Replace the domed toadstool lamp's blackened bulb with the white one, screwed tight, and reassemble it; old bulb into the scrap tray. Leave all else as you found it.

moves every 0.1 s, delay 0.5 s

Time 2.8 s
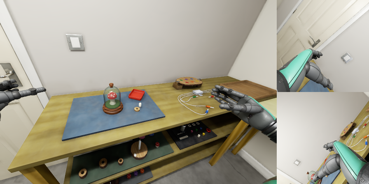C530 R573545329408491539539492592096t515488623i521606624m504606625r487607622l472604602e579606228 L414544324523505597597503477096t515512623i521394624m504394625r487393622l472396602e409600211

hold
B503499500
B511496500
B521493500
B530490500
B535488500
B537487500
B533488500
B526491500
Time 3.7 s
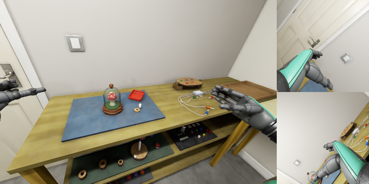C530 R573545329408491539539491592096t515488623i521606624m504606625r487607622l472604602e579606229 L414544324523505597597503477096t515512623i521394624m504394625r487393622l472396602e409600212

B517494500
hold
hold
hold
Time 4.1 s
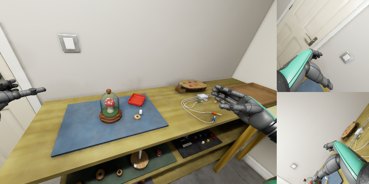C530 R573546329408491539539492592096t515488623i521606624m504606625r487607622l472604602e579606226 L414545324523505597597503477096t515512623i521394624m504394625r487393622l472396602e409600209

hold
hold
hold
hold
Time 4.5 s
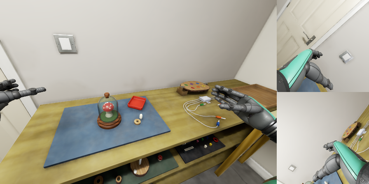C530 R573546329408491539539492592096t515488623i521606624m504606625r487607622l472604602e579606228 L414545324523505597597503477096t515512623i521394624m504394625r487393622l472396602e409600211

hold
hold
Rr500498500
Ri501500500m501500500r500475500l501490505
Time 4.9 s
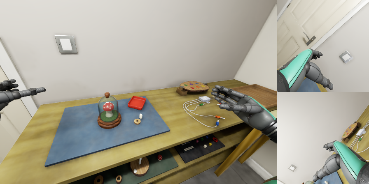C530 R573546329408491539539492592096t515488623i521606624m504606625r487607622l472604602e579606228 L414544324523505597597503477096t515512623i521394624m504394625r487393622l472396602e409600211

Ri502500500m502500500r501445484l504460505
Ri502500500r502442458l507438483
Rr502464448l506450456
Rr501489467l503478457
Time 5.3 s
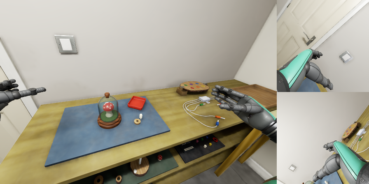C530 R573545329408491539539492592096t515488623i521606624m504606625r487607622l472604602e579606228 L414544324523505597597503477096t515512623i521394624m504394625r487393622l472396602e409600211

Rr501499489l500499478
Rr501500498l500501494
Rr500500498l501500498
Rr500500496l500500497 Lt500504499i500495498m500498499
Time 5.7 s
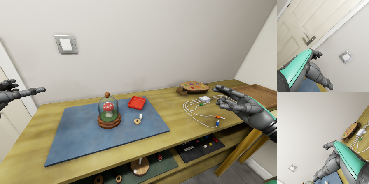C530 R573545329408491539539492592096t515488623i523605624m506606625r489544591l478548597e579606228 L414544324523505597597503477096t515512623i521394624m504394625r487393622l472396602e409600211

Lt498512494i500491495m500491495r500495497l500498498
Lt501518489i500481487m500483489r500487492l499491494
Lt501518486i500481485m500482487r500484489l499487490
Lt502513489i500486488m500489491r500483488l497482483
Lt500507494i500493493m500492493r500490492l498487487
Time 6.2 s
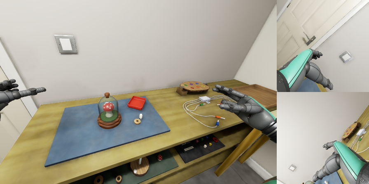C530 R573545329408491539539492592096t515488623i523606624m506606625r490540569l479539563e579606228 L414544324523505597597503477096t515512623i521394624m504394625r487393622l472396602e409600211

Lr500493494
Lt499501499l499496495
hold
R499498500500499501500
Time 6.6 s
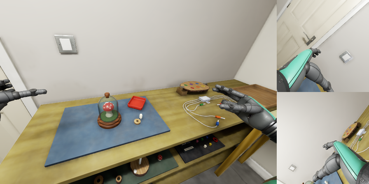C530 R573545329408491539539492592096t515488623i523606624m506606625r490540566l478539560e579606228 L414544324523505597597503477096t515530613i521377614m504378615r487381614l471388597e409600211

R497495501500498505500
R495490503500496509500
R493485505500494514500e503501509
R491479506500491518500e505500511
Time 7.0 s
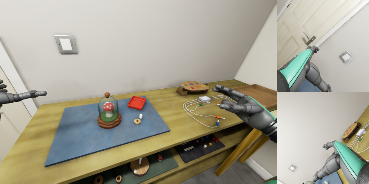C530 R573545329408491539539492592096t515488623i523606624m506606625r490540566l478539560e579606228 L414544324523505597597503477096t515537607i521370607m504370608r487370605l469376585e409600211

R489475506499488523500e504500514
R488471506498485527500e504501517
R489469507496482530500e505501520
R489467509494478533500e506500522
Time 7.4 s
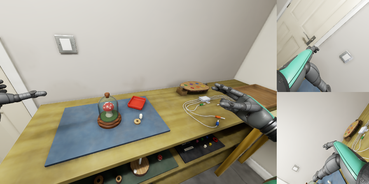C530 R572543329408485536537495593096t515488623i523606624m506606625r490540566l478539560e579607230 L414544324523505597597503477096t515537606i521370607m504370608r487369604l469376584e409600211

R490466510492475536500e506498524
R491466512489471538500e506497526
R491467515486467538500e506496528
R490470520482463538500e507494530
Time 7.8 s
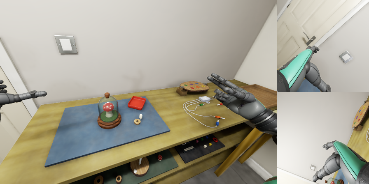C530 R568532331413456521520506598096t515488623i523606624m506606625r490540566l478539560e581607236 L414545324523505597597503477096t515537606i521370607m504370608r487369604l469376584e409600211

R489474524479460539500e507492530
R486478528476457538500
R481483532473454537500
R475488535471452535500
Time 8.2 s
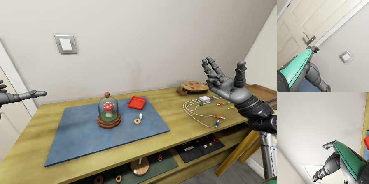C530 R565516334442418501477517596096t515488623i523606624m506606625r490540566l478539560e584606246 L414544324523505597597503477096t515537606i521370607m504370608r487369604l469376584e409600211

R468493536468450533500
R462498535466449531500
R457503532464449530500
R453506529462450529500
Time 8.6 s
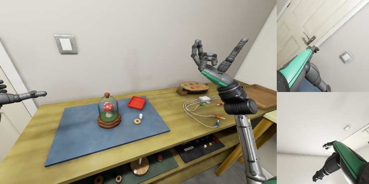C530 R562503344493401511420512558096t515488623i523606624m506606625r490540566l478539560e587603259 L414545324523505597597503477096t515537606i521370607m504370608r487369604l469376584e409600211

R450509526460452528500
R451512523457456527500
R454514521454461526500
R459516518450468524500e508472522
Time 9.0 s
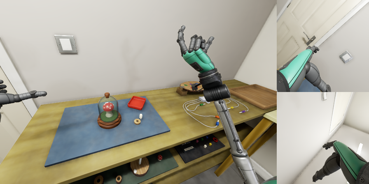C530 R550501361514421559403477491096t515488623i523606624m506606625r490540566l478539560e589597273 L414545324523505597597503477096t515537606i521370607m504370608r487369604l469376584e409600211

R464520514448475521500e511469520
R472523509448482518500e512469516
R479527504450488515500e511470513
R485529499452494513500e511471510
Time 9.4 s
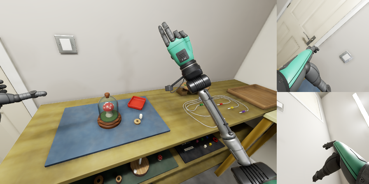C530 R528506374481469593443426463096t515488623i523606624m506606625r490540566l478539560e591588284 L414545324523505597597503477096t515537606i521370607m504370608r487369604l469376584e409600211

R492531496455498511500e510473508
R497530493458502509500e510475505
R502529491461505507500e509476504
R506526489464507505500e508479502
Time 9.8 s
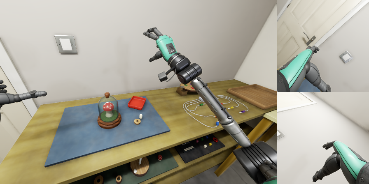C530 R510517380446526580477404515096t515488623i523606624m506606625r490540566l478539560e594576292 L414545324523505597597503477096t515537606i521370607m504370608r487369604l469376584e409600211

R509525488468508504500e507482501
R511521488472509503500e506484500
R511519489476509502500e506487499
R511514490481508501500e504489499
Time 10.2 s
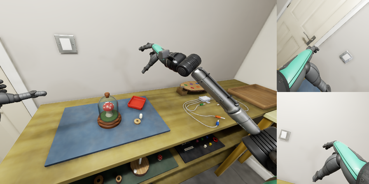C530 R505532378435560547489432572096t515488623i523606624m506606625r490540566l478539560e599565296 L414544324523505597597503477096t515537606i521370607m504370608r487369604l469376584e409600211

R509512492485507500500e504492499
R507509493488505500500e502493500
R505505496492504500500
R503502498
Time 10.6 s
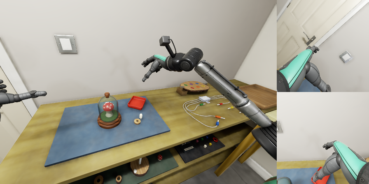C530 R509544373435573522503473596096t515488623i523606624m506606625r490540566l478539560e602557296 L414544324523505597597503477096t515537606i521370607m504370608r487369604l469376584e409600211

hold
hold
hold
Rt500505501i500492501m500495500 L502500503498501501500
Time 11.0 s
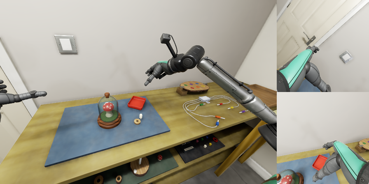C530 R513550369436576511513497599096t515488623i523606624m506606625r490540566l478539560e604553295 L414545324523505597597503477096t515537606i521370607m504370608r487369604l469376584e409600211

Rt500510501i500486501m500489500 L506502507497501501500
Rt500511501i500486500m500488500 L511503512494502502500
Rt500513500i501489500m500488500 L516505516491504504500
Rt500512500i501488500m500488500 L522506519488505505500
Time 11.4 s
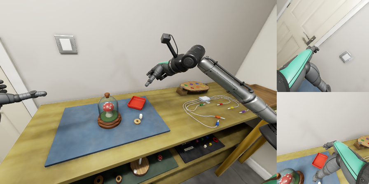C530 R514550368436576510515500599096t515488623i523606624m506606625r490540566l478539560e604553295 L414545324523505597597503477096t515537606i521370607m504370608r487369604l469376584e409600211

Rt500512500i500487500m500488500 L527507520485506506500e495487532
Rt500513500i500488500m500488500 L531507518484506506500e497485534
R500499499t500511500i500489500m501488500 L532507514485506506500e501486533
Rt500510500i500495500m501488500 L533507510485507506500
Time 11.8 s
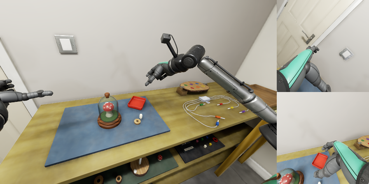C530 R514550368436577510515500599079t515499624i523590625m506595625r490540566l478539560e604553295 L417546328525512596597504474096t515537606i521370607m504370608r487369604l469376584e409599215

Rt500508500i500496500m500495500 L534507507484507506500
R500499500t500503500m500496500 L534507504484506507500
Rt500499500i500499500m500499500 L533508502485506507500
Rt500506499i499496499m500495499r500501499l501500499 L532508501485507506500
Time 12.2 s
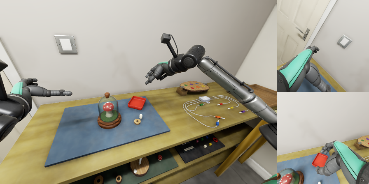C530 R514550368436577510515500599047t515515624i524575625m506579625r490540566l478539560e604553295 L430550336531534589593505465096t515537606i521370607m504370608r487369604l469376584e407594228

Rt500502500i499500500m500499500r500501500 L531508502485507505500e511485525
Rt500505499i500498500m500498499r500500499 L527508503486506505500
Rt500499500i501502500m500502500r500500501 L522506503489504504500
L516504503493503503500
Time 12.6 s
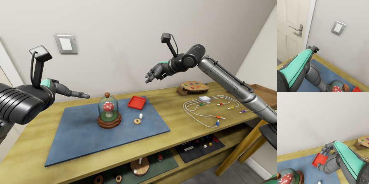C530 R514550368436577510515500599032t515523624i524569625m506570625r490540566l478539560e604553295 L444554338535556575589505455096t515537606i521370607m504370608r487369604l469376584e410588241

L510502502495502502500
L504501501
L501500501
hold
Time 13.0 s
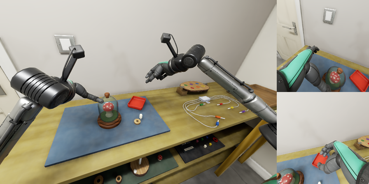C530 R514550368436577510515500599026t515526624i523568625m506568625r490540566l479539559e604553295 L457558339536572559584501446096t515537606i521370607m504370608r487369604l469376584e415583252

hold
hold
L501501501
L502504503t500497503i500503503m500503503r500503503l501503504
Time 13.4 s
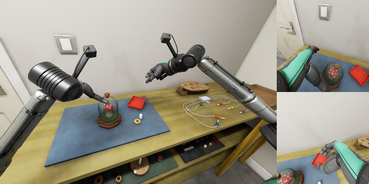C530 R513550368436576510515500599030t515525624i524569625m506569625r490540567l479539559e604553295 L461559339536577553583500445096t515537606i521370607m504370608r487369604l469376584e419580256

L505509506t500491507i500508507m500508507r500509507l502508508
L507513508t500488509i500512510m500512510r500512510l502511511e497498500
L509516511t500490507i500512509m500512509r500512509l501510509e494495500
L509518513t500493504i500513508m500512508r500512508l501509508e498498501
L510520513t500495503i500513508m500512507r500513507l501510507e504503501
L511520513t500496502i500511506m500512505r500512505l500510506e506504501
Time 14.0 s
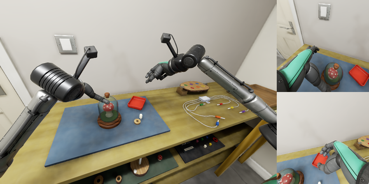C530 R514550368436577510515500599030t515525624i524569625m506569625r490540567l479539559e604553295 L461560340536577554583500444096t515536607i521371607m504371609r487370605l470376585e419581256

L510517512t500496503i500512504m500512503r500511502l500509505e502499502
L507514509t500494504i500509502m500509501r500507501e497494502
L504510506t500492504i500503500r500505500e497495502
L502505504t500490504i500501500l500501501
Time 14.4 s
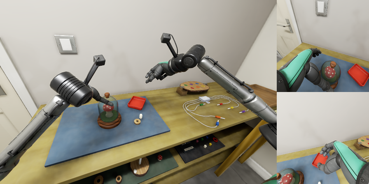C530 R514550368436577510515500599030t515525624i524569625m506569625r490540567l479539559e604553295 L465567345536577554583500444096t515523616i521386619m504385621r487385617l472389598e418580256

L502503502t500493502i500499500m500499500
R500499500 Lt500495502i500503501m500501500
Lt500487503i500509501m500505500
Lt500487503i500510501m500507500r500508500l500506503
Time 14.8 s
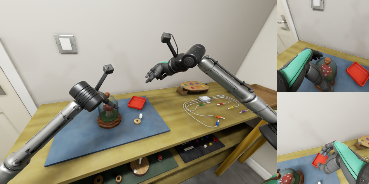C530 R514550368436576510515500599030t515525624i524569625m506569625r490540567l479539559e604553295 L469574350536577553583500444096t515518621i521401626m504400626r487399621l472401605e419579257

Lt500483503i500511501m500508500
Lt500482503i500512501m500508500
Lt500481503m500508500r500503501
hold
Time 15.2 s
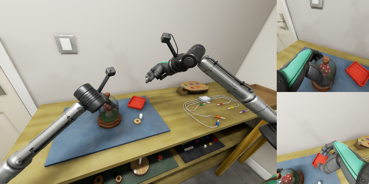C530 R514550368436576510515500599030t515525624i524569625m506569625r490540567l479539559e604553295 L470576351536577553583500444092t515508624i521402626m504401626r488402621l472402606e419579257

hold
L500495500r501502500
L500488500
L500477500e499487508
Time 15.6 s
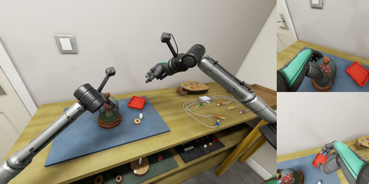C530 R513550368436576510515500599030t515525624i524569625m506569625r490540567l479539559e604553295 L470576351536577553583500444086t516505625i521405626m504403626r487406622l472408608e419579257

L500468499e494476512
L499460500e491467514
L496458501e492465513
L489463506e494472509
L481471511500500499500t499482503e495481505
L471482518e492488500
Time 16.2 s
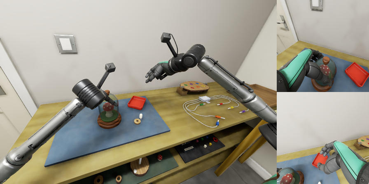C530 R513550368436577510515500599030t515525624i524569625m506569625r490540567l479539559e604553295 L470571351536577553583500444085t516504625i521405626m504403626r488405622l472408608e419577259

L463492523
L460505524501498500500
L463516522501497500500e496509494
L470529518500495500500e498515493
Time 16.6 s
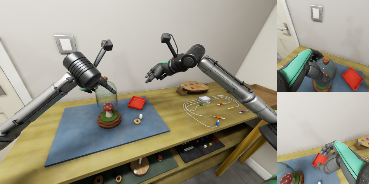C530 R513550368436576510515500599030t515525624i524569625m506569625r490540567l479539559e604553295 L468555352535577553583501444085t516504625i521405626m504403626r488405622l472408608e416564264

L476539514500494500500e498516492
L483543511501494500500e498518491
L488542507501495500500e500517491
L494538503e500515492
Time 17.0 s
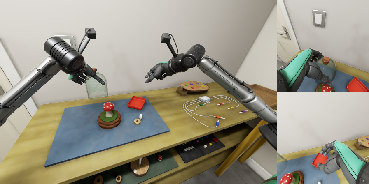C530 R513550368436577510515500599030t515525624i524569625m506569625r490540567l479539559e604553295 L454552361535577553583500445085t515504625i521405626m504403626r488405622l472408608e413560263

L497529501
L499521500500499500500
L500513500t500487502i499509501m500506500r500502500
L500508499t500496501i500503500m500502500r500501500
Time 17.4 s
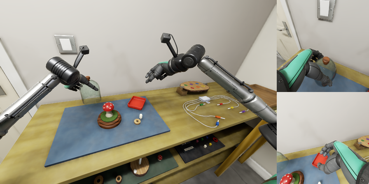C530 R513550368436576510515500599030t515525624i524569625m506569625r490540567l479539559e604553295 L443567368532577556587500451085t515504625i521405626m504403626r488405622l472408608e412567260

L500503500t500501500i500499500m500499500r500499500l500499500
L500500500t500501500i500498500m500498500r500498500
Lt500501499i500498500m500498500r500497500l500498499
Lt500502499i500498500m500497500r500497500l500497499
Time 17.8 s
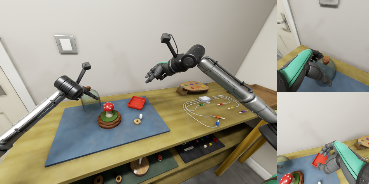C530 R513550368436577510515500599030t515525624i524569625m506569625r490540567l479539559e604553295 L441580369530576557588500453085t515504625i521405626m504403626r488405622l472408608e412572257

Lt500507498i500492499m500492500r500492500l500492497
Lt500513494i500486495m500487496r500484496l500487493
Lt500516492i500483491m500484492r500485494l500480487
Lt498513492i500487492m500488492r500488494
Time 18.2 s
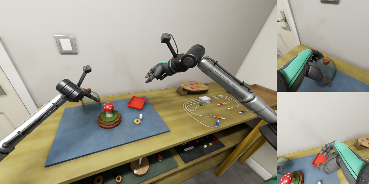C530 R513550368436577510515500599030t515525624i524569625m506569625r490540567l479539559e604553295 L442583369530576557589500453088t515506625i521404626m504402626r487404622l472407608e412573257

Lt500507496i500492495m500493496r500492495
L499497498l499495496
L498494495
L496488491
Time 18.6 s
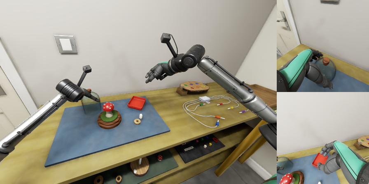C530 R513550368436576510515500599030t515525624i524569625m506569625r490540567l479539559e604553295 L442582369530576557589500453096t515513623i521395624m504393625r487394621l472401605e412573257

L494482486
L494478480
L496478475501500500500t500499500m500501500r500499500l500501501
L502484470504501499500t500494503i500506504m500507504r500505504l500506505e484504484
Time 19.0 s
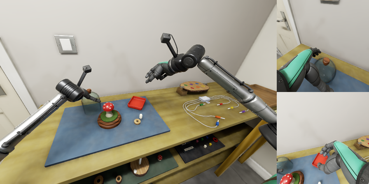C530 R513550368436576510515500599030t515525624i524569625m506569625r490540567l479539559e604553295 L441582369530576557589500453096t515525616i521382616m504381618r487381614l472385595e412573257

L510494466506501497500t500488507i500511507m500512507r500511507l500511508e485511479
L519504463507501496500t500495503i500501500m500500499r500506504l500504503e490518475
L526512461509501495500t500492502i500503500m500500499r500504502l500502501e494522471
L530516461510501495500t500503498i500505503m500504503r500503502l500502502e497523470
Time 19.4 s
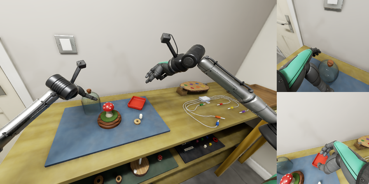C530 R513550368436576510515500599030t515525624i524569625m506569625r490540567l479539559e604553295 L439575363530576557589500454096t515525616i521382616m504381618r487380613l472384593e408572254

R500500499499500500500 L531518463510501494500t500498502i500502502m500503503r500504502e500523472
L529517473509500495500t500503500i500503502m500504503e504520479
L526517486507500496500t500497502i500503501m500503501e508516488
L522515499504501497500
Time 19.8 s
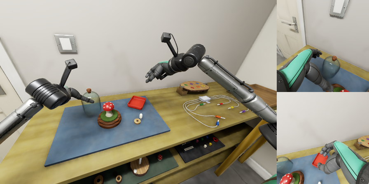C530 R514550368436576510515500599030t515525624i524569625m506569625r490540567l479539559e604553295 L443571349533570563588500453096t515517621i521389621m504389622r487388619l472392600e403576245

L518512509502501499500i500498499
L512508513
L507505511
L503503506
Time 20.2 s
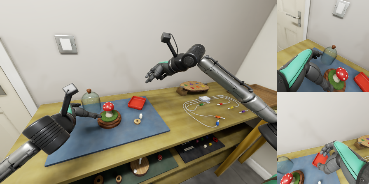C530 R513550368436577509515501599030t515525624i524569625m506569625r490540567l479539559e604553296 L455577335538557573588500453096t515516622i521393624m504390624r487392621l472394601e403586234

hold
L500500500
R500500500
hold
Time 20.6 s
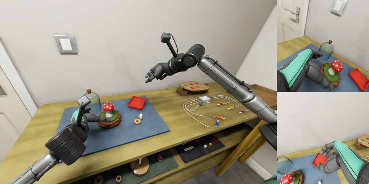C530 R513550368436577509515500599030t515525624i524569625m506569625r490540567l479539559e604553296 L463582337540553575588500452096t515514622i521397625m504393624r487392621l472394601e407590235

hold
Li501496499r500510502l500503501
Lt500499501i502496499m501500501r500538497l502525507
Li503497499m502501501r502562472l506554496
Lr503552448l507560467
Lr503525453l505537456
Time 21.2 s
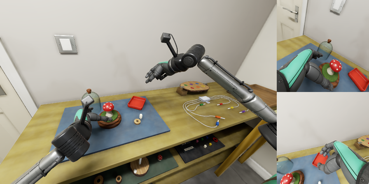C530 R513550368436577509515500599030t515525624i524569625m506569625r490540567l479539559e604553296 L463583339540553575588500452096t515514622i521397625m504393624r487392621l472394601e408590236

Ll501509468
Ll500498487
Lt500499500i500502501r500500497l500499495
L501501501t500494502i500510501m500506500l501500496
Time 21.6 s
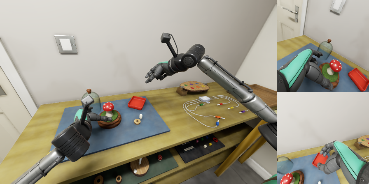C530 R513550368436577509515500599030t515525624i524569625m506569625r490540567l479539559e604553296 L463583339540553575588500452096t515513623i523394624m505393625r487435614l474425608e408590236

L502502503t500488502i500515501m500512500
L504505507t500486501i500512500m500512500
L506508511i500511500m500512500
L508510515i500512500m500512500
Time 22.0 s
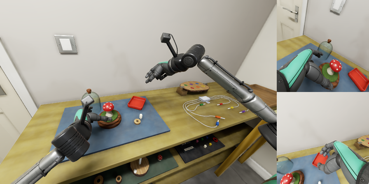C530 R513550368436577509515500599030t515525624i524569625m506569625r490540567l479539559e604553296 L463583339540553575588500452096t515513623i524394624m506394625r490460568l478461563e408590236

L509509517t500498498i500512500m500512500e510500511
L508506516t500497498i500512500m500512500e509498512
L507504513500500499500t500492500i500512500m500512500e508499510
L506501509t500488500i500506500m500512500e507499507
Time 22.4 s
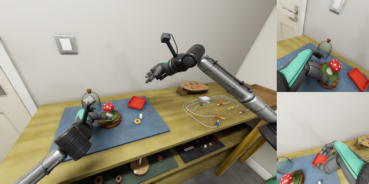C530 R513550368436577509515500599030t515525624i524569625m506569625r490540567l479539559e604553296 L464584340540553574588500452081t515503625i524409625m506405625r490460566l479461560e410590237

L503500506t500488500i500504500m500505500e504499505
L502499503t500489500m500504500
Lt500497500m500501500
Lt500497499i500503499m500504499r500500499
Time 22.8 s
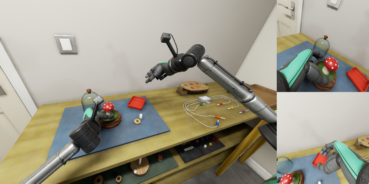C530 R513550368436577509515500599030t515525624i524569625m506569625r490540567l479539559e604553296 L468588347540553574588501452059t515495624i524423626m506420625r490460566l479461559e414590242

Lt500497500i500501500m501501500r500499500
Lt500495500
Lt500500501r500500501
Lt500496499i500502499m500502499r500500499
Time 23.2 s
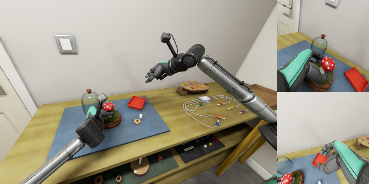C530 R513550368436577509515500599030t515525624i524569625m506569625r490540567l479539559e604553296 L470588350541553574588500452036t515481625i524431626m506430626r490460566l479461559e416590244

Lt500498500i500499500m499500500r499500500
Li500499500m500499500
Lr500500501
hold
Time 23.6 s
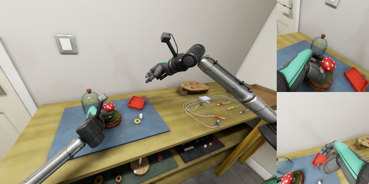C530 R513550368436577509515500599030t515525624i524569625m506569625r490540567l479539559e604553296 L470588350541553574588500452030t515477624i524432625m507432625r490460566l479461559e416590244

hold
hold
Lt500499500
Lt500494500i500505500m500505500
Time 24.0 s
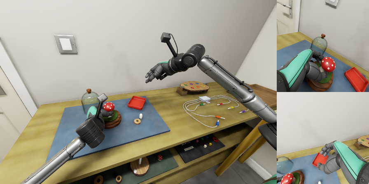C530 R513550368436577509515500599030t515525624i524569625m506569625r490540567l479539559e604553296 L470588350541553574588500452028t515475624i524432625m506432625r490460566l479461559e416590244

hold
Lt500494500i500505500m500505500
Lt500500499i500499500m500505500
Lt500495498i499502499m500501499
Lt500490498i499505499m499502499r500500498l500500499
L500500500t501486497i499507499m499504498r500500497l500500497
Lr500500497
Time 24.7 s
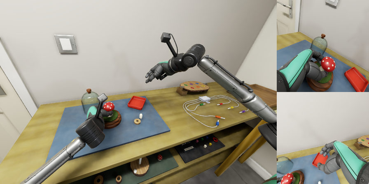C530 R513550368436577509515500599030t515525624i524569625m506569625r490540567l479539559e604553296 L470588350541553574588500452023t515472625i524434626m507435625r490460566l479461559e416590244

Li499507498m500505498r500500497l501500497
Lr500500497
Lr500500497l501499498
Lr500500497l500500498
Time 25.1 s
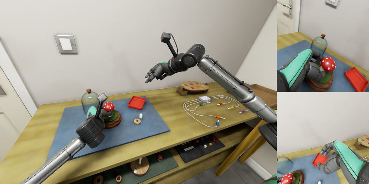C530 R513550368436577509515500599030t515525624i524569625m506569625r490540567l479539559e604553296 L470588350541553574588500452021t515472624i524435625m507436625r490460566l479461559e416590244

hold
L500498500r500499497l500500498
L500495500
L500490500
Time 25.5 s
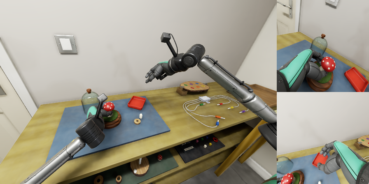C530 R513550368436577509515500599030t515525624i524569625m506569625r490540567l479539559e604553296 L470588350541553574588500452020t515471625i524435626m506437625r490460562l479461555e416590244

L500484500r499499499l500499499
L501479499t501491498i500504499m500503499
L502475499r500499499l500499499
L505476496t501489497i499505498m500504498r500499499l500499499e501492509
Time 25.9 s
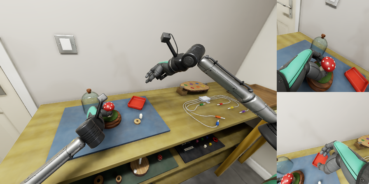C530 R513550368436577509515500599030t515525624i524569625m506569625r490540567l479539559e604553296 L470588350541553574588500452020t515471625i524435626m506437625r490460559l479460553e416590244

L508479492t501488497i499506498m500505498
L514487486r500499499
L519495480500501500500
L525504475500502500500
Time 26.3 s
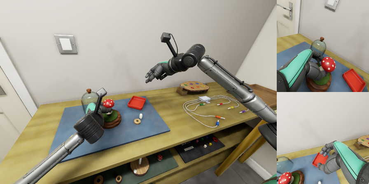C530 R513550368436577509515500599030t515525624i524569625m506569625r490540567l479539559e604553296 L470582350540553574588500452020t515471625i524435626m506436625r490459557l478459552e416589246

L528512472500504500500e504509493
L529519471500505501500e502510490
L527524471500506500500e502512487
L523526475500505500500t502489497i499505499m499504499e501512485
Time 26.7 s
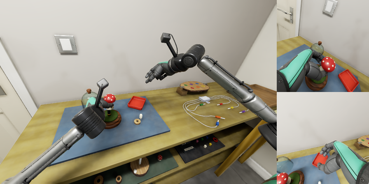C530 R513550368436577509515500599030t515525624i524569625m506569625r490540567l479539559e604553296 L473574347540553574588500452020t515471625i524435625m507436625r490458556l478458551e417587249

L517528481500504500500t501491498i499504499e500510486
L511528488500503500500e499508487
L505527494r500500501e498507489
L501520498e498504492
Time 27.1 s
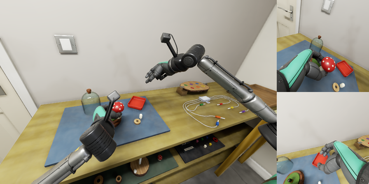C530 R513550368436577509515501599030t515525624i524569625m506569625r490540567l479539559e604553296 L484578335544553573586500448020t515471625i524435625m507436625r490457556l478458551e419591246

L500514500m500503499
L500509500t501496499i500502499m500502499
L500505500t500501500i500499500m500499500r500500499
hold
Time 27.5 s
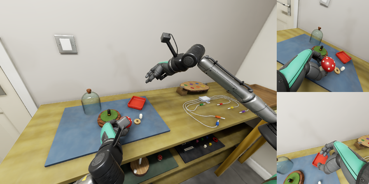C530 R513550368436577509515500599030t515525624i524569625m506569625r490540567l479539559e604553296 L492589327548553570582500443020t515471625i523435625m506436625r490457556l478458551e420595240

Lt499502500i500499500m500498500
Lt499502500i500498500m500497500
Lt499503500i500497500m500496500
Lt500508500i500491500m500492500r500502503l500501501
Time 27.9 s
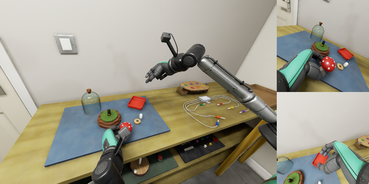C530 R513550368436577509515500599030t515525624i524569625m506569625r490540567l479539559e604553296 L493596326549553570582500443021t515471625i523435625m506436625r490457556l478458551e419597237

Lt500511500i500489500m500489500r500502506l501502505
Li500493500r500501505l500501504
Li500497500r500500503l501501506
Lr500500502
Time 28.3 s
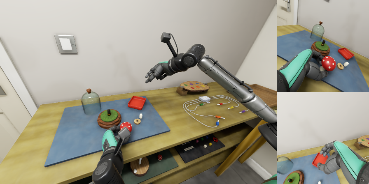C530 R513550368436577509515501599030t515525624i524569625m506569625r490540567l479539559e604553296 L493597326549553570582500443025t515473625i524433625m506434625r490457556l478458551e419597237

L500500499r500500502l501501504
R497501499500501499500 L498500497r500500502l500500502
R493502497498504498500 L496499494r500500502l500500501
R488505495496507496500 L493498490r500500502
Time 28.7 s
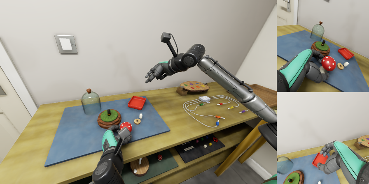C530 R513550368436577509515500599030t515525624i524569625m506569625r490540567l479539559e604553296 L493597326549553570582500443046t515483625i524422625m506423625r490459561l478460554e419597237

R483508493495510494500 L489496485
R479509492494513493500 L485494478r500500501
R476509491493515492500 L482491475e479495483
R475510491493516491500 L479489478e477492484
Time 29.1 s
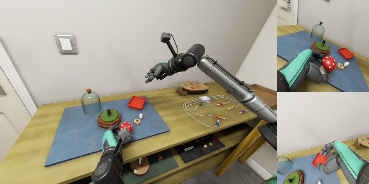C530 R513550368437577510516500599030t515525624i524569625m506569625r490540567l479539559e603553296 L493597326549553570582500443048t515485625i524422625m506422625r490459563l479461559e419597237

R475511491493516491500 L477488485501500501500e479490485
R475511491493516492500 L476489498502499503500e482490489
R475510490493516492500e459488516 L475489511504498503500e485489496
R475510490493515491500e462480514 L474490526505498504500e488489503
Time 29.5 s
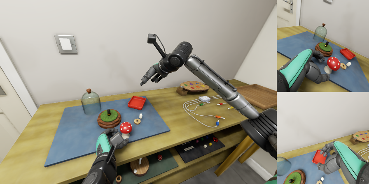C530 R507553365444582513529506595030t515525624i524569625m506569625r490540567l479539559e594555303 L488595319549553570582500443048t515485625i524422625m506422625r490459565l479461559e414597232

R475510491493515491500e466466512 L473491535505498505500e491489507
R475510492493516492500e468455508 L472491540506497505500e494489510
R476510492493516492500e466453504 L473492540506497505500e496490511
R476510491492516492500e461459500 L477493538505497504500e499493512
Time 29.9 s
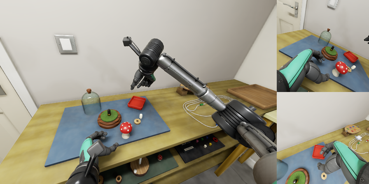C530 R497558362458589515552510585030t515525624i524569625m506569625r490540567l479539559e576555312 L478591314547553571582502443048t515485625i524422625m506422625r490459566l479461559e406593226

R476510491492515492500e457465496 L482495534504498504500e502495513
R476510492493515492500e454471492 L489498528504498503500e504498512
R476511492493515493500e451477488 L496500521
R477512492493515493500e451487485 L500500513
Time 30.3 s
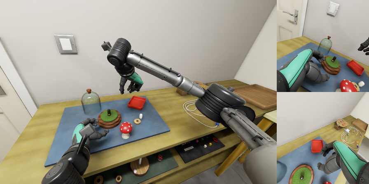C530 R487563358473595514571510569030t515525624i524569625m506569625r490540567l479539559e561541317 L467587327541550576584512447048t515485625i524422625m506422625r490459566l479461559e401588228

R480513493494513494500e453493484 L502500507
R484514494496510495500e462501486
R489512496497507497500e473503489
R495512498e486507496
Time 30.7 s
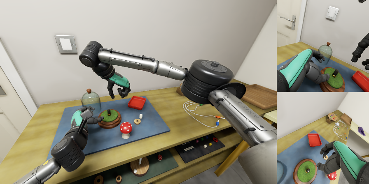C530 R478568354488599508586506550030t515525624i524569625m506569625r490540567l479539559e543526315 L459585342536547580584520450048t515485625i524422625m506422625r490459566l479461559e402586233

R499508500500501500500e496505500
R501505500500500500500
hold
hold
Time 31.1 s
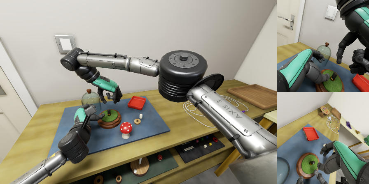C530 R469574351499600501595501532030t515525624i524569625m506569625r490540567l479539559e524522309 L459586346536547581585521451048t515485625i524422625m506422625r490459566l479461559e404586236

hold
R499501500 L500501500
R499503501 L500504500
R499507501 L500507500
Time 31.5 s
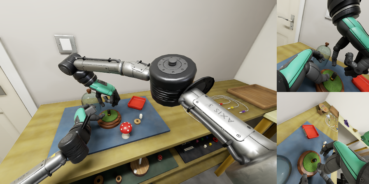C530 R468578350500600500596500529030t515525624i524569625m506569625r490540567l479539559e520524307 L459586346536547581585521451048t515485625i524422625m506422625r490459566l479461559e403586236

R499509502 L500509500
R499512502 L501510500
R499514501e499513502 L501511500
R500514501 L500510500
R500513501 L500508500
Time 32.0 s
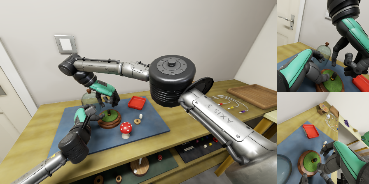C530 R468579351500600500596500529030t515525624i524569625m506569625r490540567l479539559e520525307 L459587346535547581585521451048t515485625i524422625m506422625r490459566l479461559e404586236

R500510501 L500507499
R500509500t500502500i500498500m500498500 L500508500
R500506500t500507500i500493500m500492500 L500507501t495501499
R500503500t500511500i500489500m500489500 L500507501t493502499
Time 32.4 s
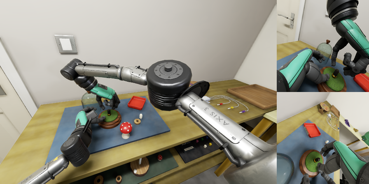C530 R467584351500600500596500529030t515525624i524569625m506569625r490540567l479539559e519528308 L460591346535547581585521451048t515485625i524422625m506422625r490459566l479461559e404588235

R500501501t500508500m500493500 Lt491503499
Rt501511497i499495499m499495498r500500498l500500499 Lt489503500
Rt503525489i497489495m499489494r500500497l500500498 Lt488504500
Rt504531484i497485493m499487492l500500497 Lt486504500
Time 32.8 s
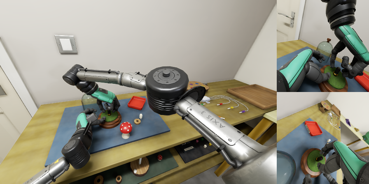C530 R467588352500600500596500529029t515525624i524569625m506569625r490540567l479539559e519532308 L460593346536546581585521451047t520483625i524422625m506422625r490459566l479461559e405588234

Rt504530484i497483492m500489494r500500497 Lt485504500
Rt505533481i496479490r500500497l501501497 Lt484504500
Rt506536477i495475488r500500497 Lt483504499
Rt507537477m499495498r500500497l501501498 Lt482504499
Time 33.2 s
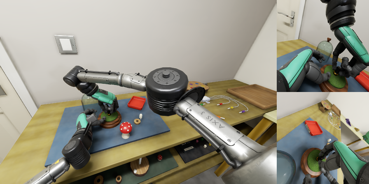C530 R467589352500600500596500529010t515535624i524560625m506559625r490540566l479539559e519532308 L460593346536546581585520451046t521483624i524422625m506422625r490459566l479461559e405589234

Rt507538477i496472488m499492498r500500497l500500498 Lt481504499
Rt506535480i493474489m499493499l500500498 L499507500499500502500t481505499
R500500501t505532483i494477491m499496499r499501497 Lt480505498
R500501500i496478491l500501499 Lt479505498
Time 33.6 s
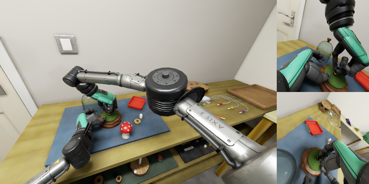C530 R467589351500600500596500529001t515540622i523562625m506549619r490540562l479539556e519532308 L460593346536546581585520451047t521483624i524422625m506422625r490459566l479461559e405589234

Ri493476489l500501499 Lt479505497
Rt506534481i491479492m500491495r500501499l500501499 Lt478505497
Rr500502499l500501499
Lt477505497
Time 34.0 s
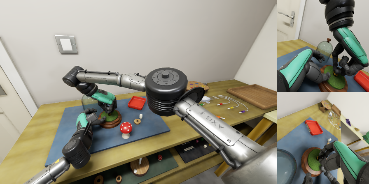C530 R467589351500600500596500529000t515540622i524561625m506548620r491540559l479540553e519532308 L460593346536545581585520451047t519483625i524422625m506422625r490459566l479461559e405589234

Ri495476490 Lt477505497
Lt476505497
Rt505523489i498483494m500495497
Rt502505498i501495499m500500499 Lt476505497
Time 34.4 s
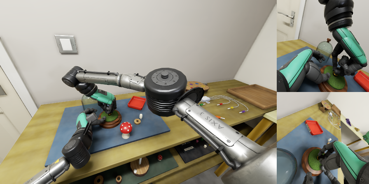C530 R466589351500600500596500529000t514542622i527559625m505547620r490541557l478541551e518532308 L460592346536545581585520451047t518484624i524422625m506422625r490459566l479461559e405589234

Rt501499500i501499500m500502501 Lt476505496
Rt500498500i500501500m500503501 Lt475505496
Rt500499499i500501499m500504501
Rt500499499i500502499m500504500 Lt476506497
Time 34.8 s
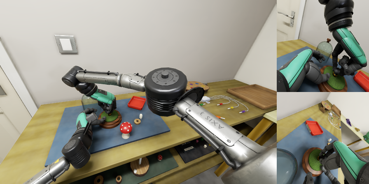C530 R466589352500600501596500529000t513541622i522562627m505547620r490543556l478542551e518532308 L460592346537545581585520451048t517484624i524422625m506422625r490459566l479461559e405589234

Rt500494500i500505499m500510502r500499502l500499501
Rt500491501m501512503r500499504l501497503 Lt476507497
Ri500501500m501511504l501498505 Lt477507497
Rt501496501i499498499m502507502r500499506
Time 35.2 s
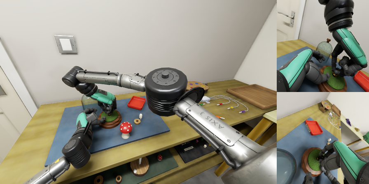C530 R467589351500600500596500529003t514538623i524564627m504547620r490543556l478542551e518532308 L460592347537545582585520451047t516484624i524422625m506422625r490459566l479461559e405589234

Rl500500502 Lt477508496
Ri500499500m501502501r500499505l500500502
R499500501500499500500r500500502 Lt478508497
R500499502500495500500r500500502l500500502 Lt478508497
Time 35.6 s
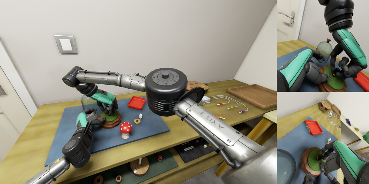C530 R467589351500600500596500529016t514532623i524568626m504558623r490542558l478540552e518532308 L460592347536545582585520451047t516484624i524422625m506422625r490459566l479461559e405589234

R501498502500492500500i500499500 L499510499
R501498502500494500500l500500502
Lt479508497
R499501500l501500501
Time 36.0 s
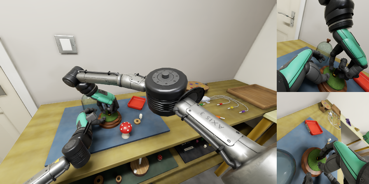C530 R467589351500600500596500529022t515528624i524566625m506565625r490540564l478539556e518532308 L460592347536545582585520451047t516484624i524422625m506422625r490459566l479461559e405589234

R499501500 Lt479509497
hold
Lt480509497
R499500501
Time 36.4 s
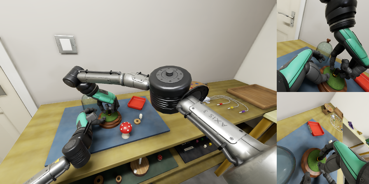C530 R467589352500600500593500536022t515528624i524565626m506565626r490540566l478539559e521531309 L460592347536545582585520451048t516484624i524422625m506422625r490459566l479461559e405589234

hold
R499501501 Lt480510498
hold
hold
R500500502i500499500m500499500 Lt480510497
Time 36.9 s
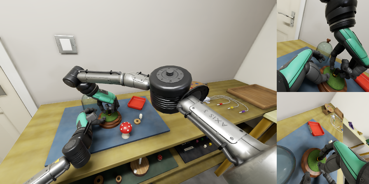C530 R467589352500600500593500537022t515528624i524565626m506565626r490540566l479539559e521531309 L460592347536545582585520451048t516484624i524422625m506422625r490459566l479461559e405589234

Rt500504499i500497499m500497499
R500500502t502520494i498489497m499490496r500500498l500500498 Lt481510497
Rt500503501i500495500m500495500r500499500l500500501
Rt499495502i500501501m500497501l500500501
Rt501510496i499495498m500495498r500500499l501500500 Lt481510498
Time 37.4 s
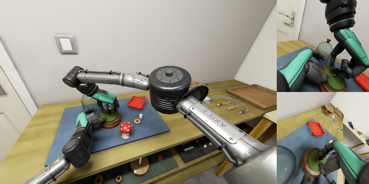C530 R467589352500600500593500537022t515528624i524565626m506565626r490540566l479539559e520531309 L460592347536545582585520451048t517485625i524422625m506422625r490459566l479461559e405589234

Rt504530486i498486494m499487493r500500497l500500497
Rt506540476i497480490m499481488l501500497
Rt504532483i497484493m499485491r500500497l501500497
Rt504530485i497484493m500484492r500500497 Lt481509498
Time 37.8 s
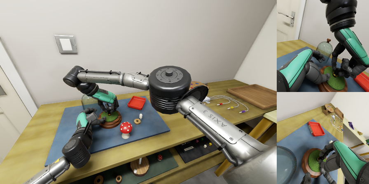C530 R467589352500600500593500537011t515534623i523560625m506560625r490540566l479539559e520531309 L460592347536545582585520451048t517485624i524422625m506422625r490459566l479461559e405589234

Rt504531484i496482493r500500497l500500498
Rt505535480i496479491m502485492r500500497l500500498
Rt506537477i495476488r500500497l500500498
Rt505537479i496474488m502487493l500501498
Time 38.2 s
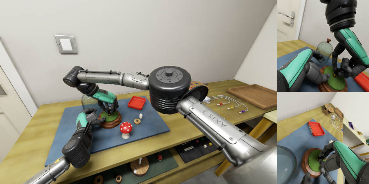C530 R467589352500600500593500537004t516538622i524558624m504557623r490540563l479539557e520531309 L460592347536545582585520451048t517485624i524422625m506422625r490459566l479461559e405589234

Rt504534481i495476489m501488494r500501498l500501498
Rt503531484i495478490m501490495
R501501502500499500500t502526488i496482493m501493497l500501499
R501501502500492500500t501521491i498484494m501496498r499501499l500501499
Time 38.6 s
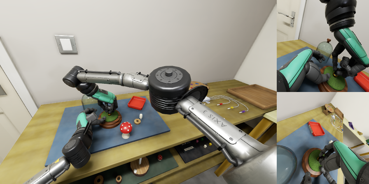C530 R467589352500600500593500537001t516539622i524559625m504552622r491539560l479539554e520531309 L460592347536545582585520451048t517485624i524422625m506422625r490459566l479461559e405589234

R501501502500484500500t500519492i499485494m501497499
R501501502500475500500t499516494i497486495m501499500r499502499l500501499
R501501503500467500500t497514494i497487495m501500500e529487509
R500501503500460500500t496514495i496485495m501501501
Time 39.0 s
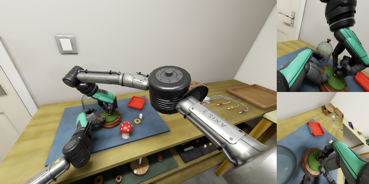C530 R467589352500600500593500537002t516539622i522560625m504552622r491540557l479540552e520531309 L460592347536545582585520451048t517485624i524422625m506422625r490459566l479461559e405589234

R500501503500455500500t494513495i496485494m501503501r500501500
R500501503500450500500t493514495i497484494e545488507
R500501503500445501500i497484494m501506503
R499501503500443501500t491514494m501507503e552498503
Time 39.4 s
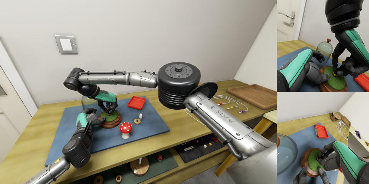C530 R467589352500600500579500561002t519538623i525560626m505551623r490542556l478542551e526529312 L460592347536545582585520451048t517484624i524422625m506422625r490459566l479461559e405589234

R499501502500442500500 Lt482511497
R499501502500442500500t494514494i497487495e544506498
R498501502500443500500e536504496
R498501502500449501500
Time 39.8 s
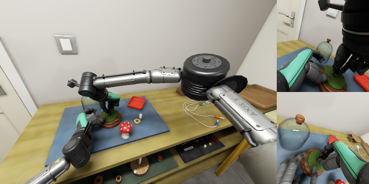C530 R467589351501600500524500597001t520538623i524560626m505549622r490543556l478542551e542524315 L459592347536545582585520451047t517484625i524422625m506422625r490459566l479461559e405589234

R498501502500454501500t497516494i497485494m501503502
R498501501500457501500 Lt482509498
R497501501500457501500 Lt481509498
R497501501499457501500e489534505 Lt481508498
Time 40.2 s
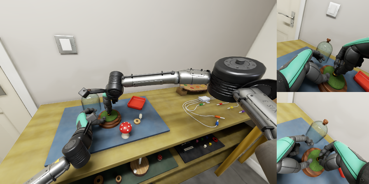C530 R468589351501600500445501583003t516538623i524560626m505551623r490543556l478542551e562524315 L459592347536545582585520451047t517484624i524422625m506422625r490459566l479461559e404589234

R498502501499454500500t498515494i496486495m501503502e476539506
R498502501499448500500t497514495m501504502 Lt481508498
R498502500499448501500
R498502500499454501500t497512496i497486495 Lt480508498
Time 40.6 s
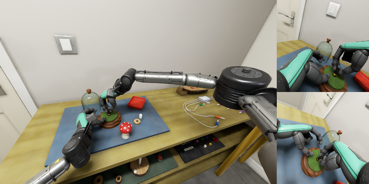C530 R468589352501600501405501532002t515538623i525559626m505552623r490543556l478542551e569530315 L460592347536545582585520451048t517484624i524422625m506422625r490459566l479461559e405589234

R498502499499463500500t497511496i497487495
R499502499500472500500t498510496
R499502498500482500500t498509497i496489496m501504502
Rt498508497
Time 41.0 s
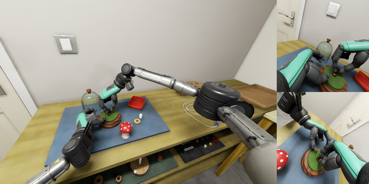C530 R468588353501600501407501463003t515538623i525560626m506552623r490543556l478542551e560542317 L460592346536545582585520451047t517484624i524422625m506422625r490459566l479461559e405589234

Ri497489496m501505502
Rt498509496 Lt479507498
R500500500500500500500t499510496
hold
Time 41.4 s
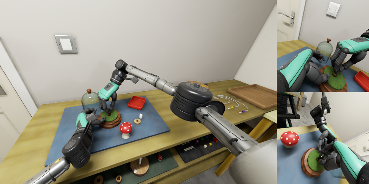C530 R468588353499600501435500424003t514538623i525560626m506552623r490543556l478542551e541543316 L460592346536545582585520451048t517484624i524422625m506422625r490459566l479461559e405589234

hold
hold
hold
R500500500
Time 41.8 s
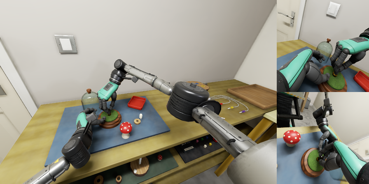C530 R467588353500600501437500422003t514538623i525560626m505552623r490543556l478542551e538543316 L460592346536545581585520451048t517484624i524422625m506422625r490459566l479461559e405589234

hold
Rt501509496i497488495
Rt502509497
R500501500500501500500t501506498i498492497m500503501
R500501499500502499500t500501500i499498500m500501500
R500502498499506499500t500499500i500501500
R500502498499513499500t500499500i500502500m500502500 Lt479508497
R500502498499521500500t500499500i500502500m500503501
R501501499500532500500t500498500i500503500m500505501
R501501499500541500500t500496500i500504500m500507502e551500501
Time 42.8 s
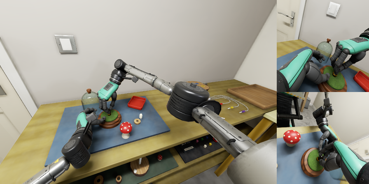C530 R468588353499600501437500423003t514538623i525560625m506553623r490543556l478542551e538543316 L460592346536545581585520451047t517484624i524422625m506422625r490459566l479461559e405589234

R501501498500548500500m500507501
R500501499500551500500t500499500
R499499499500550501500
R499500499500547501500i499500500m500502500r500499502l500499501
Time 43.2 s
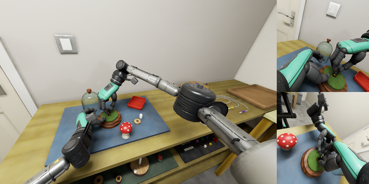C530 R467589353500600500424501435007t513536623i525562626m505552622r490543556l478542551e546544317 L460592346537545581585520451048t517484624i524422625m506422625r490459566l479461559e405589234

R499500499500546501500t501498501i499499500m501502501l500498504
R499500500500546500500m501502502r500498506l501497504
R499500500500547500500t502498501i499499500r500499504l501499505
R498501500500551500500t501498500m500501500
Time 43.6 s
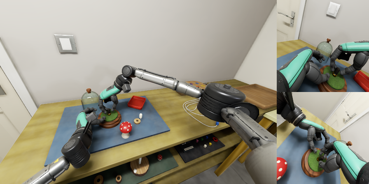C530 R468589352502600500400502496016t513532623i525566626m505560624r490543556l478542551e565542317 L460592346536545582585520451047t516484624i524422625m506422625r490459566l479461559e405588234

R498501500500554500500i500499500m500501500r500500502l500500503
R498500501500555499500r500500502e457494504
R499500501500556499500r500500502l500500502
R499500501500556499500r500500502
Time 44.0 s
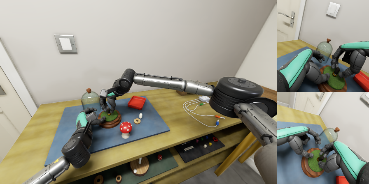C530 R468589351501600500420501560018t514531624i524565626m506563625r490541559l478540554e570537316 L460592346536545582585520451047t516484624i524422625m506422625r490459566l479461559e405588234

R499501500500555499500i500498500r500499502l501500501e446504495 Lt480509497
R499501500499555499500t501505499i499496499m500497499r500500501l501500500e445503491
R499501500499552499500t500503501i500495500m500496500r500500501l501500500e448495487 Lt480509498
R499501499499544499500t500503501i500495500m500495500e456490486
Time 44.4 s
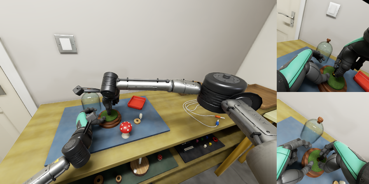C530 R467589351500600499483500599020t515529624i524564626m506564625r490541563l478539558e557535317 L460592346536545582585520451047t516484624i524422625m506422625r490459566l479461559e405589234

R499499500500533499500t500503500m500496500e466491487 Lt480508498
R499500501499522500500t500502499m500500499
R499500501499511500500t501507498i499496499m500498499r500500499l500500499
R500501500500502500500t501511497i498494498m500496498r500500497l500500497
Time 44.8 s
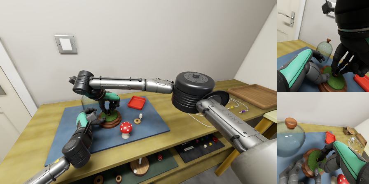C530 R467588352499600501560500580018t515530624i524562625m506563625r490540565l479539559e536536315 L460592347536545582585520451048t516484624i524422625m506422625r490459566l479461559e405589234

R500500500500494500500t501510497
R500500500500486500500t501510497i499492497m500495498r500500497l501500497e512492505
R500500500500477500500r500500497
R500500500500467500500l501501498
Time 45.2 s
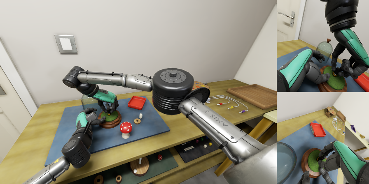C530 R467588352500600500591500540010t515534624i524559626m506559625r490540566l479539559e522533310 L460592346536545582585520451048t517484624i524422625m506422625r490459566l479461559e405589234

R500500501500458500500t500510497i498493498r500500497l500500498
R500500501500451500500t500512496m499495498l500500498e544487509
R500500500500447500500t501514495i498492497m499494498r500501497l500500498
R501500500500445500500t501515495i498491497l500501498
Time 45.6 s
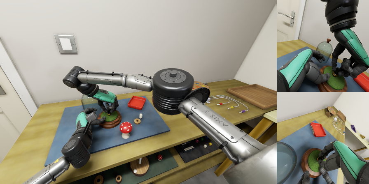C530 R467589352500600500589500546008t516536624i524559626m506558624r490540563l479539556e524532311 L460592346536545582585520451048t517484624i524422625m506422625r490459566l479461559e405588234

R501500501499445500500
R501500501499446500500t501514495r500501499l500501499
R501500501500447501500t501512496i498492497l500501499
R500500501500449501500t500511496r499501499e534507496
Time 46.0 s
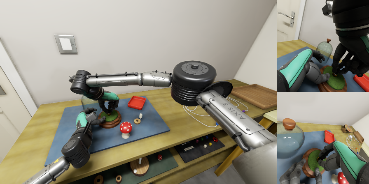C530 R467589352500600500548500588007t515536624i524558626m506558624r490540559l479540554e538527315 L460592346536545582585520451048t517484624i524422625m506422625r490459566l479461559e405589234

R500500502499451501500t500510497m501495498r499501499 Lt480509497
R500500502499454500500i499493497
R500500502499456501500r500501499
R500501502499456501500t500510497m500495498
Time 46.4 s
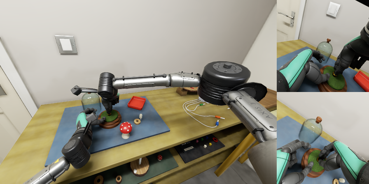C530 R467589351501600500470501595006t515537624i524558626m505558625r490541557l478541552e559528316 L460592347536545582585520451048t517484624i524422625m506422625r490459566l479461559e405589234

R499500502499455500500
R499501502500453500500
R500501502500450501500 Lt481508498
R500501502500449501500
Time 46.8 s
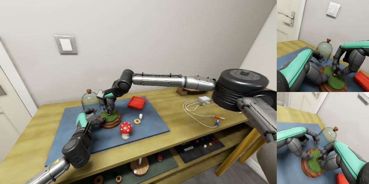C530 R468589351501600500414501551007t515536624i524558626m506558625r490542556l478542551e569532315 L460592347536545582585520451048t517485624i524422625m506422625r490459566l479461559e405589234

R499501502500455500500
R499501501500464500500t500507498i499496499m500497499
R499500501500476499500t500502500i500499500m500499500
R500501501500486499500t500499500i500501500m500501500
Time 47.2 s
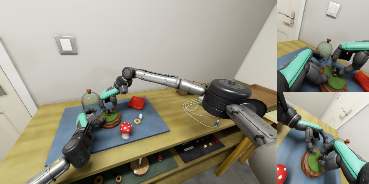C530 R467589352501600500401501488007t515536624i524558625m507558625r490543556l478542551e564541317 L460592347536545582585520451048t517485624i524422625m506422625r490459566l479461559e405589234

R500501501500496499500t500499500i500501500m500502500
R500501501500504499500t499498500i500502500m500503500 Lt481507498
R500501501500512499500t500498500i500503500m500503500
R500501501500521499500t500497500i500504500m500504500
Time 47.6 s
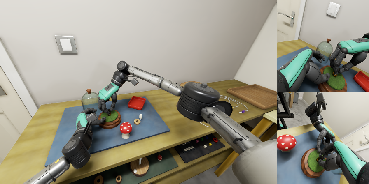C530 R467589352499600500428499431007t515536624i524558625m507558625r490543556l478542551e544544317 L460592347536545582585520451048t517485624i524422625m506422625r490459566l479461559e405589234

R500500501500532500500r500498502l500499502e544500504
R501500501501540500500t500498500r500499503l500499503
R501500500500547500500i499501500r500500505l501497504
R500500500500550500500t500499500r500499506l501499505
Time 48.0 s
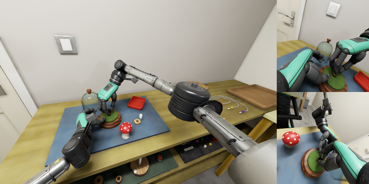C530 R467589352500600500434500425012t516533624i525560626m506560625r490543556l478542551e540543316 L460592347536545582585520451048t517485624i524422625m506422625r490459566l479461559e405589234

R499500499500549501500r500499503e532482495
R499500499500546501500r500500502l500500503 Lt481508498
R499500500500544501500r500500502
R499500500500544500500r500499503l500500502
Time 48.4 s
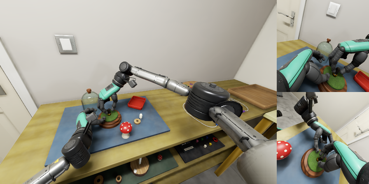C530 R468588352501600500409501459018t515531624i525564626m507564625r490541558l478541552e556543317 L460592346536545581585520451047t517484624i524422625m506422625r490459566l479461559e405589234

R499500500500545500500r500500502
R499501500500549500500r500500502
R499501501500553500500r500500501
R498500501500555499500
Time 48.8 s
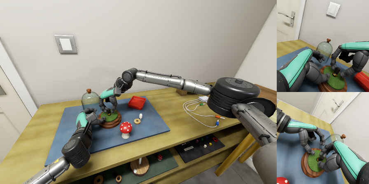C530 R468588351501600500404501528019t515530624i524564626m507564625r490541563l479539557e569537316 L460592346536545582585520451047t517484624i524422625m506422625r490459566l479461559e405589234

R498500501500556499500
R498501501500556499500e449499499
R499501501499556499500t500501500i500499500
R499500501499556499500t500505499i500497499m500498499r500500499
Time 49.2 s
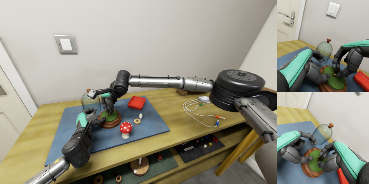C530 R468589351500600500441500581019t515530624i524564626m507564625r490541566l478539559e566532316 L460592346536545582585520451047t517484624i524422625m506422625r490459566l479461559e405589234

R499501500499554499500t500502500i500497500m500498500r499500500e448508489
R499501500499546499500t500504500i500495500m500496500r500500501e454500487
R500501500499536499500t500503500i500496500m500496500r500500501e464495487
R500500500499525499500t500501500i500499500m499500500
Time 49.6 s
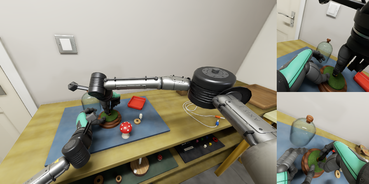C530 R467589351499600500518500598019t515530624i524564626m507564625r490540566l478539559e548531317 L460592346536545582585520451047t517484624i524422625m506422625r490459566l479461559e405589234

R500500500499515500500t500506498i499497499m500498499r500500498l501500499 Lt481508498
R500501500500507500500t501512496i499494498m500495498r500500497l501500497
R500500501t501508498i499495499m500497499r500500497
Rt501506498r500500497l501500497
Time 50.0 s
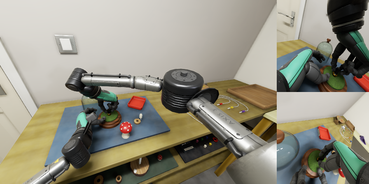C530 R467588352500600501580500559013t515533624i524561626m507562625r490540566l478539559e528533313 L460592346536545582585520451047t517484624i524422625m506422625r490459566l479461559e405589234

Rt501507498i499495498m500498499r500500497
R500500501499499500500t501509497m500497499r500500497l500500498 Lt482509498
R500501501499493500500t501508498m500498499r500500497l500500498e505495502
R500500501500485500500t501507498i499496499l500500498
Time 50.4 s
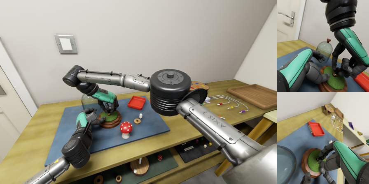C530 R467588352500600500593500537008t515536624i524559625m506559624r490540565l479539558e521533310 L460592346536545582585520451048t517484624i524422625m506422625r490459566l479461559e405588234

R500500500500473500500r500501497l500501498
R501500500500463500500t501506498l500501498
R501500501500453500500e543485511
R500501501500447500500t500508498i499495498r500501499l500501499
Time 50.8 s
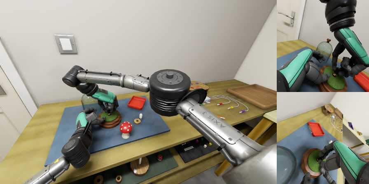C530 R467588352500600500593500537008t515536624i524559625m506559624r490540561l479539555e521533310 L460592346536545581585520451048t517484624i524422625m506422625r490459566l479461559e405588234

R500500500500445501500t500509497e552491507
R501500501500444501500m500498499l500501499
R501500501499444500500t501510497i499494498m500497499r499501499e550500501
R500500501500444500500
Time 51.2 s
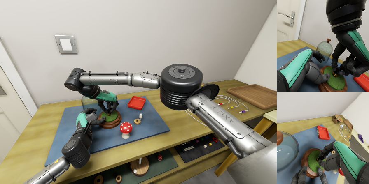C530 R467588352501600500573500568008t516536624i523559626m506559624r490541558l479540552e530530313 L460592346536545582585520451048t517484624i524422625m506422625r490459566l479461559e405589234

R500500502500447501500t500509497i499493498r500501499e538507497
R500500502499450501500e528503496
R500500502499453501500
R500500502500456501500
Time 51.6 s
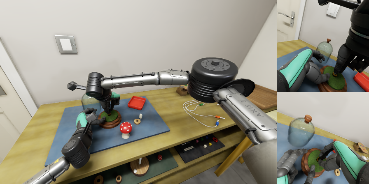C530 R467589351500600500502500600008t516536624i523559625m506559624r490541557l478541551e551526316 L460592346536545582585520451048t517484624i524422625m506422625r490459566l479461559e405589234

R500500503500458501500
R499500503500457500500
R499500502500455500500e482535505
R500501502499452500500
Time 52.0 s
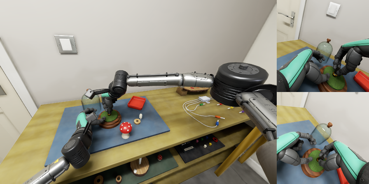C530 R468589351501600500431501572008t516536624i524559625m506559624r490542556l478542551e567527315 L460592346536545581585520451048t517484624i524422625m506422625r490459566l479461559e404589234

R500501502499448500500
R499501502499449500500
R499501501499456500500
R499501501500468499500t500504499i499497499m500498499
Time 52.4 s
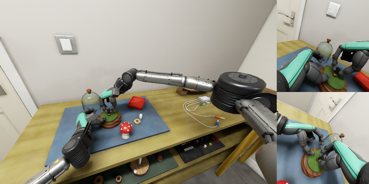C530 R468588352501600501402500518008t516536624i524559625m506558624r490543556l478542551e568535316 L460592346536545582585520451048t517484624i524422625m506422625r490459566l479461559e405589234

R500501501500479499500t499500500i500500501m500500501
R500501501500490499500t500499500i500501500m500501500
R500501501500499499500t500498500i500501500m500502500
R500501501500507499500i500502499m500503499
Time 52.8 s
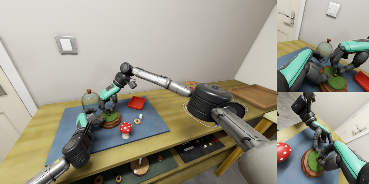C530 R468588352500600500414500448008t516536624i524559625m506558624r490543556l478542551e552544318 L460592347536545582585520451048t517484624i524422625m506422625r490459566l479461559e405589234

R500501501500515499500t500498500i500503500m500503500
R500501501500525499500i500503500
R501500500500535500500t499498500m500502501r500499502l500499502e547501503
R501500500500544500500t499498500r500499504l500499503
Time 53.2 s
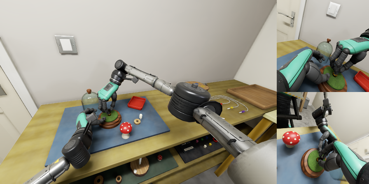C530 R467588353499600500436499423010t516535624i524560626m506559625r490543556l478542551e539544316 L460592347536545582585520451048t517484624i524422625m506422625r490459566l479461559e405589234

R501500500500549500500t499498500r500497505l501498506
R500500500500550500500m500501500r500499506l500499504
R499500499500548501500t500499500l500500503e529482495
R499500499500547501500r500501503l500500502
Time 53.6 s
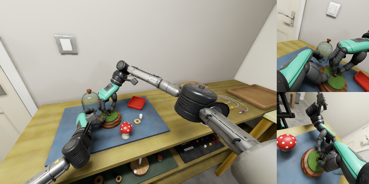C530 R467589353501600500421501438015t516532624i524563626m506562624r490543556l478542551e547545317 L460592346536545581585520451048t517485624i524422625m506422625r490459566l479461559e405589234

R499500499500546500500r500500502e507487498
R499501500500546500500r500500502l501500501
R499501501500549500500l501500501
R499501501500552500500
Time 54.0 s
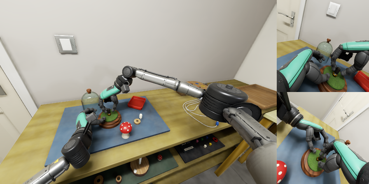C530 R468588352501600501400501502018t515530624i524564626m506564625r490540562l478540556e566542316 L460592346536545581585520451048t517484624i524422625m506422625r490459566l479461559e405589234

R498500501500555500500l500499501e464494505
R498500501500556500500
R499500501500556499500e450498501
R499501501499555499500i500499499 Lt482509498
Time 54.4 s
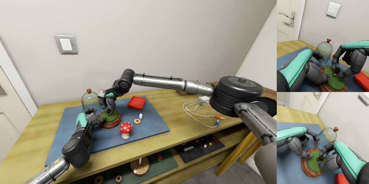C530 R468588351501600500423500563019t515530624i524564626m506564625r490540565l478540558e569536316 L460592346536545582585520451048t517484624i524422625m506422625r490459566l479461559e405589234

R499501501499555499500t500501500i500497499m500499500
R499502500499556498500t500506499i499496499m500497499r500500498l500500499e445502489
R499501499499550498500t500504500i500496500m500496500r499500500l501500500e450491486
R499500500499541499500m500496501r500500501l500500501e459487485
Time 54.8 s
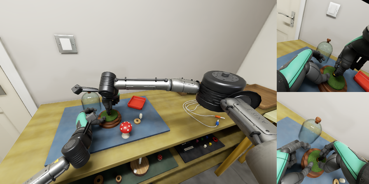C530 R467588351499600500490500599019t515530624i524564626m506564625r490540566l479539559e556534317 L460592346536545582585520451048t517484624i524422625m506422625r490459566l479461559e405588234

R500499501499530500500t500499501i500498501m500496501
R500499501500519500500t500501500i499500500m500500499e482497491
Rt501506498i499499499m500499498r500500497l501501498
R499500500500500500500t501508497i500498498m500499498
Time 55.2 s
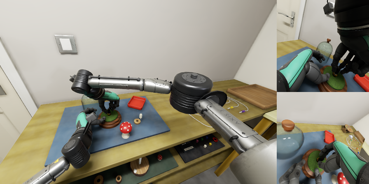C530 R467588352499600501564500576015t515532624i524561625m506563625r490540565l479539559e535535315 L460592346536545582585520451048t517484624i524422625m506422625r490459566l479461559e405589234

R500501500499492500500t501508498i500495499m500496499r500500497l501500497
R500500501499484500500r500500497l500500497
R500500501500473500500i499495499
R500501501500464500500t499508498i499494498m500496499r500500497l500500498
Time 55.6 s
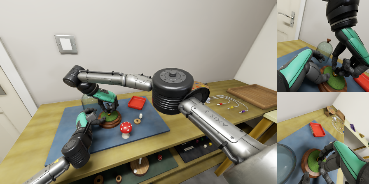C530 R467588352500600500592500539011t515533624i523559626m506559625r490540566l478539560e522532310 L460592346536545582585520451048t517485624i524422625m506422625r490459566l479461559e405588234

R500501501500455500500r500500497l501501498
R501501500500449500500t500509497l501501498
R501501500500446500500t500510497r500501497l500501498
R501501501500446500500l500500498
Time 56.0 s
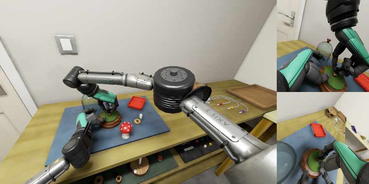C530 R467588352500600500588500548008t516535624i524559625m506558624r490540562l479539556e524531311 L460592346536545581585520451048t517485624i524422625m506422625r490459566l479461559e405589234

R500501501499446500500r499501498l500501498e549501501
R501501501499446500500
R501500501499447501500e539506497
R500500502499450501500m499496498r500502499l500500499
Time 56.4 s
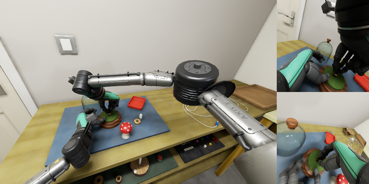C530 R467588352500600500542500591008t516535624i524558625m507558625r491540559l479540554e540528316 L460592347536545582585520451048t517485624i524422625m506422625r490459566l479461559e405589234

R500501502500452501500
R500501503500455501500
R500500503499456501500e501514501
R500500503499456500500e491521503
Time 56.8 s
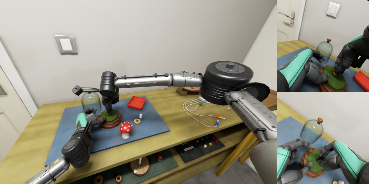C530 R468588351501600500464500593007t516536624i524558625m507558625r490541557l479541551e560528316 L460592346536545582585520451048t517485624i524422625m506422625r490459566l479461559e405589234

R499501502499455500500
R500503502498453500500
R499502502499449500500
R499500502499450501500
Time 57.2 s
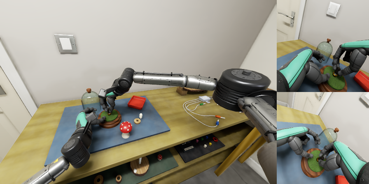C530 R468588351501600501412500547007t515536624i524558625m506558625r490543556l478541551e570532315 L460592346536545581585520451048t517485624i524422625m506422625r490459566l479461559e405588234

R499500501499457501500
R499499501500468500500
R499499501500479499500
R500498501500488499500
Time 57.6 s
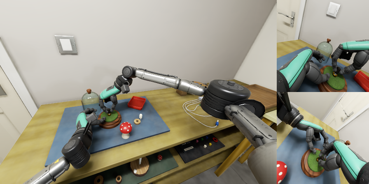C530 R468588352501600501401501483007t515536624i524558625m506558625r490543556l478541550e563541317 L460592347536545582585520451048t517484624i524422625m506422625r490459566l479461559e405589234

hold
R500500501
R499501501500500500500
hold
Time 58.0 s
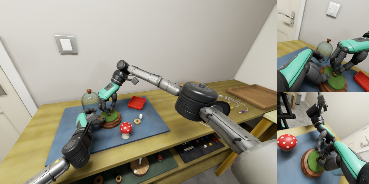C530 R468588352499600500429500429007t515536624i524558625m506558625r490543556l478541550e543543317 L460592346536545581585520451048t517485624i524422625m506422625r490459566l479461559e405589234

hold
R500497501t499508498
R501494501t499507498
R502490503500501500500t499506498
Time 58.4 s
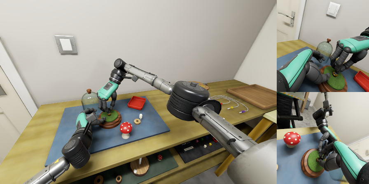C530 R468587352500600500437500422007t515536624i524558625m506558625r490543556l478541550e538542316 L460592346536545581585520451048t517485624i524422625m506422625r490459566l479461559e405589234

R505487507500503500500t500506498i499496499m501497499
R511488513500507500500
R518491520500512500500i499497499l500500501
R524496527500516500500r500500501e518495504
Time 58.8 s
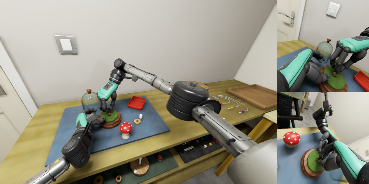C530 R467587352500600500437500422007t515536624i524558625m506558625r490543556l478541550e537542316 L460592346536545581585520451048t517485624i524422625m506422625r490459566l479461559e405589234

R528500531500518500500t500506499e518496504
R530502533500519500500e517498503
R531502533500519500500
R531502533500519500500t501505498i499498499m500498499
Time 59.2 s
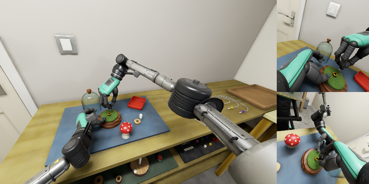C530 R470582355500600500434500425008t514535624i524557625m507558625r490543556l478541550e539540316 L460592347536545581585520451048t517485624i524422625m506422625r490459566l479461559e405589234

R530503533500519500500t501504498r500499501l501499501
R528504532500518499500r500499502l501499502
R526507529500517499500
R520513523500514500500
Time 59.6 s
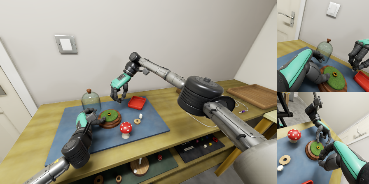C530 R481581367500600500417500444008t514535624i523557625m507558625r490543557l478541551e547539317 L460592346536545581585520451048t517485624i524422625m506422625r490459566l479461559e405589234

R515520517501510500500 Lt482508498
R508525510t501504499r500500501
R503527505500502499500l500500501
R500523502
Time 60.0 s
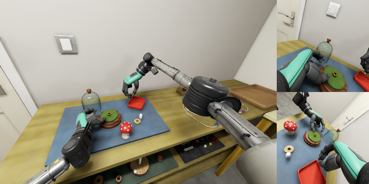C530 R494582381500600500405500469009t515535624i523558625m507558625r490542558l478541552e550539318 L460592346536545581585520451048t517485624i524422625m506422625r490459566l479461559e405589234

R499516501t500503500i500499500m500499500
R500509501t500501500
R500505501t500499500i500501500m500501500l500500499
Rm500501500
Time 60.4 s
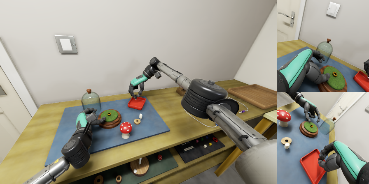C530 R500589388500600500401500484009t515534624i523558625m507558625r490542559l479540553e549542317 L460592346536545581585520451048t517484624i524422625m506422625r490459566l479461559e405589234

Rt500498500i500502500m500502500
Rt500497500i500503500m500503500
Rt500494500i500506500m500507500r500500501l501500501
Rt500493500i500508500m500508500r500498503l501499503
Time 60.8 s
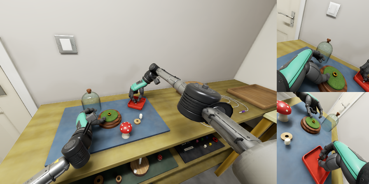C530 R501596389501600500401500485010t515534624i523558625m507559625r490542560l478540554e547544317 L460592346536545581585520451048t517484624i524422625m506422625r490459566l479461559e405589234

Rr500498503l500499504
Ri500504500r500498503l500499504
R499499501t500498500i500503500m500502500r500500502l500500502
R499497501r500500502l500500502
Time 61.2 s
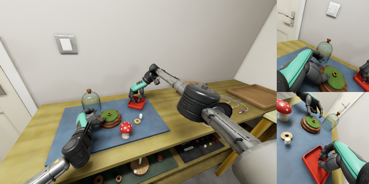C530 R501597389501600500401501485014t515532624i523561625m507561625r490542560l478540553e547545317 L460592346536545581585520451048t517484624i524422625m506422625r490459566l479461559e405589234

R499492500r500500502
R500486500
R501481499500499501500
R502479494500498501500e523491501
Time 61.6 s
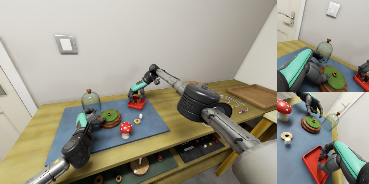C530 R501597389501600500401501485028t515525624i523568625m507569625r490540563l478539557e547545317 L460592346536545581585520451048t517484624i524422625m506422625r490459566l479461559e405589234

R503480486500496500500l501500500
R506485475500493500500
R507490466500490500500
R510496459499489500500
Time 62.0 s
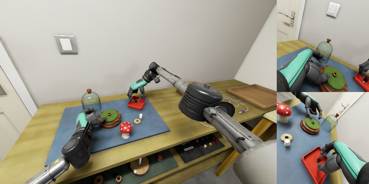C530 R500593388501600500401501485031t515524624i523570625m507570625r490540565l478539559e549543317 L460592346536545581585520451048t517484624i524422625m506422625r490459566l479461559e405589234

R510499457499488500500
R509502460499488500500e533501489
R507505466499490500500
R505508475499493500500
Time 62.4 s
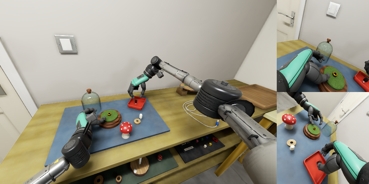C530 R502585382500600501402500479031t515524624i523570625m507570625r490540566l479539559e562541317 L460592346536545581585520451048t517484624i524422625m506422625r490459566l479461559e405589234

R503508485499495500500
R502508493
R500506498
hold
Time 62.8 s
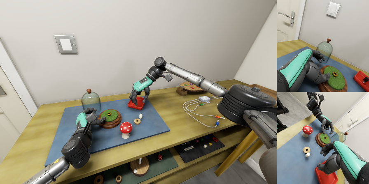C530 R506584364500600501407501463031t515524624i523570625m507570625r490540566l479539559e580542313 L460592346536545581585520451048t517484624i524422625m506422625r490459566l479461559e405588234

hold
hold
R500503501
R500505500 Lt482509498
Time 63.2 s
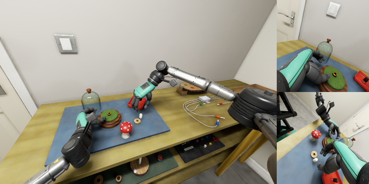C530 R508586356500600501410501455031t515524624i523570625m507570625r490540566l479539559e585543310 L460592346536545581585520451048t517484624i524422625m506422625r490459566l479461559e405588234

R500509500
R500511500
R500514500
R500515500
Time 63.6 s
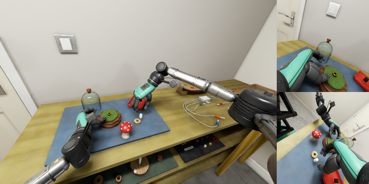C530 R508587356500600500410501456031t515524624i523570625m507570625r490540566l479539559e585543310 L460592346536545581585520451048t517484624i524422625m506422625r490459566l479461559e405588234

R500515500
R500512500t500502500i500498500m500498500
R500508501t500504500i500496500m500496500
R500505501t500504500i500496500m500496500
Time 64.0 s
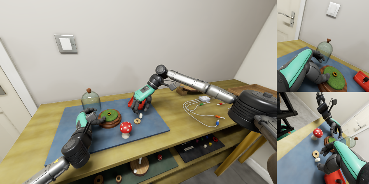C530 R508591356500600500410500455031t515524624i523570625m507570625r490540566l479539559e585544310 L460592346536545581585520451048t517484624i524422625m506422625r490459566l479461559e405588234

Rt500504500i500496500m500496500
Rt500504500i500496500m500496500
Rt500504500i500496500m500496500
Rt500504500i500496500m500495500
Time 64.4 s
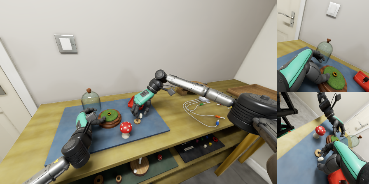C530 R508596355500600500410500455029t515525624i523569625m507569625r490540566l479539559e586546310 L460592346536545581585520451048t517484624i524422625m506422625r490459566l479461559e405588234

Rt500504500i500496500m500495500
Rt500504500i500496500m500495500
Rt500504500i500495500m500495500
Rt500499500i500495500m499500500
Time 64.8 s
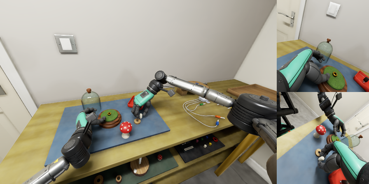C530 R508597355500600500410500455019t515530624i523564625m507563625r490540566l479539559e586547310 L460592346536545581585520451048t517484624i524422625m506422625r490459566l479461559e405588234

Ri500495500
Rt500506498i500499499m499497498
Rt501509498m500496499r500501498l500500498
Rt501507498r500500497
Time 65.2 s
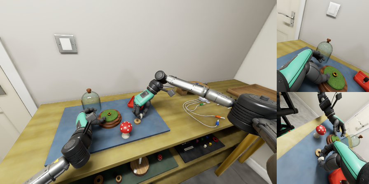C530 R508597355500600500410500455010t515534625i523559625m507559626r490540566l479539559e586547310 L460592346536545581585520451048t517484624i524422625m506422625r490459566l479461559e405588234

Rt501505499l500500497
R500497501t500505499i499497499r500500497
R499491501l500501498
R498484501
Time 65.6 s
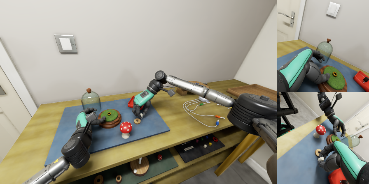C530 R508597355500600500410500455009t515533624i524557625m506558625r490540566l479539559e586547310 L460592346536545581585520451048t517484624i524422625m506422625r490459566l479461559e405588234

R495478500500499500500r499501499l500501499e496490503
R487476500500496500500e489489506
R477477500500493500500e479490510
R464484498499489500500e465495514
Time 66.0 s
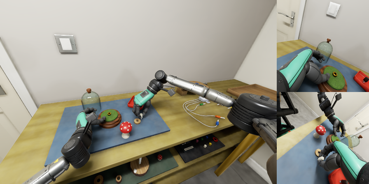C530 R508596355500600500410500455009t516534624i524558625m506558626r490540562l479539556e586547310 L460592346536545581585520451048t517484624i524422625m506422625r490459566l479461559e405588234

R455488498499487500500e455495515
R450492497500485500500e447495514
R449494497500484500500t500506498m500496498r500501499l501500499e442495509
R451496498500485500500e439495505
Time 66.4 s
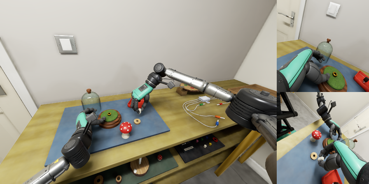C530 R505587355500600501412500452009t515534625i524558625m506558626r490541560l478541555e584543311 L460592346536545582585520451048t517484624i524422625m506422625r490459566l479461559e404588234

R456499498500487500500e443496499
R467503498500490500500t500507498r500500499
R478505499501493500500m500496498l500500499
R489507501r500501499
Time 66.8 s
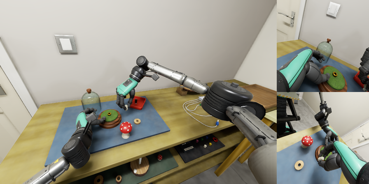C530 R486582354500600500424500435009t515534625i524558625m506558626r490541560l478541555e566541316 L460592346536545581585520451048t517485624i524422625m506422625r490459566l479461559e405589234

R496506501r500501499
R499504502500500501500
hold
hold
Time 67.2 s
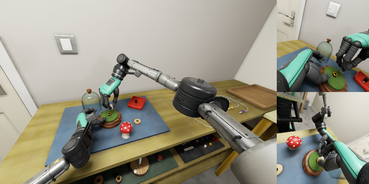C530 R470582352500600499436500423008t516534624i524558625m506557625r490541559l479541554e542540317 L460592346536545581585520451048t517485624i524422625m506422625r490459566l479461559e405589234

hold
R500503500
R499505499 Lt482508498
R499507499
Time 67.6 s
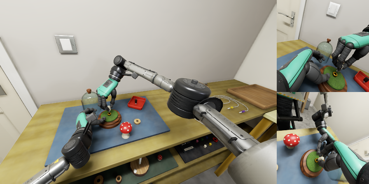C530 R467584352500600500438500422008t516534624i524558625m507557625r490542558l478541553e538540316 L460592346536545581585520451048t517485624i524422625m506422625r490459566l479461559e405589234

R500508500
R500508501
R500507501
R500506501
R500504501
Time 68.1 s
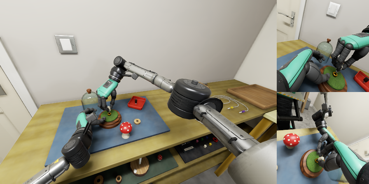C530 R467585352500600500438500422008t516534624i524558625m507557625r490542558l478541553e538541316 L460592346536545581585520451048t517485624i524422625m506422625r490459566l479461559e405589234

Rt500508498r500500499l500501499
hold
hold
R500502501499506499500t500511497i499496499m499494498
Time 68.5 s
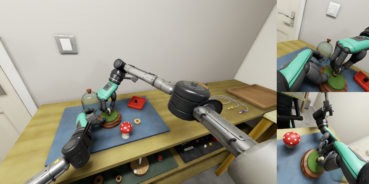C530 R467588352500600500438500422008t516534624i524558625m507557625r490542558l478541553e539542316 L460592346536545581585520451048t517485624i524422625m506422625r490459566l479461559e405589234

R500501502499514499500t500512497r500501499l500500499
R500501502500525499500e535501504
R501502501500535500500m500494497r500501499
R501502500500544500500i499495498
R500502500500549500500e548491497
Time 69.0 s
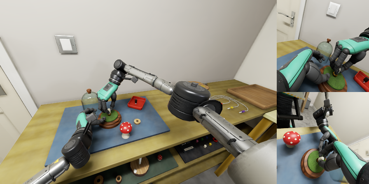C530 R467588352500600500437500422008t515534624i523557625m507557625r490542558l478542552e539543316 L460592346536545581585520451048t517485624i524422625m506422625r490459566l479461559e405589234

R500501500500549500500 Lt482508499
R500501500500547500500
R500501500500545500500
R500501500500544501500
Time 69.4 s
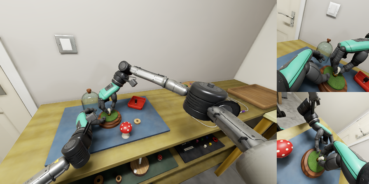C530 R468588352501600500411501454007t515535624i523558625m506557625r490543557l478542551e552543318 L460592346536545581585520451048t517485624i524422625m506422625r490459566l479461559e405589234

R500502499500544500500
R499502499500548499500e489493502
R499502499500551499500 Lt482508497
R499502500500552499500
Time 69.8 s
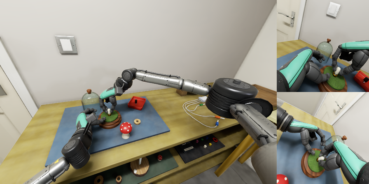C530 R468588352501600500403501522007t515535624i523557625m506557625r490543556l478542551e568538316 L460592346536545581585520451048t517484625i524422625m506422625r490459566l479461559e405589234

R499502500500553499500
R499502500500553499500e454497502
R499502500500553499500e449495499 Lt482509498
R499502500500552498500
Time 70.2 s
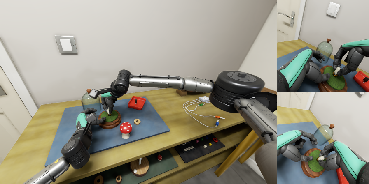C530 R468588351500600499438501578007t514536624i524558625m506558625r490543556l478542551e568533316 L460592346536545581585520451048t517484625i524422625m506422625r490459566l479461559e405588234

R499502501499552498500e448503492
R499502501499553499500t502510497m500492497
R499502500500549499500e453502486
R499502500499541498500e459498484 Lt482508498
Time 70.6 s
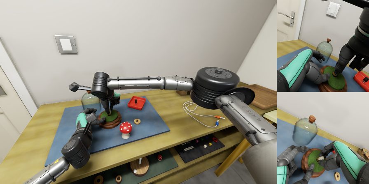C530 R467588351499600499509501600007t515536624i524558625m506558625r490543556l478542551e553532317 L460592346536545581585520451048t517484624i524422625m506422625r490459566l479461559e405589234

R499501500499532499500t501506498i499497499m499495498
R499501500500521499500t500501500i500499500m500499500
R499501500500511499500t499499500i500501500m500501500
R499501500499502500500t499499500i500501500m500502500
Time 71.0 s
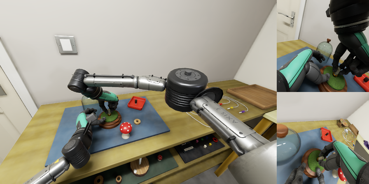C530 R467589352499600500575501566007t515536624i524558625m506558625r490543556l478542551e533533315 L460592347536545582585520451048t517485624i524422625m506422625r490459566l479461559e405589234

R499500500499494500500t499498500i500502500m500502500
R500500500500486500500t500497500i500502500m500503500
R500500501500477500500t500495500i500504500m500505500r500499502l500499502
R500500501500466500500i499505500r500498504l501498503
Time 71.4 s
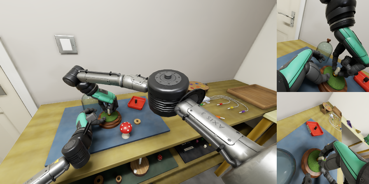C530 R467588352500600500595499531009t516535625i524559625m506558625r490543556l478542551e520533309 L460592346536545581585520451048t517485624i524422625m506422625r490459566l479461559e405589234

R500500500500457500500t500498500i500503500r500500504l501497504e537486512 Lt481507498
R501500500500450501500i500500499r500500504l501499505
R501501501499446500500i500499500r500500503e550486508
R500500501499444500500l500501503
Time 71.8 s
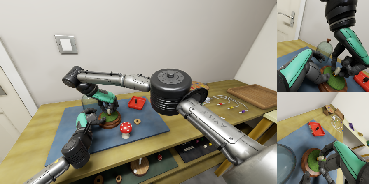C530 R467589352500600500590500543015t515532625i524562626m506561625r490543557l478542551e521533310 L460592346536545581585520451048t517485624i524422625m506422625r490459566l479461559e405589234

R500500500500444501500r500500502l500500502
R501501500500444501500e552502500
R501501502500445501500r500499502 Lt482507498
R500500502499448501500
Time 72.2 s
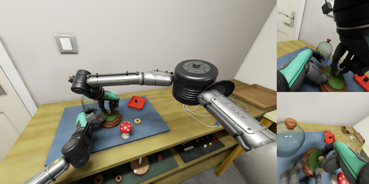C530 R467588351500600500545500589021t515529625i524565625m506564625r490542562l479539557e537528315 L460592346536545581585520451048t517485624i524422625m506422625r490459566l479461559e405589234

R500500502499451501500e524506497
R500501503500454501500r500499501
R500500504500457501500
R500501503499458501500
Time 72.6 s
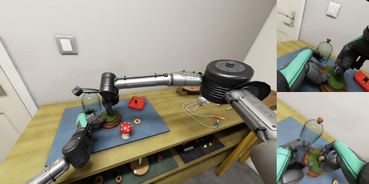C530 R467589351501600500465500594021t515529625i524565626m506564625r490542564l478539559e558526316 L460592347536545581585520451048t517484624i524422625m506422625r490459566l479461559e405589234

R499501503499457500500e489529504
R499502502499455500500t500502500i500498500m500498500
R500502502499451500500t500505499i500497499m500498499
R500501502500447501500t500502500i500498500m500499500
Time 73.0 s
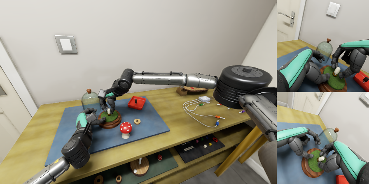C530 R468588351501600500412501548021t515529625i524565626m506564625r490540566l478539559e569529315 L460592346536545581585520451048t517484624i524422625m506422625r490459566l479461559e405589234

R499501501500452501500t500505500i500495500m500495500
R498501501500460501500
R499501501500472500500t500501500i500499500m500499500
R499501501500483499500t500505498i500499499m500499499r500500499 Lt482508499
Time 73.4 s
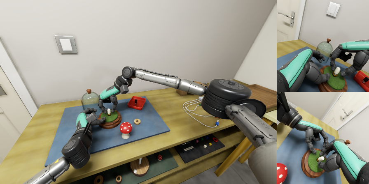C530 R468588352501600499401501486018t515530625i524564626m506563625r490540566l479539559e565540317 L460592346536545581585520451048t517484624i524422625m506422625r490459566l479461559e405589234

Rt501510496i499497498m500497498r500500497l501500497
R500501502501501499500t501512496i499496498m500496498
R500500502501510499500r500500497 Lt482508498
R500500501500519499500r500500497l501500498
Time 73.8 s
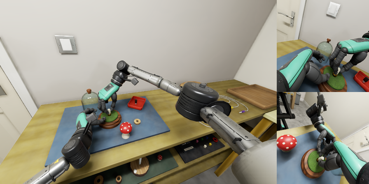C530 R467588352499600499429499429011t515533625i524559625m506559625r490540566l479539559e545544317 L460592346536545581585520451048t517484624i524422625m506422625r490459566l479461559e405589234

R500500501500530500500t500510497i500496499r500500497l501500498e541499505
R500500501501539500500r500500497l500500498
R500500500500545500500r500500497l500500498 Lt482509497
R500500500500549500500
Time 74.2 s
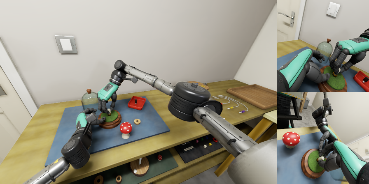C530 R468589352500600499434500425008t516535624i523558624m506559624r490540563l479539557e539543316 L460592346536545581585520451048t517484625i524422625m506422625r490459566l479461559e405588234

R499500500500549500500i499496499m500496498r499501498l500501498e533482495
R499500500500546500500
R499500500500544500500 Lt483509498
R499500500500544500500r500501499l500501499
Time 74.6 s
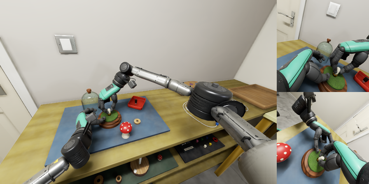C530 R468588352501600500407501463008t515536624i524558624m506559624r491540560l479539554e555543318 L460592346537545581585520451047t517484625i524422625m506422625r490459566l479461559e404588234

R499500500500545500500
R499500500500548500500 Lt483508498
R499501500500553500500t502509497r500501499l500501499
R498501500500556499500
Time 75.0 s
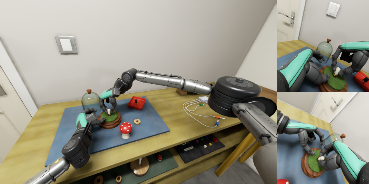C530 R468589351501600500405501531008t515536624i524558625m507559624r490541558l479540552e569537316 L460592347536545581585520451048t517485624i524422625m506422625r490459566l479461559e405589234

R499501500500557499500
R499501501500557499500e448499500
R499501501499557499500
R499500501499557498500
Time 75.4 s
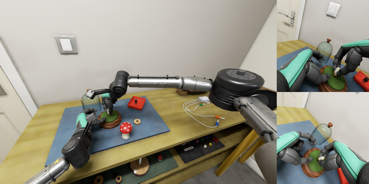C530 R468589351500600499445501583008t515536624i524558625m507559624r490541557l478541551e567531316 L460592346536545581585520451048t517485624i524422625m506422625r490459566l479461559e405589234

R499501500499557498500e445507488 Lt482508499
R499501500499552499500e450500485
R499500500499543499500e458498484 Lt482507499
R499500500499531499500
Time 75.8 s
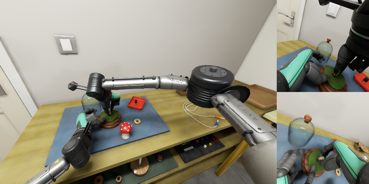C530 R467589351499600500523500597008t516536624i524558625m507559624r490542556l478542551e549531317 L460592346536545581585520451048t517485624i524422625m506422625r490459566l479461559e405589234

R500500500499520500500 Lt482508498
R500500500499511500500
hold
hold
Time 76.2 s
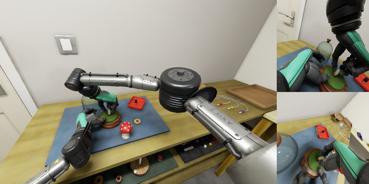C530 R467589352500600500585500553008t516536624i524558625m507559624r490542556l478542551e528532313 L460592346536545581585520451048t517485625i524422625m506422625r490459566l479461559e405589234

R500500500500500500500
Lt482508497
hold
R500500500500498500500t500505499i499497499m500498499
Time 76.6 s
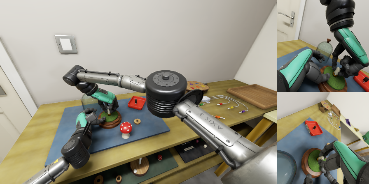C530 R467589352500600500596500528008t516536624i524558625m507559624r490542556l478542551e518534308 L460592346537545581585520451048t517485625i524422625m506422625r490459566l479461559e405588234

R500500501500496500500t499500500i500500501m500500501
R500501501499491500500t500499500i500501500m500501500
R500501501499484500500t500499500i500502500m500502500
R500501500500474500500t500498499i500502499m500503499
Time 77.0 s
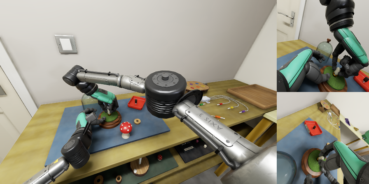C530 R467589352500600500596500527008t516536624i524558625m507559624r490542556l478542551e518534308 L460592346537545581585520451048t517485624i524422625m506422625r490459566l479461559e405588234

R500500500500464500500t500498500i500503500m500503500
R501500501500455501500t500498500i500502500
R501500501500449501500t500498500r500499502l500499501e548487511
R501501500500446500500t499498500i500501500r500497503 Lt482507499
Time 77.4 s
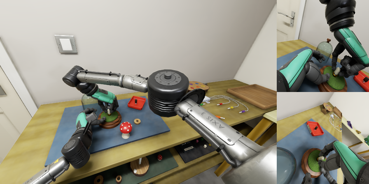C530 R467589352500600499593500537010t516534624i524559625m507560625r490542556l478542551e520533309 L460592346536545581585520451048t517485624i524422625m506422625r490459566l479461559e405588234

R500500500500444500500t499498500i500501500r500499505l501498505e551493505
R500501500499444500500m500501501r500500504l501499504
R501501501499444501500r500500503l501499506e550501499
R501501502499446501500i500501500r500500502
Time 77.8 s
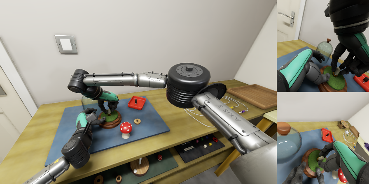C530 R467589352500600500559500581016t516532624i524562625m507563624r490542556l478542551e533530314 L460592346536545581585520451048t517485624i524422625m506422625r490459566l479461559e405589234

R501500502500449501500r500500502l500499503e535506496
R500501502499451501500t500499501r500500502e523507497
R500501503499454501500r500500502l500500501 Lt482508498
R499500504499456501500r500500502
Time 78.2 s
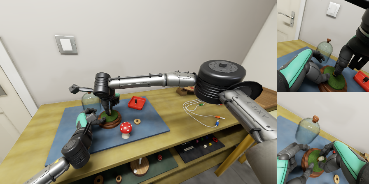C530 R467589351501600500481501598018t515530624i524563625m507564625r490540561l479540555e554527317 L460592346536545581585520451048t517484625i524422625m506422625r490459566l479461559e405589234

R499500503499457501500
R499501502499456501500e487530504
R500502502499454501500t500502500i500498501m500499500 Lt482508497
R500503503499449500500t500506499i499499500m499498499
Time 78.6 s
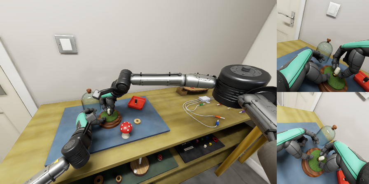C530 R468589351501600500419501559020t515529624i524564625m507564625r490540564l478539559e568529315 L460592346536545581585520451047t517484625i524422625m506422625r490459566l479461559e404588234

R499502502500447501500t500504500i500498500m500497500
R498501501500454501500t500505500i500494500m500495500
R499501501500464500500i500495500
R500500501500475500500t500503499i500499499m500499499
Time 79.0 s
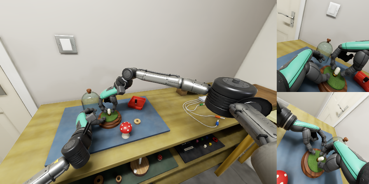C530 R468588351501600500400501499020t515529625i524564625m507564625r490540566l479539559e567538316 L460592346536545581585520451048t517484625i524422625m506422625r490459566l479461559e405589234

R500500501501486499500t500507497i499499498m500499498r500500499l500500499
R500500501501496499500t501512496i499497498m500496498r500500497l501500497
R500500501500504499500t501513495i499495498 Lt482507499
R500500501500513500500t501512496m499495498r500500497l501501497
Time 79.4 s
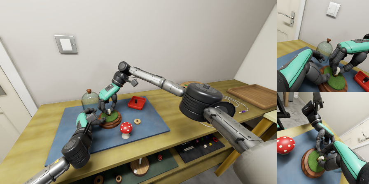C530 R468589352500600499424499435011t515534625i524560626m506560625r490540566l479539559e549544317 L460592346536545581585520451048t517485624i524422625m506422625r490459566l479461559e405589234

R499500500500521499500t501512496i499495499r500500497e532499503 Lt482506499
R500500500500532499500l500500498
R500500501500541500500r500500497l500500498
R500500501501547500500i499495498l500500498
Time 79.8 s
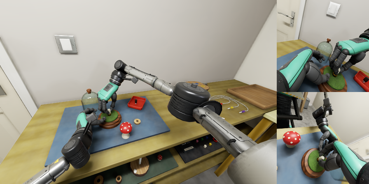C530 R468589352500600499435500424008t515536624i523559624m507559624r490540564l479539558e539543316 L460592346536545581585520451048t517485624i524422625m506422625r490459566l479461559e405589234

R500500500500550500500e541486496
R499500500500548500500t500512496i499494498r500501498l500501498
R499499500500545501500 Lt482508498
R499500500500544501500
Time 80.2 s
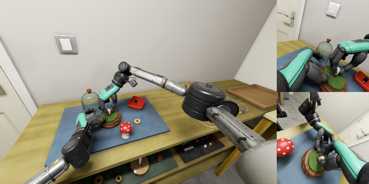C530 R468589352501600500412501452007t515536624i523559625m506558624r490540560l479540555e551543317 L460592346537545581585520451047t517484624i524422625m506422625r490459566l479461559e405588234

R499500500500544500500r499501499l500501499
R499500501500545500500
R498500501500549499500
R499500501500554499500r500502499
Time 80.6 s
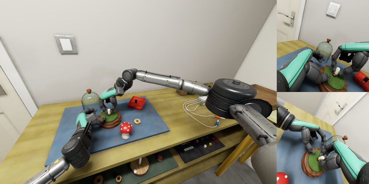C530 R468589351501600500402501520007t515537624i524559625m506558624r491540558l479541552e568539316 L460592346536545581585520451048t517484625i524422625m506422625r490459566l479461559e405589234

R499500501500557499500
R499500501500557500500e453496502
R499500502500557499500 Lt482508497
R499500502500557499500
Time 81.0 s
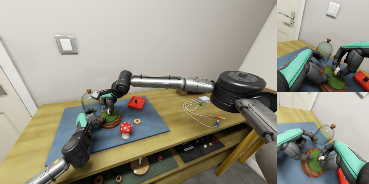C530 R468589351500600500434500575007t515537624i524559625m506559624r490541556l478542551e569533316 L460592346536545581585520451048t517484625i524422625m506422625r490459566l479461559e405589234

R499500502499557499500e445508492
R500500501499556499500e447506488
R500500501499549499500e453499485 Lt482507498
R500500501500539499500
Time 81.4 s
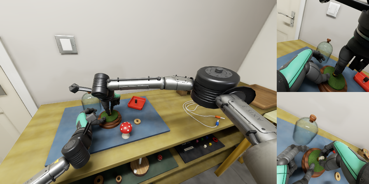C530 R467589351499600500509500600007t515537624i524559625m506559624r490543556l478542551e553531317 L460592346536545581585520451048t517485625i524422625m506422625r490459566l479461559e405589234

R500500501500527499500 Lt482506499
R500500501500517500500 Lt482505499
R500500501500509500500
Lt482505498
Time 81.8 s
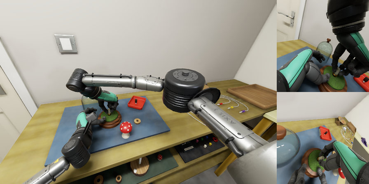C530 R467589351500600499579500561007t515537624i524559625m506558624r490543556l478542551e531533314 L460592346536545581585520451049t517485624i524422625m506422625r490459566l479461559e405589234

hold
hold
R501499500500497500500t501507498i499496499m500498500
R501500500500494500500t500501500i500499500m500499500
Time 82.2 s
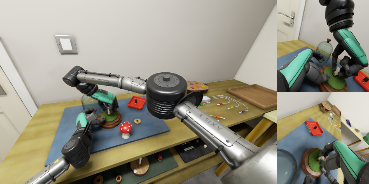C530 R467589352500600500596500529007t515536624i524559625m506558624r490543556l478542551e519535309 L460592346536545581585520451048t517485624i524422625m506422625r490459566l479461559e405589234

R500500501500487500500t500499500i500501500m500501500
R500500501500480500500t499499500i500501500m500502500e518489507
R500500500500469500500t500499500i500502500m500503500
R501500500499460500500t500498500i500503500m500503500
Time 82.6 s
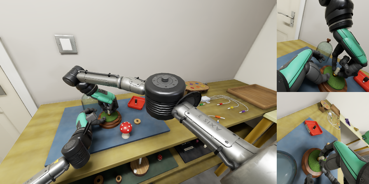C530 R467589352500600500596500528007t515536624i524559625m506558624r490543556l478542551e518535308 L460592346537545581585520451048t517484624i524422625m506422625r490459566l479461559e405588234

R501501500499452501500
R500500501500447501500t500497500r500499502l500499501e550489510
R500501501500444501500t500497500m500501500r500498504l501498503 Lt481505498
R500500500500444500500i500501500r500499503l501498505e553494503
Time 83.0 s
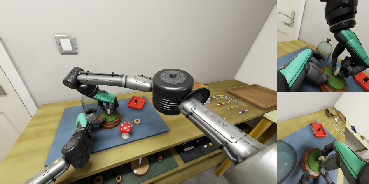C530 R467589352501600500587499550011t515534624i524560625m506560625r490543556l478542551e523533311 L460592346536545581585520451048t517484624i524422625m506422625r490459566l479461559e405589234

R501500500499444500500m501501501r500499506l500499503
R500500501499445501500m501501501e546503498
R500501502499447501500r500500504l500500502
R500500503500450501500t500499500r500500502e529505496
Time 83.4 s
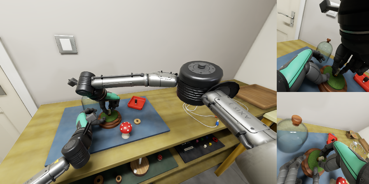C530 R467589351500600500532500595016t515532624i524563625m506562625r490542557l478541552e540528316 L460592346536545581585520451048t517484624i524422625m506422625r490459566l479461559e405589234

R500500503500453501500r500500502 Lt481506499
R500500503499455501500l500500502
R500501503499456501500r500499501
R499501504499456501500
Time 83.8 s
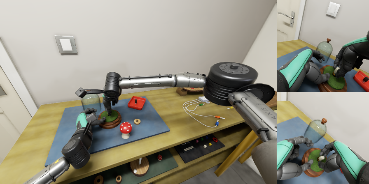C530 R468589351501600499453501588019t515530624i524564625m506564625r490541563l478539556e561528316 L460592346536545581585520451047t517484624i524422625m506422625r490459566l479461559e405588234

R499501503499456501500t501501500i500501500m500499500l501500501e481530505 Lt481507498
R499502502499452501500t501502499i500501500
R499503502499447500500t501507499i499498500m500497499r500500499l501500500 Lt481507497
R498501502500450501500t500504500i500496500m500495500r500501500 Lt482508497
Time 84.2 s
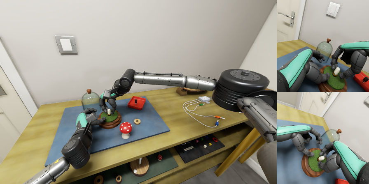C530 R468589351501600500407501538020t514529624i524564625m507564625r490541565l478539558e569532316 L460592346536545581585520451047t517484625i524422625m506422625r490459566l479461559e405589234

R498501501500458501500m500495500
R500500501500470500500t499497500i500496500r500500501l500500501
R500500501500481499500t500499500i500500501m500499500
R500500501500491499500t500504499i500499500m500498499r500500499l500500499
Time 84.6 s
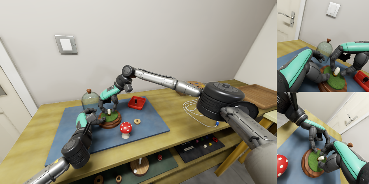C530 R468589352501600500404500471018t515531624i524565625m507563625r490540566l479539559e562542317 L460592346536545581585520451047t517484625i524422625m506422625r490459566l479461559e404589234

R500500501500500499500t501509498i499498499m499496498r500500497l500500497
R501501501500509499500
R500501501500517499500t500504499i500499499m500497499r500500497l501500497e526499504
R500500501501527500500t500505499i500498499m500497499r500500497
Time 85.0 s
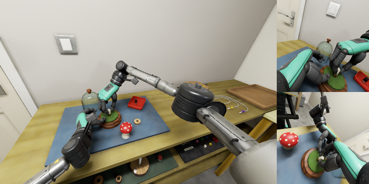C530 R468589352499600499433499426012t515532624i524560625m507558626r490540566l479539560e542544317 L460592346536545581585520451048t517485624i524422625m506422625r490459566l479461559e405589234

R500500501501537500500t500506498i500497499m500496498r500500497l500500498
R501501500500544500500t501508498r500500497l500500498
R501501500500549500500t501509498i499496499m500495498r500500497l500500498e546490496
R500500500500549500500t501510497i499495499m500494498l500501498
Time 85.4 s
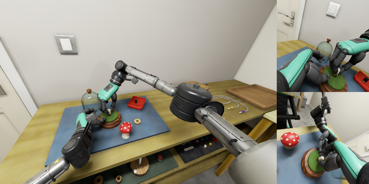C530 R468589352500600499430500429009t515535624i523560625m506558625r490540563l479539557e541544316 L460592346536545581585520451048t517485624i524422625m506422625r490459566l479461559e405589234

R500500500500546500500r499501498l500501498
R499500500500544500500
R499501500500544500500r500501499l500501499 Lt482506499
R499501500501545500500
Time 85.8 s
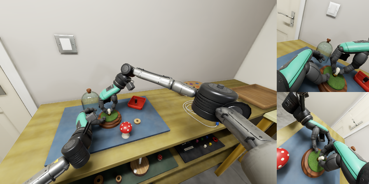C530 R468589352501600500403501477008t515536624i524560625m506557625r491540560l479540554e559543317 L460592346536545581585520451048t517485624i524422625m506422625r490459566l479461559e405588234

R499501500501547499500t504510497m499493497r500501499l500501499
R499501501500552499500
R499501501500555499500t508509498i499497499m500491496r499501499 Lt482507498
R499501501501557499500e455493503
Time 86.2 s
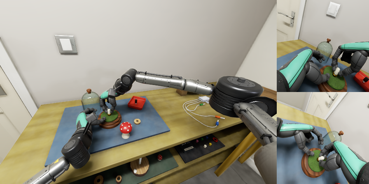C530 R468589351501600499409501542007t513536624i523559625m506558625r490541558l479541552e570537316 L460592346536545581585520451048t517485624i524422625m506422625r490459566l479461559e405589234

R498501501501557498500
R498501501500557498500
R497501501500557499500t508509497i499495498m499496498r500501499e443507494 Lt482508498
R497501501500557499500
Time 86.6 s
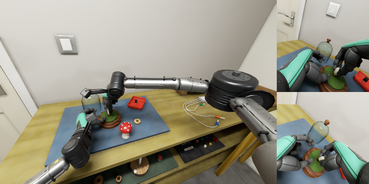C530 R468589351500600499459501591006t511537623i524558625m506558626r490542557l478542551e565533317 L460592346536545581585520451047t517484625i524422625m506422625r490459566l479461559e405589234

R497501501499553498500t510508498m500499500e448502485
R497500502499545498500t512508498i498494498e454497483
R497499502500534499500 Lt482509497
R498499503500523499500
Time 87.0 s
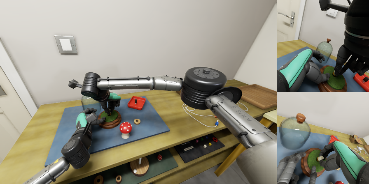C530 R468589352499600499539501592005t511537623i524559625m506554624r490542556l478542551e545532317 L459592346536545581585520451047t517484625i524422625m506422625r490459566l479461559e404589234

R499500503500513499500
R499500503500506500500
Rt511507498
Rt510507498
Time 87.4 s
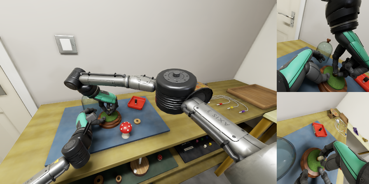C530 R467589351500600499590500544003t510538623i523560625m506554624r490543556l478542551e525533312 L460592346536545581585520451047t517484625i524422625m506422625r490459566l479461559e405588234

Rt510507498
R499501501i499494498
hold
Lt482507498
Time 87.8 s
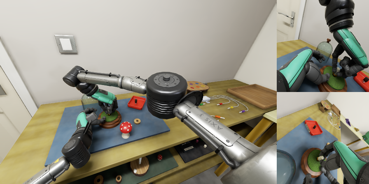C530 R467589352500600500596500529004t511538623i523560625m506555624r490543556l478542551e519535309 L460592346536545582585520451048t517485624i524422625m506422625r490459566l479461559e405589234

hold
Lt482507499
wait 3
R499500502500498500500t507506498i499495498m500499499
R499500503500496500500t503502500i500498500
R499499503500491500500t500499500i500501500m500501500e505494503
R499499502499485499500t500499500e509487503
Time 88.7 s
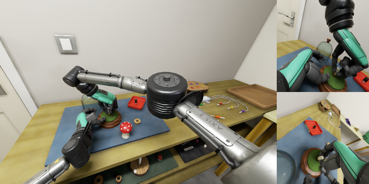C530 R467589351500600500596500528005t512537623i523560625m506555624r490543556l478542551e519535309 L460592346536545581585520451047t517484625i524422625m506422625r490459566l479461559e405589234

R500500502499477500500t500498500i500502500m500502500 Lt482508498
R500500502500469500500t501500500i500499500m500501500
R500500502500463500500t500498500i500502500m500503501
R500500501500461500500t503501501i500497500r500498510l501497509e533486508 Lt482509498
R499500501500465500500t503504499i500497499m500499499
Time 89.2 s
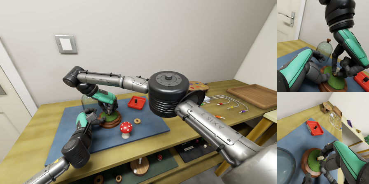C530 R467589352500600500594500535007t512536624i524561625m506555624r490543556l478542551e521534310 L460592346536545581585520451047t517484625i524422625m506422625r490459566l479461559e405589234

R499500501500472500500t504516495i499491497m500493497r500499506l501499505
R500501501499481500500t504525489i498487495m499487494r500501498l500501498 Lt483509497
R500500501500489500500t502520492i498490496m499490495r500500497l501500497
R499500501500497500500t501518493i498491497m500492496r500500497l501500498
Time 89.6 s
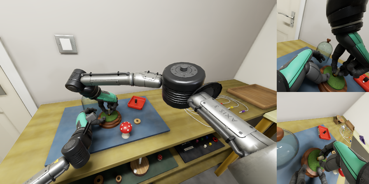C530 R467589351500600500571500570010t512535624i524562625m506557625r490543556l478542551e531529313 L460592346536545581585520451047t517484625i524422625m506422625r490459566l479461559e405588234

R499500501500504500500t501519492i498490496r500500497l501501498
R499500501500513500500l500500498 L499509500t482508498
R498500502500522500500t501522491i498488496m500492496r500501497l500500498 Lt482507498
R498500502499531500500t502525489i497487495m499490495l500500498e472504494
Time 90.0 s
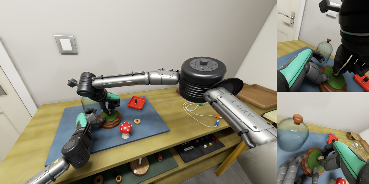C530 R467589351500600500536500593006t515537623i524560625m506556624r490541564l479539558e541526315 L460592346536545581585520451048t517484624i524422625m506422625r490459566l479461559e404589234

R499500502499537500500t503526488m499488494r500501497l500501498 Lt482506499
R499500502500540500500t504525489i497489496m500488494
R500500501500539499500t506517493i498493497m501491496r500501498l500501499 Lt482505498
R500500501500532499500t508514495i499495498m500492496l500501499 Lt482505498
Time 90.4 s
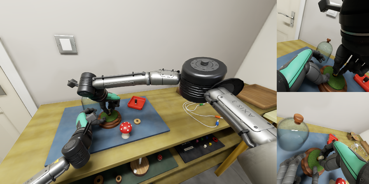C530 R467589351500600500541500591005t515537623i524560625m506556624r490541560l479540554e540526315 L460592346536545581585520451048t517485623i524422625m506422625r490459566l479461559e404589234

R499500501500524500500m499492496
R500500501500513500500t509513496i499495499m499493497
Rt510515495i498494498m500492497 Lt481505498
R500500501t510517493i498492497m500492496
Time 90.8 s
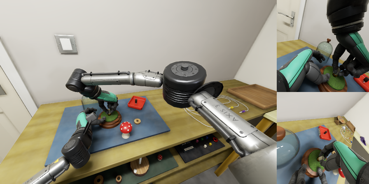C530 R467589352500600499580500561004t510538623i524558624m505557624r490542557l478540552e528529312 L460592346536545581585520451048t517485624i524422625m506422625r490459566l479461559e405588234

Rt510519492i498490496
Rt508514495i498493498m500495498
R500500502500498500500t503504499i499498500m500499500
R500500502500495500500t500499500i500501500m500501500
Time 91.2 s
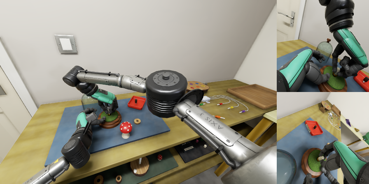C530 R467589352500600500596500529004t509538623i524558624m506556624r490543556l478541551e518534308 L460592346536545581585520451048t517485624i524422625m506422625r490459566l479461559e405589234

R500500502500489500500t500498500i500501500m500501500 Lt481505498
R500501502500481500500t500498500i500502500m500502500
R500501502500471501500t501498500i500502500m500503500
R500500501500463501500t500497500i500504500m500505500
R500500501500456500500t500497500i500502500m500505500e537487511
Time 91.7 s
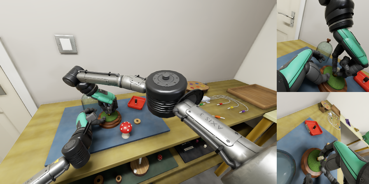C530 R467589352501600500595500530005t510538623i524560625m506555624r490543556l478541551e518534309 L460592346536545581585520451048t517484624i524422625m506422625r490459566l479461559e405589234

R500501500500452500500t500498500i500499500 Lt480505499
R500501500499450500500t501498501i500499500m500503501r500499502l500499501e546490507
R501501500499450500500t503498501m500502501r500499504l500499503
R501500501500450501500t504498501i500501500m500502501e546496502
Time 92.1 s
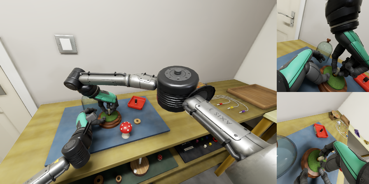C530 R467589352500600500581500559010t510535623i524562625m506557624r490543556l478541551e526531312 L460592346536545581585520451048t517484624i524422625m506422625r490459566l479461559e405589234

R500501501500449501500t504500500r500499508l501498507 Lt481505497
R500500502500449501500t503500500i500499500m500500501r500499504l501499503 Lt481506497
R500500502499451501500t502502500i500498500m500498500r500499505l501499504e534507497
R500500503499458501500t501504500i500496500m500495500
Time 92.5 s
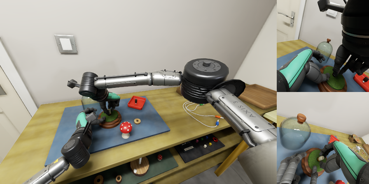C530 R467589351501600500523500597016t510531623i524563625m506562624r490542557l478541552e543527316 L460592346537545581585520451047t516484625i524422625m506422625r490459566l479461559e405589234

R500500503500467501500i500496500m500495500 Lt481507497
R500501502500478501500t500503500i500496500
R500501502499487500500t500501500i499500500m500499499
R500501501499496500500t500505498i499498499m500498498r500500498l500501498
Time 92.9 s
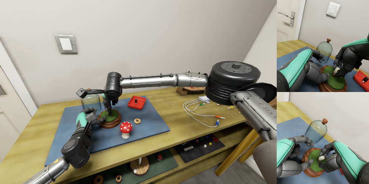C530 R468589351501600500451500587017t515531624i524563625m506563625r490541564l479539557e562527316 L460592346537545581585520451047t517484625i524422625m506422625r490459566l479461559e404588234

R500501501500503500500t500507497i499497498m500497498r500500497l501500497
R500501501500511500500t500507498i499495499m500496499l501500497 Lt481506498
R499501501500518500500r500500497l501500497e495492500
R499501500500528500500r500500497
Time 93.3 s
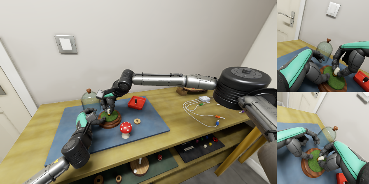C530 R468589351500600500419500558010t515534624i524559626m506559626r490540566l479539559e569530315 L460592346537545581585520451048t517484624i524422625m506422625r490459566l479461559e405588234

R499501500500537499500i499497499r500500497l500500498
R499501500499544499500t503506498m500496498r500500497l500500498e470492503
R499501501499549499500t504507498i499497498m500495497l500501498
R500501501500551499500t504505499i499497499m500494498r500501497l500501498
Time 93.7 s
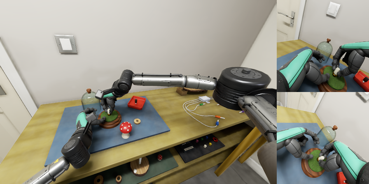C530 R468589351500600500424500565008t515536623i524559625m506559625r490540563l479539556e569530315 L460592346536545581585520451048t517484624i524422625m506422625r490459566l479461559e405588234

R499501501501551499500m500495498e453500499 Lt481506499
R499501501500551500500t505506499r499501498l500501499
R499501501500550500500t505507498m500497499r499501499e452506494
R499501501499550499500t505508498l500501499
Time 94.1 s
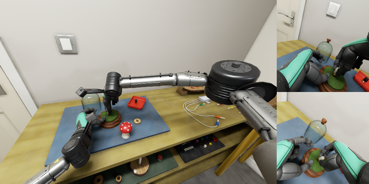C530 R468589351500600499470501595008t513536623i524558625m506559625r491540559l479539553e561527316 L460592346536545581585520451048t517485624i524422625m506422625r490459566l479461559e405589234

R499501501499549499500t505509497i499495498r500502499
R499501501500543499500t505510497m499496498 Lt482507497
R500501501500534499500t504508497
R500501501500522500500t505506499i499496499m500497499
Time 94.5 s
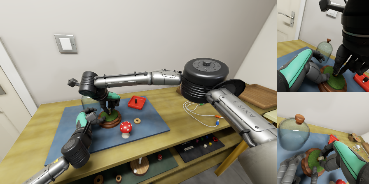C530 R468589351499600500543501590008t513536624i524559625m506558625r490541557l479541552e543526316 L460591346536545581585520451047t517484625i524422625m506422625r490459566l479461559e405588234

R500501501500513500500t505506498
R500501501500506500500t505508498
Rt505509497i499495498m500496498
Rt505510497i499494498
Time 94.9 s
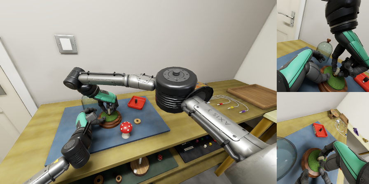C530 R467589352500600500589500545007t514536624i524559625m506558625r490543556l478541551e525532311 L460592346537545581585520451048t517484625i524422625m506422625r490459566l479461559e405588234

hold
hold
hold
hold
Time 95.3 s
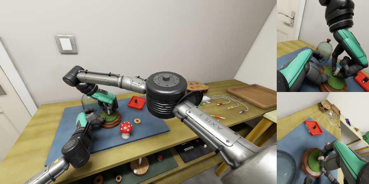C530 R467589352500600500596500528008t514536624i524559625m506558625r490543556l478541551e519535309 L460592346536545581585520451048t517485624i524422625m506422625r490459566l479461559e405588234

R500502502
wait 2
R500501502500499500500t504508498i499496499m500498499e500496500
R500501502500496500500t501503500i500499500m500499500
R500501501499491500500t500499500i500501500m500501500
R500501501499485500500i500500499m500500499
R500501501500476500500i500501500m500501500
R500501501500470500500t501504499i499498500m500499500r500497510l501498509
R500501501500470500500t502515495i498493498m500494498r500498508l501498507e526489508
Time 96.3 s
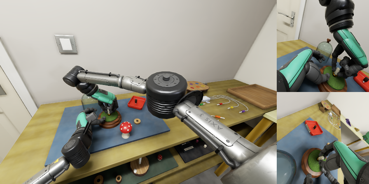C530 R467589352500600500596500529007t515536624i524558625m506558625r490543556l478541551e519534309 L460592346536545582585520451048t517484624i524422625m506422625r490459566l479461559e405589234

R500501501500474500500t503525490i497487495m499489495r500500503l500500503
R500500501500481500500t503529487i497485494m499488494r500500497l500500498
R500500501500489500500r500500497l500500498 Lt483507498
R500500501500497500500r500500497l501501498
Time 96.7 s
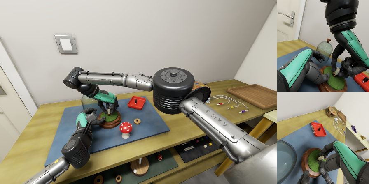C530 R467589352500600500587500550010t515534624i525560625m506558624r490543556l478541551e525532311 L460592346536545581585520451048t517485624i524422625m506422625r490459566l479461559e405589234

R500500502500504500500t501526488l501501498
R500500502500513500500t500524489i497487495m500490495r500501497l500501498
R500500502500522500500t500522491i498488496m500491496l500500498
R500500502500531500500t500521491i498489496m500492496r500501498l500500498 Lt482507499
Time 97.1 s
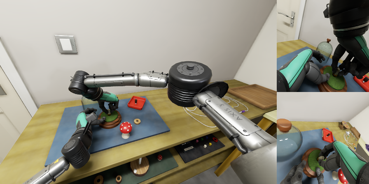C530 R467590351501600500562500579006t516537623i524559625m506556624r490541562l479540556e534528314 L460592346536545581585520451048t517484624i524422625m506422625r490459566l479461559e405589234

R500501502500536500500t501520492i498491496m500492496l500501498e469509489
R500501501499531500500t503517493i498493497m500492496r499501499 Lt482506499
R500501501499523500500t504516495i498494498m500493497r499501499
R500501501500513500500m499492496
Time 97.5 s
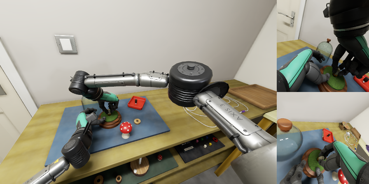C530 R467590351501600500565500576006t515537623i524558625m506556624r490541559l479541553e533529314 L460592346536545581585520451048t517485624i524422625m506422625r490459566l479461559e405589234

Rt506517494m499491496
Lt482507497
Rt507515495
Rt505511496i499496498m500494497
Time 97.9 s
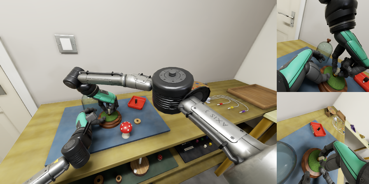C530 R467589352500600500592500539006t511537623i524557625m506558625r490542557l478542551e521533310 L460592346537545581585520451048t517485625i524422625m506422625r490459566l479461559e405588234

R501500500499497500500t502504499i500499499m500498499
R501499500500494500500t500499500i500501500m500501500
R500499500500487500500i500501500m500502500
R500500501500480500500m500501500
R500500501500470500500t500500499i500501500m500501500
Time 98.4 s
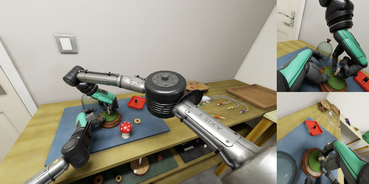C530 R467589352500600500596500528006t511537623i524557625m506558625r490543556l478542551e518534308 L460592346537545581585520451048t517485624i524422625m506422625r490459566l479461559e405588234

R500500500500462500500t504500501i499501501m500499501r500497510l501497509e533487511
R500500500500462500500t505508498i499498499m500498499
R500501500499467501500t506526490i498488496m499489495r500499505l500499505
R500501501499476501500t506540478i496480491m499482490r500501498l500501498e524492504
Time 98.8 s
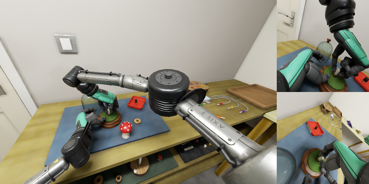C530 R467589352500600500593500536010t511534624i524559625m506559625r490543556l478542551e521533310 L460592346537545581585520451048t517485624i524422625m506422625r490459566l479461559e405588234

R500500501500485500500t506541476i496478490m499482490r500500497l501500497
Rt505539477r500500497l501501498
R500500502500501500500t504538478i499476489m500485491r500500497l501501498 Lt483506499
R499500502500507501500t503536480i500478491m499486492l500500498
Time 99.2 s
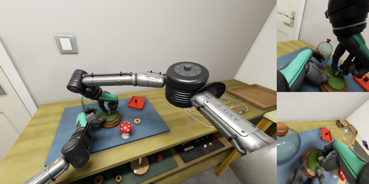C530 R467589351501600500565499576010t514535624i524560625m506559625r490540564l479539558e533529314 L460592346536545581585520451048t517485624i524422625m506422625r490459566l479461559e405588234

R499500502500512500500t502533483i499480491m500488493r500501497l500500498
R500500503500517500500t502528486i495483493m501496498l500500498
R501500504500523500500t503523489i493492496r500501497l500501498
R501500505500527500500t503518492i494492497m500498499r500501498l500501498 Lt482507498
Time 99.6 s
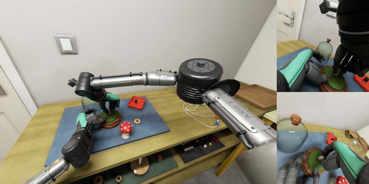C530 R468589351501600500543500590005t516538623i520560625m506556624r490540562l479539556e539527315 L460592346536545581585520451048t517485624i524422625m506422625r490459566l479461559e405589234

R501500505500530500500t503515494i495492497m501499500
R502500504500531499500t504514494i496492497r500501499l500501499
R502500504500531499500r500501499e473507489
R501501503500526500500t505517494i496489497m501496499
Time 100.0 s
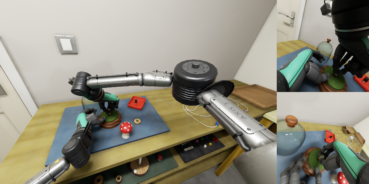C530 R467590351500600500556500583000t515541622i527557625m505551621r490541558l479540553e536528315 L460592347536545582585520451048t517484625i524422625m506422625r490459566l479461559e405589234

R501501503500519500500t505519493
R501501503500510500500t506521492i497489496m500495498
Rt506519493i497490496
R501501502500502500500t507516495i497492497m500497499
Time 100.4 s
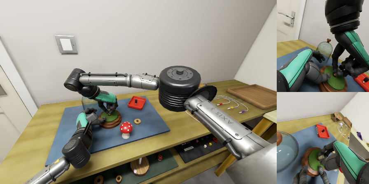C530 R467589351500600500584500554002t513540623i526559625m505554622r490542556l478541551e526532312 L460592347536545582585520451048t517485625i524422625m506422625r490459566l479461559e405589234

Rt507514495i498493497 Lt482508497
R500501502t507513496i498493498m500498500
Rt507512496i498493498m500499500
hold
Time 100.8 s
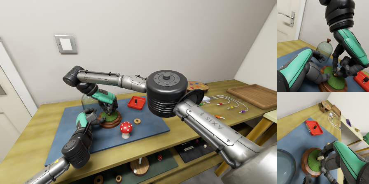C530 R467589352500600500596500530003t511539623i525559626m506554623r490543556l478542551e519534309 L460592346536545582585520451048t517484625i524422625m506422625r490459566l479461559e405589234

Rt505509498i498495499 Lt482507498
R501501503500499500500t502503499i500498499m500499500
R501501503500496500500t500499500i500501500m500501500
R500501504500491500500m500502500 Lt482506499
R499501504500485500500t501501500m500501500
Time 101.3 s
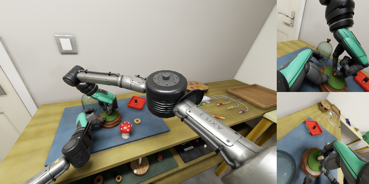C530 R467589352500600500596500529003t511538624i525559626m506554623r490543556l478542551e519534309 L460592346536545582585520451048t517485624i524422625m506422625r490459566l479461559e405589234

R499501503500477500500t501501500i500501500m500502501
R499501504500470500500t505500500i499498499m501503502r500498510l501497509e525489509
R499501504500470500500t505501500i499495499m501504503r500498507l501498506e524489508
R499501503501473500500t504502500i499497499m501506503r500499508l501499507e523489506
R498501502500481500500t502509498i499497500m500499500r500500502l500500502 Lt481508498
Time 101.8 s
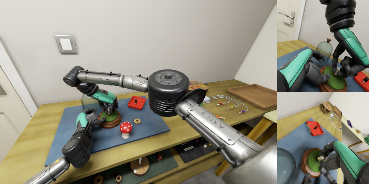C530 R467589352500600499594500535006t510536624i525560626m505554623r490543556l478542551e520533310 L460592346536545582585520451048t517484624i524422625m506422625r490459566l479461559e405589234

R498501501500488500500t501515496i499497499m500493497r500500498l500500499
R499501501500496501500t501517494i499495498m500491495
R499501502500502501500m500491495r500500497l501500497
R499501502499509500500t500514495m499493496r500500497l501501498
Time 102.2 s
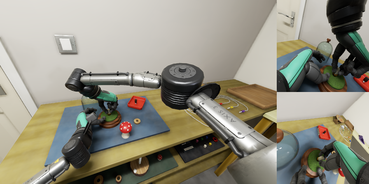C530 R467589352501600499574500568008t513535624i524559626m506556624r490541563l479539557e529529313 L460592346536545582585520451047t517483624i524422625m506422625r490459566l479461559e404589234

R499501502500515500500i499497499m499491496l501501498 Lt481508498
R499501502500521500500t501517494i499496499m499489495r500500497l500500498
R500500502500526500500l500500498
R500500502500528499500t503518494i499496499m500488494r500501497l500500498 Lt481508497
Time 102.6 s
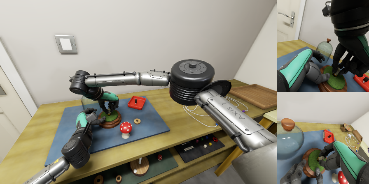C530 R467589352501600500559500581007t514536625i524558625m506558625r490541563l479539557e534527314 L460592346536545581585520451047t517484624i524422625m506422625r490459566l479461559e405589234

R500501502500527499500t504516495i500498499m500489494l500501498
R501501502500522500500t505513496i500499500m500491495l500501498
R501501501500516500500t506511497i500501501m500493497r499501499 Lt481508498
R500500501500509500500t507512496i500501500m500490495l500501499
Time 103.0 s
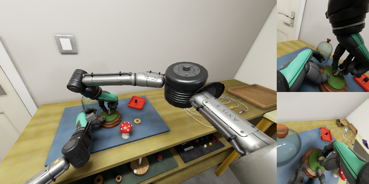C530 R467589352500600500574500568007t512536624i524558625m505558625r490541560l479540555e530530313 L460592346536545581585520451048t517484624i524422625m506422625r490459566l479461559e405589234

R500501502t506513496i499499499r499501499
Rt506512497m499492496r500501499 Lt481507498
Rt506513496i499498499m499490495
R500501501t507516495i499496499m499489494
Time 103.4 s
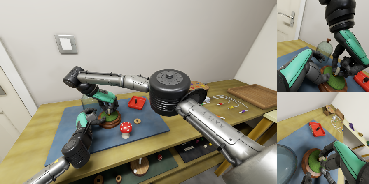C530 R467589352500600500593500536006t509537624i524556625m506558624r490541557l479541552e520534309 L460592346536545582585520451048t517485624i524422625m506422625r490459566l479461559e405589234

hold
hold
hold
R500500503500498500500t506513496i499496499m500492496 Lt481507498
R500499503500496500500t502505499i500498500m500497499
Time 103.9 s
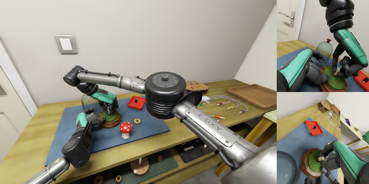C530 R467589352500600500596500528006t510537624i524558625m506557624r490543556l478542551e518535308 L460592346536545582585520451048t517485624i524422625m506422625r490459566l479461559e405589234

Rt500499500i500501500m500501500 L500506500
R500498503500498500500t500499500m500501500 L499503499
R500492503500497500500t500499500i500502500m500502500 L499497497
R500486502500494500500t501499500i500503500m500502500e505487501 L498493493t483506498
R502479502501490501500t501496500i500505500m500504500r500500501e513478503 L500490486499501501500t486505499
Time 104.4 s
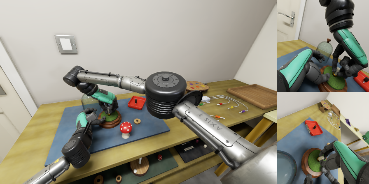C530 R467589352500600500596500529005t510537624i524558625m505556623r490543556l478542551e518535309 L460592346536545582585520451048t517485624i524422625m506422625r490459566l479461559e405589234

R506474502501487502500t503490500i500509500m500511501r500499502l500500503e522476506 L502489478498501500500t497502500
R512474503503485504500t504491500i500507500m501509501r500498506l501498505 L509492469497501498500t512496502
R518477505504484506500r500499504l501497504 L516498463496502497500t514494501e495502486
R524480508506484508500t502498500l501498504e553488511 L523502460495503496500t510495501e498504487
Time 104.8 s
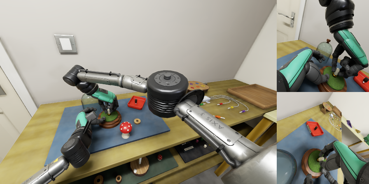C530 R467588352500600500594500533010t509534624i524560626m505559624r490543556l478542551e519533309 L460591346536546581585520451049t512486624i524422625m506422625r490459566l479461559e405588234

R528483509507485509500r500500502l500499504 L528505458494503495500t505498500e502507488
R529485509507485510500t501500500l500500503 L530507459494503495500e506510490
R529485509507485510500r500500502 L529507463494503495500e509511493
R529486509507485510500r500500502 L528509474495503496500e512512499
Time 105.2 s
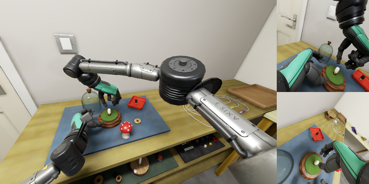C530 R470578354497600502587501549027t512526624i524568626m506568625r490541559l478541554e529524311 L461587337537548580585518450053t504489624i524422625m506422625r490459566l479461559e402588230

R529485510507485510500r500500502 L526509487496502497500e515511505
R530484510507485510500r500500502 L522509501497501498500e516509510
R530485510507485510500 L517509510e515506511
R530486510507485510500r500499501 L511507511
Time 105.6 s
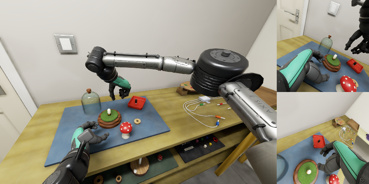C530 R480570358483598509573506568030t514524624i524569626m506569625r490541562l478539559e552520315 L471588319544551574583508445048t515485624i524422625m506422625r490459566l479461559e402591225

R529485510507485510500 L507504508
R529486510507485510500 L503502504
R529486510507486510500
R526487510506487509500
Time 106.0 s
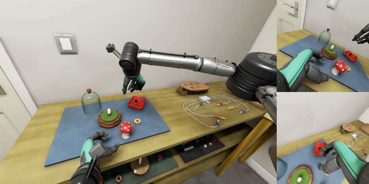C530 R492564362466593513555508583030t515524624i524569626m506569625r490541565l478539559e577521311 L482592313548553570582501443048t515485624i524422625m506422625r490459566l479461559e408595226

R522489508505489508500
R516492506504492506500
R510496504503495504500
R504498502
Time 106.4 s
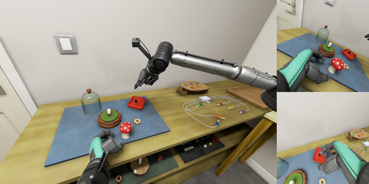C530 R503557366450585513534506594030t515524624i524569626m506569625r490540566l478539559e597527302 L485594316548553570582500443048t515485624i524422625m506422625r490459566l479461559e412596229

hold
R500499500
hold
hold
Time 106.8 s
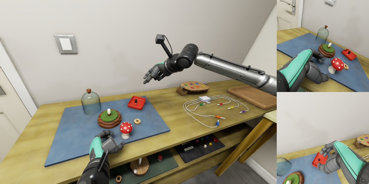C530 R512552369438578510517501598030t515524624i524569626m506569625r490540566l478539559e607532293 L485594316548553570582500443048t515485624i524422625m506422625r490459566l479461559e412596229

L502500503
L504502505
L506504509
L508505513
L511505516
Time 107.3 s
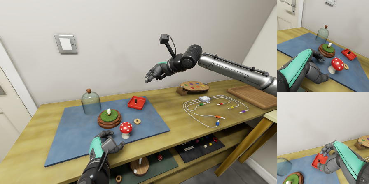C530 R513552370437577509515501599030t515524624i524569626m506569625r490540566l478539559e609532292 L485594316548553570582500443048t515485624i524422625m506422625r490459566l479461559e412596229

L511505516t500497500i500503500m500503500e511500513
L510503514t500495500i500505500m500505500
L508501511i500505500
L505500507t500496500i500505500m500505500
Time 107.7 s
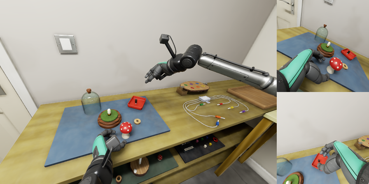C530 R513552370437577509515501599030t515524624i524569626m506569625r490540566l478539559e609532292 L488595319548553570582500443048t515485624i524422625m506422625r490459566l479461559e413597231

L503500504t500496500i500505500m500505500
Lt500496500i500505500m500505500
Lt500496500i500505500m500505500
L500500500t500496500i500505500m500505500
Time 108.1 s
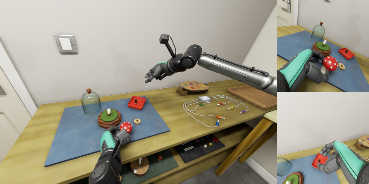C530 R513552370437577509515501599030t515524624i524569626m506569625r490540566l478539559e608532292 L492597326548553570582500443041t515482624i524426625m506425625r490459566l479461559e418597236

Lt500496500i500505500m500505500
Lt500495500i500505500m500505500
Lt499500500i500506500m501500500
Lt500496499i500502499m500501499
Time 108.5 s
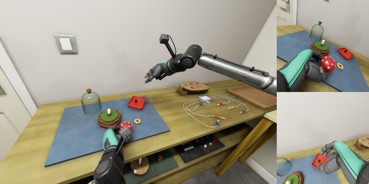C530 R513552370437577509515501599030t515524624i524569626m506569625r490540566l478539559e608532292 L493597327548553570582500443031t515477624i524432625m506431625r490459566l479461559e420597237

Lt501491498i499502499m500503499r500500498l500500498
Lt501486496i499504498m500505498r500500497
Lt501488497l501500497
Lt501488497i499507498m500506498r500500497
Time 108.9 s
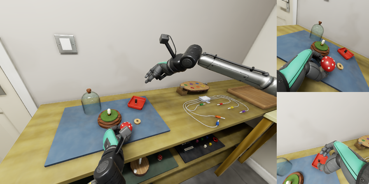C530 R513552370437577509515501599030t515524624i524569626m506569625r490540566l478539559e609532292 L493597327548553570582500443023t515475625i524437626m506436626r490459566l479461559e420597237

Ll501499498
L500499500r499500497l500500498
L500496500
L500491500r500500497l500500498
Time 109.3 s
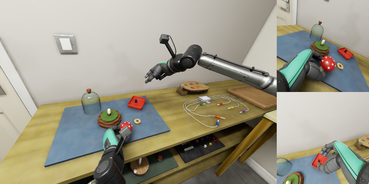C530 R513552370437577509515501599030t515524624i524569626m506569625r490540566l478539559e609532292 L493597327548553570582500443021t515473624i524437626m506436625r491459563l479461558e420597237

L500484500
L499477502r500499498l500499498e501495510
L494471506500499499500e500492513
L488469512500497499500e500490514
L480470520500495500500r500499499l500499499e499488515
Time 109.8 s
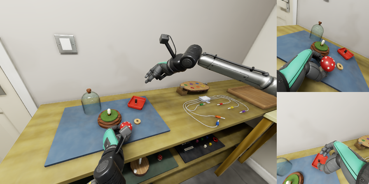C530 R513552370437577509515501599030t515524624i524569626m506569625r490540566l478539559e609532292 L493596327548553570582500443021t515473624i524437625m507437625r490460560l479461554e420597238

L474473526500495500500e497487514
L470477529500495500500e495488512
L469481529501495500500r499499499l500499499e494488510
L471489527501496500500e494491507
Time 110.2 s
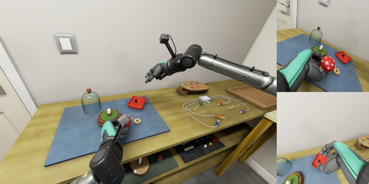C530 R513551370437577509515501599030t515524624i524569626m506569625r490540566l478539559e608532292 L491586329548553570583500444021t515473624i524437625m507437625r490459557l478460552e421595241

L475496523e494493503
L483502516500499500500e495496500
L489504510
L494506504
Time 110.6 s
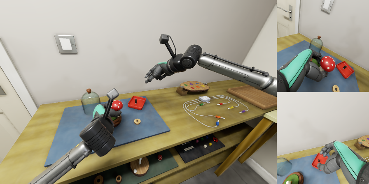C530 R513552370437577509515501599030t515524624i524569626m506569625r490540566l478539559e609532292 L480576341543553573586500450021t515473624i524437625m507437625r490458557l478459551e420590247

L498505501
L500503500
hold
hold
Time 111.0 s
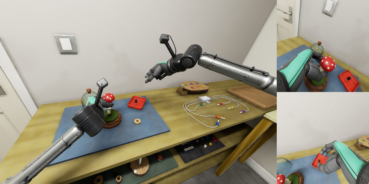C530 R513552370437577509515501599030t515524624i524569626m506569625r490540566l478539559e609532292 L471575350540553574588500452021t515473624i524437625m507437625r489457556l478458551e417587249

hold
L500502500
L500504500
L500508499
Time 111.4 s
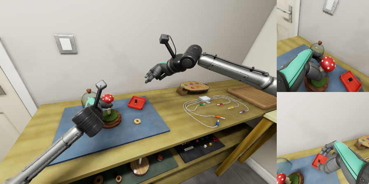C530 R513552370437577509515501599030t515524624i524569626m506569625r490540566l478539559e609532292 L470577350540553574588500452021t515473624i524437625m507437625r489457556l478458551e417587248

L499511499
L499514499
L500516500
L500515500e498503496
L500512499
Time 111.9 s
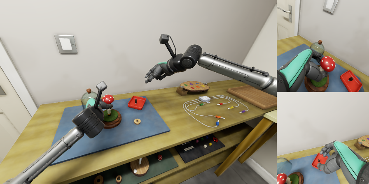C530 R513552370437577509515501599030t515524624i524569626m506569625r490540566l478539559e609532292 L470578350540553574588500452021t515473624i524437625m507437625r489457556l478458551e417588248

L500510499
L500507500
L499505500
hold
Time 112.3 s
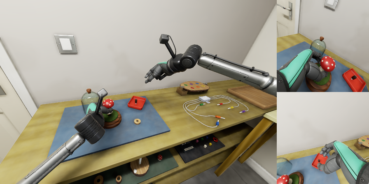C530 R513552370437577509515501599030t515524624i524569626m506569625r490540566l478539559e609532292 L470585350540553574588500452021t515473624i524437625m507437625r489457556l478458551e417590245

L500501500
hold
hold
hold
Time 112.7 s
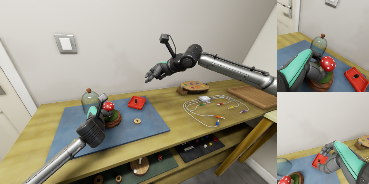C530 R513551370437577509515501599030t515524624i524569626m506569625r490540566l478539559e609532292 L470588350540553574588500452021t515473624i524437625m507437625r489457556l478458551e416591244

Lt501494499i500503499m500503499
Lt499500500i500501500m500501500
Lt500501500i500499500m500499500
Lt500501500i500498500m500498500
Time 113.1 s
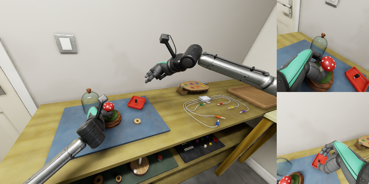C530 R513551370437577509515501599030t515524624i524569626m506569625r490540566l478539559e609532292 L470589350540553574588500452021t515473624i524437625m507437625r489457556l478458551e416591243

Lt500501500i500497500m500497500
Lt500502500i500497500m500497500
Lt500504500i500495500m500495500r500500503l501502502
Lt500502500r500501504l500501502
Lr500502507l500501504
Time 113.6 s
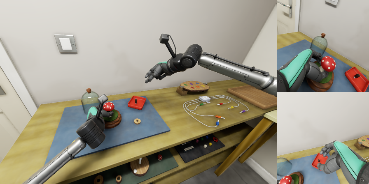C530 R513551370437577509515501599030t515524624i524569626m506569625r490540566l478539559e609532292 L470589350540553574588500452024t515475624i524436626m507436625r489457556l478458551e416591243

Lt500499500l500501503
L499499498t500504500i500495500m500495500r500499503l501502504
L498499495t500507500i500492500m500492500r500500502l501501503
L495498491r500500502l501501504
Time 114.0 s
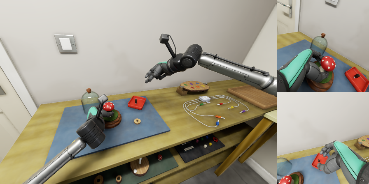C530 R513551370437577509515501599030t515524624i524569626m506569625r490540566l478539559e609532292 L470589350540553574588500452031t515477624i524431626m507431625r490458558l478459552e416591243

L492497485l501500502
L489495478r500501501
L486492472l500500501e481498481
L483488472499500501500t500504500i500496500m500496500e479495482
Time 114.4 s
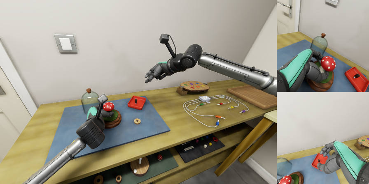C530 R513551370437577509515501599030t515524624i524569626m506569625r490540566l478539559e609532292 L470589350540553574588500452038t515479624i524427626m507427625r490459563l478461557e416591243

L480486478498500501500t500510500i500490500m500490500e481493485
L478484490497500502500t500515500i500485500m500486500e485490494
L476482504495499502500t500517500i500484500m500484500e489486505
L475481517493499503500t500517499i500484499m500483500
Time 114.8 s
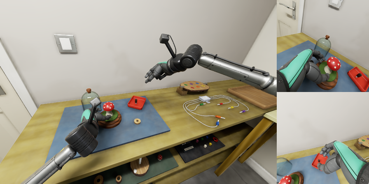C530 R513551370437577509515501599030t515524624i524569626m506569625r490540566l478539559e609532292 L466587342540553575588500452048t515484624i524422626m507422625r490460566l479461559e413592238

L473480526491500504500t500513498i500488498m500487499
L473480530491500505500
L473480531491499505500
L474481529491499504500e502476526
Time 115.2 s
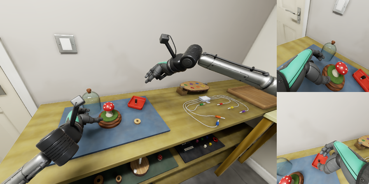C530 R513551370437577509515501599030t515524624i524569626m506569625r490540566l478539559e609532292 L457582335539556573588501453073t515497625i524409626m507409626r490460566l478461560e405589233

L477483526493499503500e501477522
L483487520495500503500
L489492513496500502500
L494495506
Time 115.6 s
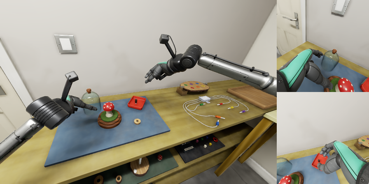C530 R513552370437577509515501599030t515524624i524569626m506569625r490540566l478539559e609532292 L445575346534568565588500453096t515512623i524395624m507394625r490460566l478461560e403581241

L497497502
hold
hold
hold
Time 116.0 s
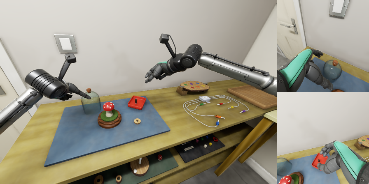C530 R513551370437577509515501599030t515524624i524569626m506569625r490540566l478539559e609532292 L437569356531576558588500453096t515512623i524394624m507394625r490460566l478461560e404572250

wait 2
Lt500502499i499497499m499499500r500500501
Lt500509496i499489495m499493497r500499510l501501503
Lt499516491i498482489m498485491r498484536l500498522
Lt500519487i498483487m498484489r496442546l495468543
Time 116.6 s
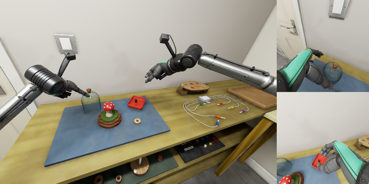C530 R513551370437577509515501599030t515524624i524569626m506569625r490540566l478539559e609532292 L436568357530576557589499454096t515513623i524394624m507394625r490460566l478461560e404571252

Lt498514489i498487488m498485488r496421528l490427530
Lt501507493m499489491r500429500l490420499
Lt501503496m500494495l495449480
Lr502486493l500482485
Ll501495493
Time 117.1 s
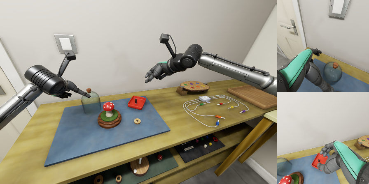C530 R513551370437577509515501599030t515524624i524569626m506569625r490540566l478539559e609532292 L436568357530576557589499454096t514525617i522380616m505383619r489453593l479462576e404571252

L501502501r500498499
L502504503500500501500
L503508505
L504511508t500499501i500501501m500502501r500503502l501503503
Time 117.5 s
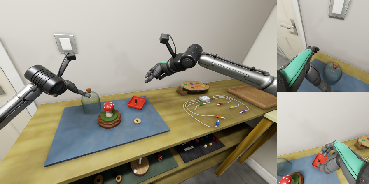C530 R513551370437577509515501599030t515524624i524569626m506569625r490540566l478539559e609532292 L436568357530576557589499454096t515536607i521371607m504370608r487372606l469379588e404571252

L506516511t500493506i500507506m500507506r500508507l502507508
L507518513t500488510i500512510m500512510r500513510l501511510
L507520514i500511509m500511509r500512509l500512510
L508520514t500492505i500512508m500512508r500513508l500511508
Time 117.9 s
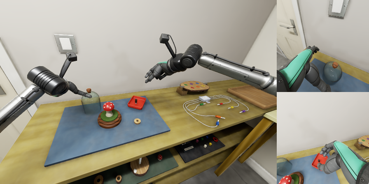C530 R513551370437577509515501599030t515524624i524569626m506569625r490540566l478539559e609532292 L436569358530577557589500454096t515536606i521370607m504370608r488369605l470377586e405571252

L507518512500499500500t500495503i500512508m500512508r500512507l501510507
L506515510t500496503i500512507m500512506r500512505l501505503
L504511507t500496503i500513505m500512503r500511502e504499503
L503507505t500494503i500506502m500505500r500504501
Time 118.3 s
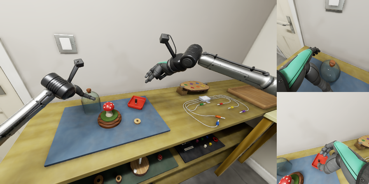C530 R513551370437577509515501599030t515524624i524569626m506569625r490540566l478539559e609532292 L439576363530577557589500453096t515527614i521379615m504379616r488379613l472387596e408572254

Lt500490504i500503501m500505500r500503500
L500501500t500491503i500501500m500501500l500501500
Lt500495501i500504500m500502500l500502501
Lt500491502i500508501m500504500r500506500l500506503
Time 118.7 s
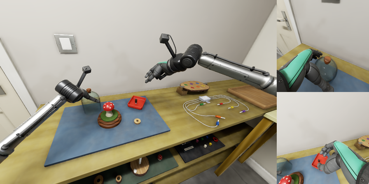C530 R513551370437577509515501599030t515524624i524569626m506569625r490540566l478539559e609532292 L442584368530577557589500454096t515520619i521394624m504394625r488395621l472398604e412574256

L500500500t500481504i500514501m500511500r500510500l500509505
Lt500496501i500499500m500503501r500503500l500496498
Lt500491501i500501500m500501500r500501500l500497498
Lt499482502i500505501m500503500r500502500l500501500
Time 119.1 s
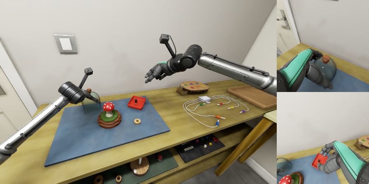C530 R513552370437577509515501599030t515524624i524569626m506569625r490540566l478539559e609532292 L442585369530577557589500454095t515510623i521400626m504399625r488400622l472399604e413574256

Lt499474501i500512501m500507500
Lt499476501m500508500
Lr500504501
hold
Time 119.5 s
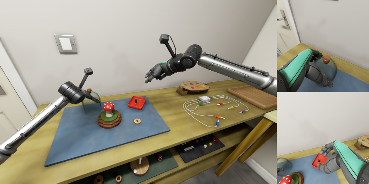C530 R513552370437577509515501599030t515524624i524569626m506569625r490540566l478539559e609532292 L442585369530577557589500454089t516507624i521403626m504402625r488405621l472402606e413574257

hold
L500496500
L500490500
L501481499
L502473498500501500500
L505463497500502500500
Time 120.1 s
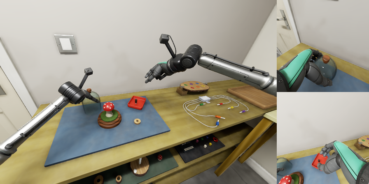C530 R513552370437577509515501599030t515524624i524569626m506569625r490540566l478539559e609532292 L442585369529577557589500454087t516504624i521404626m504401625r487405622l473409608e413574256

L508457495500503500500
L512454493500505500500e498481508
L516456490500506500500e499481508
L520463487500505500500e501486507
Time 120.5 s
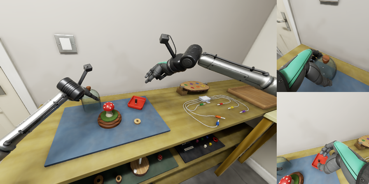C530 R513552370437577509515501599030t515524624i524569626m506569625r490540566l478539559e609532292 L442580369529577557589500454087t515504624i521404626m504401625r487405622l473409608e413573257

L525472484500504500500e504491506
L530483481500503500500e506496505
L534491479
L533500479
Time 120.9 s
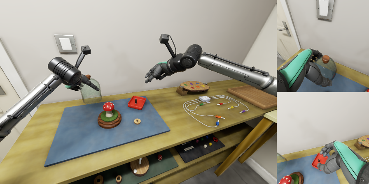C530 R513552370437577509515501599030t515524624i524569626m506569625r490540566l478539559e609532292 L446562367532577555586500449087t515504624i521404626m504401625r487405622l473409608e413566261

L530504481i499512501r501503500e504501502
L523508485e498496501
L515510489e497498499
L508510494
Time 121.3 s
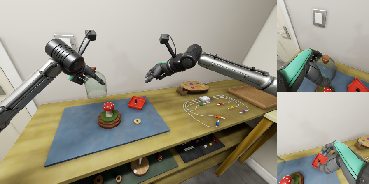C530 R513552370437577509515501599030t515524624i524569626m506569625r490540566l478539559e609532292 L457552359535577554583500445087t515504624i521404626m504401625r487405622l473409608e414562264

L503508498
hold
hold
hold
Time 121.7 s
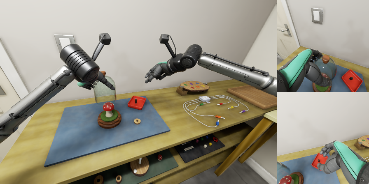C530 R513552370437577509515501599030t515524624i524569626m506569625r490540566l478539559e608532292 L469554352535576554583500445087t515504624i521404626m504401625r488404622l473409608e416562265

hold
hold
hold
hold
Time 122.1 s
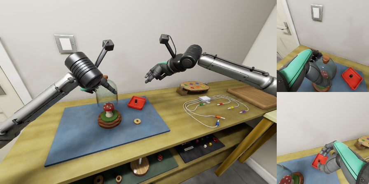C530 R513552370437577509515501599030t515524624i524569626m506569625r490540566l478539559e609532292 L470557351536576554583500445087t515504624i521404626m504401625r488404622l473408608e416563264

L500502499
L500505499
L500512500
L500517500t499478502i499512502r501504500
L500523500
L499526500
L499527500
L500524500e497508494
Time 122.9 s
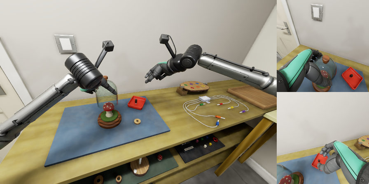C530 R513552370437577509515501599030t515524624i524569626m506569625r490540566l478539559e609532292 L470558351536576554583500445087t515504624i521404626m504401625r488404622l473408608e416564264

L500519500
L499515500500500501500
L500510500
L500506500
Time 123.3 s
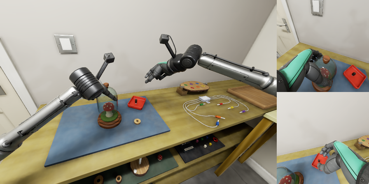C530 R513552370437577509515501599030t515524624i524569626m506569625r490540566l478539559e609532292 L470567351536576554583500444087t515504625i521404626m504401625r488405621l473408608e415569261

L500504500
hold
hold
Lt500483501i499509501m501506500r500503500l500499500
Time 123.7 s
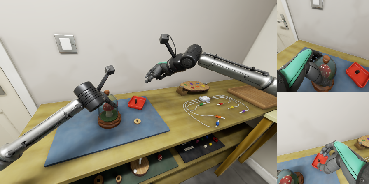C530 R513552370437577509515501599030t515524624i524569626m506569625r490540566l478539559e609532292 L470576351536576554583500444087t515504625i521404626m504401625r488405621l473408608e414572258

Lt500494501i500503500m500502500r500501500
Lt500501500i500499500m500499500r500499500
L500500500t500501500i500499500r500498500l500499500
Lt499501500i500498500m500498500r500498500l500498499
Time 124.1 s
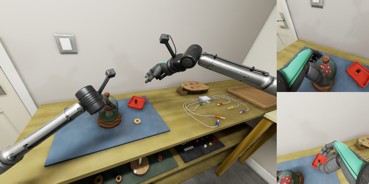C530 R513551370437577509515501599030t515524624i524569626m506569625r490540566l478539559e609532292 L470578351536577554583500444087t515504625i521404626m504401625r488405621l473407608e414573258

Lt499502500i500498500m500497500r500497500l500498499
Lt500503500i500496500m500496500r500496500l500496498
Li500498500
Lt500501500m500498500
hold
L499499499t500501500i500499500m500498500r500498500l499495498
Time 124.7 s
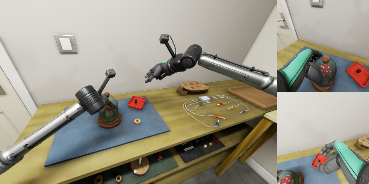C530 R513552370437577509515501599030t515524624i524569626m506569625r490540566l478539559e609532292 L470578351535577554583500444092t515507624i521401626m504399625r488403621l473407608e414573258

L498496497t500506497i500492497m500493498r500489497l499487493
L497492494t500512494i500484492m500488494r500484494l499484490
L494484489t498512493i500483491m500488493r500487494l499483488
L489477483t497509495i500486492r500491495
L484472479500501500500t497504497i501491494
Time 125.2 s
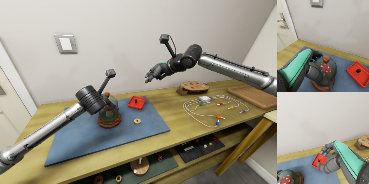C530 R513552370437577509515501599030t515524624i524569626m506569625r490540566l478539559e609532292 L470578351535577554583500444096t515511624i521398626m504396625r488399621l474406607e414573258

L480469475500503500500t501502498i501494495e479490489
L474469473500505500500e474489484
L469471473499506500500e472491478
L469476475499507500500t501500500i500496497e474494476
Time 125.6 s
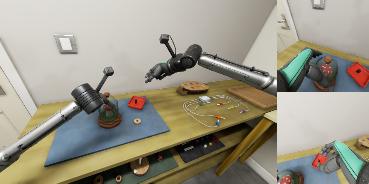C530 R513552370437577509515501599030t515524624i524569626m506569625r490540566l478539559e609532292 L469574349535577554583500444096t515521618i521387621m504384620r487385616l473391599e412572257

L473480478500507500500i500496497e477495476
L480486484500505500500i500496497
L487490490500503500500
L494496496500502500500
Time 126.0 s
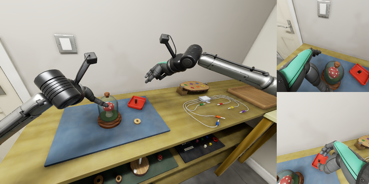C530 R513552370437577509515501599030t515524624i524569626m506569625r490540566l478539559e608532292 L460562339537576553581501442096t514525615i521382618m504381618r487380614l472386595e404569252

L499499499
hold
hold
hold
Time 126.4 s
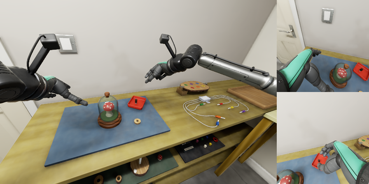C530 R513551370437577509515501599030t515524624i524569626m506569625r490540566l478539559e609532292 L448554330542577549576500435096t515525616i521381618m504381618r487380614l472385594e395567243

hold
hold
hold
hold
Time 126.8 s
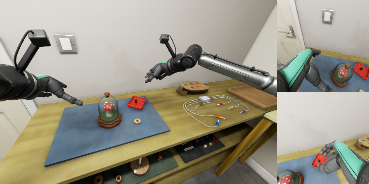C530 R513551370437577509515501599030t515524624i524569626m506569625r490540566l478539559e609532292 L447553328543577548575500433096t515525616i521381618m504381618r487380614l472385594e393566241

hold
hold
hold
hold
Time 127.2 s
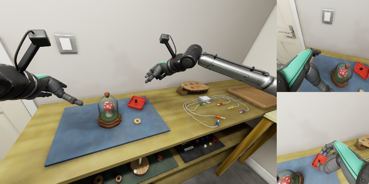C530 R513551370437577509515501599030t515524624i524569626m506569625r490540566l478539559e609532292 L447553328542577548575500433096t515525616i521381618m504381618r487380614l472385594e393566241

hold
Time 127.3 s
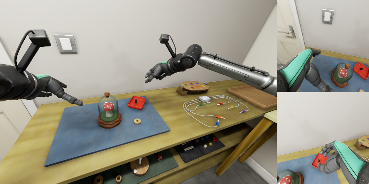C530 R513551370437577509515501599030t515524624i524569626m506569625r490540566l478539559e609532292 L447553328542577548575500433096t515525616i521381618m504381618r487380614l472385594e393566241

hold
hold
hold
hold
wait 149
done
